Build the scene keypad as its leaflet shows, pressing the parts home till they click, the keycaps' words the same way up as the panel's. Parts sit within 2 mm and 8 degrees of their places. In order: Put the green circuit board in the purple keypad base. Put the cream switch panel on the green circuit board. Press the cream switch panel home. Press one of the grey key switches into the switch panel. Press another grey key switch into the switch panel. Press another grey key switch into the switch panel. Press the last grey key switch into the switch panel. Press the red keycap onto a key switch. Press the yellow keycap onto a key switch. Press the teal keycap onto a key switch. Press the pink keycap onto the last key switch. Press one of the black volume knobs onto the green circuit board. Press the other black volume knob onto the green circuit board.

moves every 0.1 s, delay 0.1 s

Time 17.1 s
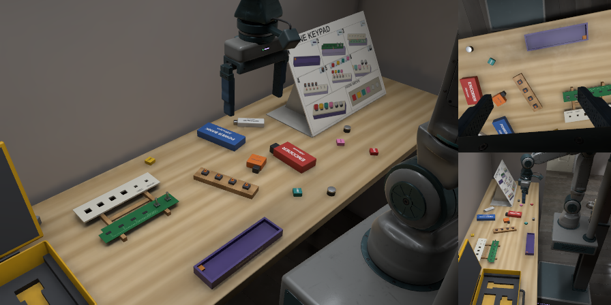C536 R509596425500600500421500438110e579515377

hold
R500502500
R500509500e500509500
R500518500e500518500
R500525500e500524500
R500528500e499523501
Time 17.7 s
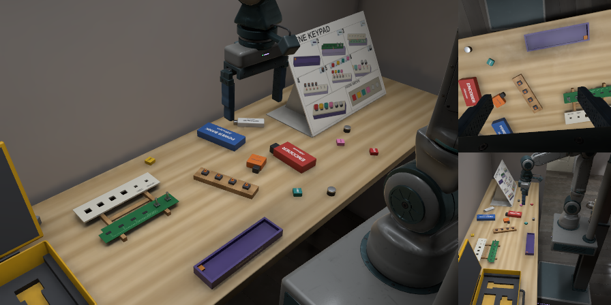C536 R509601425500600500421500438110e579520377

R500526500e500522501
R500523500e500522500
R500520500e500522499
R501520500e500522499
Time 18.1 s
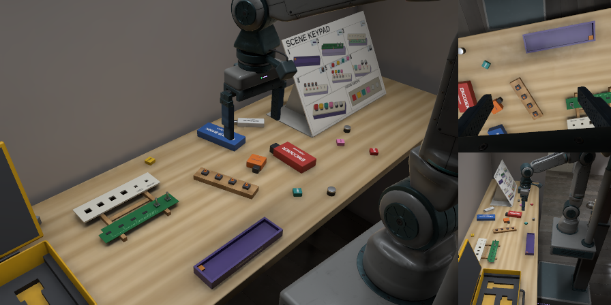C536 R509611425500600500421500438110e579529377

R500515500e501522499
R500507500
hold
hold
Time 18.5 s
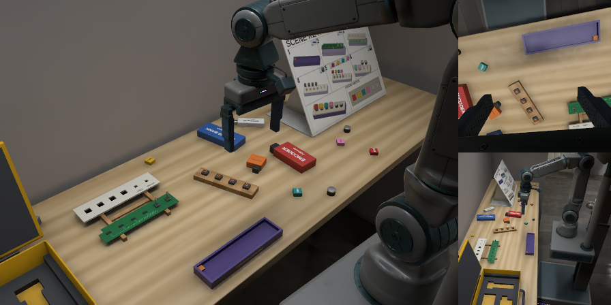C536 R509616425500600500422500438110e579535376

hold
hold
R500500501500499500496
R496500504500496500500
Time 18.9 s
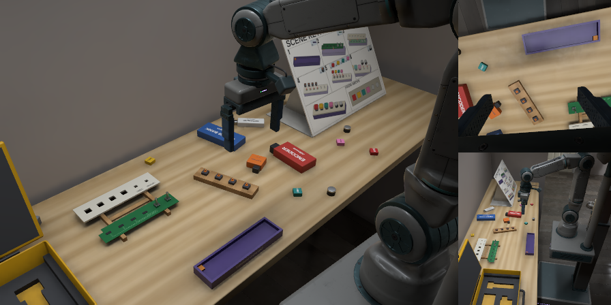C536 R509616425500600500422500438106e579535377

R491501508500491500489
R481503515500482499500
R472505520500474500485
R463509523500467500500
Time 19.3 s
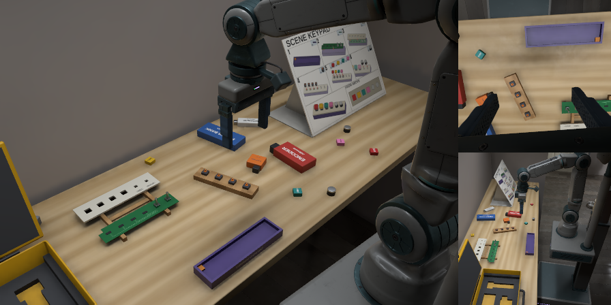C536 R501617431500600500442500419080e574535385

R458514521500463500486
R455520517500460500500
R454526512500460500485
R454531506500460501500
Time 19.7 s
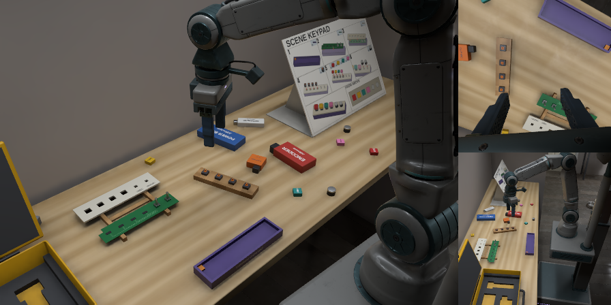C536 R483626437501600500493500400051e560539401

R452537500500460501485
R452541496500460501500
R452544493500461500489
R456542492500464500500
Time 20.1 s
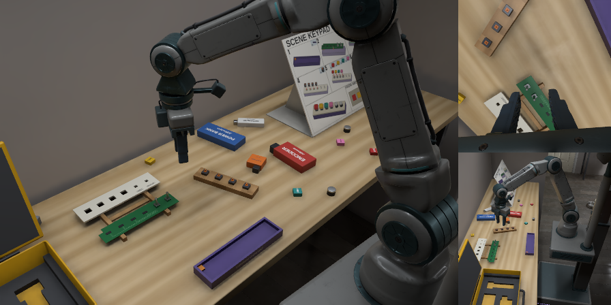C536 R466640436501600500540499408025e544548415

R461538493500468501497
R473528495500477501500
R484519497500487501500
R493509499501495501500
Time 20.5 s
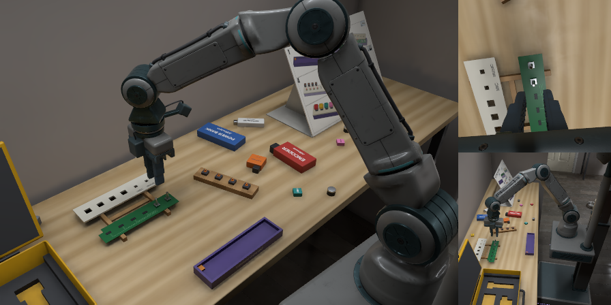C536 R454652434501600499568499427022e533558421

hold
hold
hold
hold
R501504500
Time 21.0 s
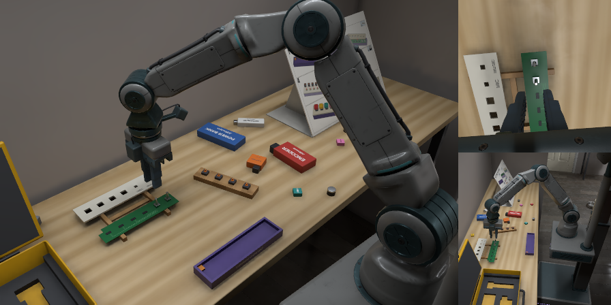C536 R454653434500600500569500428022e533558421

R501510499
R502521499
R502529499
R501531500
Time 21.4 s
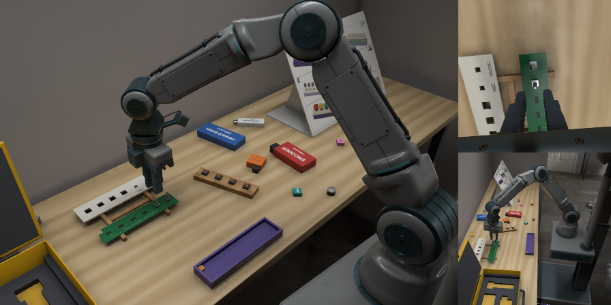C536 R454660433500600500569500428022e531560423

R501528500
R500520500
R501513500
R500506500
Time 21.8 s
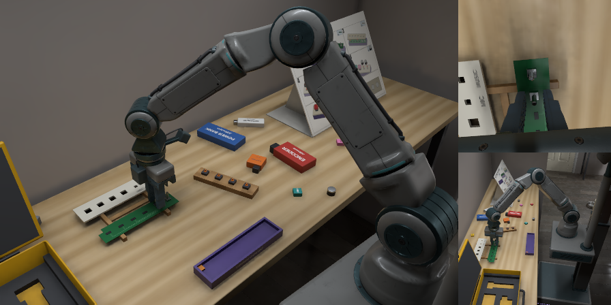C536 R455669433500600500569500428022e528563424

hold
hold
hold
R500500500500500500478
hold
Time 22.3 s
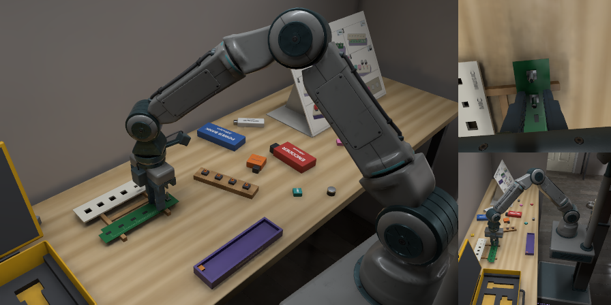C536 R455669433500600500569500428011e528563424

hold
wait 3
R501492500
R503483499
R514471494
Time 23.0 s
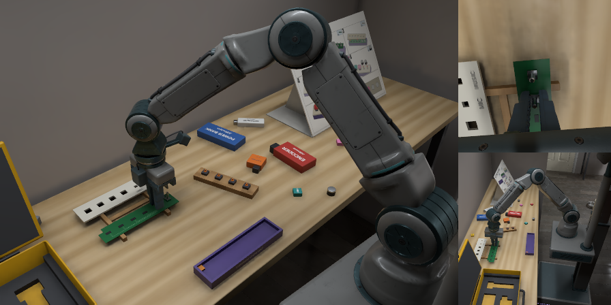C536 R455666433500600500569500428011e529562424

R529466488
R547472481
R559484475499499500500
R566495472
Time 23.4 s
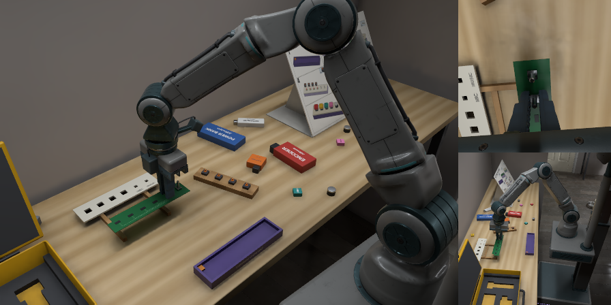C536 R471656427499600500569501428011e544549416

R567498471
R568500471
R566502472
R561508474
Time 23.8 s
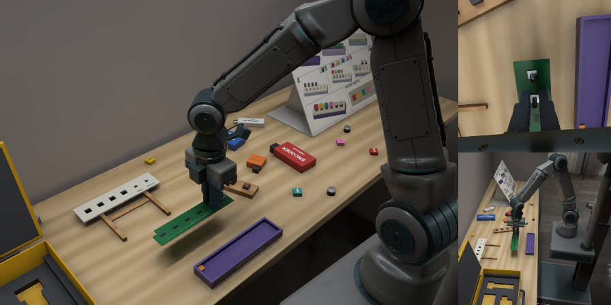C536 R495656417499600500569501428011e562539400

R552515478
R534519486
R517518493
R505511498
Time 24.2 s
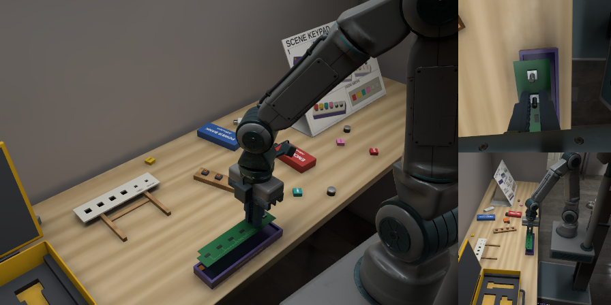C536 R513662409499600500569501428011e567536393

hold
R500500500
hold
hold
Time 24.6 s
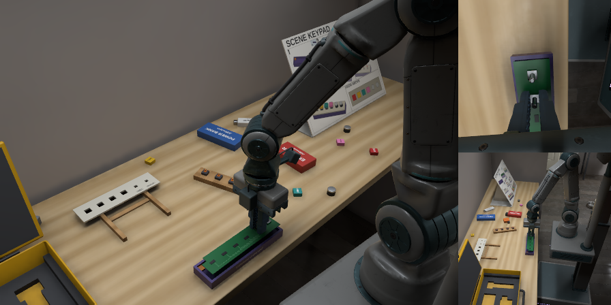C536 R513664409500600500569500428011e566537394

R500501500
R499503499500501500500
R499505499
R499505499
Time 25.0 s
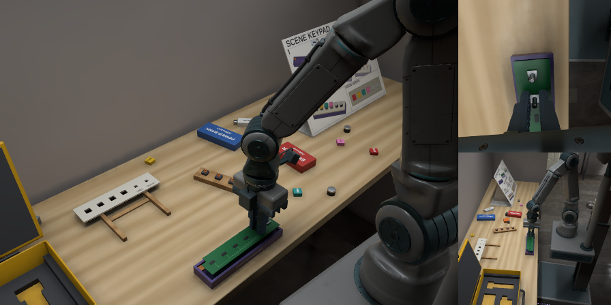C536 R513665409500600500569500427011e565537395

R500505500
R501505500
R501505500
R500504500
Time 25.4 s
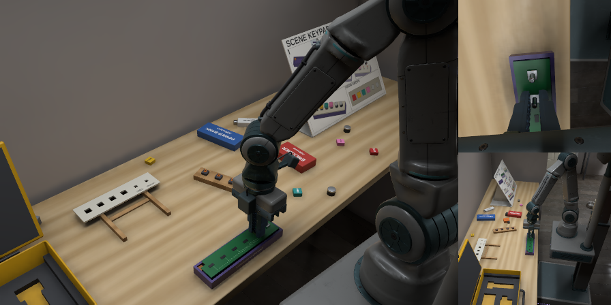C536 R513667409500600500569500427011e564537397

R500503500
R500504500
R500505500
R500506500
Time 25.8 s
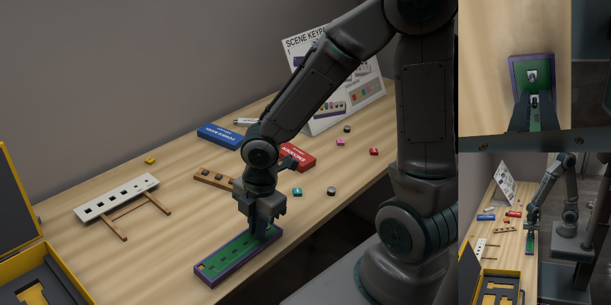C536 R513668409500600500569500427011e563538399

R500505500
R500500500
hold
hold
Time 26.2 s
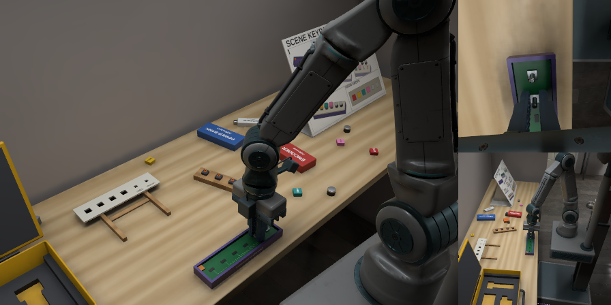C536 R513669409500600500569500427011e562538399

hold
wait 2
R500500500500500500510
R500500500500500500509
hold
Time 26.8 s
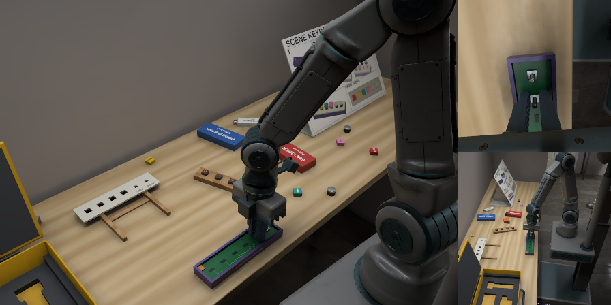C536 R513669409500600500569500427021e562538399

hold
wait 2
R500492500
R499483501
R494474502
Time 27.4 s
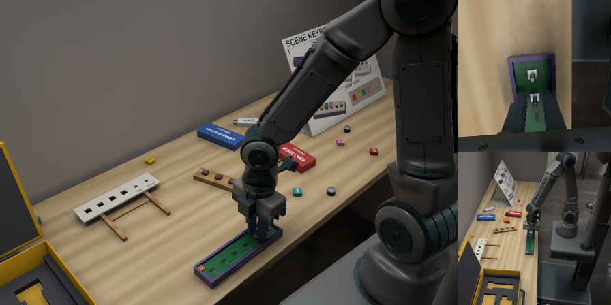C536 R513665409500600500569500427020e564537396

R486472506500500500509
R466477513
R448486521500500500508
R435495527
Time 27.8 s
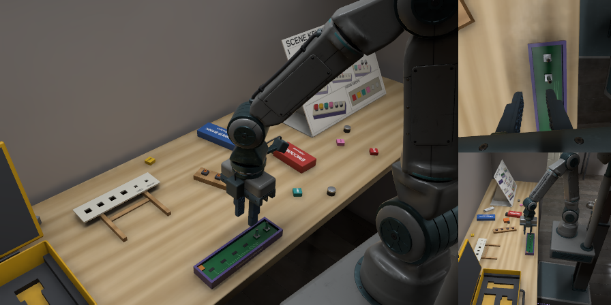C536 R498657415500600500569500427037e563538398

R433499528500500500507
R433500527
R432500527500500500508
R431500527
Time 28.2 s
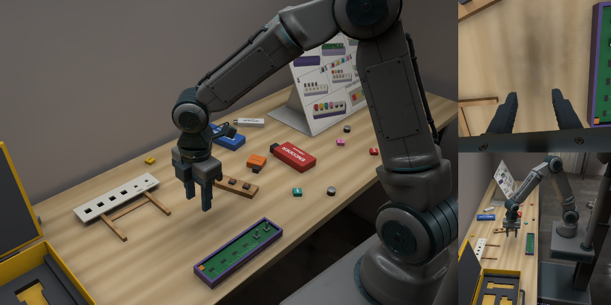C536 R474657424500600499569499428052e545548415

R432501527501500501508
R432501527501500501500
R433501526501500501506
R437504525
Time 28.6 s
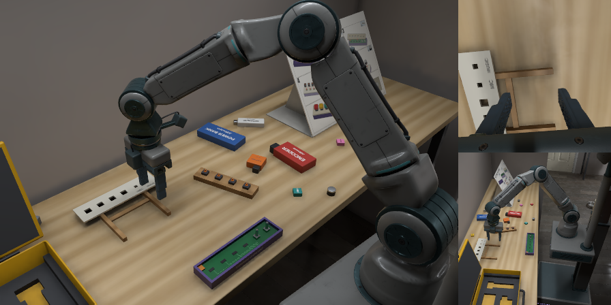C536 R443657436500600500569500428066e526564423

R445507522
R463511514
R480514507
R493510502
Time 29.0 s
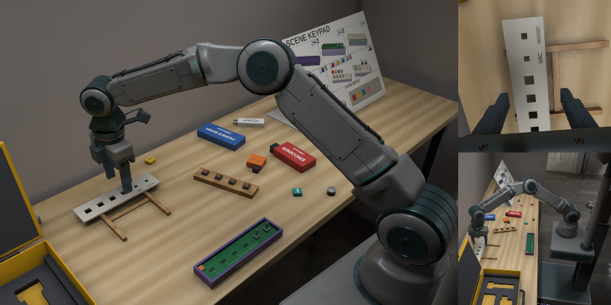C536 R430661441500600500569500428066e514578425

hold
R500500501500500500500
hold
hold
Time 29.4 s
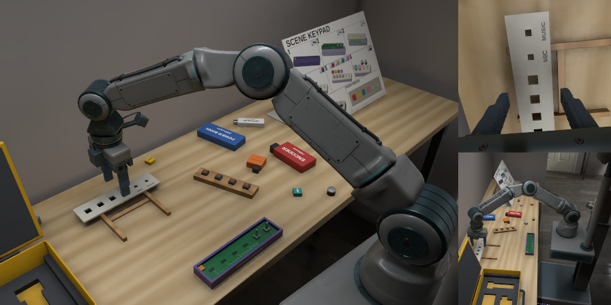C536 R430662441500600500569500428066e513579425

hold
R499507500
R499515500
R499519499
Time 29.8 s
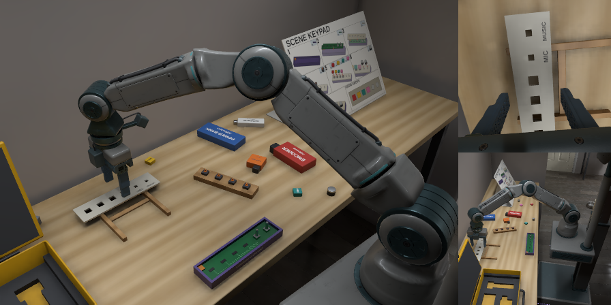C536 R430664441500600500569500428066e512580426

R500516499500499500500
R500509500
hold
hold
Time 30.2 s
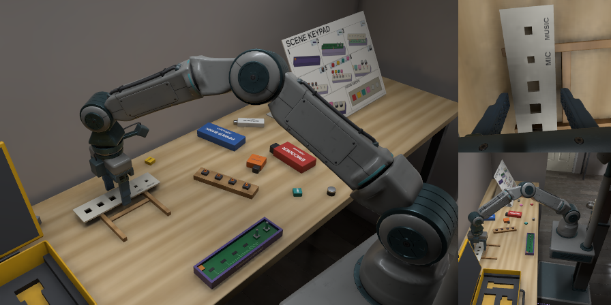C536 R430669441500600500570500428066e511582426

hold
R500500500500500500460
R500500500500500500460
R500500500500500500460
R500500500500500500490
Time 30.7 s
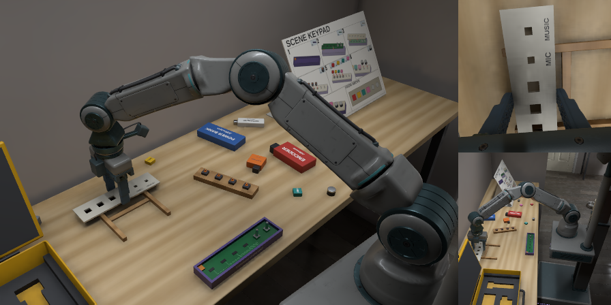C536 R429669441500600500570500428056e511582426

R500500500500500500490
R500500500500500500490
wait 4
R501492499
R503483498
R515470492
R529465485
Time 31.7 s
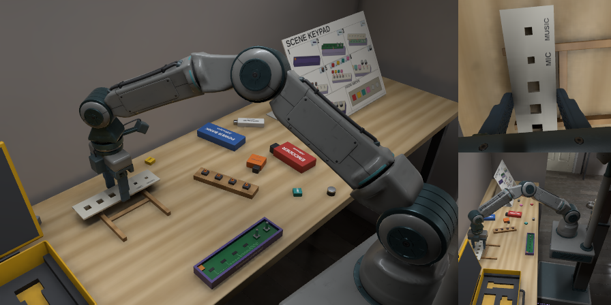C536 R431663440500600500570500428056e514578425

R546471476
R557484469
R564495465
R565498464
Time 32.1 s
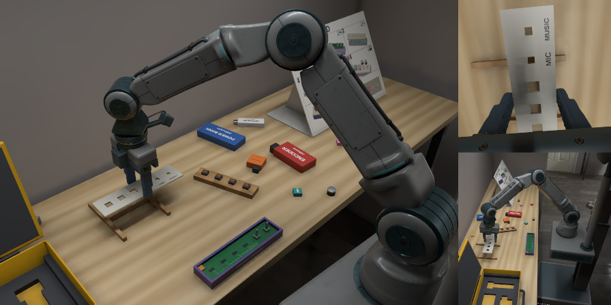C536 R452656429499600501570501428056e531558420

R566499464
R565499465
R565499465
R564500465499500500500
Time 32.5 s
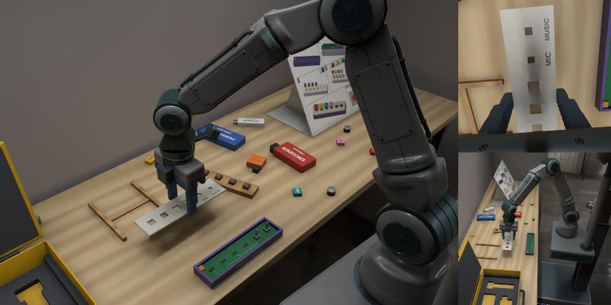C536 R479656415500600501569501428056e549544408

R561502467
R554505470
R538508479
R522510488
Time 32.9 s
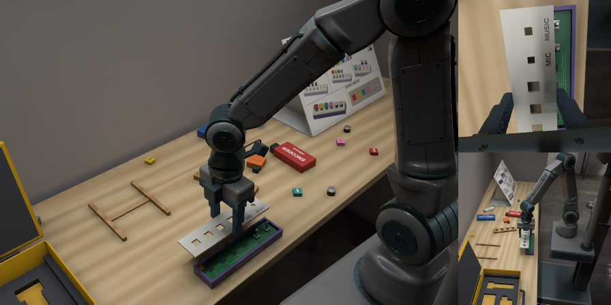C536 R501658403499600500569501428056e562537395

R508508495
hold
hold
hold
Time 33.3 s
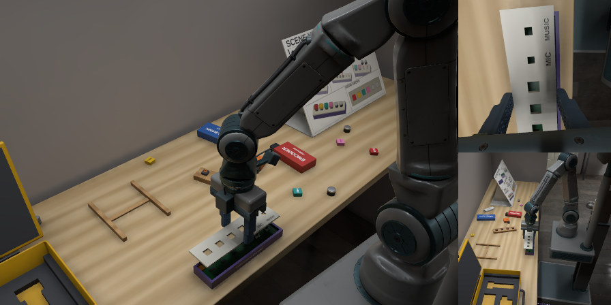C536 R502660402500600500569500428056e562537395

R501500499
R502501498
R504501496
R504501496
R504501496
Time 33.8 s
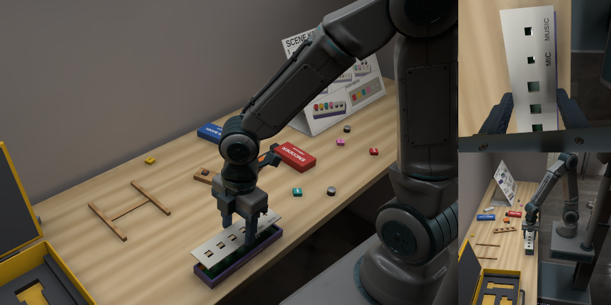C536 R503660401500600500569500428056e563537394

R503502497
R502504498
R501505499
R500506500
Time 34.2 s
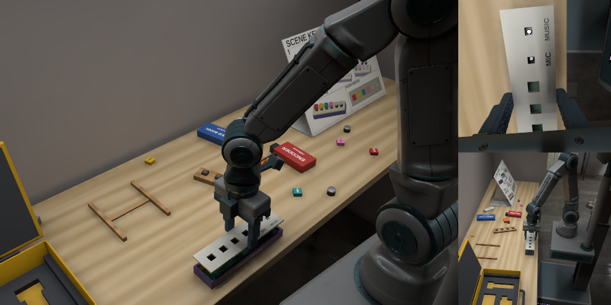C536 R504662400500600500569500428056e562537394

R500505500
R500505500
R500505500
R500506500
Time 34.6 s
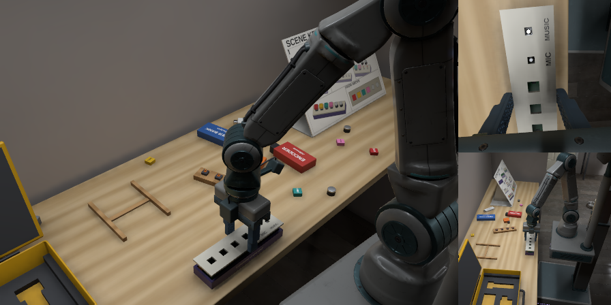C536 R504664400500600500569500428056e561538396

R500505500
R500505500
R500505500
R500504500
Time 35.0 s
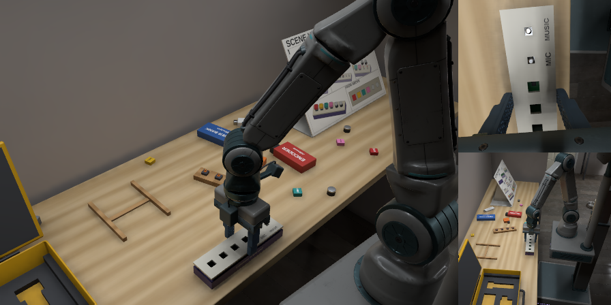C536 R504666400500600500569500428056e559539398

R500503500
R501503500
R501505501
R500506500
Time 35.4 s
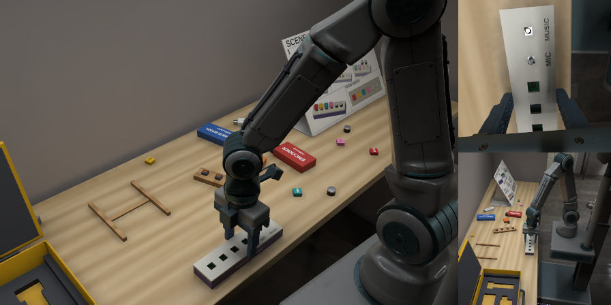C536 R504667400500600500569500428056e558539398

R500500500
hold
hold
hold
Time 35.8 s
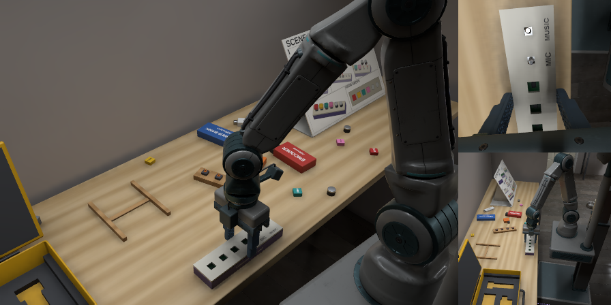C536 R504667400500600500569500428056e558539398

hold
hold
R500500500500500500511
hold
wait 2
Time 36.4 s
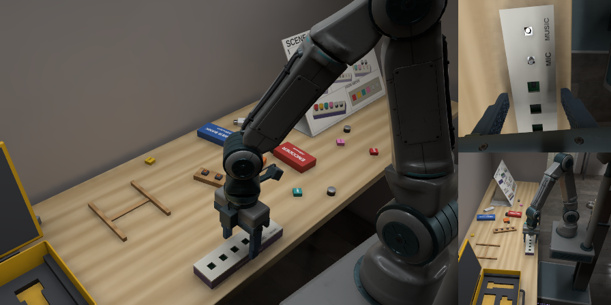C536 R504667400500600500569500428067e558539398

hold
R501497500
R501495500
R501494500
hold
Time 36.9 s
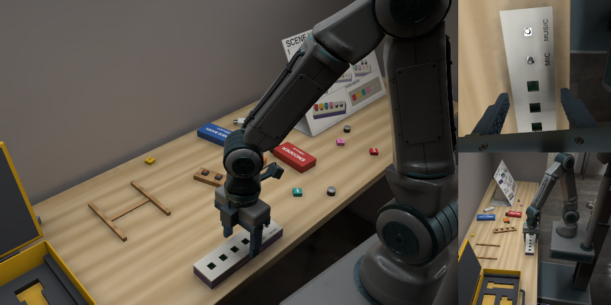C536 R504666400500600500569500428067e559538397

hold
R499500500500500500460
R499500500500500500460
R500500501500500500460
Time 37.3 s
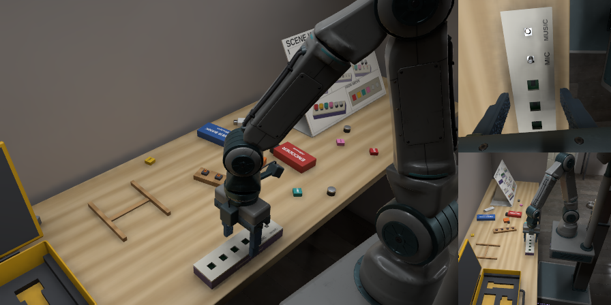C536 R504665400500600500569500428025e559538397

R501500501500500500486
hold
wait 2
R500501500
R500503500
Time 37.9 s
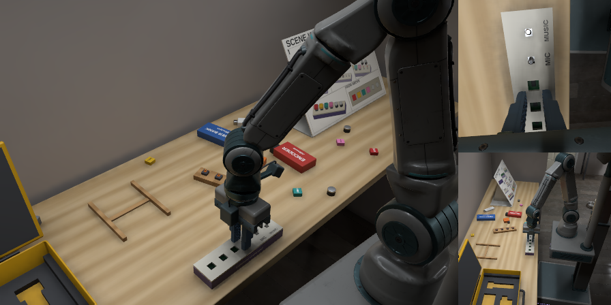C536 R504666400500600500569500428020e559538397

R500505500
R500506500
R500506500
R500508500
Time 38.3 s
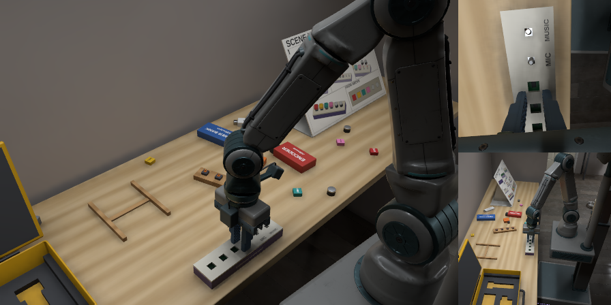C536 R504667400500600500569500428020e558539398

R500510500
R500512500
R500512500
R499500500
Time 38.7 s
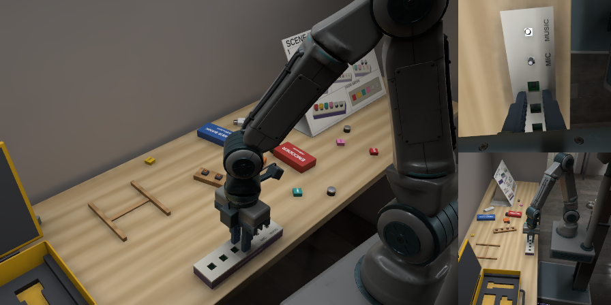C536 R504667400500600500569500428020e558539398

hold
hold
R501501500
hold
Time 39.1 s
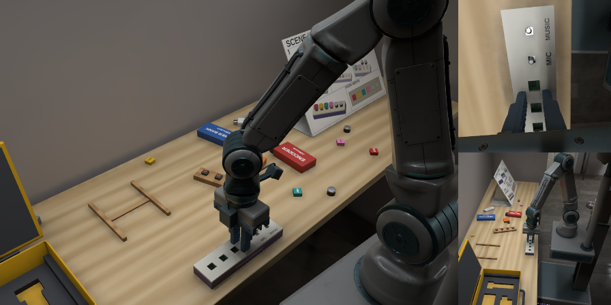C536 R504667400500600500569500428020e558539398

hold
R501493500
R501485502
R502476514500497500500
R503474529500494500503
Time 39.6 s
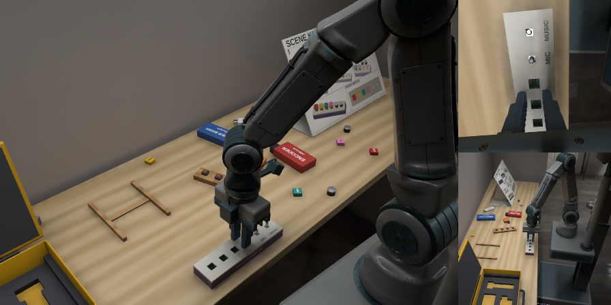C536 R504662402500600500570500429020e562537395

R504481549500491500500
R505490563500489500500
R506498572500487499500
R506500573500487500503
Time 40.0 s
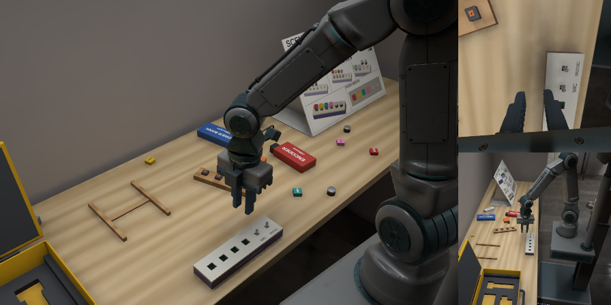C536 R506656425500600500580500440023e565538400

R506503568500487500500
R506505561501489500500
R504508543501492500500
R502509525501495500500
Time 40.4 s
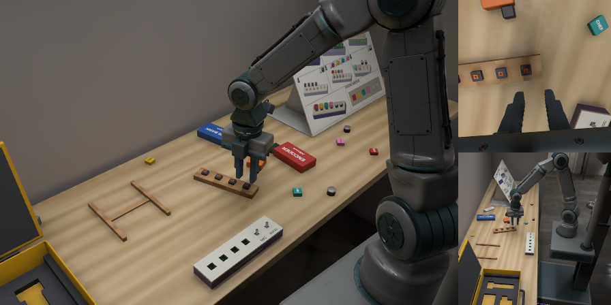C536 R508658448500600499588500453026e564542413

R500507510
hold
hold
hold
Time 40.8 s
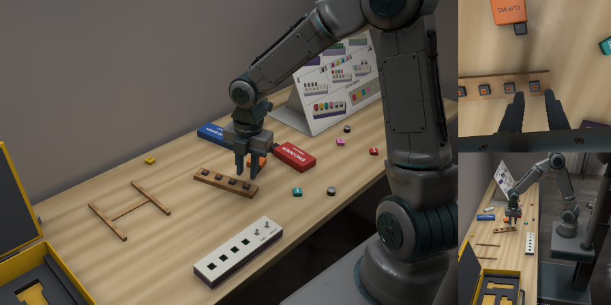C536 R508660451500600500589500455026e563543416

R500504500
R501510500
R501518501
R500522501500501500500
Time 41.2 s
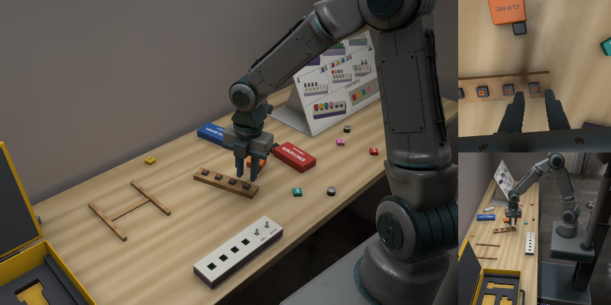C536 R508665451500600500589500454026e562544418

R500519501
R500513500
hold
R500502500
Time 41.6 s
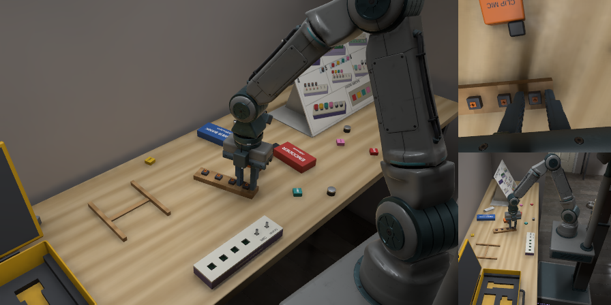C536 R508669451500600500589500454026e560546421

hold
hold
R500500500500500500474
hold
hold
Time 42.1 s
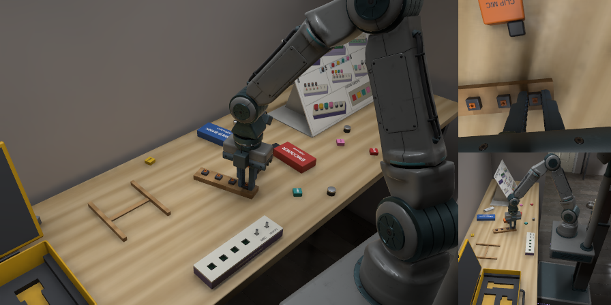C536 R508669451500600500589500454015e560546421

hold
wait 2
R500493500
R500485499
R498472492500501500500
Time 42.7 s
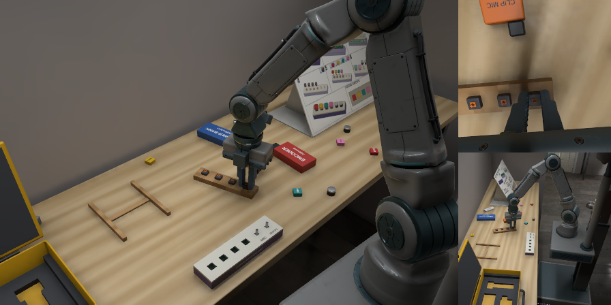C536 R508667451500600500589500454015e561545420

R495465482500502500500
R489468463500505500500
R485479447500508500500
R481491437499509500500
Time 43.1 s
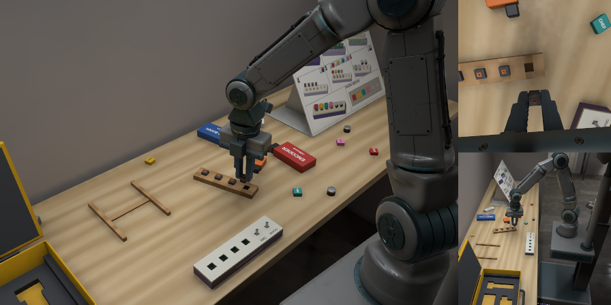C536 R504655435500600501584501446015e564540407

R481497435499509500500
R481500435499509500500
R481500435500509500500
R481501435500509500500
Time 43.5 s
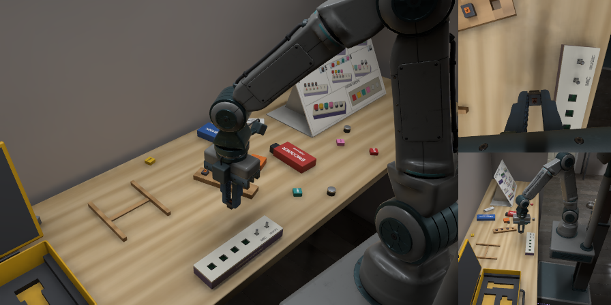C536 R496654409500600501577500436015e562538398

R482503436500509500500
R484511444499509500500
R487517454499507500500
R491520472499504500500
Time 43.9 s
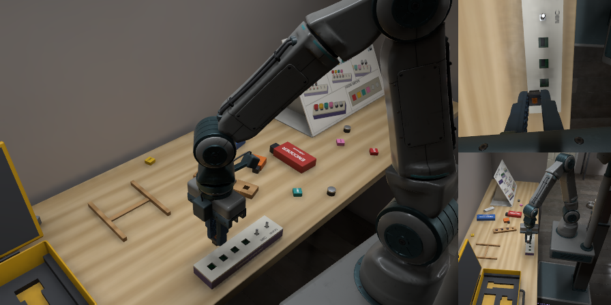C536 R491658390500600500570500429015e555539396

R495517487
R499510497
R500504500500501500500
hold
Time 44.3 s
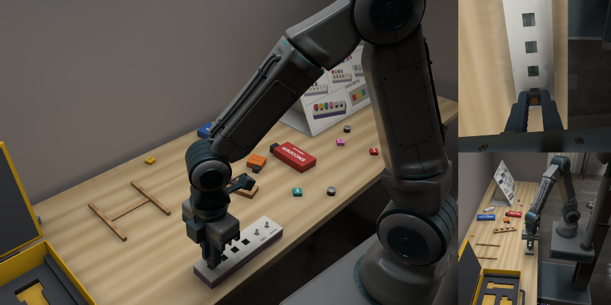C536 R490663386500600500569500428015e550541397

hold
hold
R501501500
R500503500
R500504500
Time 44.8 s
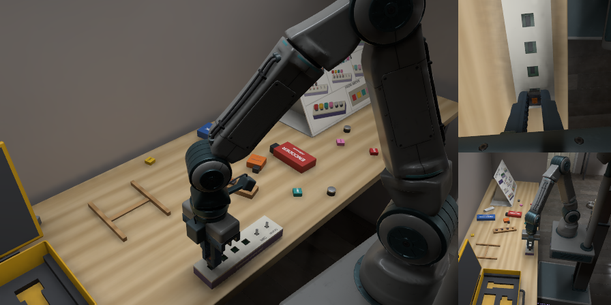C536 R490663387500600500569500428015e550541397

R500504500
R501504500
R500504500
R500504500
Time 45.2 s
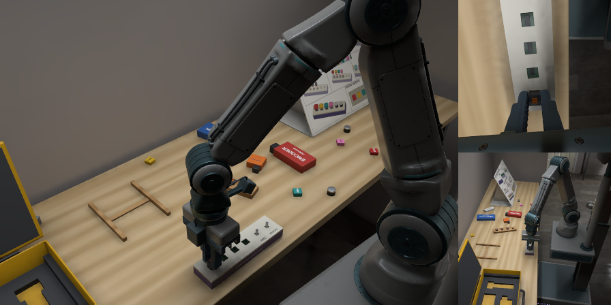C536 R490665386500600500569500428015e548542398

R500506500
R500508500
R500511500
R500509500500500500500
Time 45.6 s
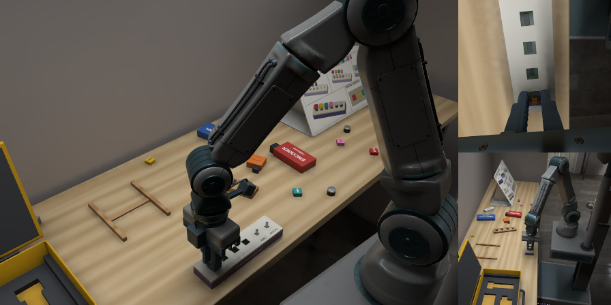C536 R490666386500600500569499428015e547542398

R500509501
R500511501
R499500500
R500500500
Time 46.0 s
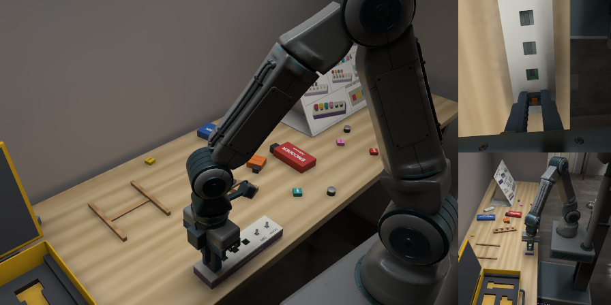C536 R490667386500600500569500427015e547542398

hold
R500500500
hold
hold
R500500500500500500511
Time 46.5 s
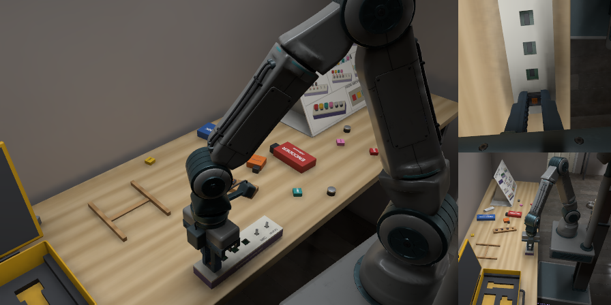C536 R490667386500600500569500427015e547542398

hold
hold
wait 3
R501494500
R501487502
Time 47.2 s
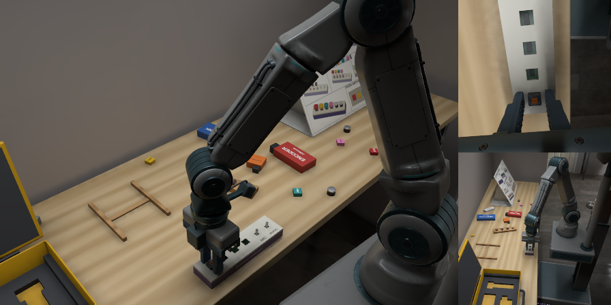C536 R490666386500600500569500427026e548542398

R502479512500498500500
R504477525500496500500
R506481543500494500500
R508489555500493500500
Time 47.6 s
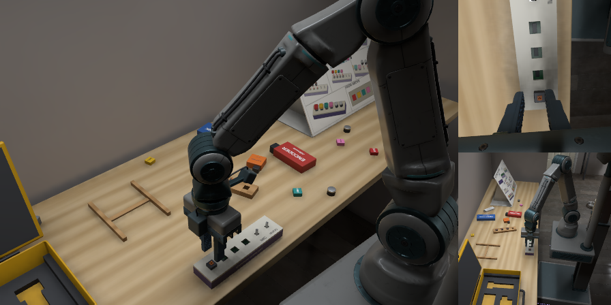C536 R491659393500600500571500430026e556539397

R509497563500492499500
R509500565500491500500
R509500566500491500500
R509500566500491500500
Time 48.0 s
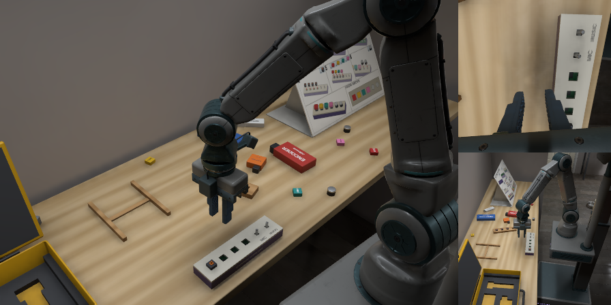C536 R494657417500600500579500439026e558540405

R510500565501491500500
R510501563501491500500
R509503558501492500500
R507505550500494500500
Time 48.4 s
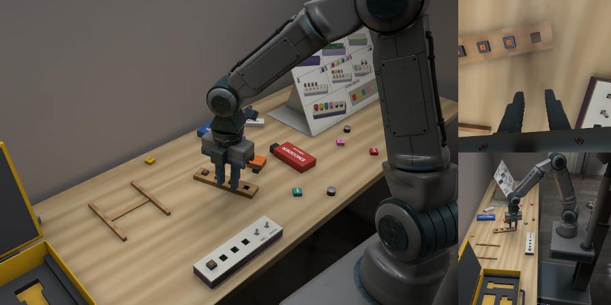C536 R498657443500600500586500449026e560544416

R505507535500495500500
R503508520
R501506507
R500502502
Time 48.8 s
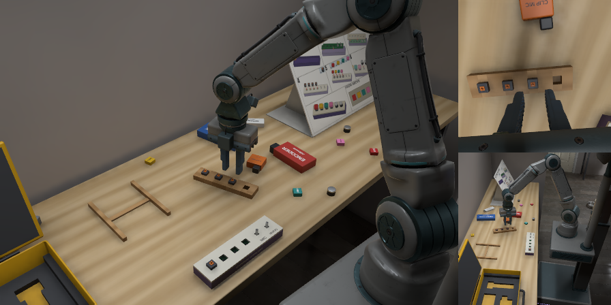C536 R499660455500600499589500454026e559547422

hold
hold
hold
R500505500
R500510501
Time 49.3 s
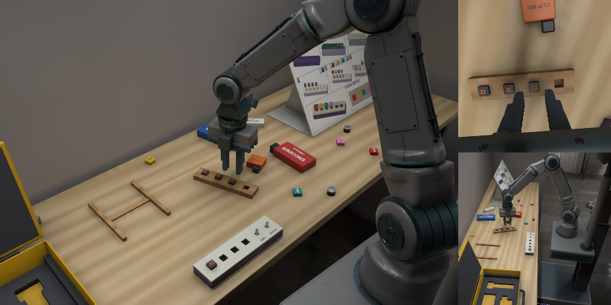C536 R499660456500600500589500454026e559547423

R500518501
R500521500
R500519500
R500513500
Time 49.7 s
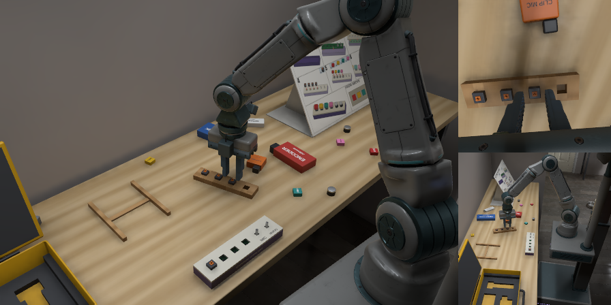C536 R499667456500600500589500454026e556550426

R500506500
hold
hold
R500500500500500500474
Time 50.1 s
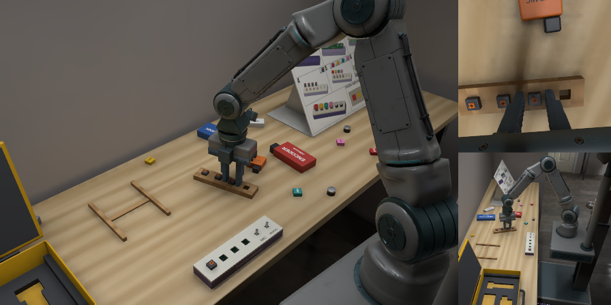C536 R499669456500600500589500454026e556550427

hold
hold
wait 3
R500494500
R500486499
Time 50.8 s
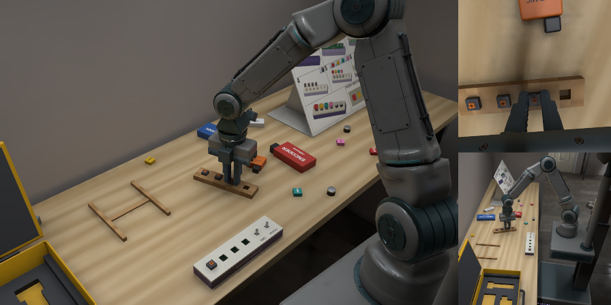C536 R499669456500600500589500454015e556550427

R500473493500501500500
R499466483500502500500
R498469465500505500500
R496478448500507500500
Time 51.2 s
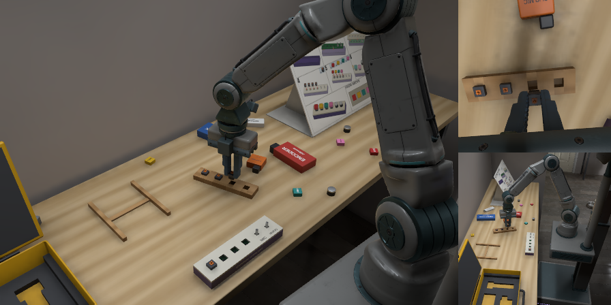C536 R499658449500600500587500451015e560544417

R496489438500509500500
R496496435500509500500
R496500435499510499500
R495500434499510499500
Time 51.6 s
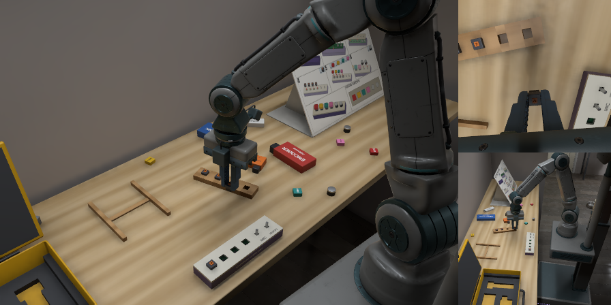C536 R497655424500600501580500440015e561539403

R495501434499510500500
R496504436500509501500
R497511444500508500500
R498518455499506500500
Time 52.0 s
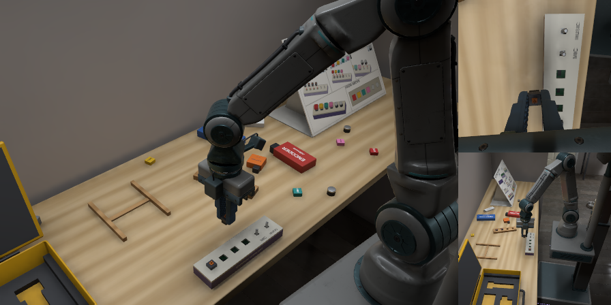C536 R496656402500600501573501431015e560538395

R498520473499504500500
R499516488
R499509497
R500504500
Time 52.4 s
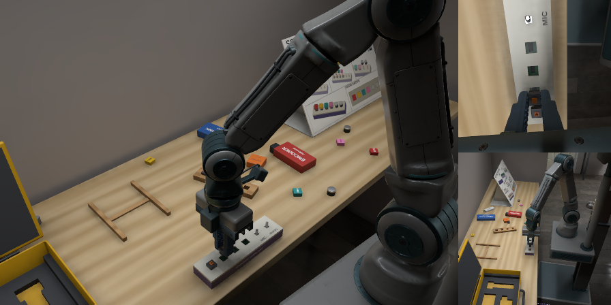C536 R495663392500600500569500428015e555540397

hold
hold
hold
R500500500
R500502500
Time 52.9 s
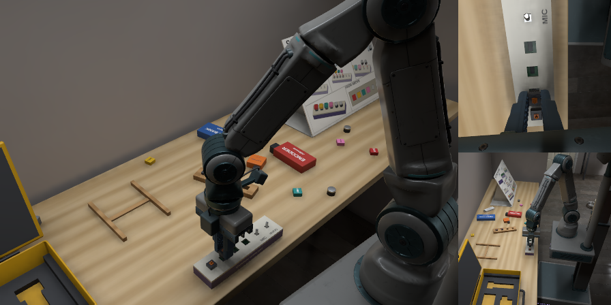C536 R496663392500600500569500428015e555540397

R500503500
R500504501
R500504501
R500503500
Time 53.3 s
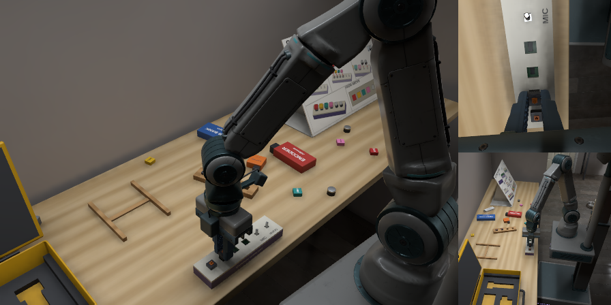C536 R495665392500600500569500428015e553540398

R500503500
R500505500
R500507500
R500507500
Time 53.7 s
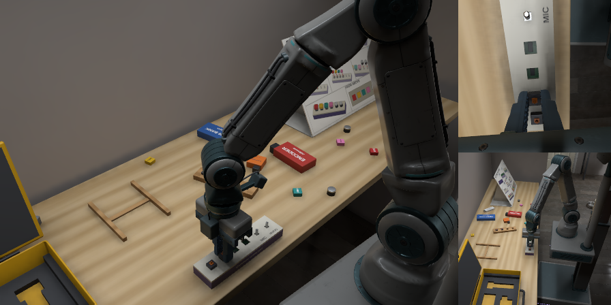C536 R495666392500600500569500428015e552541398

R500507500
R500509500
R500511501
R499500500
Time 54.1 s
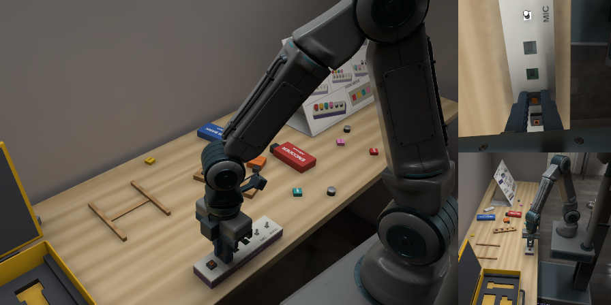C536 R495667392500600500569500428015e551541399

R500500501
hold
hold
hold
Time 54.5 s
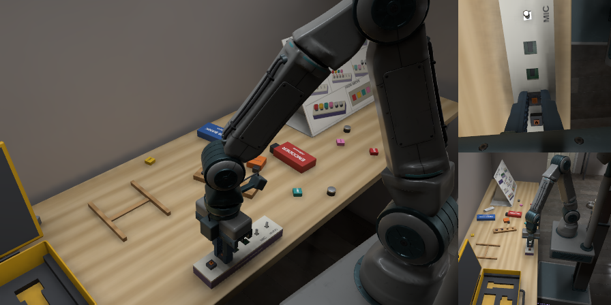C536 R495667392500600500569500428015e552541398

hold
R500500500500500500511
R501500500
hold
hold
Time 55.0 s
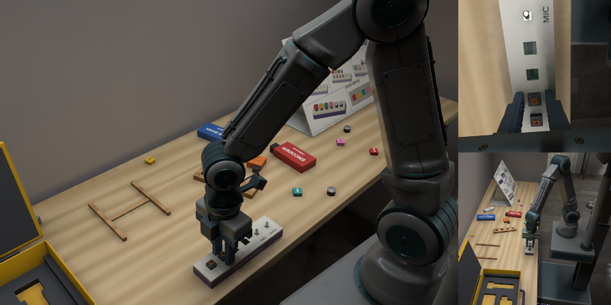C536 R496667392500600500569500428026e552541398

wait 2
R500492500
R500484503
R499476518500497500500
R498476536500495500500
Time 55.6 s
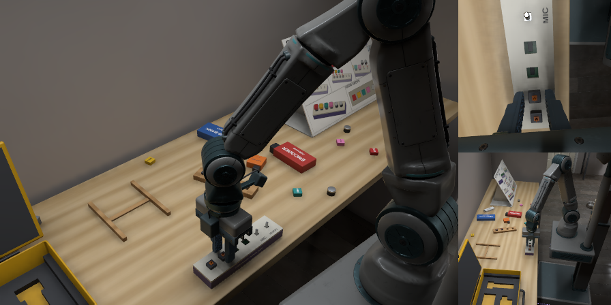C536 R496663393500600500569500428026e556539397

R496483556500493500500
R495492567500491499500
R495499574500490499500
R495500575500490500500
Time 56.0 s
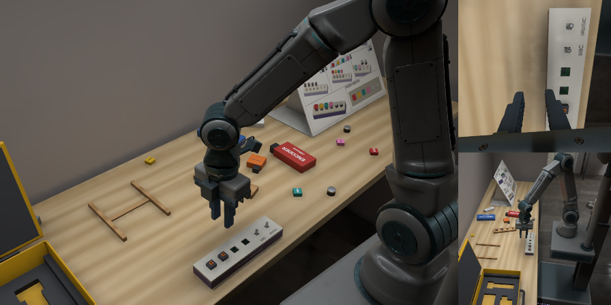C536 R493657419500600500578499437026e558540405

R496500574501490500500
R495500573501490500500
R495503569501491500500
R496505561500492500500
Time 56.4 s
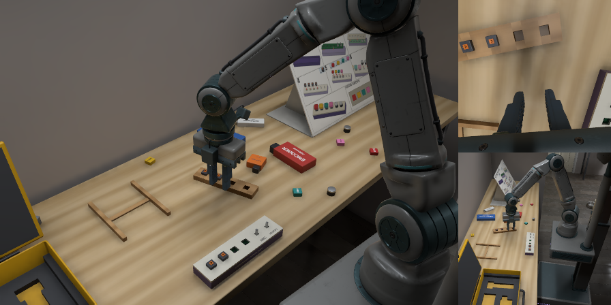C536 R491657444500600500585500447026e556546420

R498507543500494500500
R498508526
R499506511501499501500
hold
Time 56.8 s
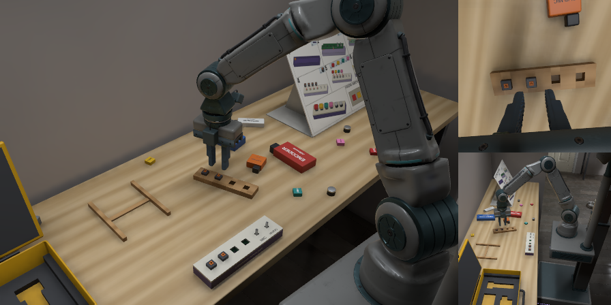C536 R490660460500600499588499453026e554551428

hold
hold
hold
R500505500
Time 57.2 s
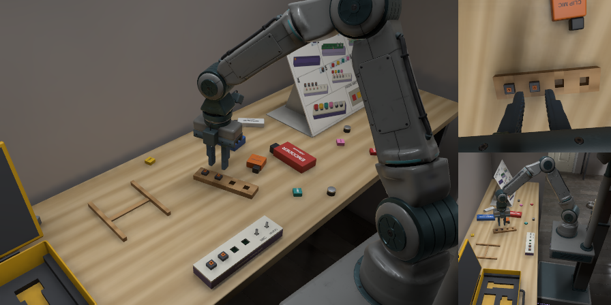C536 R490660460500600500589500454026e554551428

R500510500
R500518500
R500522500
R500520500
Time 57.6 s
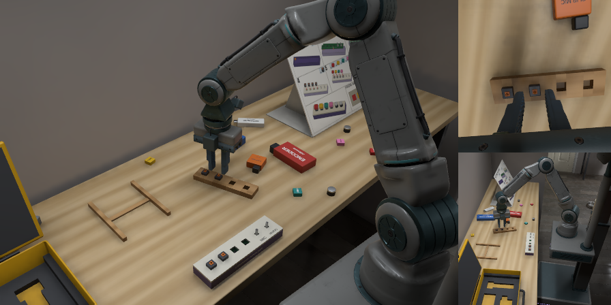C536 R490666460500600500589500453026e552553430

R500513501
R500506500500499500500
hold
hold
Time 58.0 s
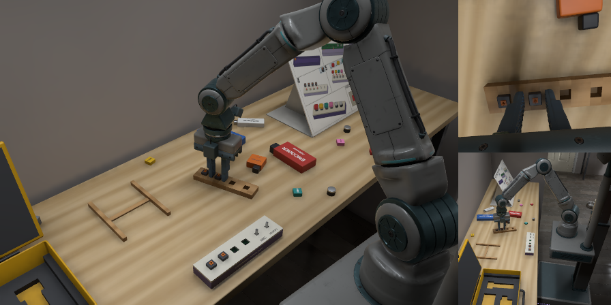C536 R490669460500600500589500454026e551555432

hold
R500500500500500500474
hold
hold
hold
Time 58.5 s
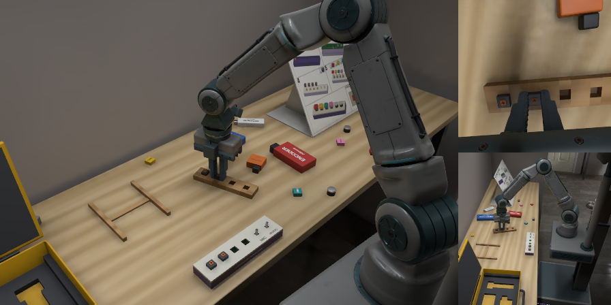C536 R490669460500600500589500454015e551555432

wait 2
R501493500
R501486499
R501474493500501500500
R503467483500503500500
R506468465500506500500
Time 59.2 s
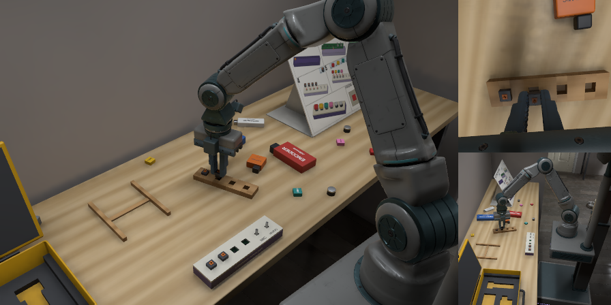C536 R491661458500600500588500453015e554550426

R509477449500508500500
R510489439500509499500
R510496436500509499500
R510499435499509500500
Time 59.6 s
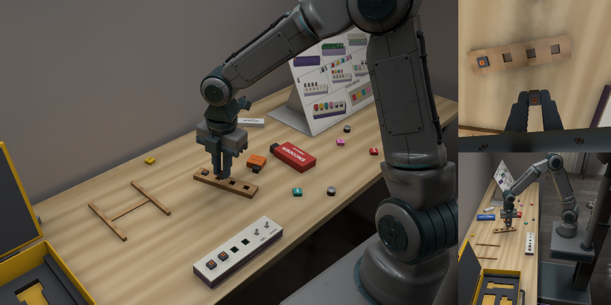C536 R494655439500600501583500444015e559542410

R511500435499510500500
R511501436499510500500
R511504437500509500500
R509511445499508500500
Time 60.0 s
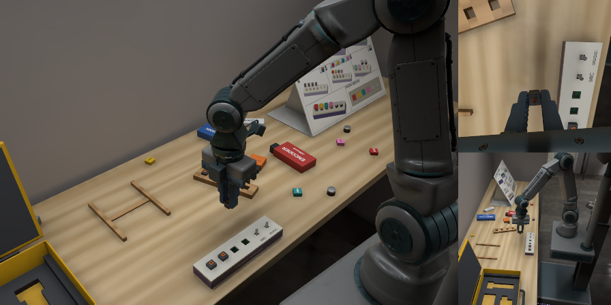C536 R499655413500600500574500433015e563538396

R507518456499506500500
R504520474499504500500
R502516488
R501509497
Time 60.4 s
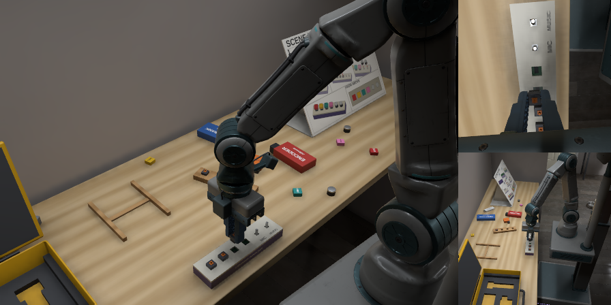C536 R501662398500600500569500428015e560538395

hold
hold
R500500500
hold
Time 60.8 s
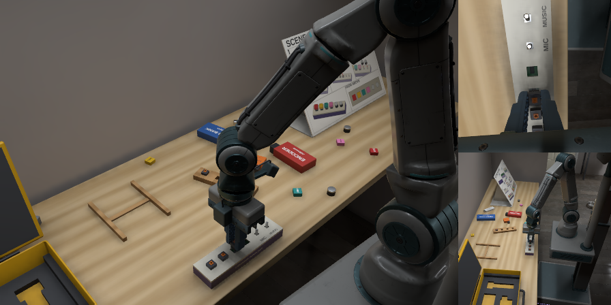C536 R501663397500600500569500428015e559538396

R500501500
R500502500
R499503501
R499504501
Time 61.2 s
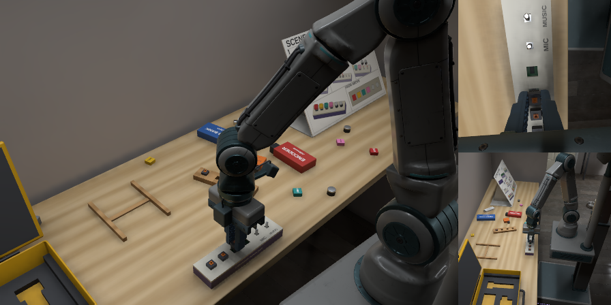C536 R501664397500600500569500428015e559539396

R500504500
R500504500
R500504500
R500505500
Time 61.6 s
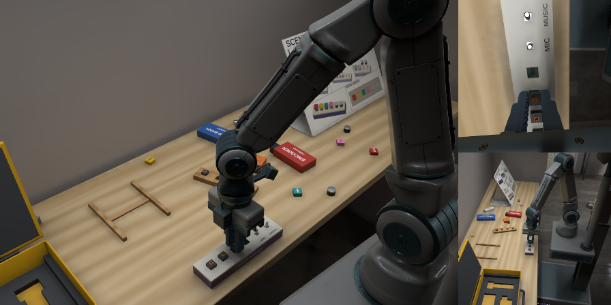C536 R501665397500600500569500428015e557539398

R500506500
R500506500
R500506500
R500509500
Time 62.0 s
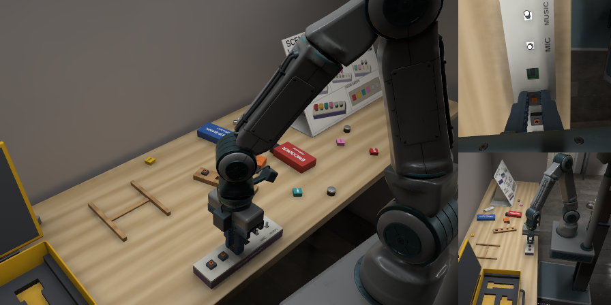C536 R501666397500600500569500428015e556539398

R500511501
R499500500
R500500501
hold
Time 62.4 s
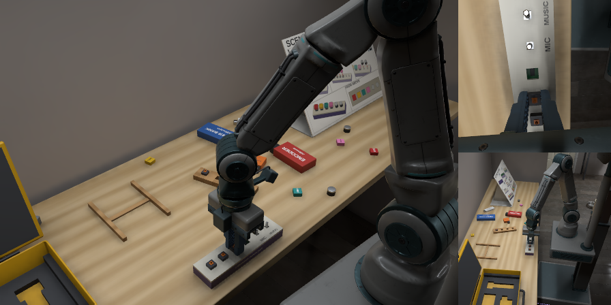C536 R501667397500600500569500428015e556540398

hold
hold
hold
R500500500500500500511
hold
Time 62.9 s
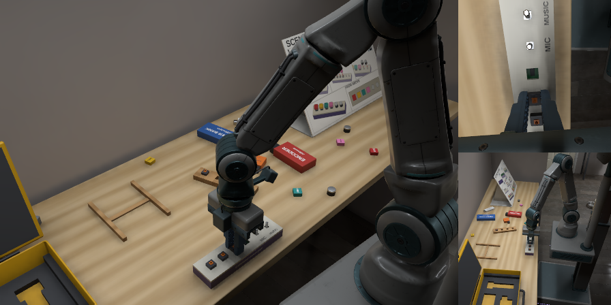C536 R501667397500600500569500428026e556539398

hold
hold
R501493500
R500486502
R497479511500498500500
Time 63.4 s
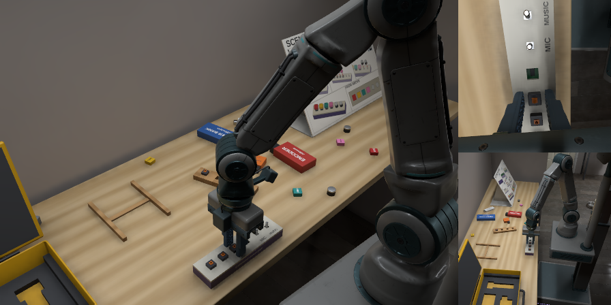C536 R501664398500600500569500428026e558539397

R493477524500497500500
R488482542500494500500
R485489555500493500500
R483497562500491499500
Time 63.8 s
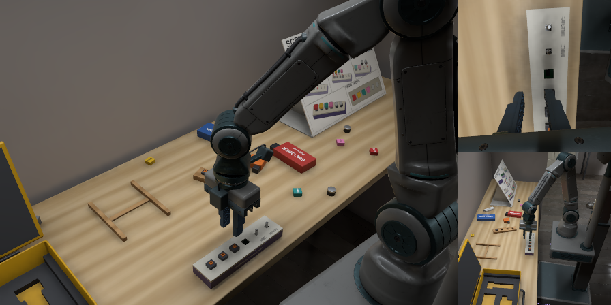C536 R498657409500600500573500432026e560539400

R483499564500491499500
R483500563501491500500
R482500564501492500500
R482501563501492500500
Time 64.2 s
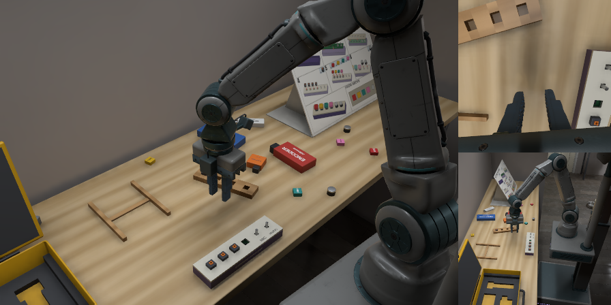C536 R490657434500600500581500441026e555544415

R482502562500492500500
R484503556500492501500
R487505548500493501500
R491507534501495500500
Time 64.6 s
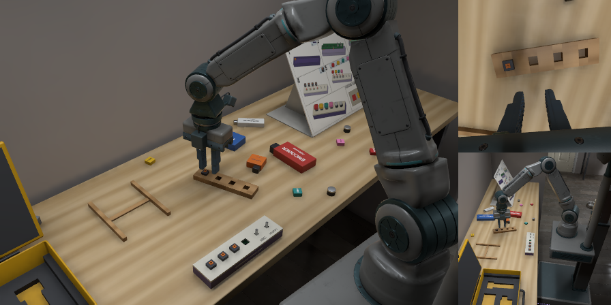C536 R483658460500600499588500452026e551553429

R494508520
R497505507501499500500
hold
R500500500
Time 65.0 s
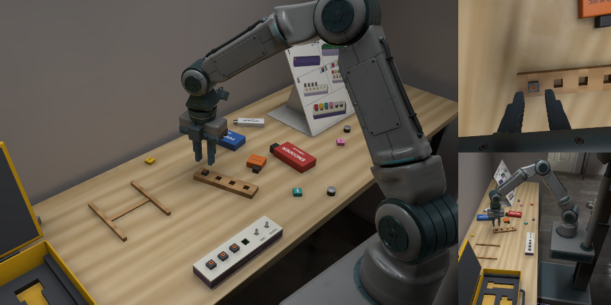C536 R481660465501600500589500454026e549556432

hold
hold
R500504500
R500510500
R500518500
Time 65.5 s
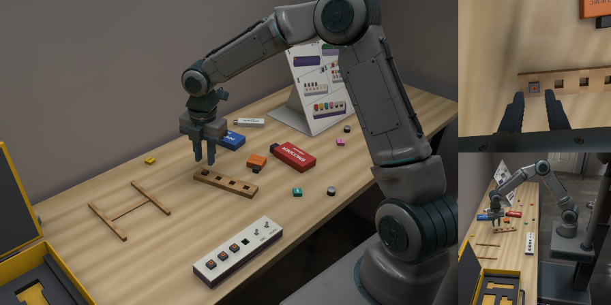C536 R481662465500600500589500454026e548557433

R500522500
R500519500
R500513500
R500506500
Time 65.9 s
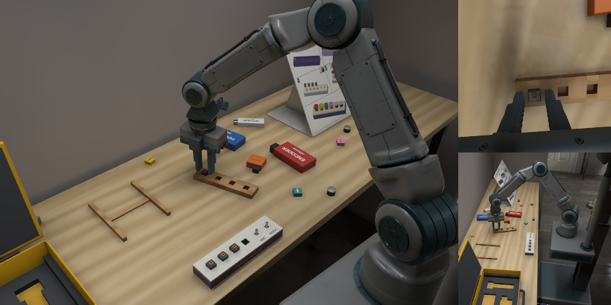C536 R481668465500600500589500454026e546559435

hold
hold
hold
R500500500500500500474
hold
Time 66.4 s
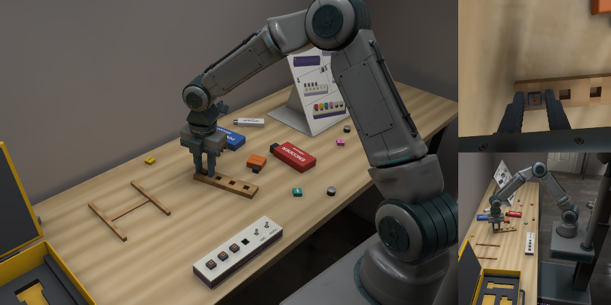C536 R481669465500600500589500454024e546560435

hold
hold
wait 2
R500493500
R501485499
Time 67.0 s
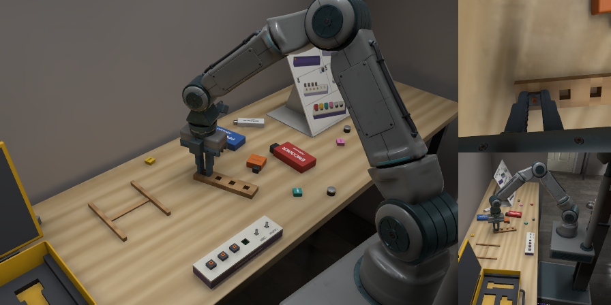C536 R481669465501600500589500454015e546559435

R503472492500502501500
R507466482500503500500
R514468465500505500500
R521479449500507500500
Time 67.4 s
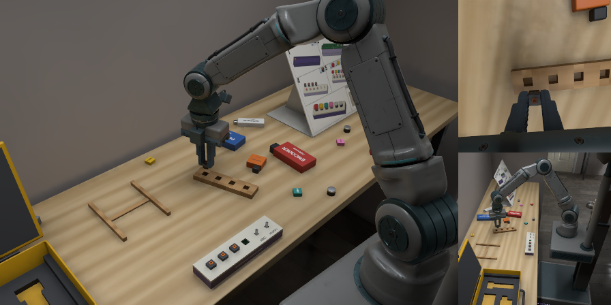C536 R484657458500600500587500451015e551552427

R525490440499509500500
R525496438499510500500
R524500438499510499500
R525500437500509499500
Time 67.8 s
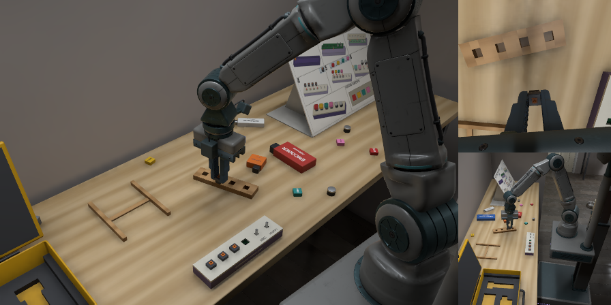C536 R495655431500600500579500438015e559542410

R526501437500509500500
R525503439499509500500
R522510446499508500500
R517517456499507500500
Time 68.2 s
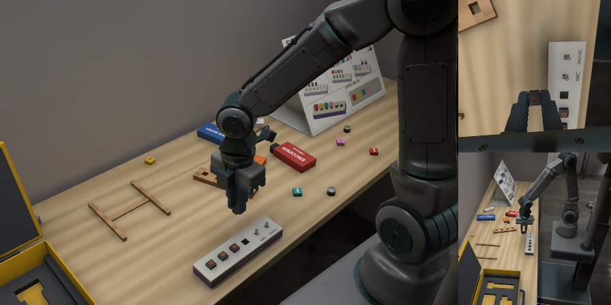C536 R504656410500600501572501430015e565537394

R511520472
R505517487
R501511497
hold
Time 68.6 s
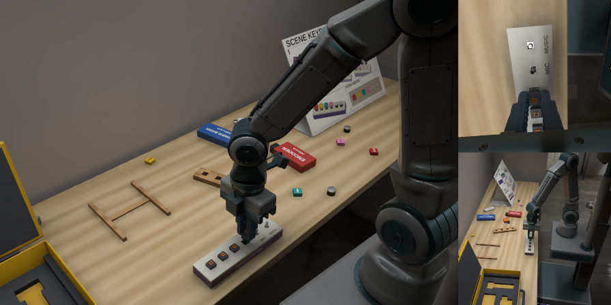C536 R507663403500600500569500428015e563537394

hold
hold
R499500500
R499502500
R500503500
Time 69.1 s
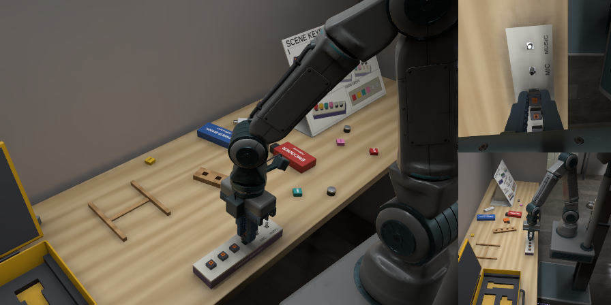C536 R507663403500600500569500428015e563537395

R500504500
R500504500
R500504500
R500504500
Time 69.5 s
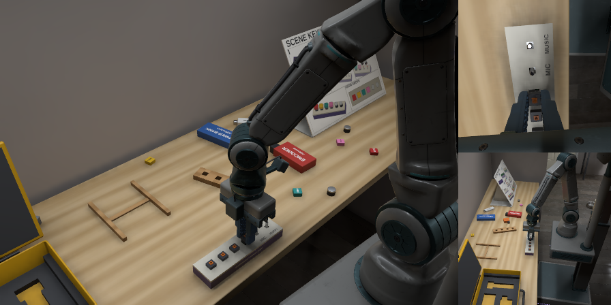C536 R507665403500600500569500428015e561538396

R500504500
R500505500
R500506500
R500506500
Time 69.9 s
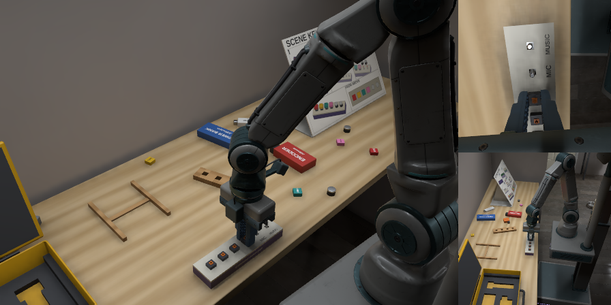C536 R507666403500600500569500428015e560538397

R500509500
R500510501
R500500500
hold
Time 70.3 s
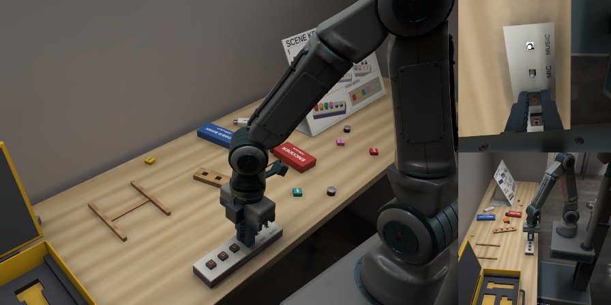C536 R507667403500600500569500428015e560538397

hold
hold
hold
hold
R500500500500500500511
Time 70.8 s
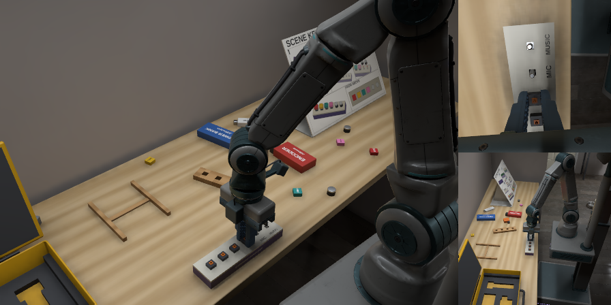C536 R507667403500600500569500428015e560538397

hold
hold
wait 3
R500493500
R502485502500501500500
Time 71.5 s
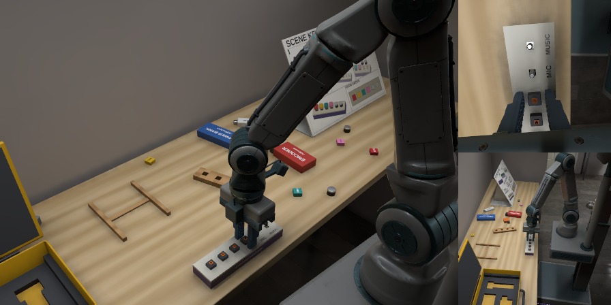C536 R507666403500600500569500428026e561538397

R511477510500508500500
R522476521500516500500
R535482535500525500500
R545491544500532500500
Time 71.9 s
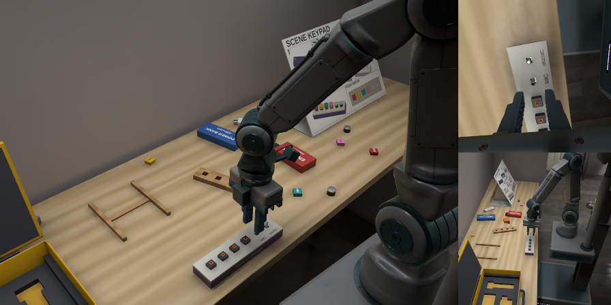C536 R517657413499600500549500413026e571535387

R550498548500536499500
R551499549500537499503
R551500549500537499500
R551500550500538500500
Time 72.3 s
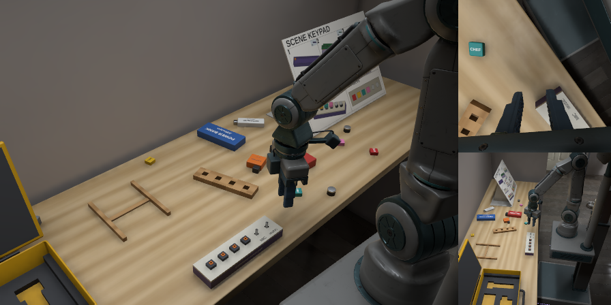C536 R537657432500600499500499400029e575535385

R551501550501538499500
R551501550501537499500
R551501550501537499500
R551500550500537499500
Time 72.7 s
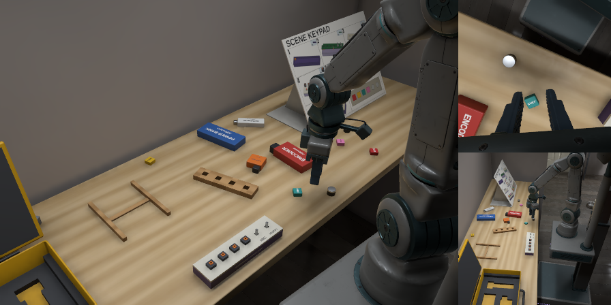C536 R556657452499600500451500413029e577535392

R551500550500537499500
R551501549500537499500
R551501549501537499500
R551501550501537499500
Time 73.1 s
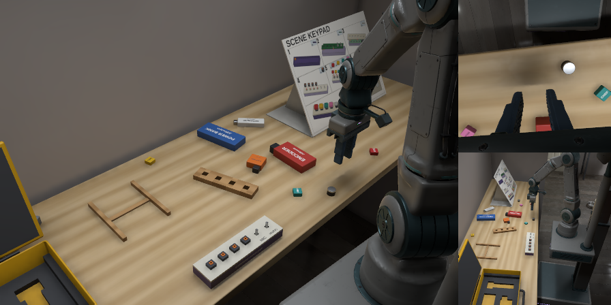C536 R576657471499600500414499448029e579538405

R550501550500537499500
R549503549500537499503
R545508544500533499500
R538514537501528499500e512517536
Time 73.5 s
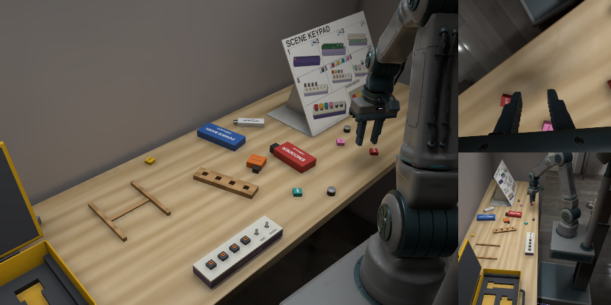C536 R595659490500600499400500494032e583544421

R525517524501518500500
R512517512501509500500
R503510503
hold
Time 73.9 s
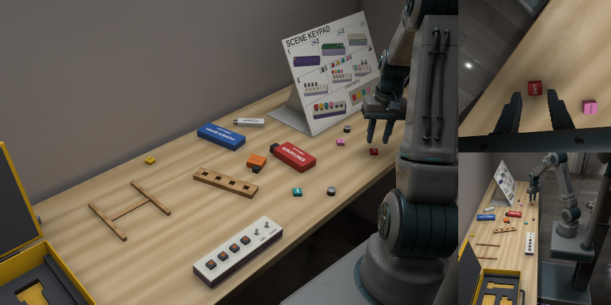C536 R600664494500600500400500507032e586548430

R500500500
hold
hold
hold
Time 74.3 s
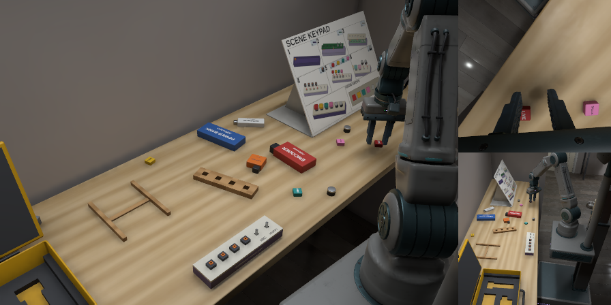C536 R600664494500600500400500506032e586548430

hold
R502500504500501500500
R505501509500502500500
R511502519500504500500
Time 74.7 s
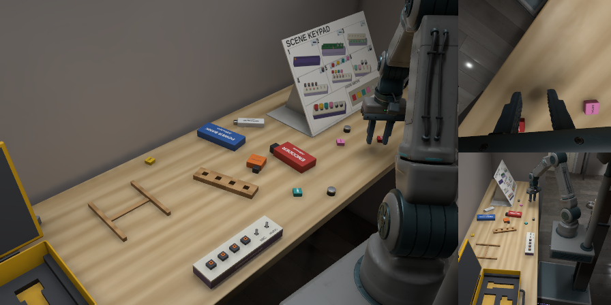C536 R601664496500600500400500508032e586549431

R516502527500506500500
R518503531500507500500
R518503530500506500500
R514502523500505500500
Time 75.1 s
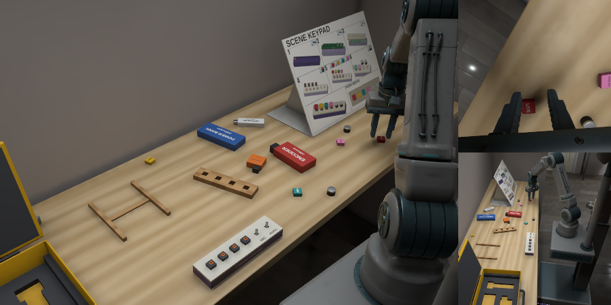C536 R608665509500600500401500517032e588555439

R509501515
R504500507
hold
hold
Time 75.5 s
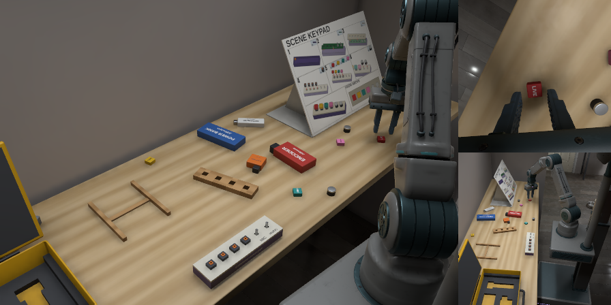C536 R609665511500600500402500518032e589557442

hold
R500504500
R500508500
R499515500
R499517501
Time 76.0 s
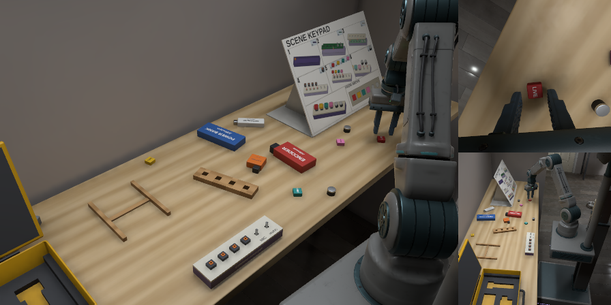C536 R609668511500600500402500518032e590558443

R499516501
R500510501
R500505500
hold
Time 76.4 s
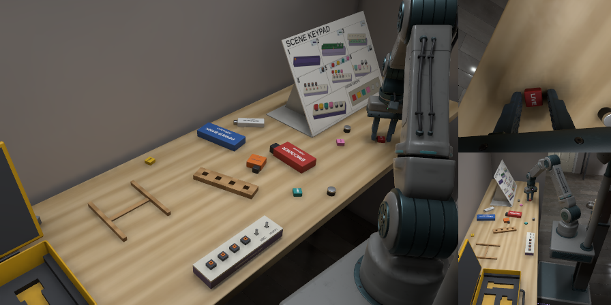C536 R609673512500600500402500518032e590560446

hold
hold
R500500499500500500468
hold
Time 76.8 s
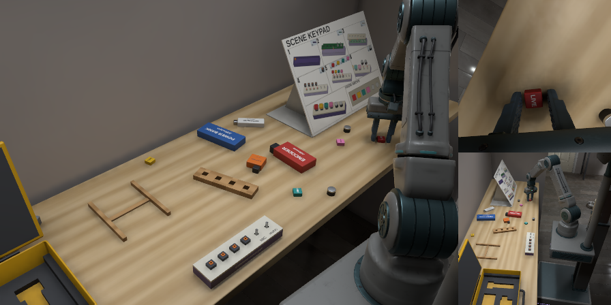C536 R609673511500600500402500518021e590560445

hold
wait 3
R500493500
R499483499
R493469493500502500500
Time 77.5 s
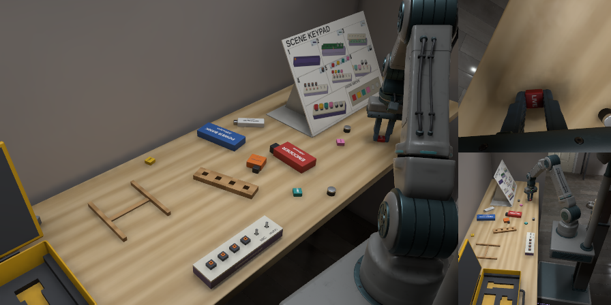C536 R609669511500600500402500518021e590559444

R485460484500503500500
R471465470500504500500
R460477459500506500500
R452490452499507500500
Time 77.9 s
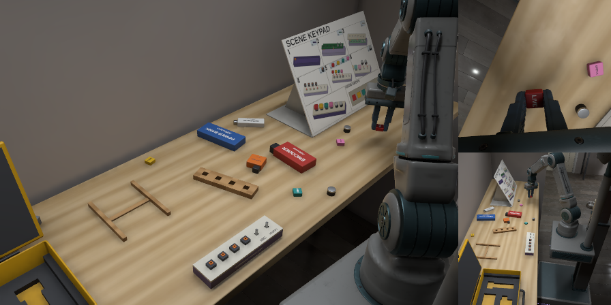C536 R599658501500600501403500524021e584548431

R451496450499507500500
R451500449500507500500
R450500449500507500500
R450500449500508500500
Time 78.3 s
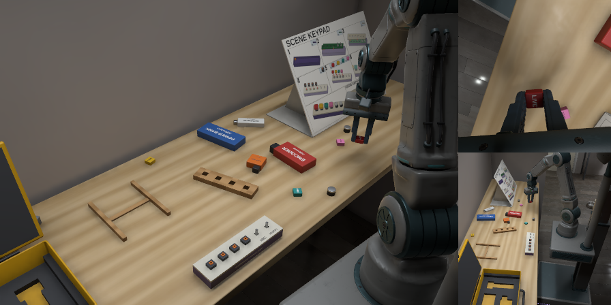C536 R579657480500600501406500533021e577540414

R451500450499508500500
R451500450499507500500
R450499449499507500500
R450500449500507501500
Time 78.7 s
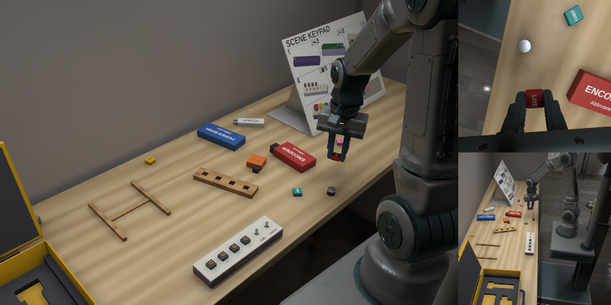C536 R558657458501600500410501544021e575537399

R450500449500508501500
R450500450500507501500
R450500450499507500500
R450500449499507500500
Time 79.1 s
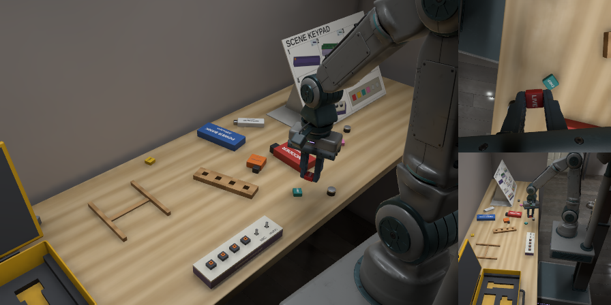C536 R538657437501600500415501553021e575535389

R450500449499508501500
R449499449500508501500
R449500449500507501500
R449500449499507501500
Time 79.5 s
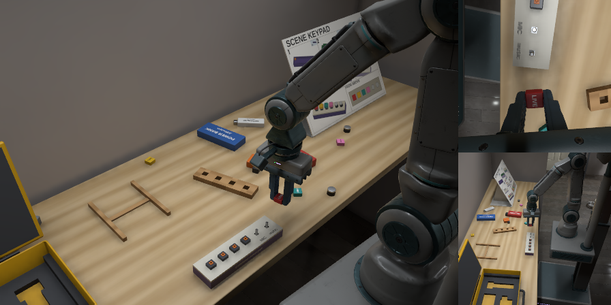C536 R521657419501600501420500561021e572535386

R449500449499507501500
R449500449499508500500
R449501449500507500500
R453503453500507501500
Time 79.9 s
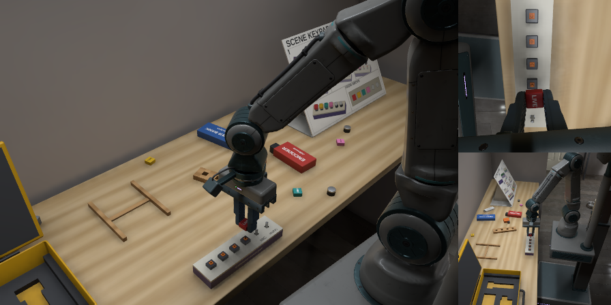C536 R499657397501600501428500569021e563537389

R459507459499506501500
R471510472499504501500
R483512484
R493508494500501501500
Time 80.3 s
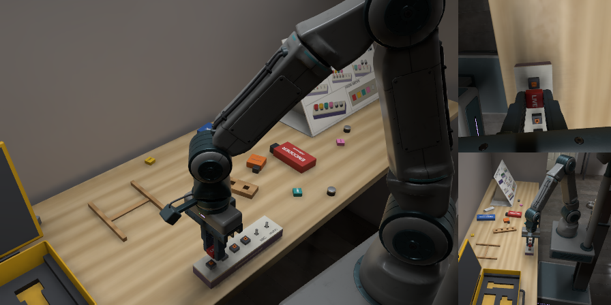C536 R490660387501600500431500572021e552540391

hold
hold
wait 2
R500502500
R500504500
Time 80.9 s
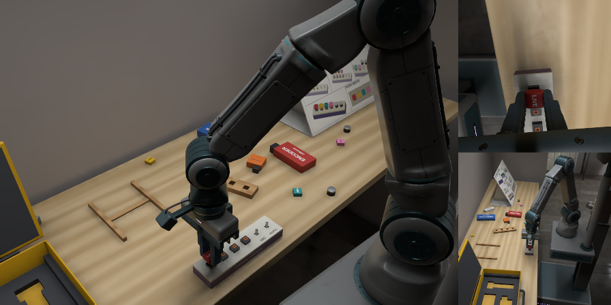C536 R489661387500600500432500573021e550540391

R500505501
R500504501e497502505
R500504500
R500503500
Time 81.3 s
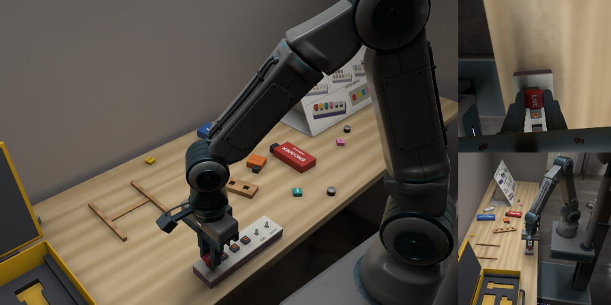C536 R489663387500600500432500573021e549541392

R500504500
R500506500
R500507500
R500509500
R500511500
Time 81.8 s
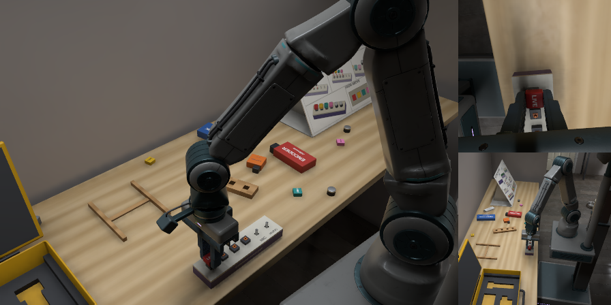C536 R489663387500600500432500573021e549541393

R499500500
R500500500
hold
hold
hold
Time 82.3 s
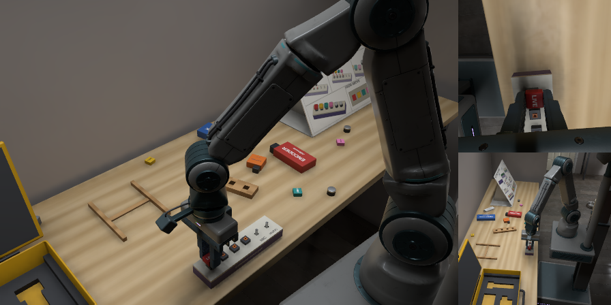C536 R489663387500600500431500573021e549541392

hold
hold
R500501500
hold
hold
R501502500
hold
hold
R501502499
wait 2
R501503500
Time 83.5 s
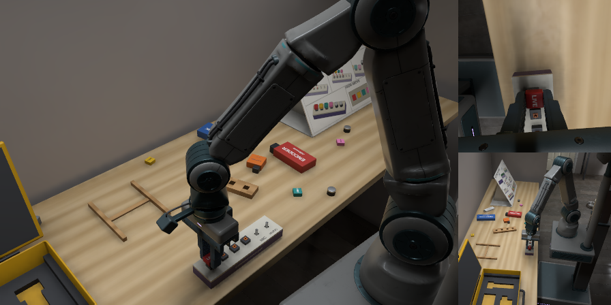C536 R489664386500600500432500573021e549541392

hold
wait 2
R500502500
R500505500
R500507500
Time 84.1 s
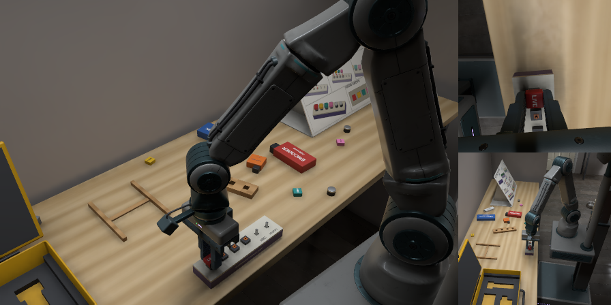C536 R489664387500600500432500573021e549541392

R500509500
R499511500
R499513500
R499500500
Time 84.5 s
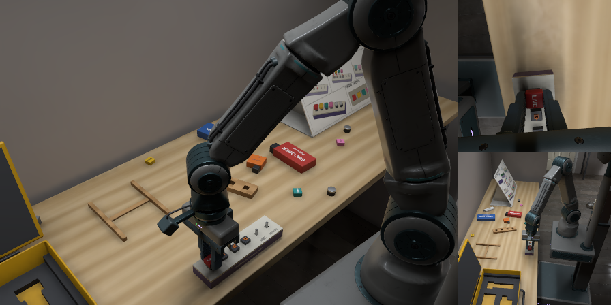C536 R489664387500600500432500573021e548541393

hold
hold
R500500500
hold
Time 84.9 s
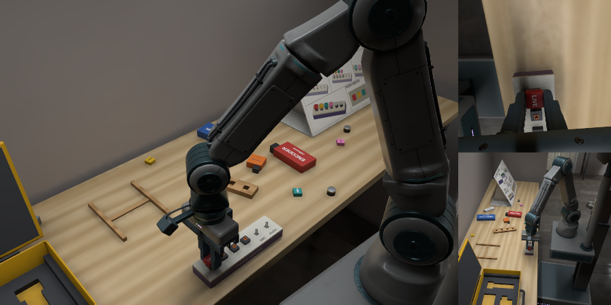C536 R489664387500600500432500573021e548541392

hold
R500500500500500500511
hold
hold
hold
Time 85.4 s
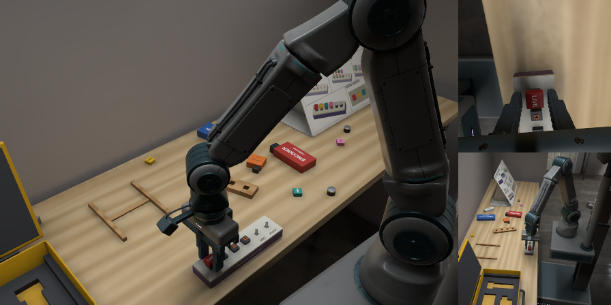C536 R489664387500600500432500573032e548541392

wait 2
R500493500
R499486503500500500503
R493482516500499500500
R485483532500497500503
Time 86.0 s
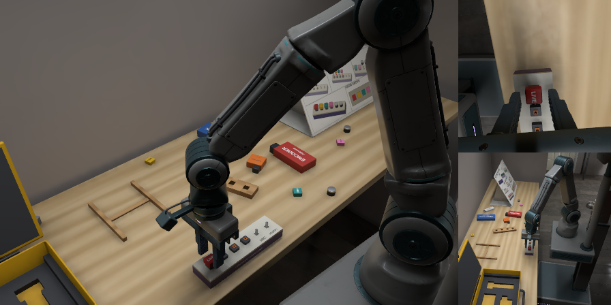C536 R488659390500600500431500572038e551540392

R477489549500496500500
R473495558500496500503
R471500563500495500500
R471501563500495500504
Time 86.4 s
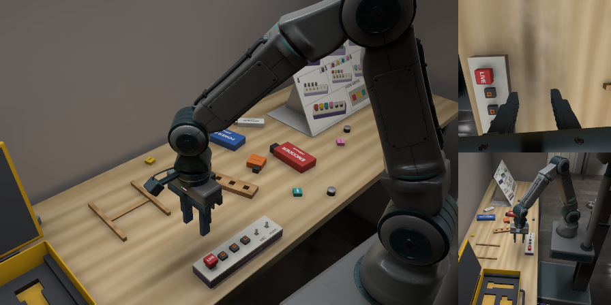C536 R478657410500600500427500568041e546543401

R471500563500495500500
R471500563500495500503e479521536
R471500563500495500500e480524537
R471501563501495500504e480527535
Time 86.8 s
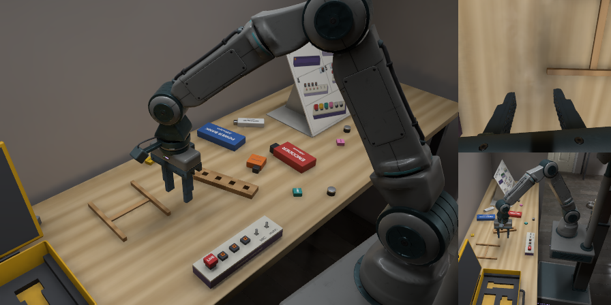C536 R466657435500600499422501563048e537552415

R471500562501496500500
R471500562501495501503
R471501562500495501500
R472503561500495500500
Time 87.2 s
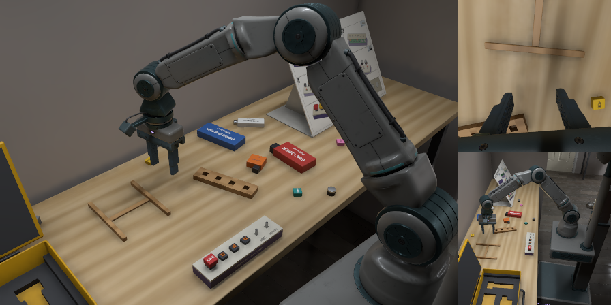C536 R454657460500600500418500557055e529565428

R473508556500496500500
R478513547501497500500
R486517530501498501500
R492516514501498501503
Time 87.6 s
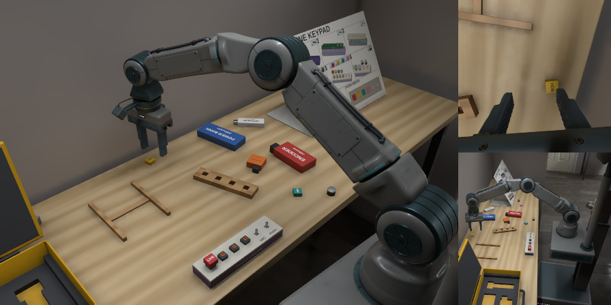C536 R445661479501600500416501554055e519582437

R497509504
hold
hold
hold
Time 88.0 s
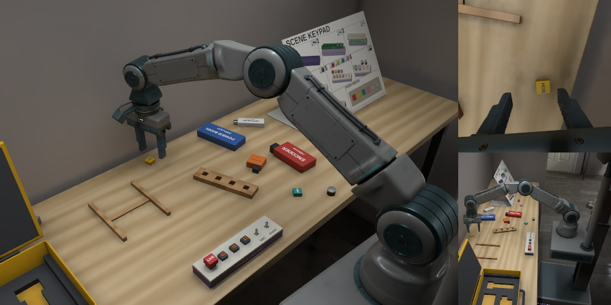C536 R445664480500600500415500553058e519584438

hold
hold
R500505500
R500510500
R500517499
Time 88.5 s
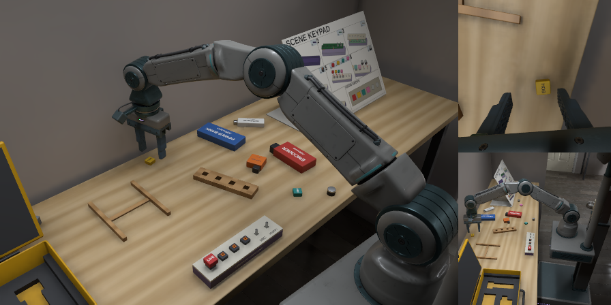C536 R445666480500600500415500553058e518584438

R500520499
R500518500
R500513500
R500506500
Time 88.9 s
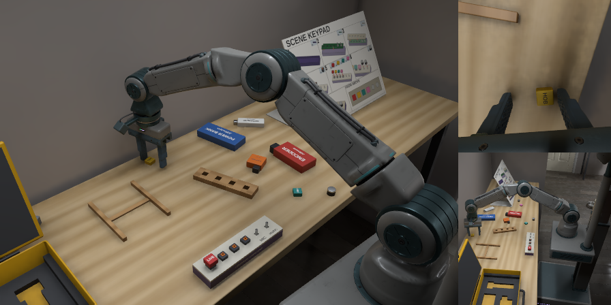C536 R445672480500600500415500553058e517587438

Re501502504
hold
hold
hold
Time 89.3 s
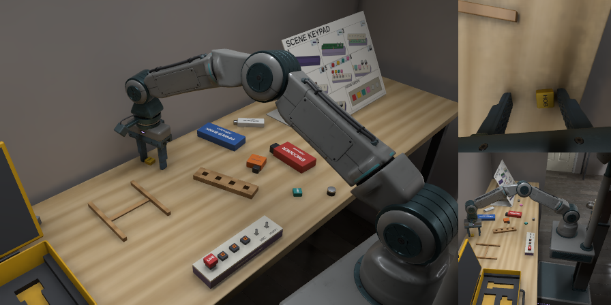C536 R445673479500600500415500553058e518587439

R500500500500500500460
R500500500500500500460
R500500500500500500460
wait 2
R500499500500500500460
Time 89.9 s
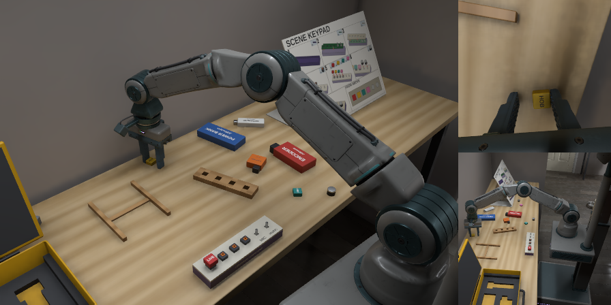C536 R444673479500600500415500553021e518587439

hold
hold
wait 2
R501493500
R501484499
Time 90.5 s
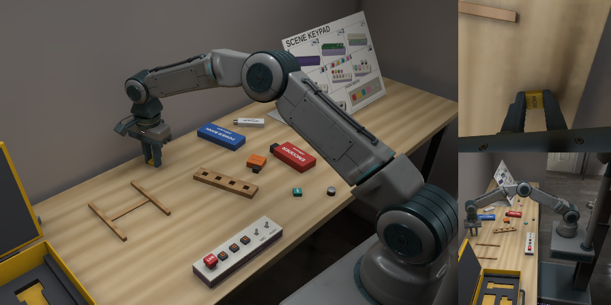C536 R445671479500600500415500553021e518587439

R505470492500501500500
R510461482500502500500
R520465465500503500500
R528476451500504500500
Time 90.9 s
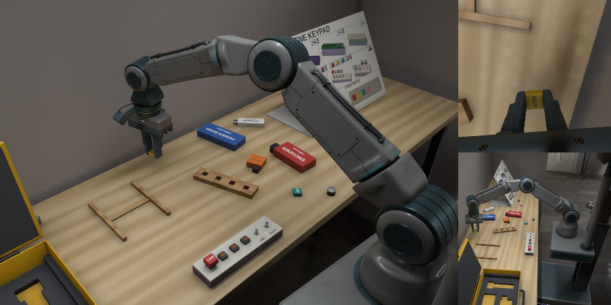C536 R448659473500600501416499555021e523575434

R533489442499505500500
R534495439499505499500e528458470
R534500439499505499500e526464470
R534500439500505499500e525467468
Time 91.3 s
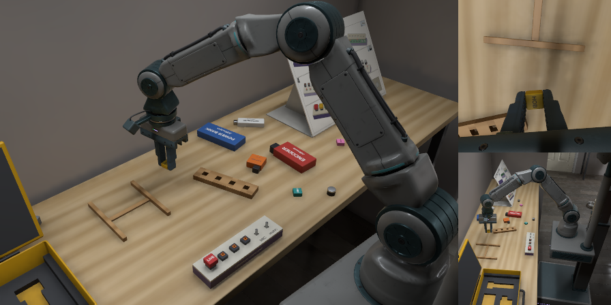C536 R464657446500600500421500561021e535557422

R534499438500505500500
R534499439499505500500
R535500439499505500500
R534500439499505500500
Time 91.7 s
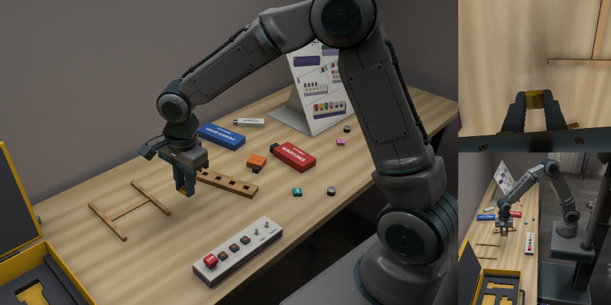C536 R478657422500600500425499567021e544546408

R534500439500505500500
R534500440500505499500
R532503444499505499500
R527507451499504499500
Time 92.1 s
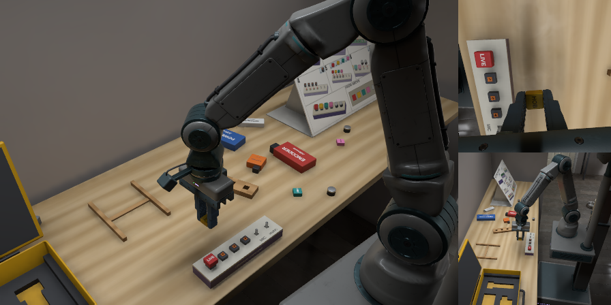C536 R491657399500600500430500572021e554539394

R518510467499503500500
R510511482
R504508493
hold
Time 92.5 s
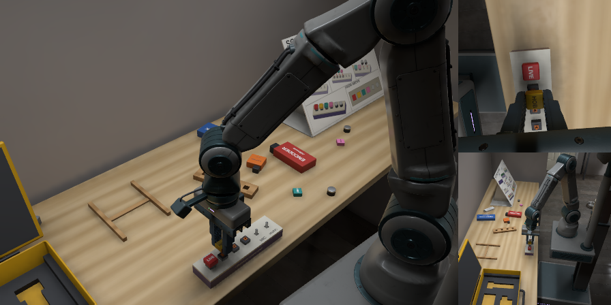C536 R495661392500600500432500573021e555538391

hold
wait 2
R499502501
R498504500
R498505500
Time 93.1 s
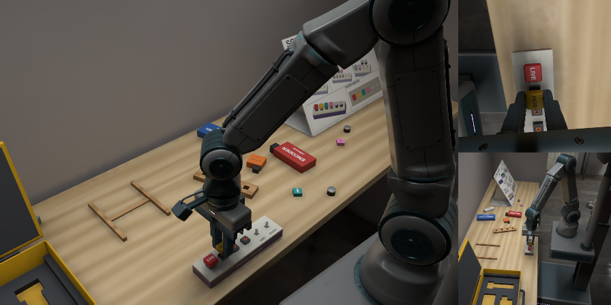C536 R495662392500600500432500573021e554539392

R500505500
R501504501
R500503500
R499503500
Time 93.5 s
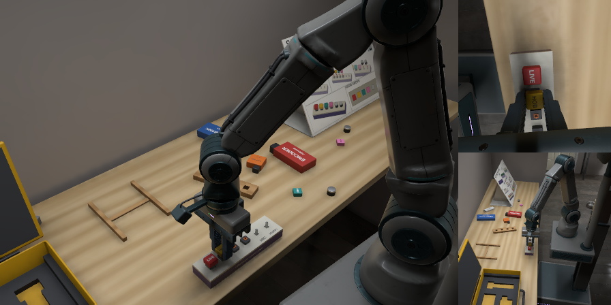C536 R495663392500600500432500573021e553539392

R500504500
R500506500
R500508500
R500510500
R500512500
R499500500
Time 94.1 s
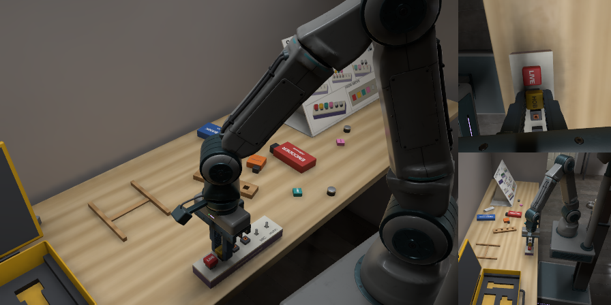C536 R495664392500600500431500573021e552539392

R499500500
hold
hold
hold
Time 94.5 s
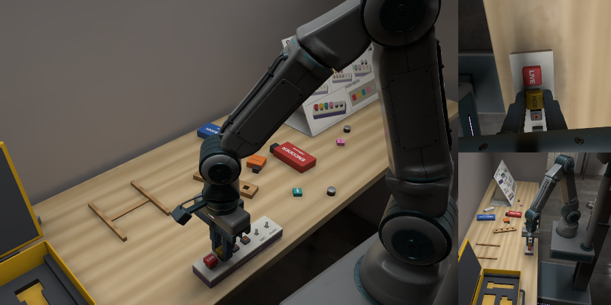C536 R495664392500600500432500573021e553539392

hold
R499501500
R499503500
R499505500
R499507500
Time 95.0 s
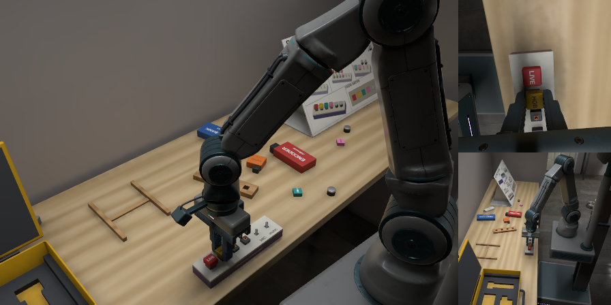C536 R495664392500600500431500573021e552539393

R499509500
R499511500
R499512500
R499512500500500500500
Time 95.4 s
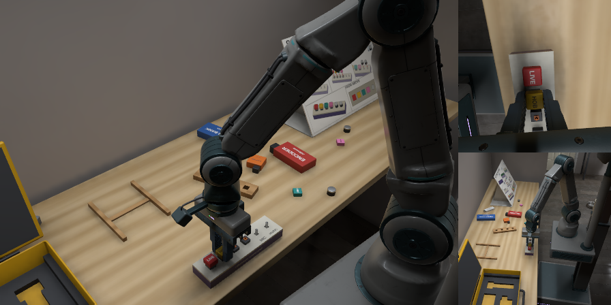C536 R495664392500600500432500573021e552539393

R499501500
hold
hold
hold
hold
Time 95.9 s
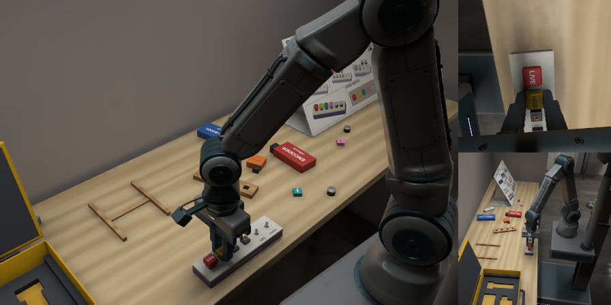C536 R495664392500600500431500573021e552540392

hold
R499500500500500500511
hold
R499499500
hold
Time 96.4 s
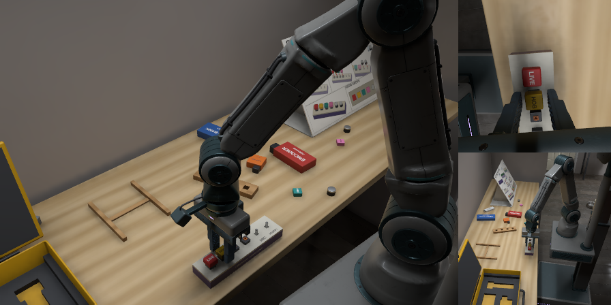C536 R494664392500600500431500573032e552540392

hold
hold
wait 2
R500494500
R502487502500499500500
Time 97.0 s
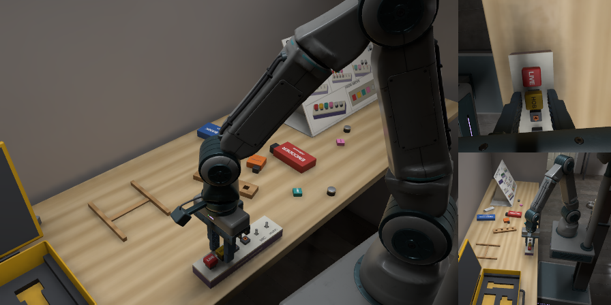C536 R494663392500600500431500573032e553539392

R511482513500495500500
R522483526500489500500
R532489540500483500500
R538495549500479500500
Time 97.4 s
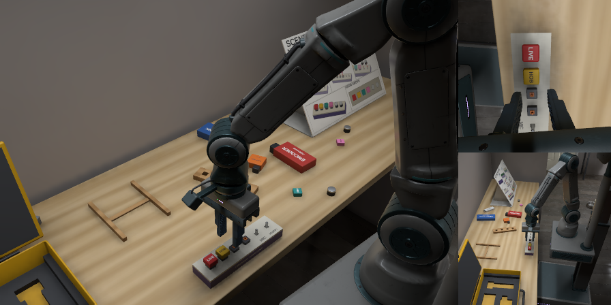C536 R502657401500600500422500563032e563536390

R541499553500478500500
R543500554500477500500
R543500553500477499500
R543500554500477499500
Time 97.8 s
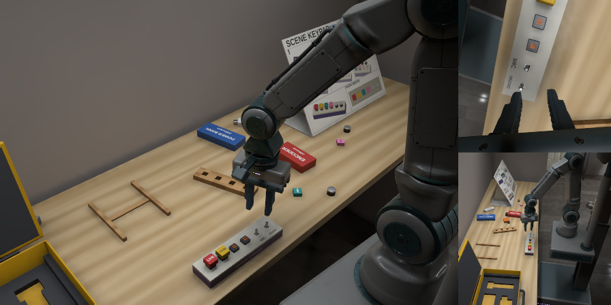C536 R520657425500600500406500533032e570535389

R542501554500477499500
R542502553500477500500
R538508547500479500500
R532514540501483500500
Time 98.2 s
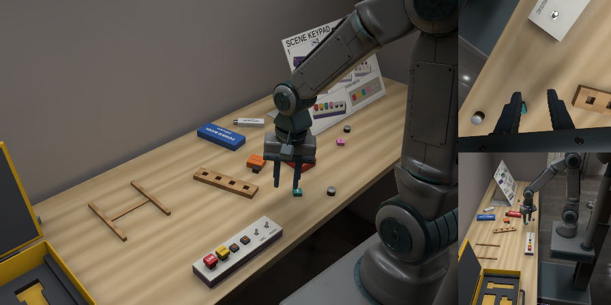C536 R536659444499600499400499504032e572536395

R520517526501489499500
R510516513
R503510504500498499500
hold
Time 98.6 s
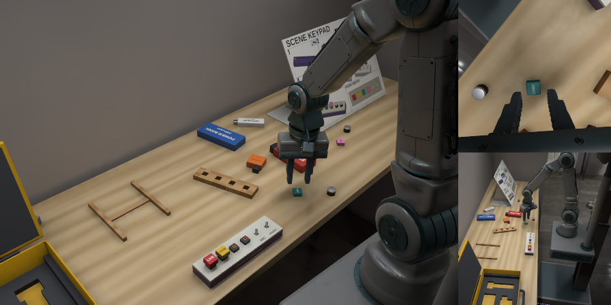C536 R540664449500600499400500496032e569537402

hold
hold
R500505500
R500510500
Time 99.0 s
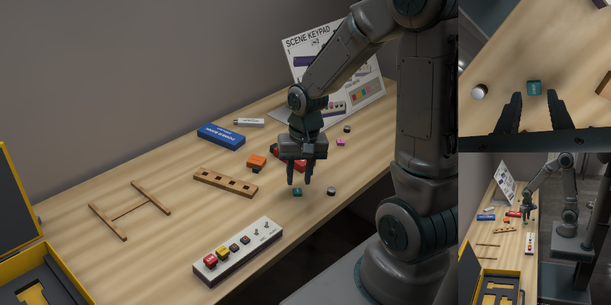C536 R540665449500600500400500496032e569538403

R501517500
R501520500
R501518500
R500513500
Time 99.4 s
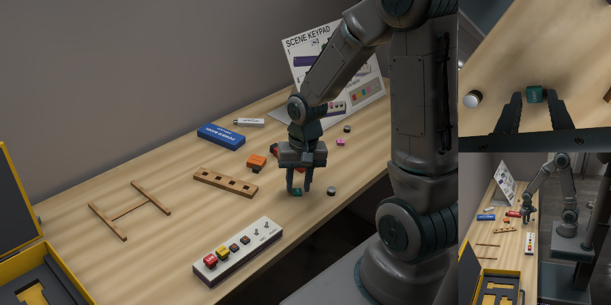C536 R540671449500600499400500497032e566540409

hold
R500502500
hold
hold
R500500500500500500468
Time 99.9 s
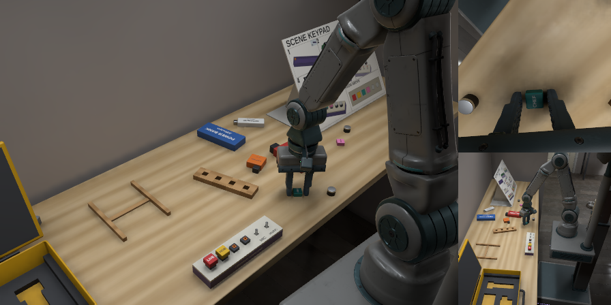C536 R540673449500600500400500496030e565540410

hold
hold
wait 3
R500492500
R499482499500498500500
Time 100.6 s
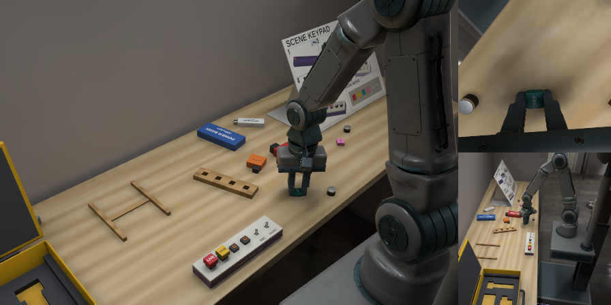C536 R540672449500600499400500497021e566540409

R494469492501489501500
R487462483500479500500
R481467474500469500500
R476478469499462500500
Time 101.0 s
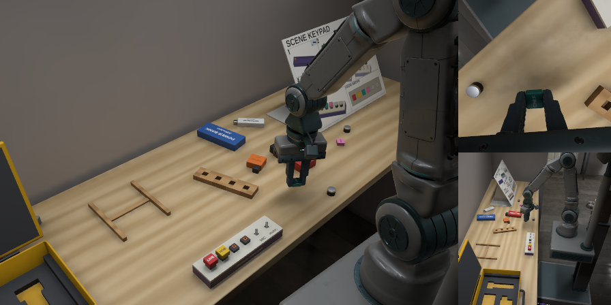C536 R536659444500600501404500472021e571536396

R474490467499458500500
R473496466499457500500
R474500466500457500500
R474500466500457500500
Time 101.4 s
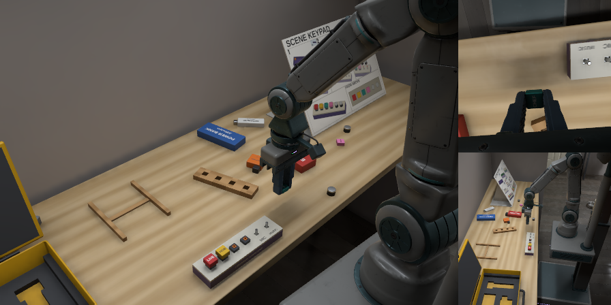C536 R524657429500600501442501418021e572535390

R474500466500457500500
R474500466499457500500
R474500466499458500500
R474500466499458501500
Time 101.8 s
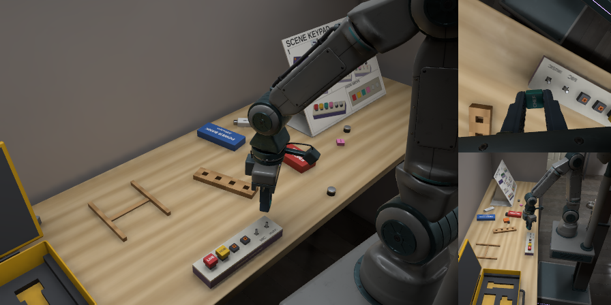C536 R515657417501600501491501400021e570535389

R474501466499457501500
R474502467499458500500
R475504469500460500500
R478507472500465500500
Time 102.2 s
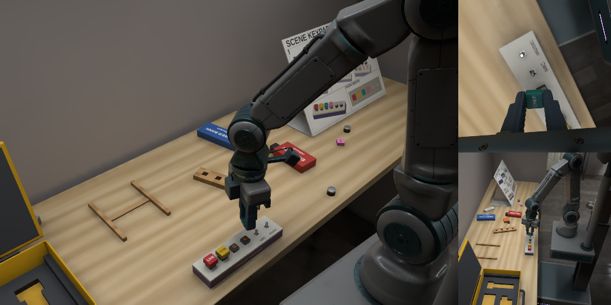C536 R504658402500600500552500415021e565536390

R485509479500474500500
R491510488499485500500
R496507494499493501500
hold
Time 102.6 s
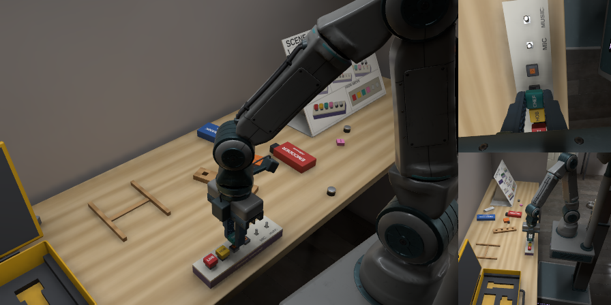C536 R501661397500600500568500427021e560538393

hold
R500500501
hold
R500501501
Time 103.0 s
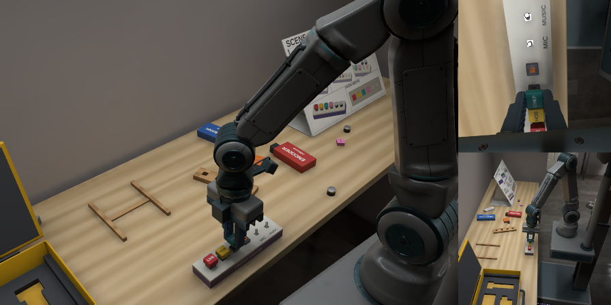C536 R501661397500600500568500427021e560538393

R501503501
R501505501
R500506500
R500505500
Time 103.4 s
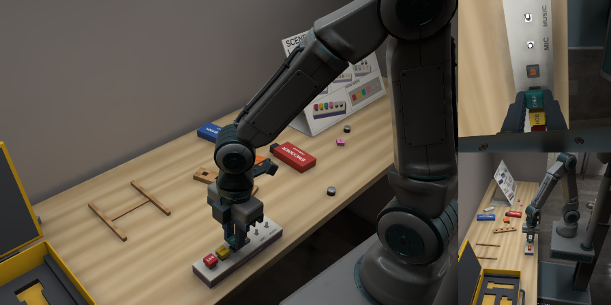C536 R501663398500600500568500427021e559538394

R500504500
R500503500
R500504500
R500505500
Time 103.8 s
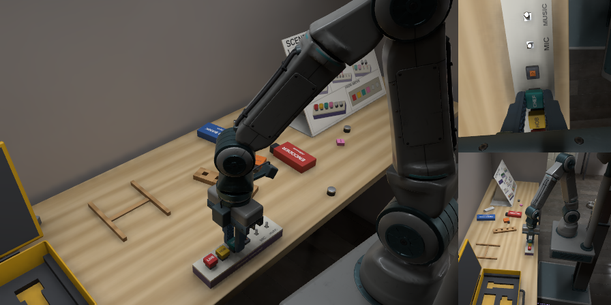C536 R501664398500600500568500427021e557538395

R500506500
R500508500
R500509501
R500511501
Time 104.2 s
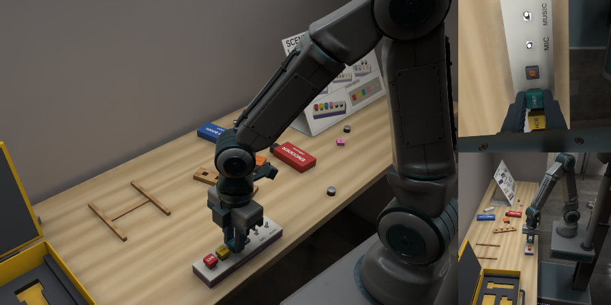C536 R501664397500600500568500427021e557538395

R499500500
R500500501
hold
hold
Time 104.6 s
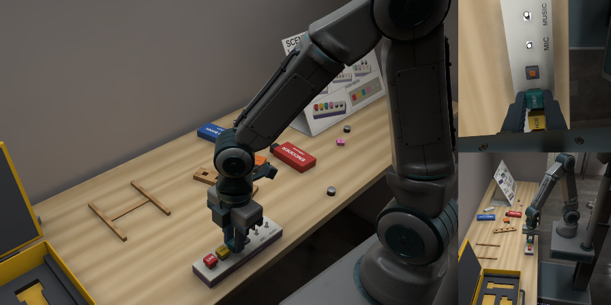C536 R501664397500600500568500427021e557538395

hold
hold
R500500501501500500511
hold
hold
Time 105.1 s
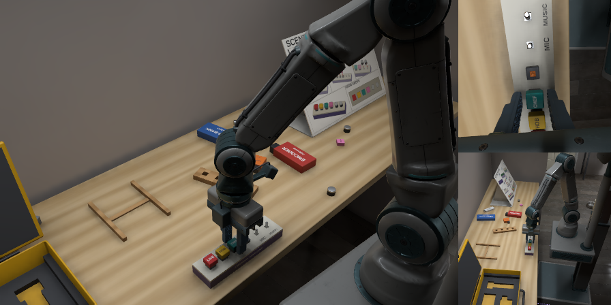C536 R501664398500600500568500427032e557538395

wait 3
R500492499
R502485502499499500500
R511481515500497500500
R522484531500494500500
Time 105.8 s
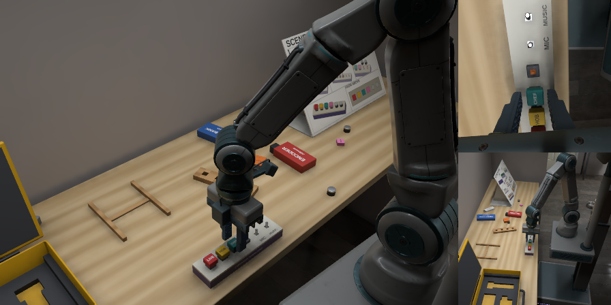C536 R502660400500600500569500428032e562537392

R533490545500491500500
R539495553499489500500
R542499557500489499500
R541500558500489499500
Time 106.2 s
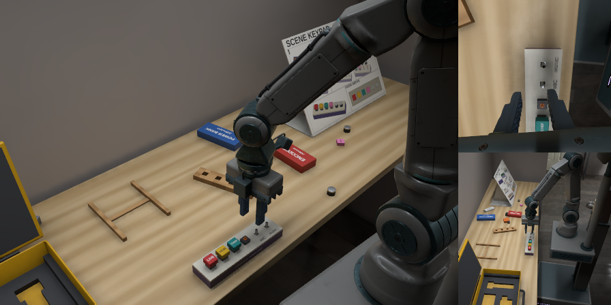C536 R516657419500600500578500438032e570535390

R542500557500488499500
R542500558500488500500
R543500558501488500500
R542501558501489500500
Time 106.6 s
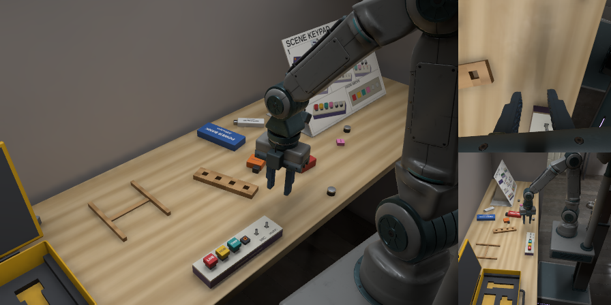C536 R530657439499600499586500449032e572536395

R542501558501489499500
R542500558500488499500
R541500558500488499500
R541500558501488500500
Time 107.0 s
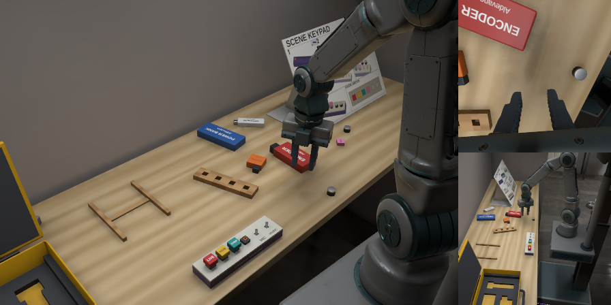C536 R549657465500600499594500466032e574538406

R542501558501489500500
R542501558501489500500
R542501558500489499500
R540502556500488500500
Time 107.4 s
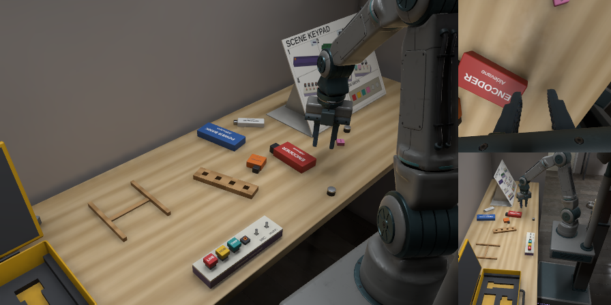C536 R565657488500600499598500481032e578543421

R537507551501489500500
R532514544501491500500e522521535
R521517529e522518527
R510516515500498500500e518513517
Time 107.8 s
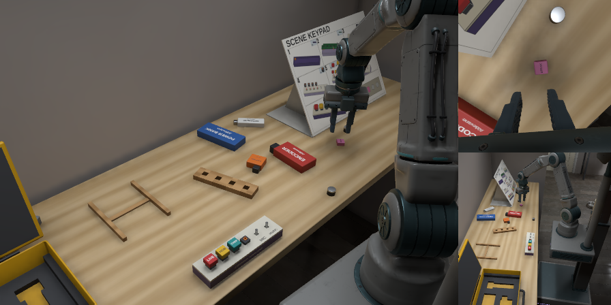C536 R578661505500600499600500493032e586551435

R502510504501499500500e509505507
hold
hold
hold
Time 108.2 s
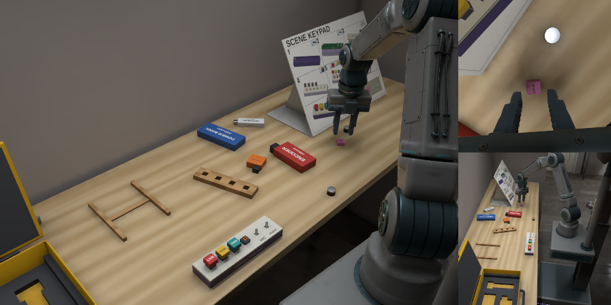C536 R579664506500600500600500494032e589553437

hold
R500504501
R499509501e505505506
R499517502e509509510
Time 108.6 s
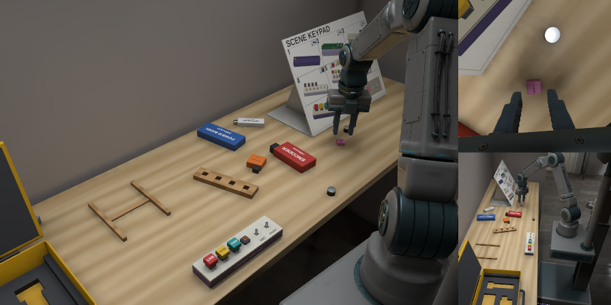C536 R578665507500600500600500494032e589553438

R499521502e511511512
R500518501e509510510
R500512500e507506506
R500505500e504503503
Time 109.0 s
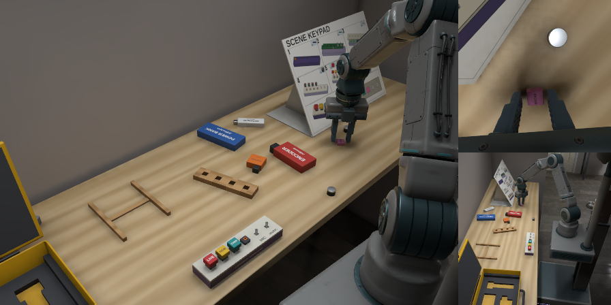C536 R578672507500600500600500494032e593557442

hold
hold
hold
R501500500500500500468
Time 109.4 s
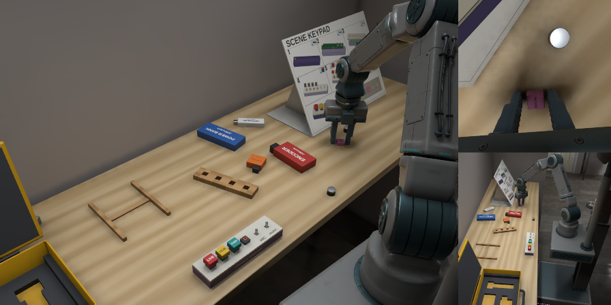C536 R578673507500600500600500494032e593557442

hold
hold
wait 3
R499493499
R499484498
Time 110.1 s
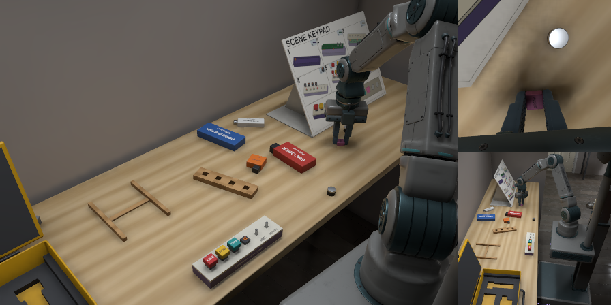C536 R578673507500600500600500494021e593557442

R495470492500502500500
R489462484500504500500
R477465468500507500500
R467476455500509500500
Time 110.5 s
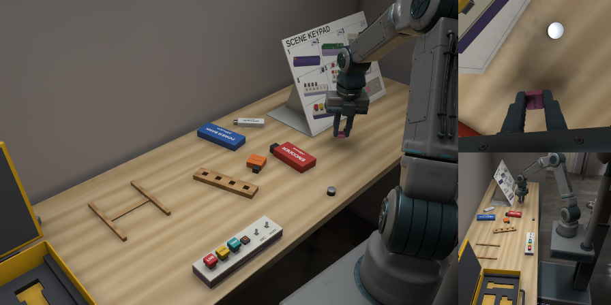C536 R575661503500600501600500490021e590549431

R462489446499511500500
R461496444499511500500
R461500444499512500500
R460500444500512500500
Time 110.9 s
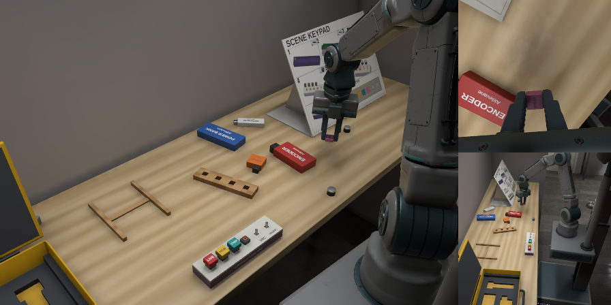C536 R559656479500600500596500473021e582541416

R460500443500512500500
R461500443499511500500
R461500444499511500500
R461500444499512500500
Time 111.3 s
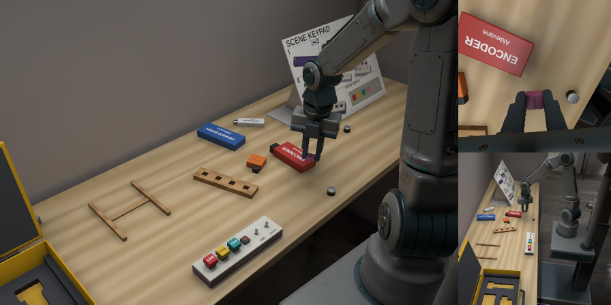C536 R545657459501600500592500460021e576537402

R460499443500512501500
R460499443500512501500
R460500444500512501500
R460500444499512500500
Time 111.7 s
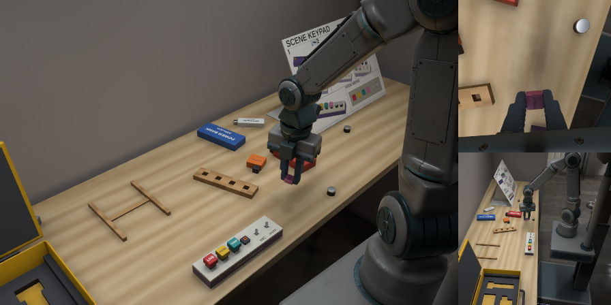C536 R530656436500600501584500445021e573535391

R460500443499511500500
R460500444499511500500
R463504449499511501500
R468507456499509501500
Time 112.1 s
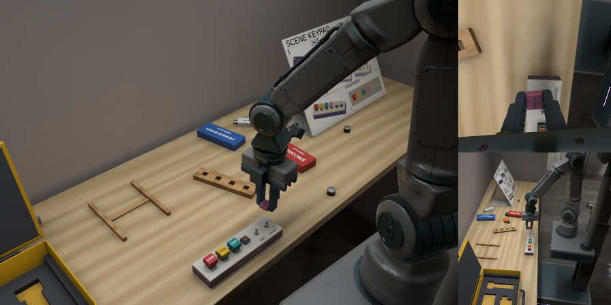C536 R513657412501600501572500431021e570535389

R478510470499506501500
R487511483500504500500
R495508494
hold
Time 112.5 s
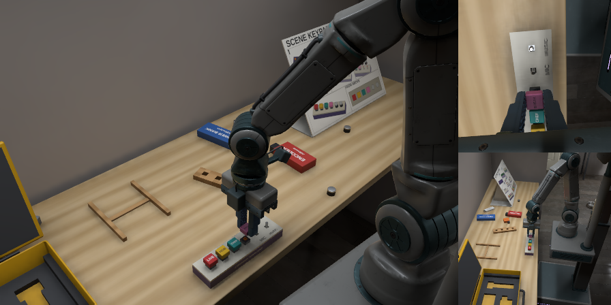C536 R507661403501600500568500426021e565537395

R500500500
hold
hold
R500501500
R500503501
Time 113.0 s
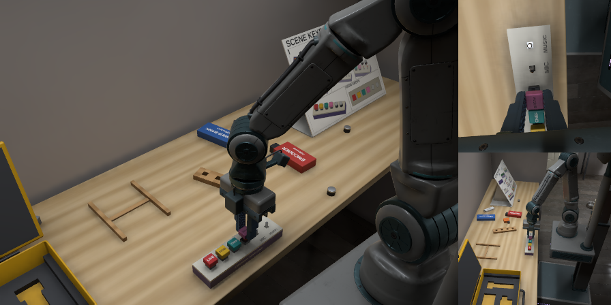C536 R507661403500600500568500427021e565537395

R500505501
R500506501
R501505500
R501504500
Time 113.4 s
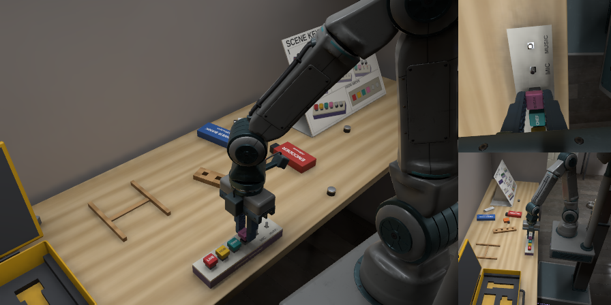C536 R507663403500600500568500427021e563537397

R500503500
R500504500
R500505500
R500506500
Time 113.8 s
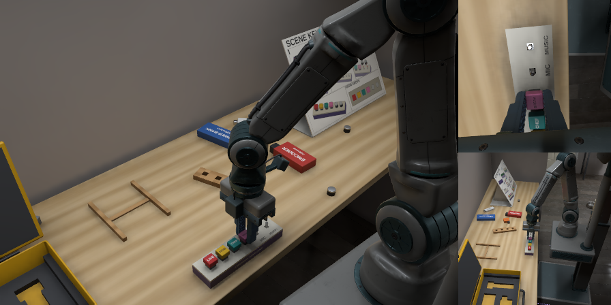C536 R507664403500600500568500427021e562537397

R500508500
R500509501
R500511501
R500500500
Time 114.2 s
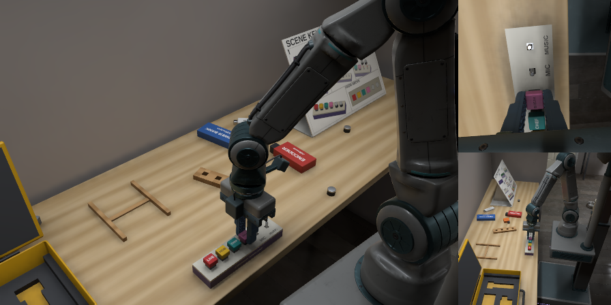C536 R507664403500600500568500427021e562538398

hold
hold
hold
hold
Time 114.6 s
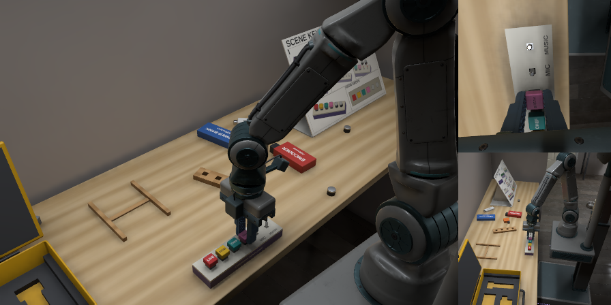C536 R507664403500600500568500427021e562538397

hold
R500500500500500500511
hold
hold
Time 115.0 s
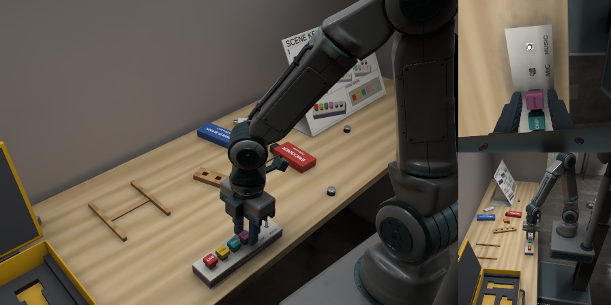C536 R507664403500600500568500427032e562537397

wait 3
R500494500
R502487502
R512483510
R524483521
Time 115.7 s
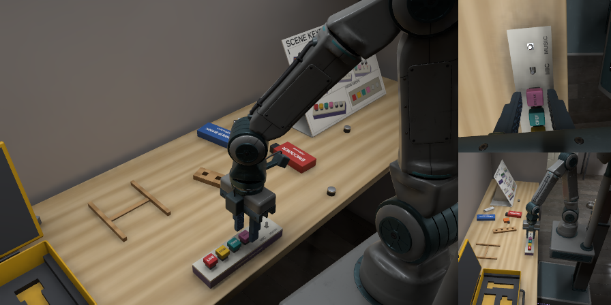C536 R510659406500600500568500427032e566536393

R537489532
R545494539
R550499543
R551499544500500500500
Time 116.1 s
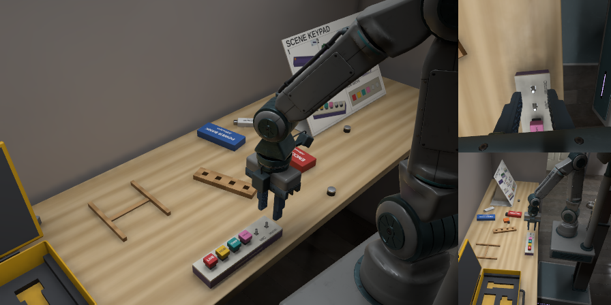C536 R525657419500600500568500427032e574535383

R551500544
R552500544
R551501544
R550502543
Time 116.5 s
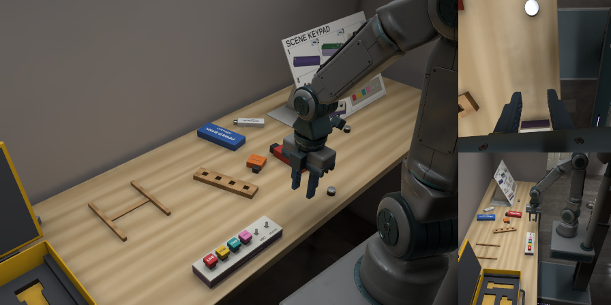C536 R547657438499600500568500426032e576535384

R546507539
R539512533
R525515522
R512514512
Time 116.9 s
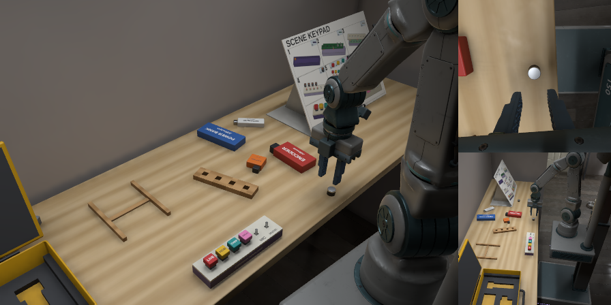C536 R560661449499600500568500427032e578535395

R504509504
hold
hold
hold
R500505500
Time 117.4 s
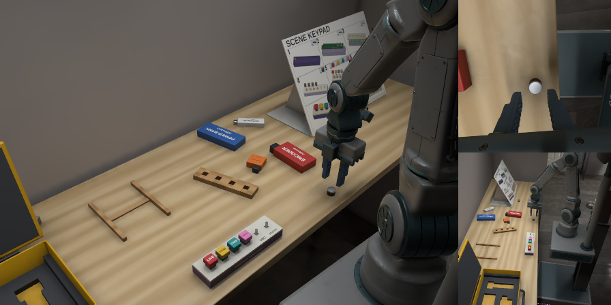C536 R561663450500600500568500427032e578536397

R501511500
R502519500
R502522501
R501520501
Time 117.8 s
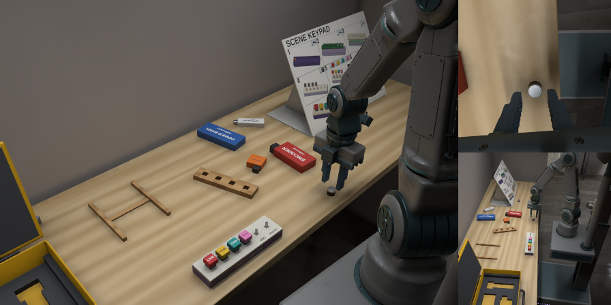C536 R561669450500600500568500427032e577537404

R500513500
R500506499
hold
hold
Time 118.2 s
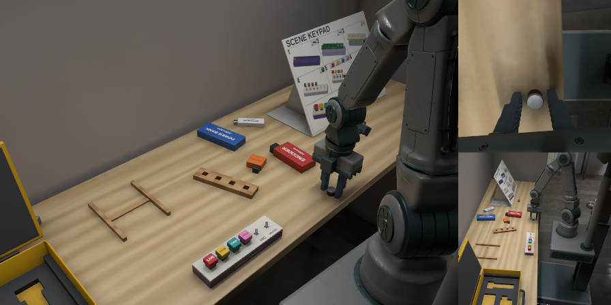C536 R561673450500600500568500427032e577538408

hold
R500500500500500500468
hold
hold
hold
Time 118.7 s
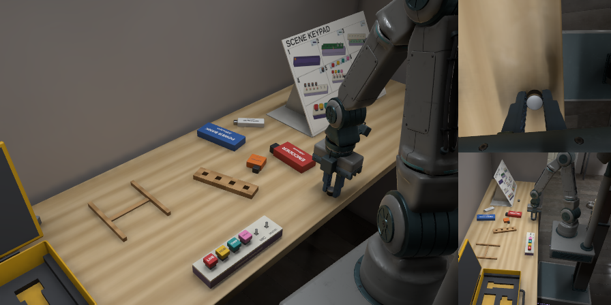C536 R561673450500600500568500427019e577538408

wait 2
R500492500
R499482499
R491468492
R480460483
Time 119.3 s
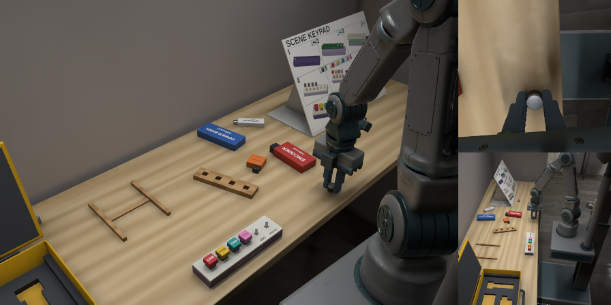C536 R560666449500600500568500426019e577536400

R464465471
R452479460
R445492454
R444498452
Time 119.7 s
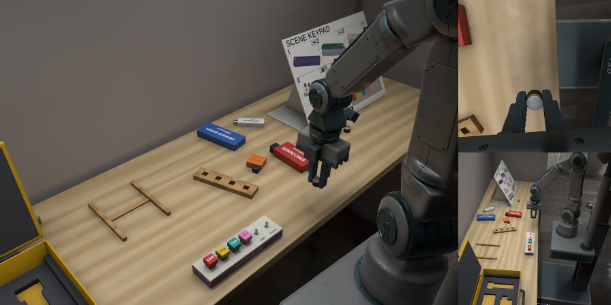C536 R541656433501600501568500427019e576534383

R443500452
R443502452
R447505455
R453509460
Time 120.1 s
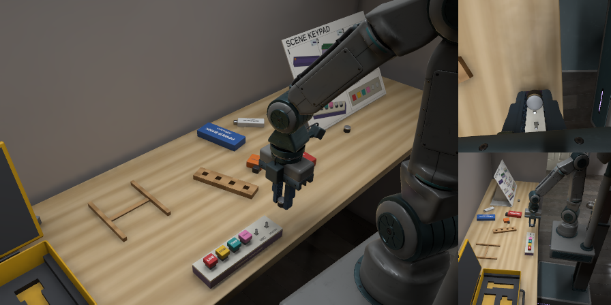C536 R522657417501600501568500427019e573535384

R467512473
R481514484
R492510494
hold
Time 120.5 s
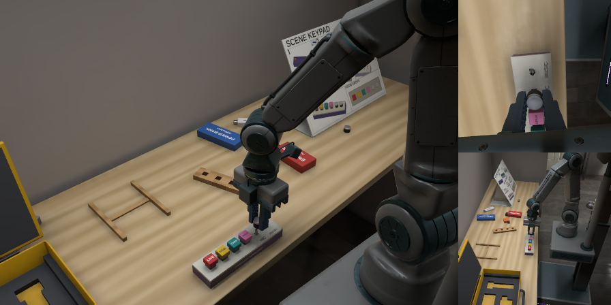C536 R513661409500600500568500427019e567536392

hold
hold
hold
R500502501
R500503501
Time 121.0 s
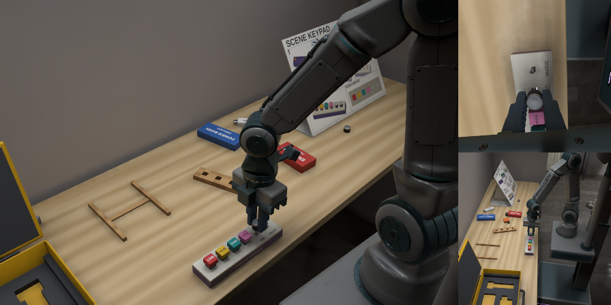C536 R513662409500600500568500427019e567536392

R500504501e498501509
R500504500
R500504500
R500503500
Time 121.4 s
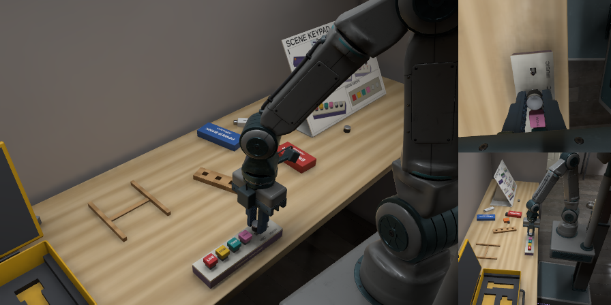C536 R513663409500600500568500427019e566536395

R500504500
R500505500
R500506500
R500506500
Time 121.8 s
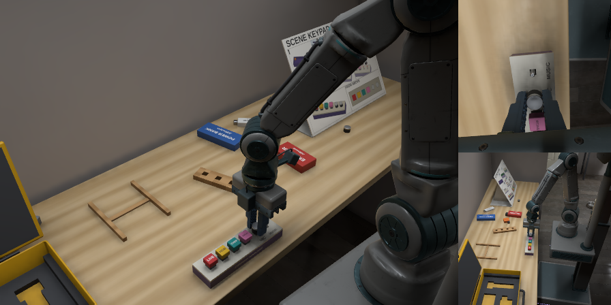C536 R513665409500600500568500427019e565537397

R500506500
R500505500
R500508500
R500510500
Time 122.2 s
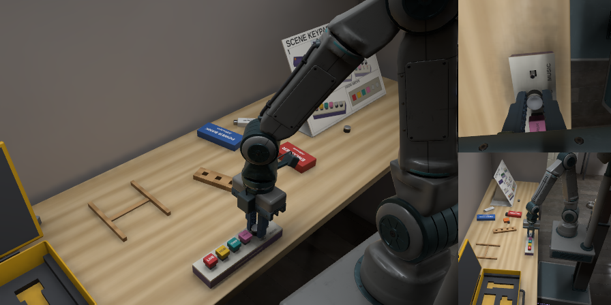C536 R513666409500600500568500427019e564537398

R499500500
R500500500
hold
hold
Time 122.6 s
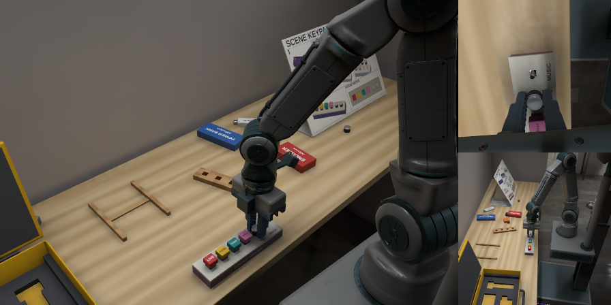C536 R513666409500600500568500427019e564537398

hold
hold
R500500500500500500512
hold
hold
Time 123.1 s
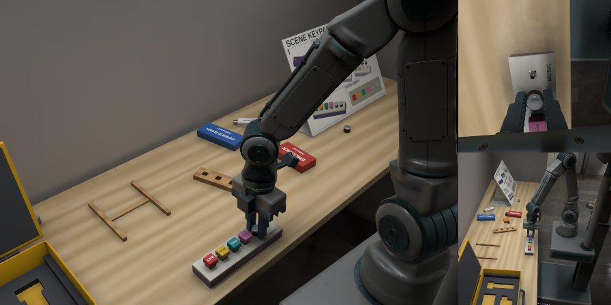C536 R513666409500600500568500427031e564537398

hold
R500492500
R502484502
R509478514500503500500
R519478529500506500500
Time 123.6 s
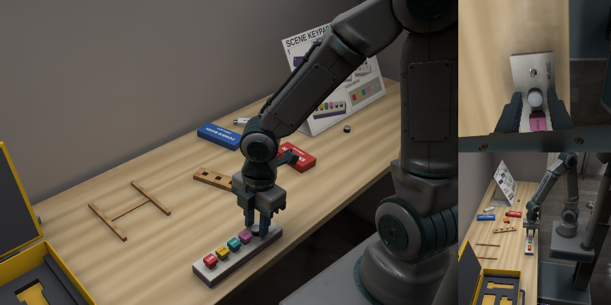C536 R513662410500600500568500426031e568536393

R529484545500510500500
R536492555500512500500
R539498561500513500500
R540500562500513500500
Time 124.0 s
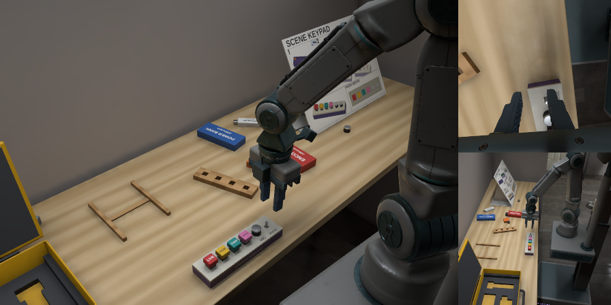C536 R527657431499600500555500416031e573535391

R541500561500513499500
R541501561500513499500
R540501562501513499500
R540501562501514499500
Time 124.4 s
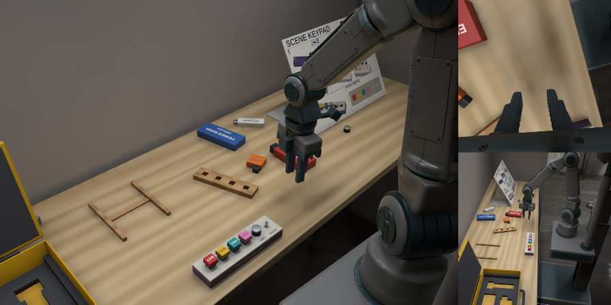C536 R542657455500600499539500408031e575537402

R540500562501514499500
R541501562500513500500
R540501562501513500500
R540501561501514499500
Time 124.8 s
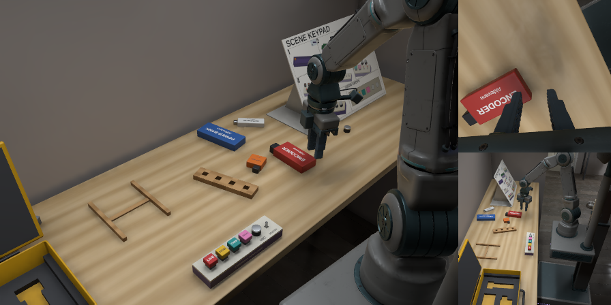C536 R558657480499600499521499402031e579541417

R540500561501514499500
R540500561500513500500
R540501561500513500500e517524540
R538502560501513500500
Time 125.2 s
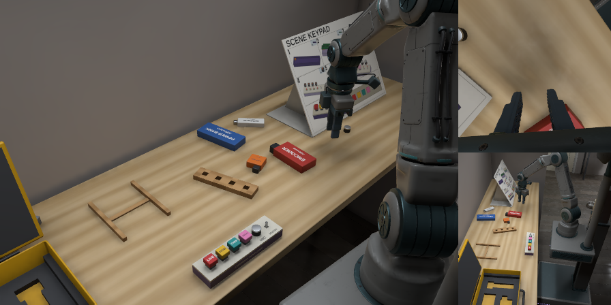C536 R574657504500600499503499400031e585549432

R536506555501512499500
R532510548501510499500
R521514533501507500500
R511515518501504500500
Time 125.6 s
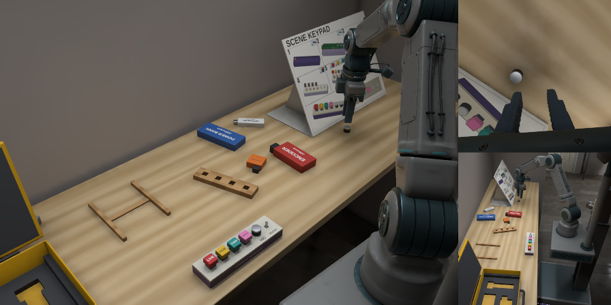C536 R585659522500600499490499401031e589560446

R503510506
hold
hold
R500499499500500500500
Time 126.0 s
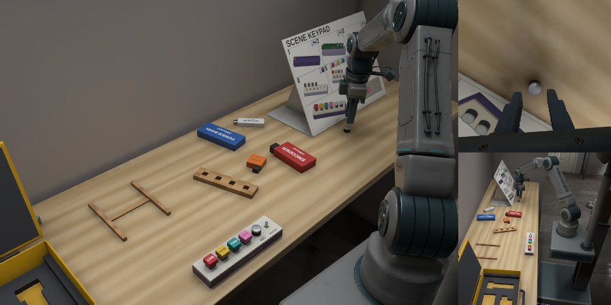C536 R587663525500600500488500401031e590562448

hold
R500503500
R500507500
R500514501
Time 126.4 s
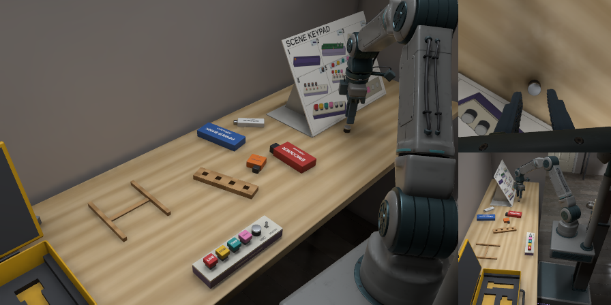C536 R587664525500600500488500401031e590562448

R500521501
R500522501
R500518500
R500509500
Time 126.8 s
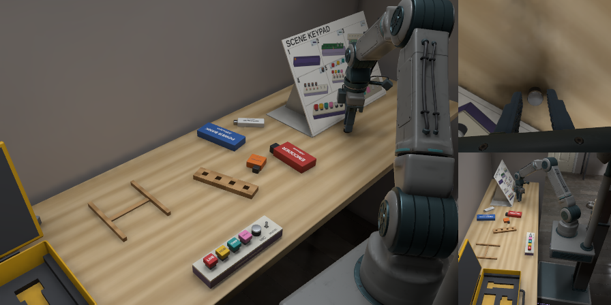C536 R587672525500600500488500401031e590566451

hold
hold
hold
R500500500500500500469
hold
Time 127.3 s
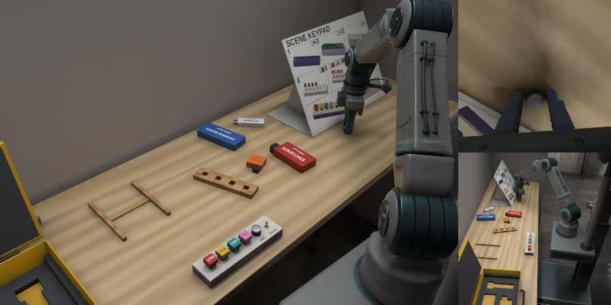C536 R587672525500600500488500401031e590566452

hold
hold
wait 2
R500493500
R499484498
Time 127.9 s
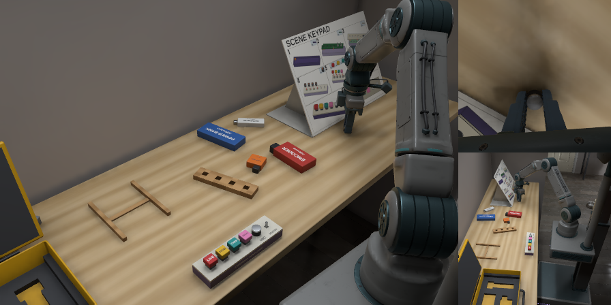C536 R587672525500600500488500401019e590566451

R494469491500498500500
R488461481500496500500
R478465465500492500500
R469478451500489500500
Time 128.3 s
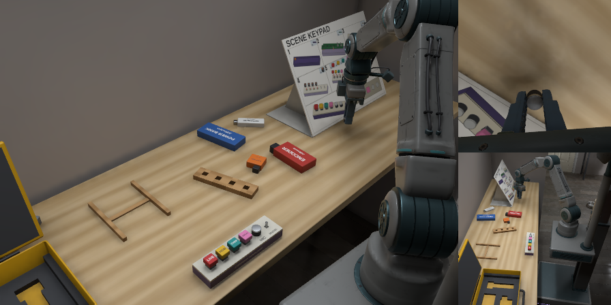C536 R581658515500600500495500400019e588556442

R464490443499487500500
R462496441499486500500
R463499441499486500500
R462500440500486500500
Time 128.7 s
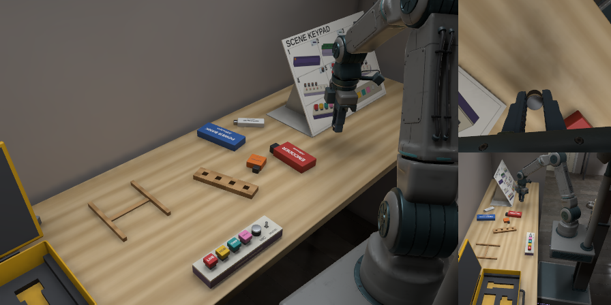C536 R566656492500600500514500401019e583545426

R462500440500487500500
R462500440499487500500
R462499441499486501500
R462499441499486501500
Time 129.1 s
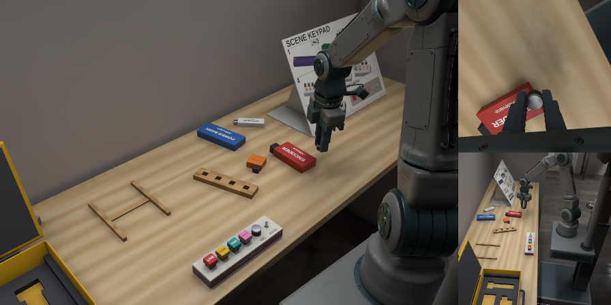C536 R553656471500600500530500405019e578539410

R463500440499486500500
R463500440499487500500
R462500440499487500500
R462499441500487501500
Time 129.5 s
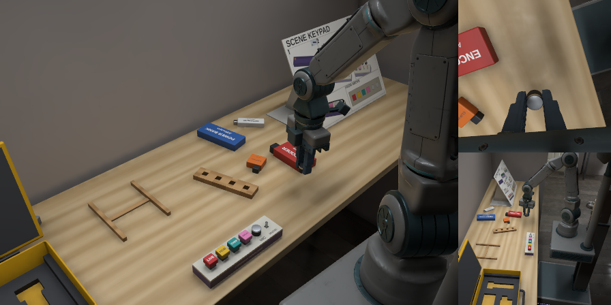C536 R537656444501600500549500413019e574536396

R462500441499486501500
R462501441499486501500
R464504445499488500500
R469508452500489500500
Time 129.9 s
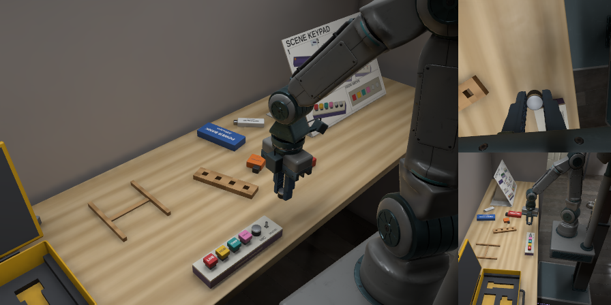C536 R523657421501600501564500423019e573535387

R479511468499493501500
R488512482499496501500
R495508494
hold
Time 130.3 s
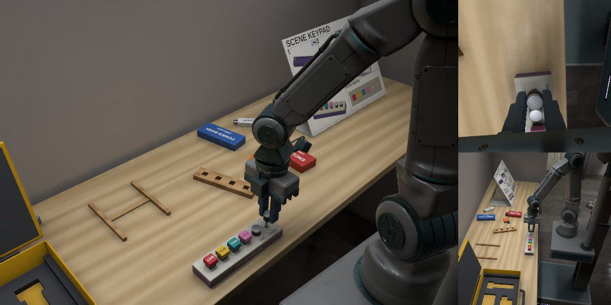C536 R519661414500600500568500427019e570535390

R499500500
hold
hold
R500501501
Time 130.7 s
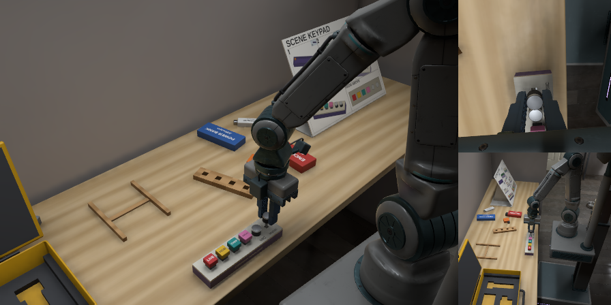C536 R519661414500600500568500427019e570535391

R500503502
R500504502
R500504501
R500504500
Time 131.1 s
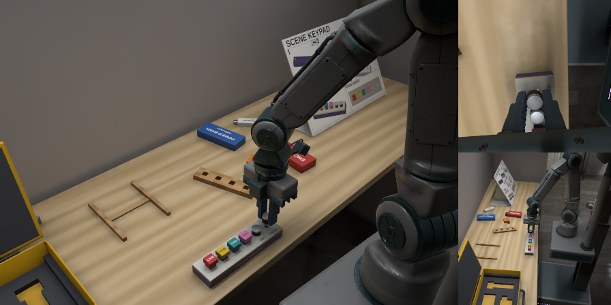C536 R519663415500600500568500427019e569536393

R500503500
R500503500
R500506501
R500508501
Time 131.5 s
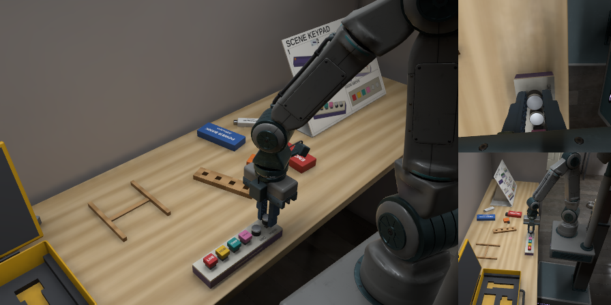C536 R519664415500600500568500427019e568536394

R500507501
R500505500
R500505500
R500507501
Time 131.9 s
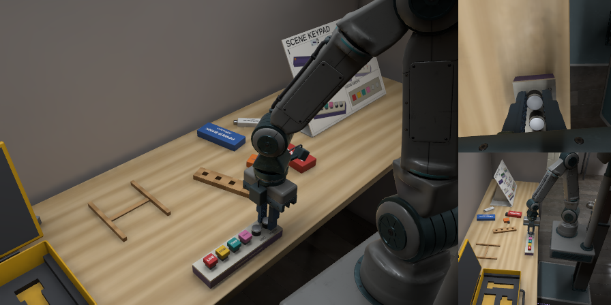C536 R519666415500600500568500427019e567536396

R500509501
R500510501
R500500501
hold
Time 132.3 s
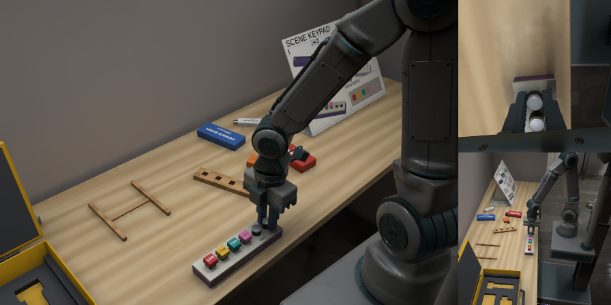C536 R519666415500600500568500427019e567536397

hold
hold
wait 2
R500500501500500500512
hold
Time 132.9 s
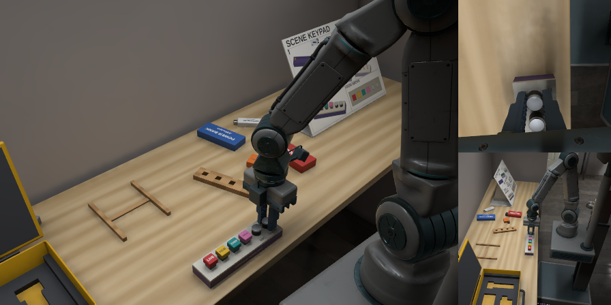C536 R519666415500600500568500427028e567536397

hold
hold
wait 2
R500492499
R500483499500500500505
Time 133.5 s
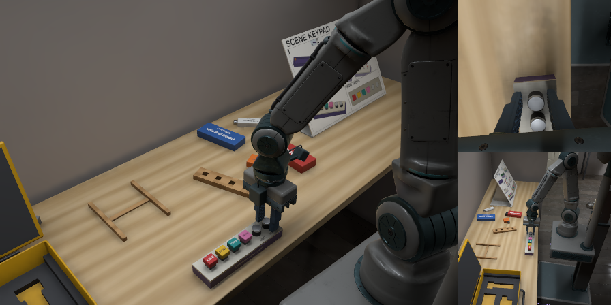C536 R519666415500600500568500427031e568536396

R503470498
R507461497500500500524
R516456491
R524458486500500500509
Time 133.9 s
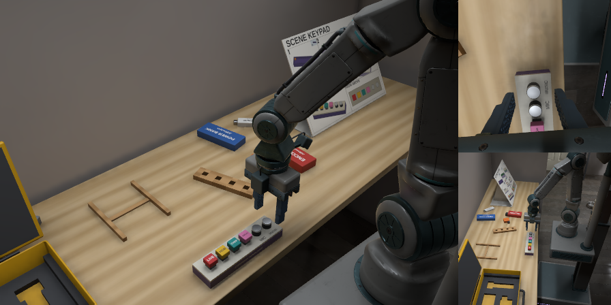C536 R522651413500600500568500427060e576534376

R523469487
R517481491
R508493496
hold
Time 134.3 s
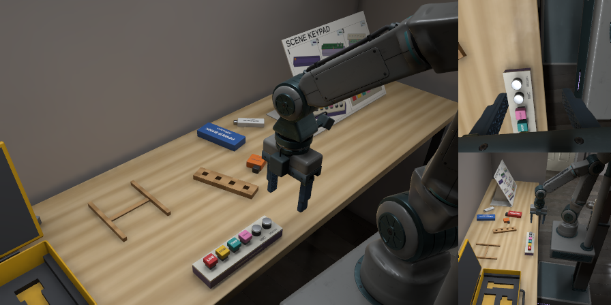C536 R528642410500600500568501427070e584537359

hold
R500500501
hold
hold
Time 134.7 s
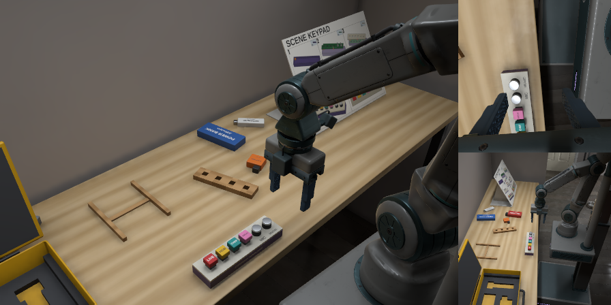C536 R528642409500600500568500427070e584537360

R500500500
hold
hold
hold
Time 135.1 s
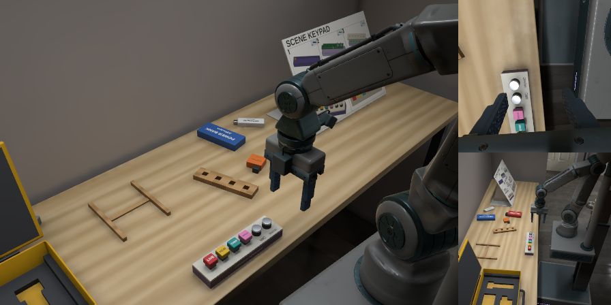C536 R529642409500600500568500427070e584537360

hold
hold
hold
hold
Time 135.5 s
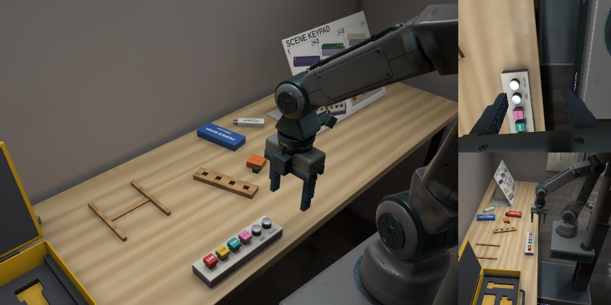C536 R529642409500600500568500427070e584537360

done
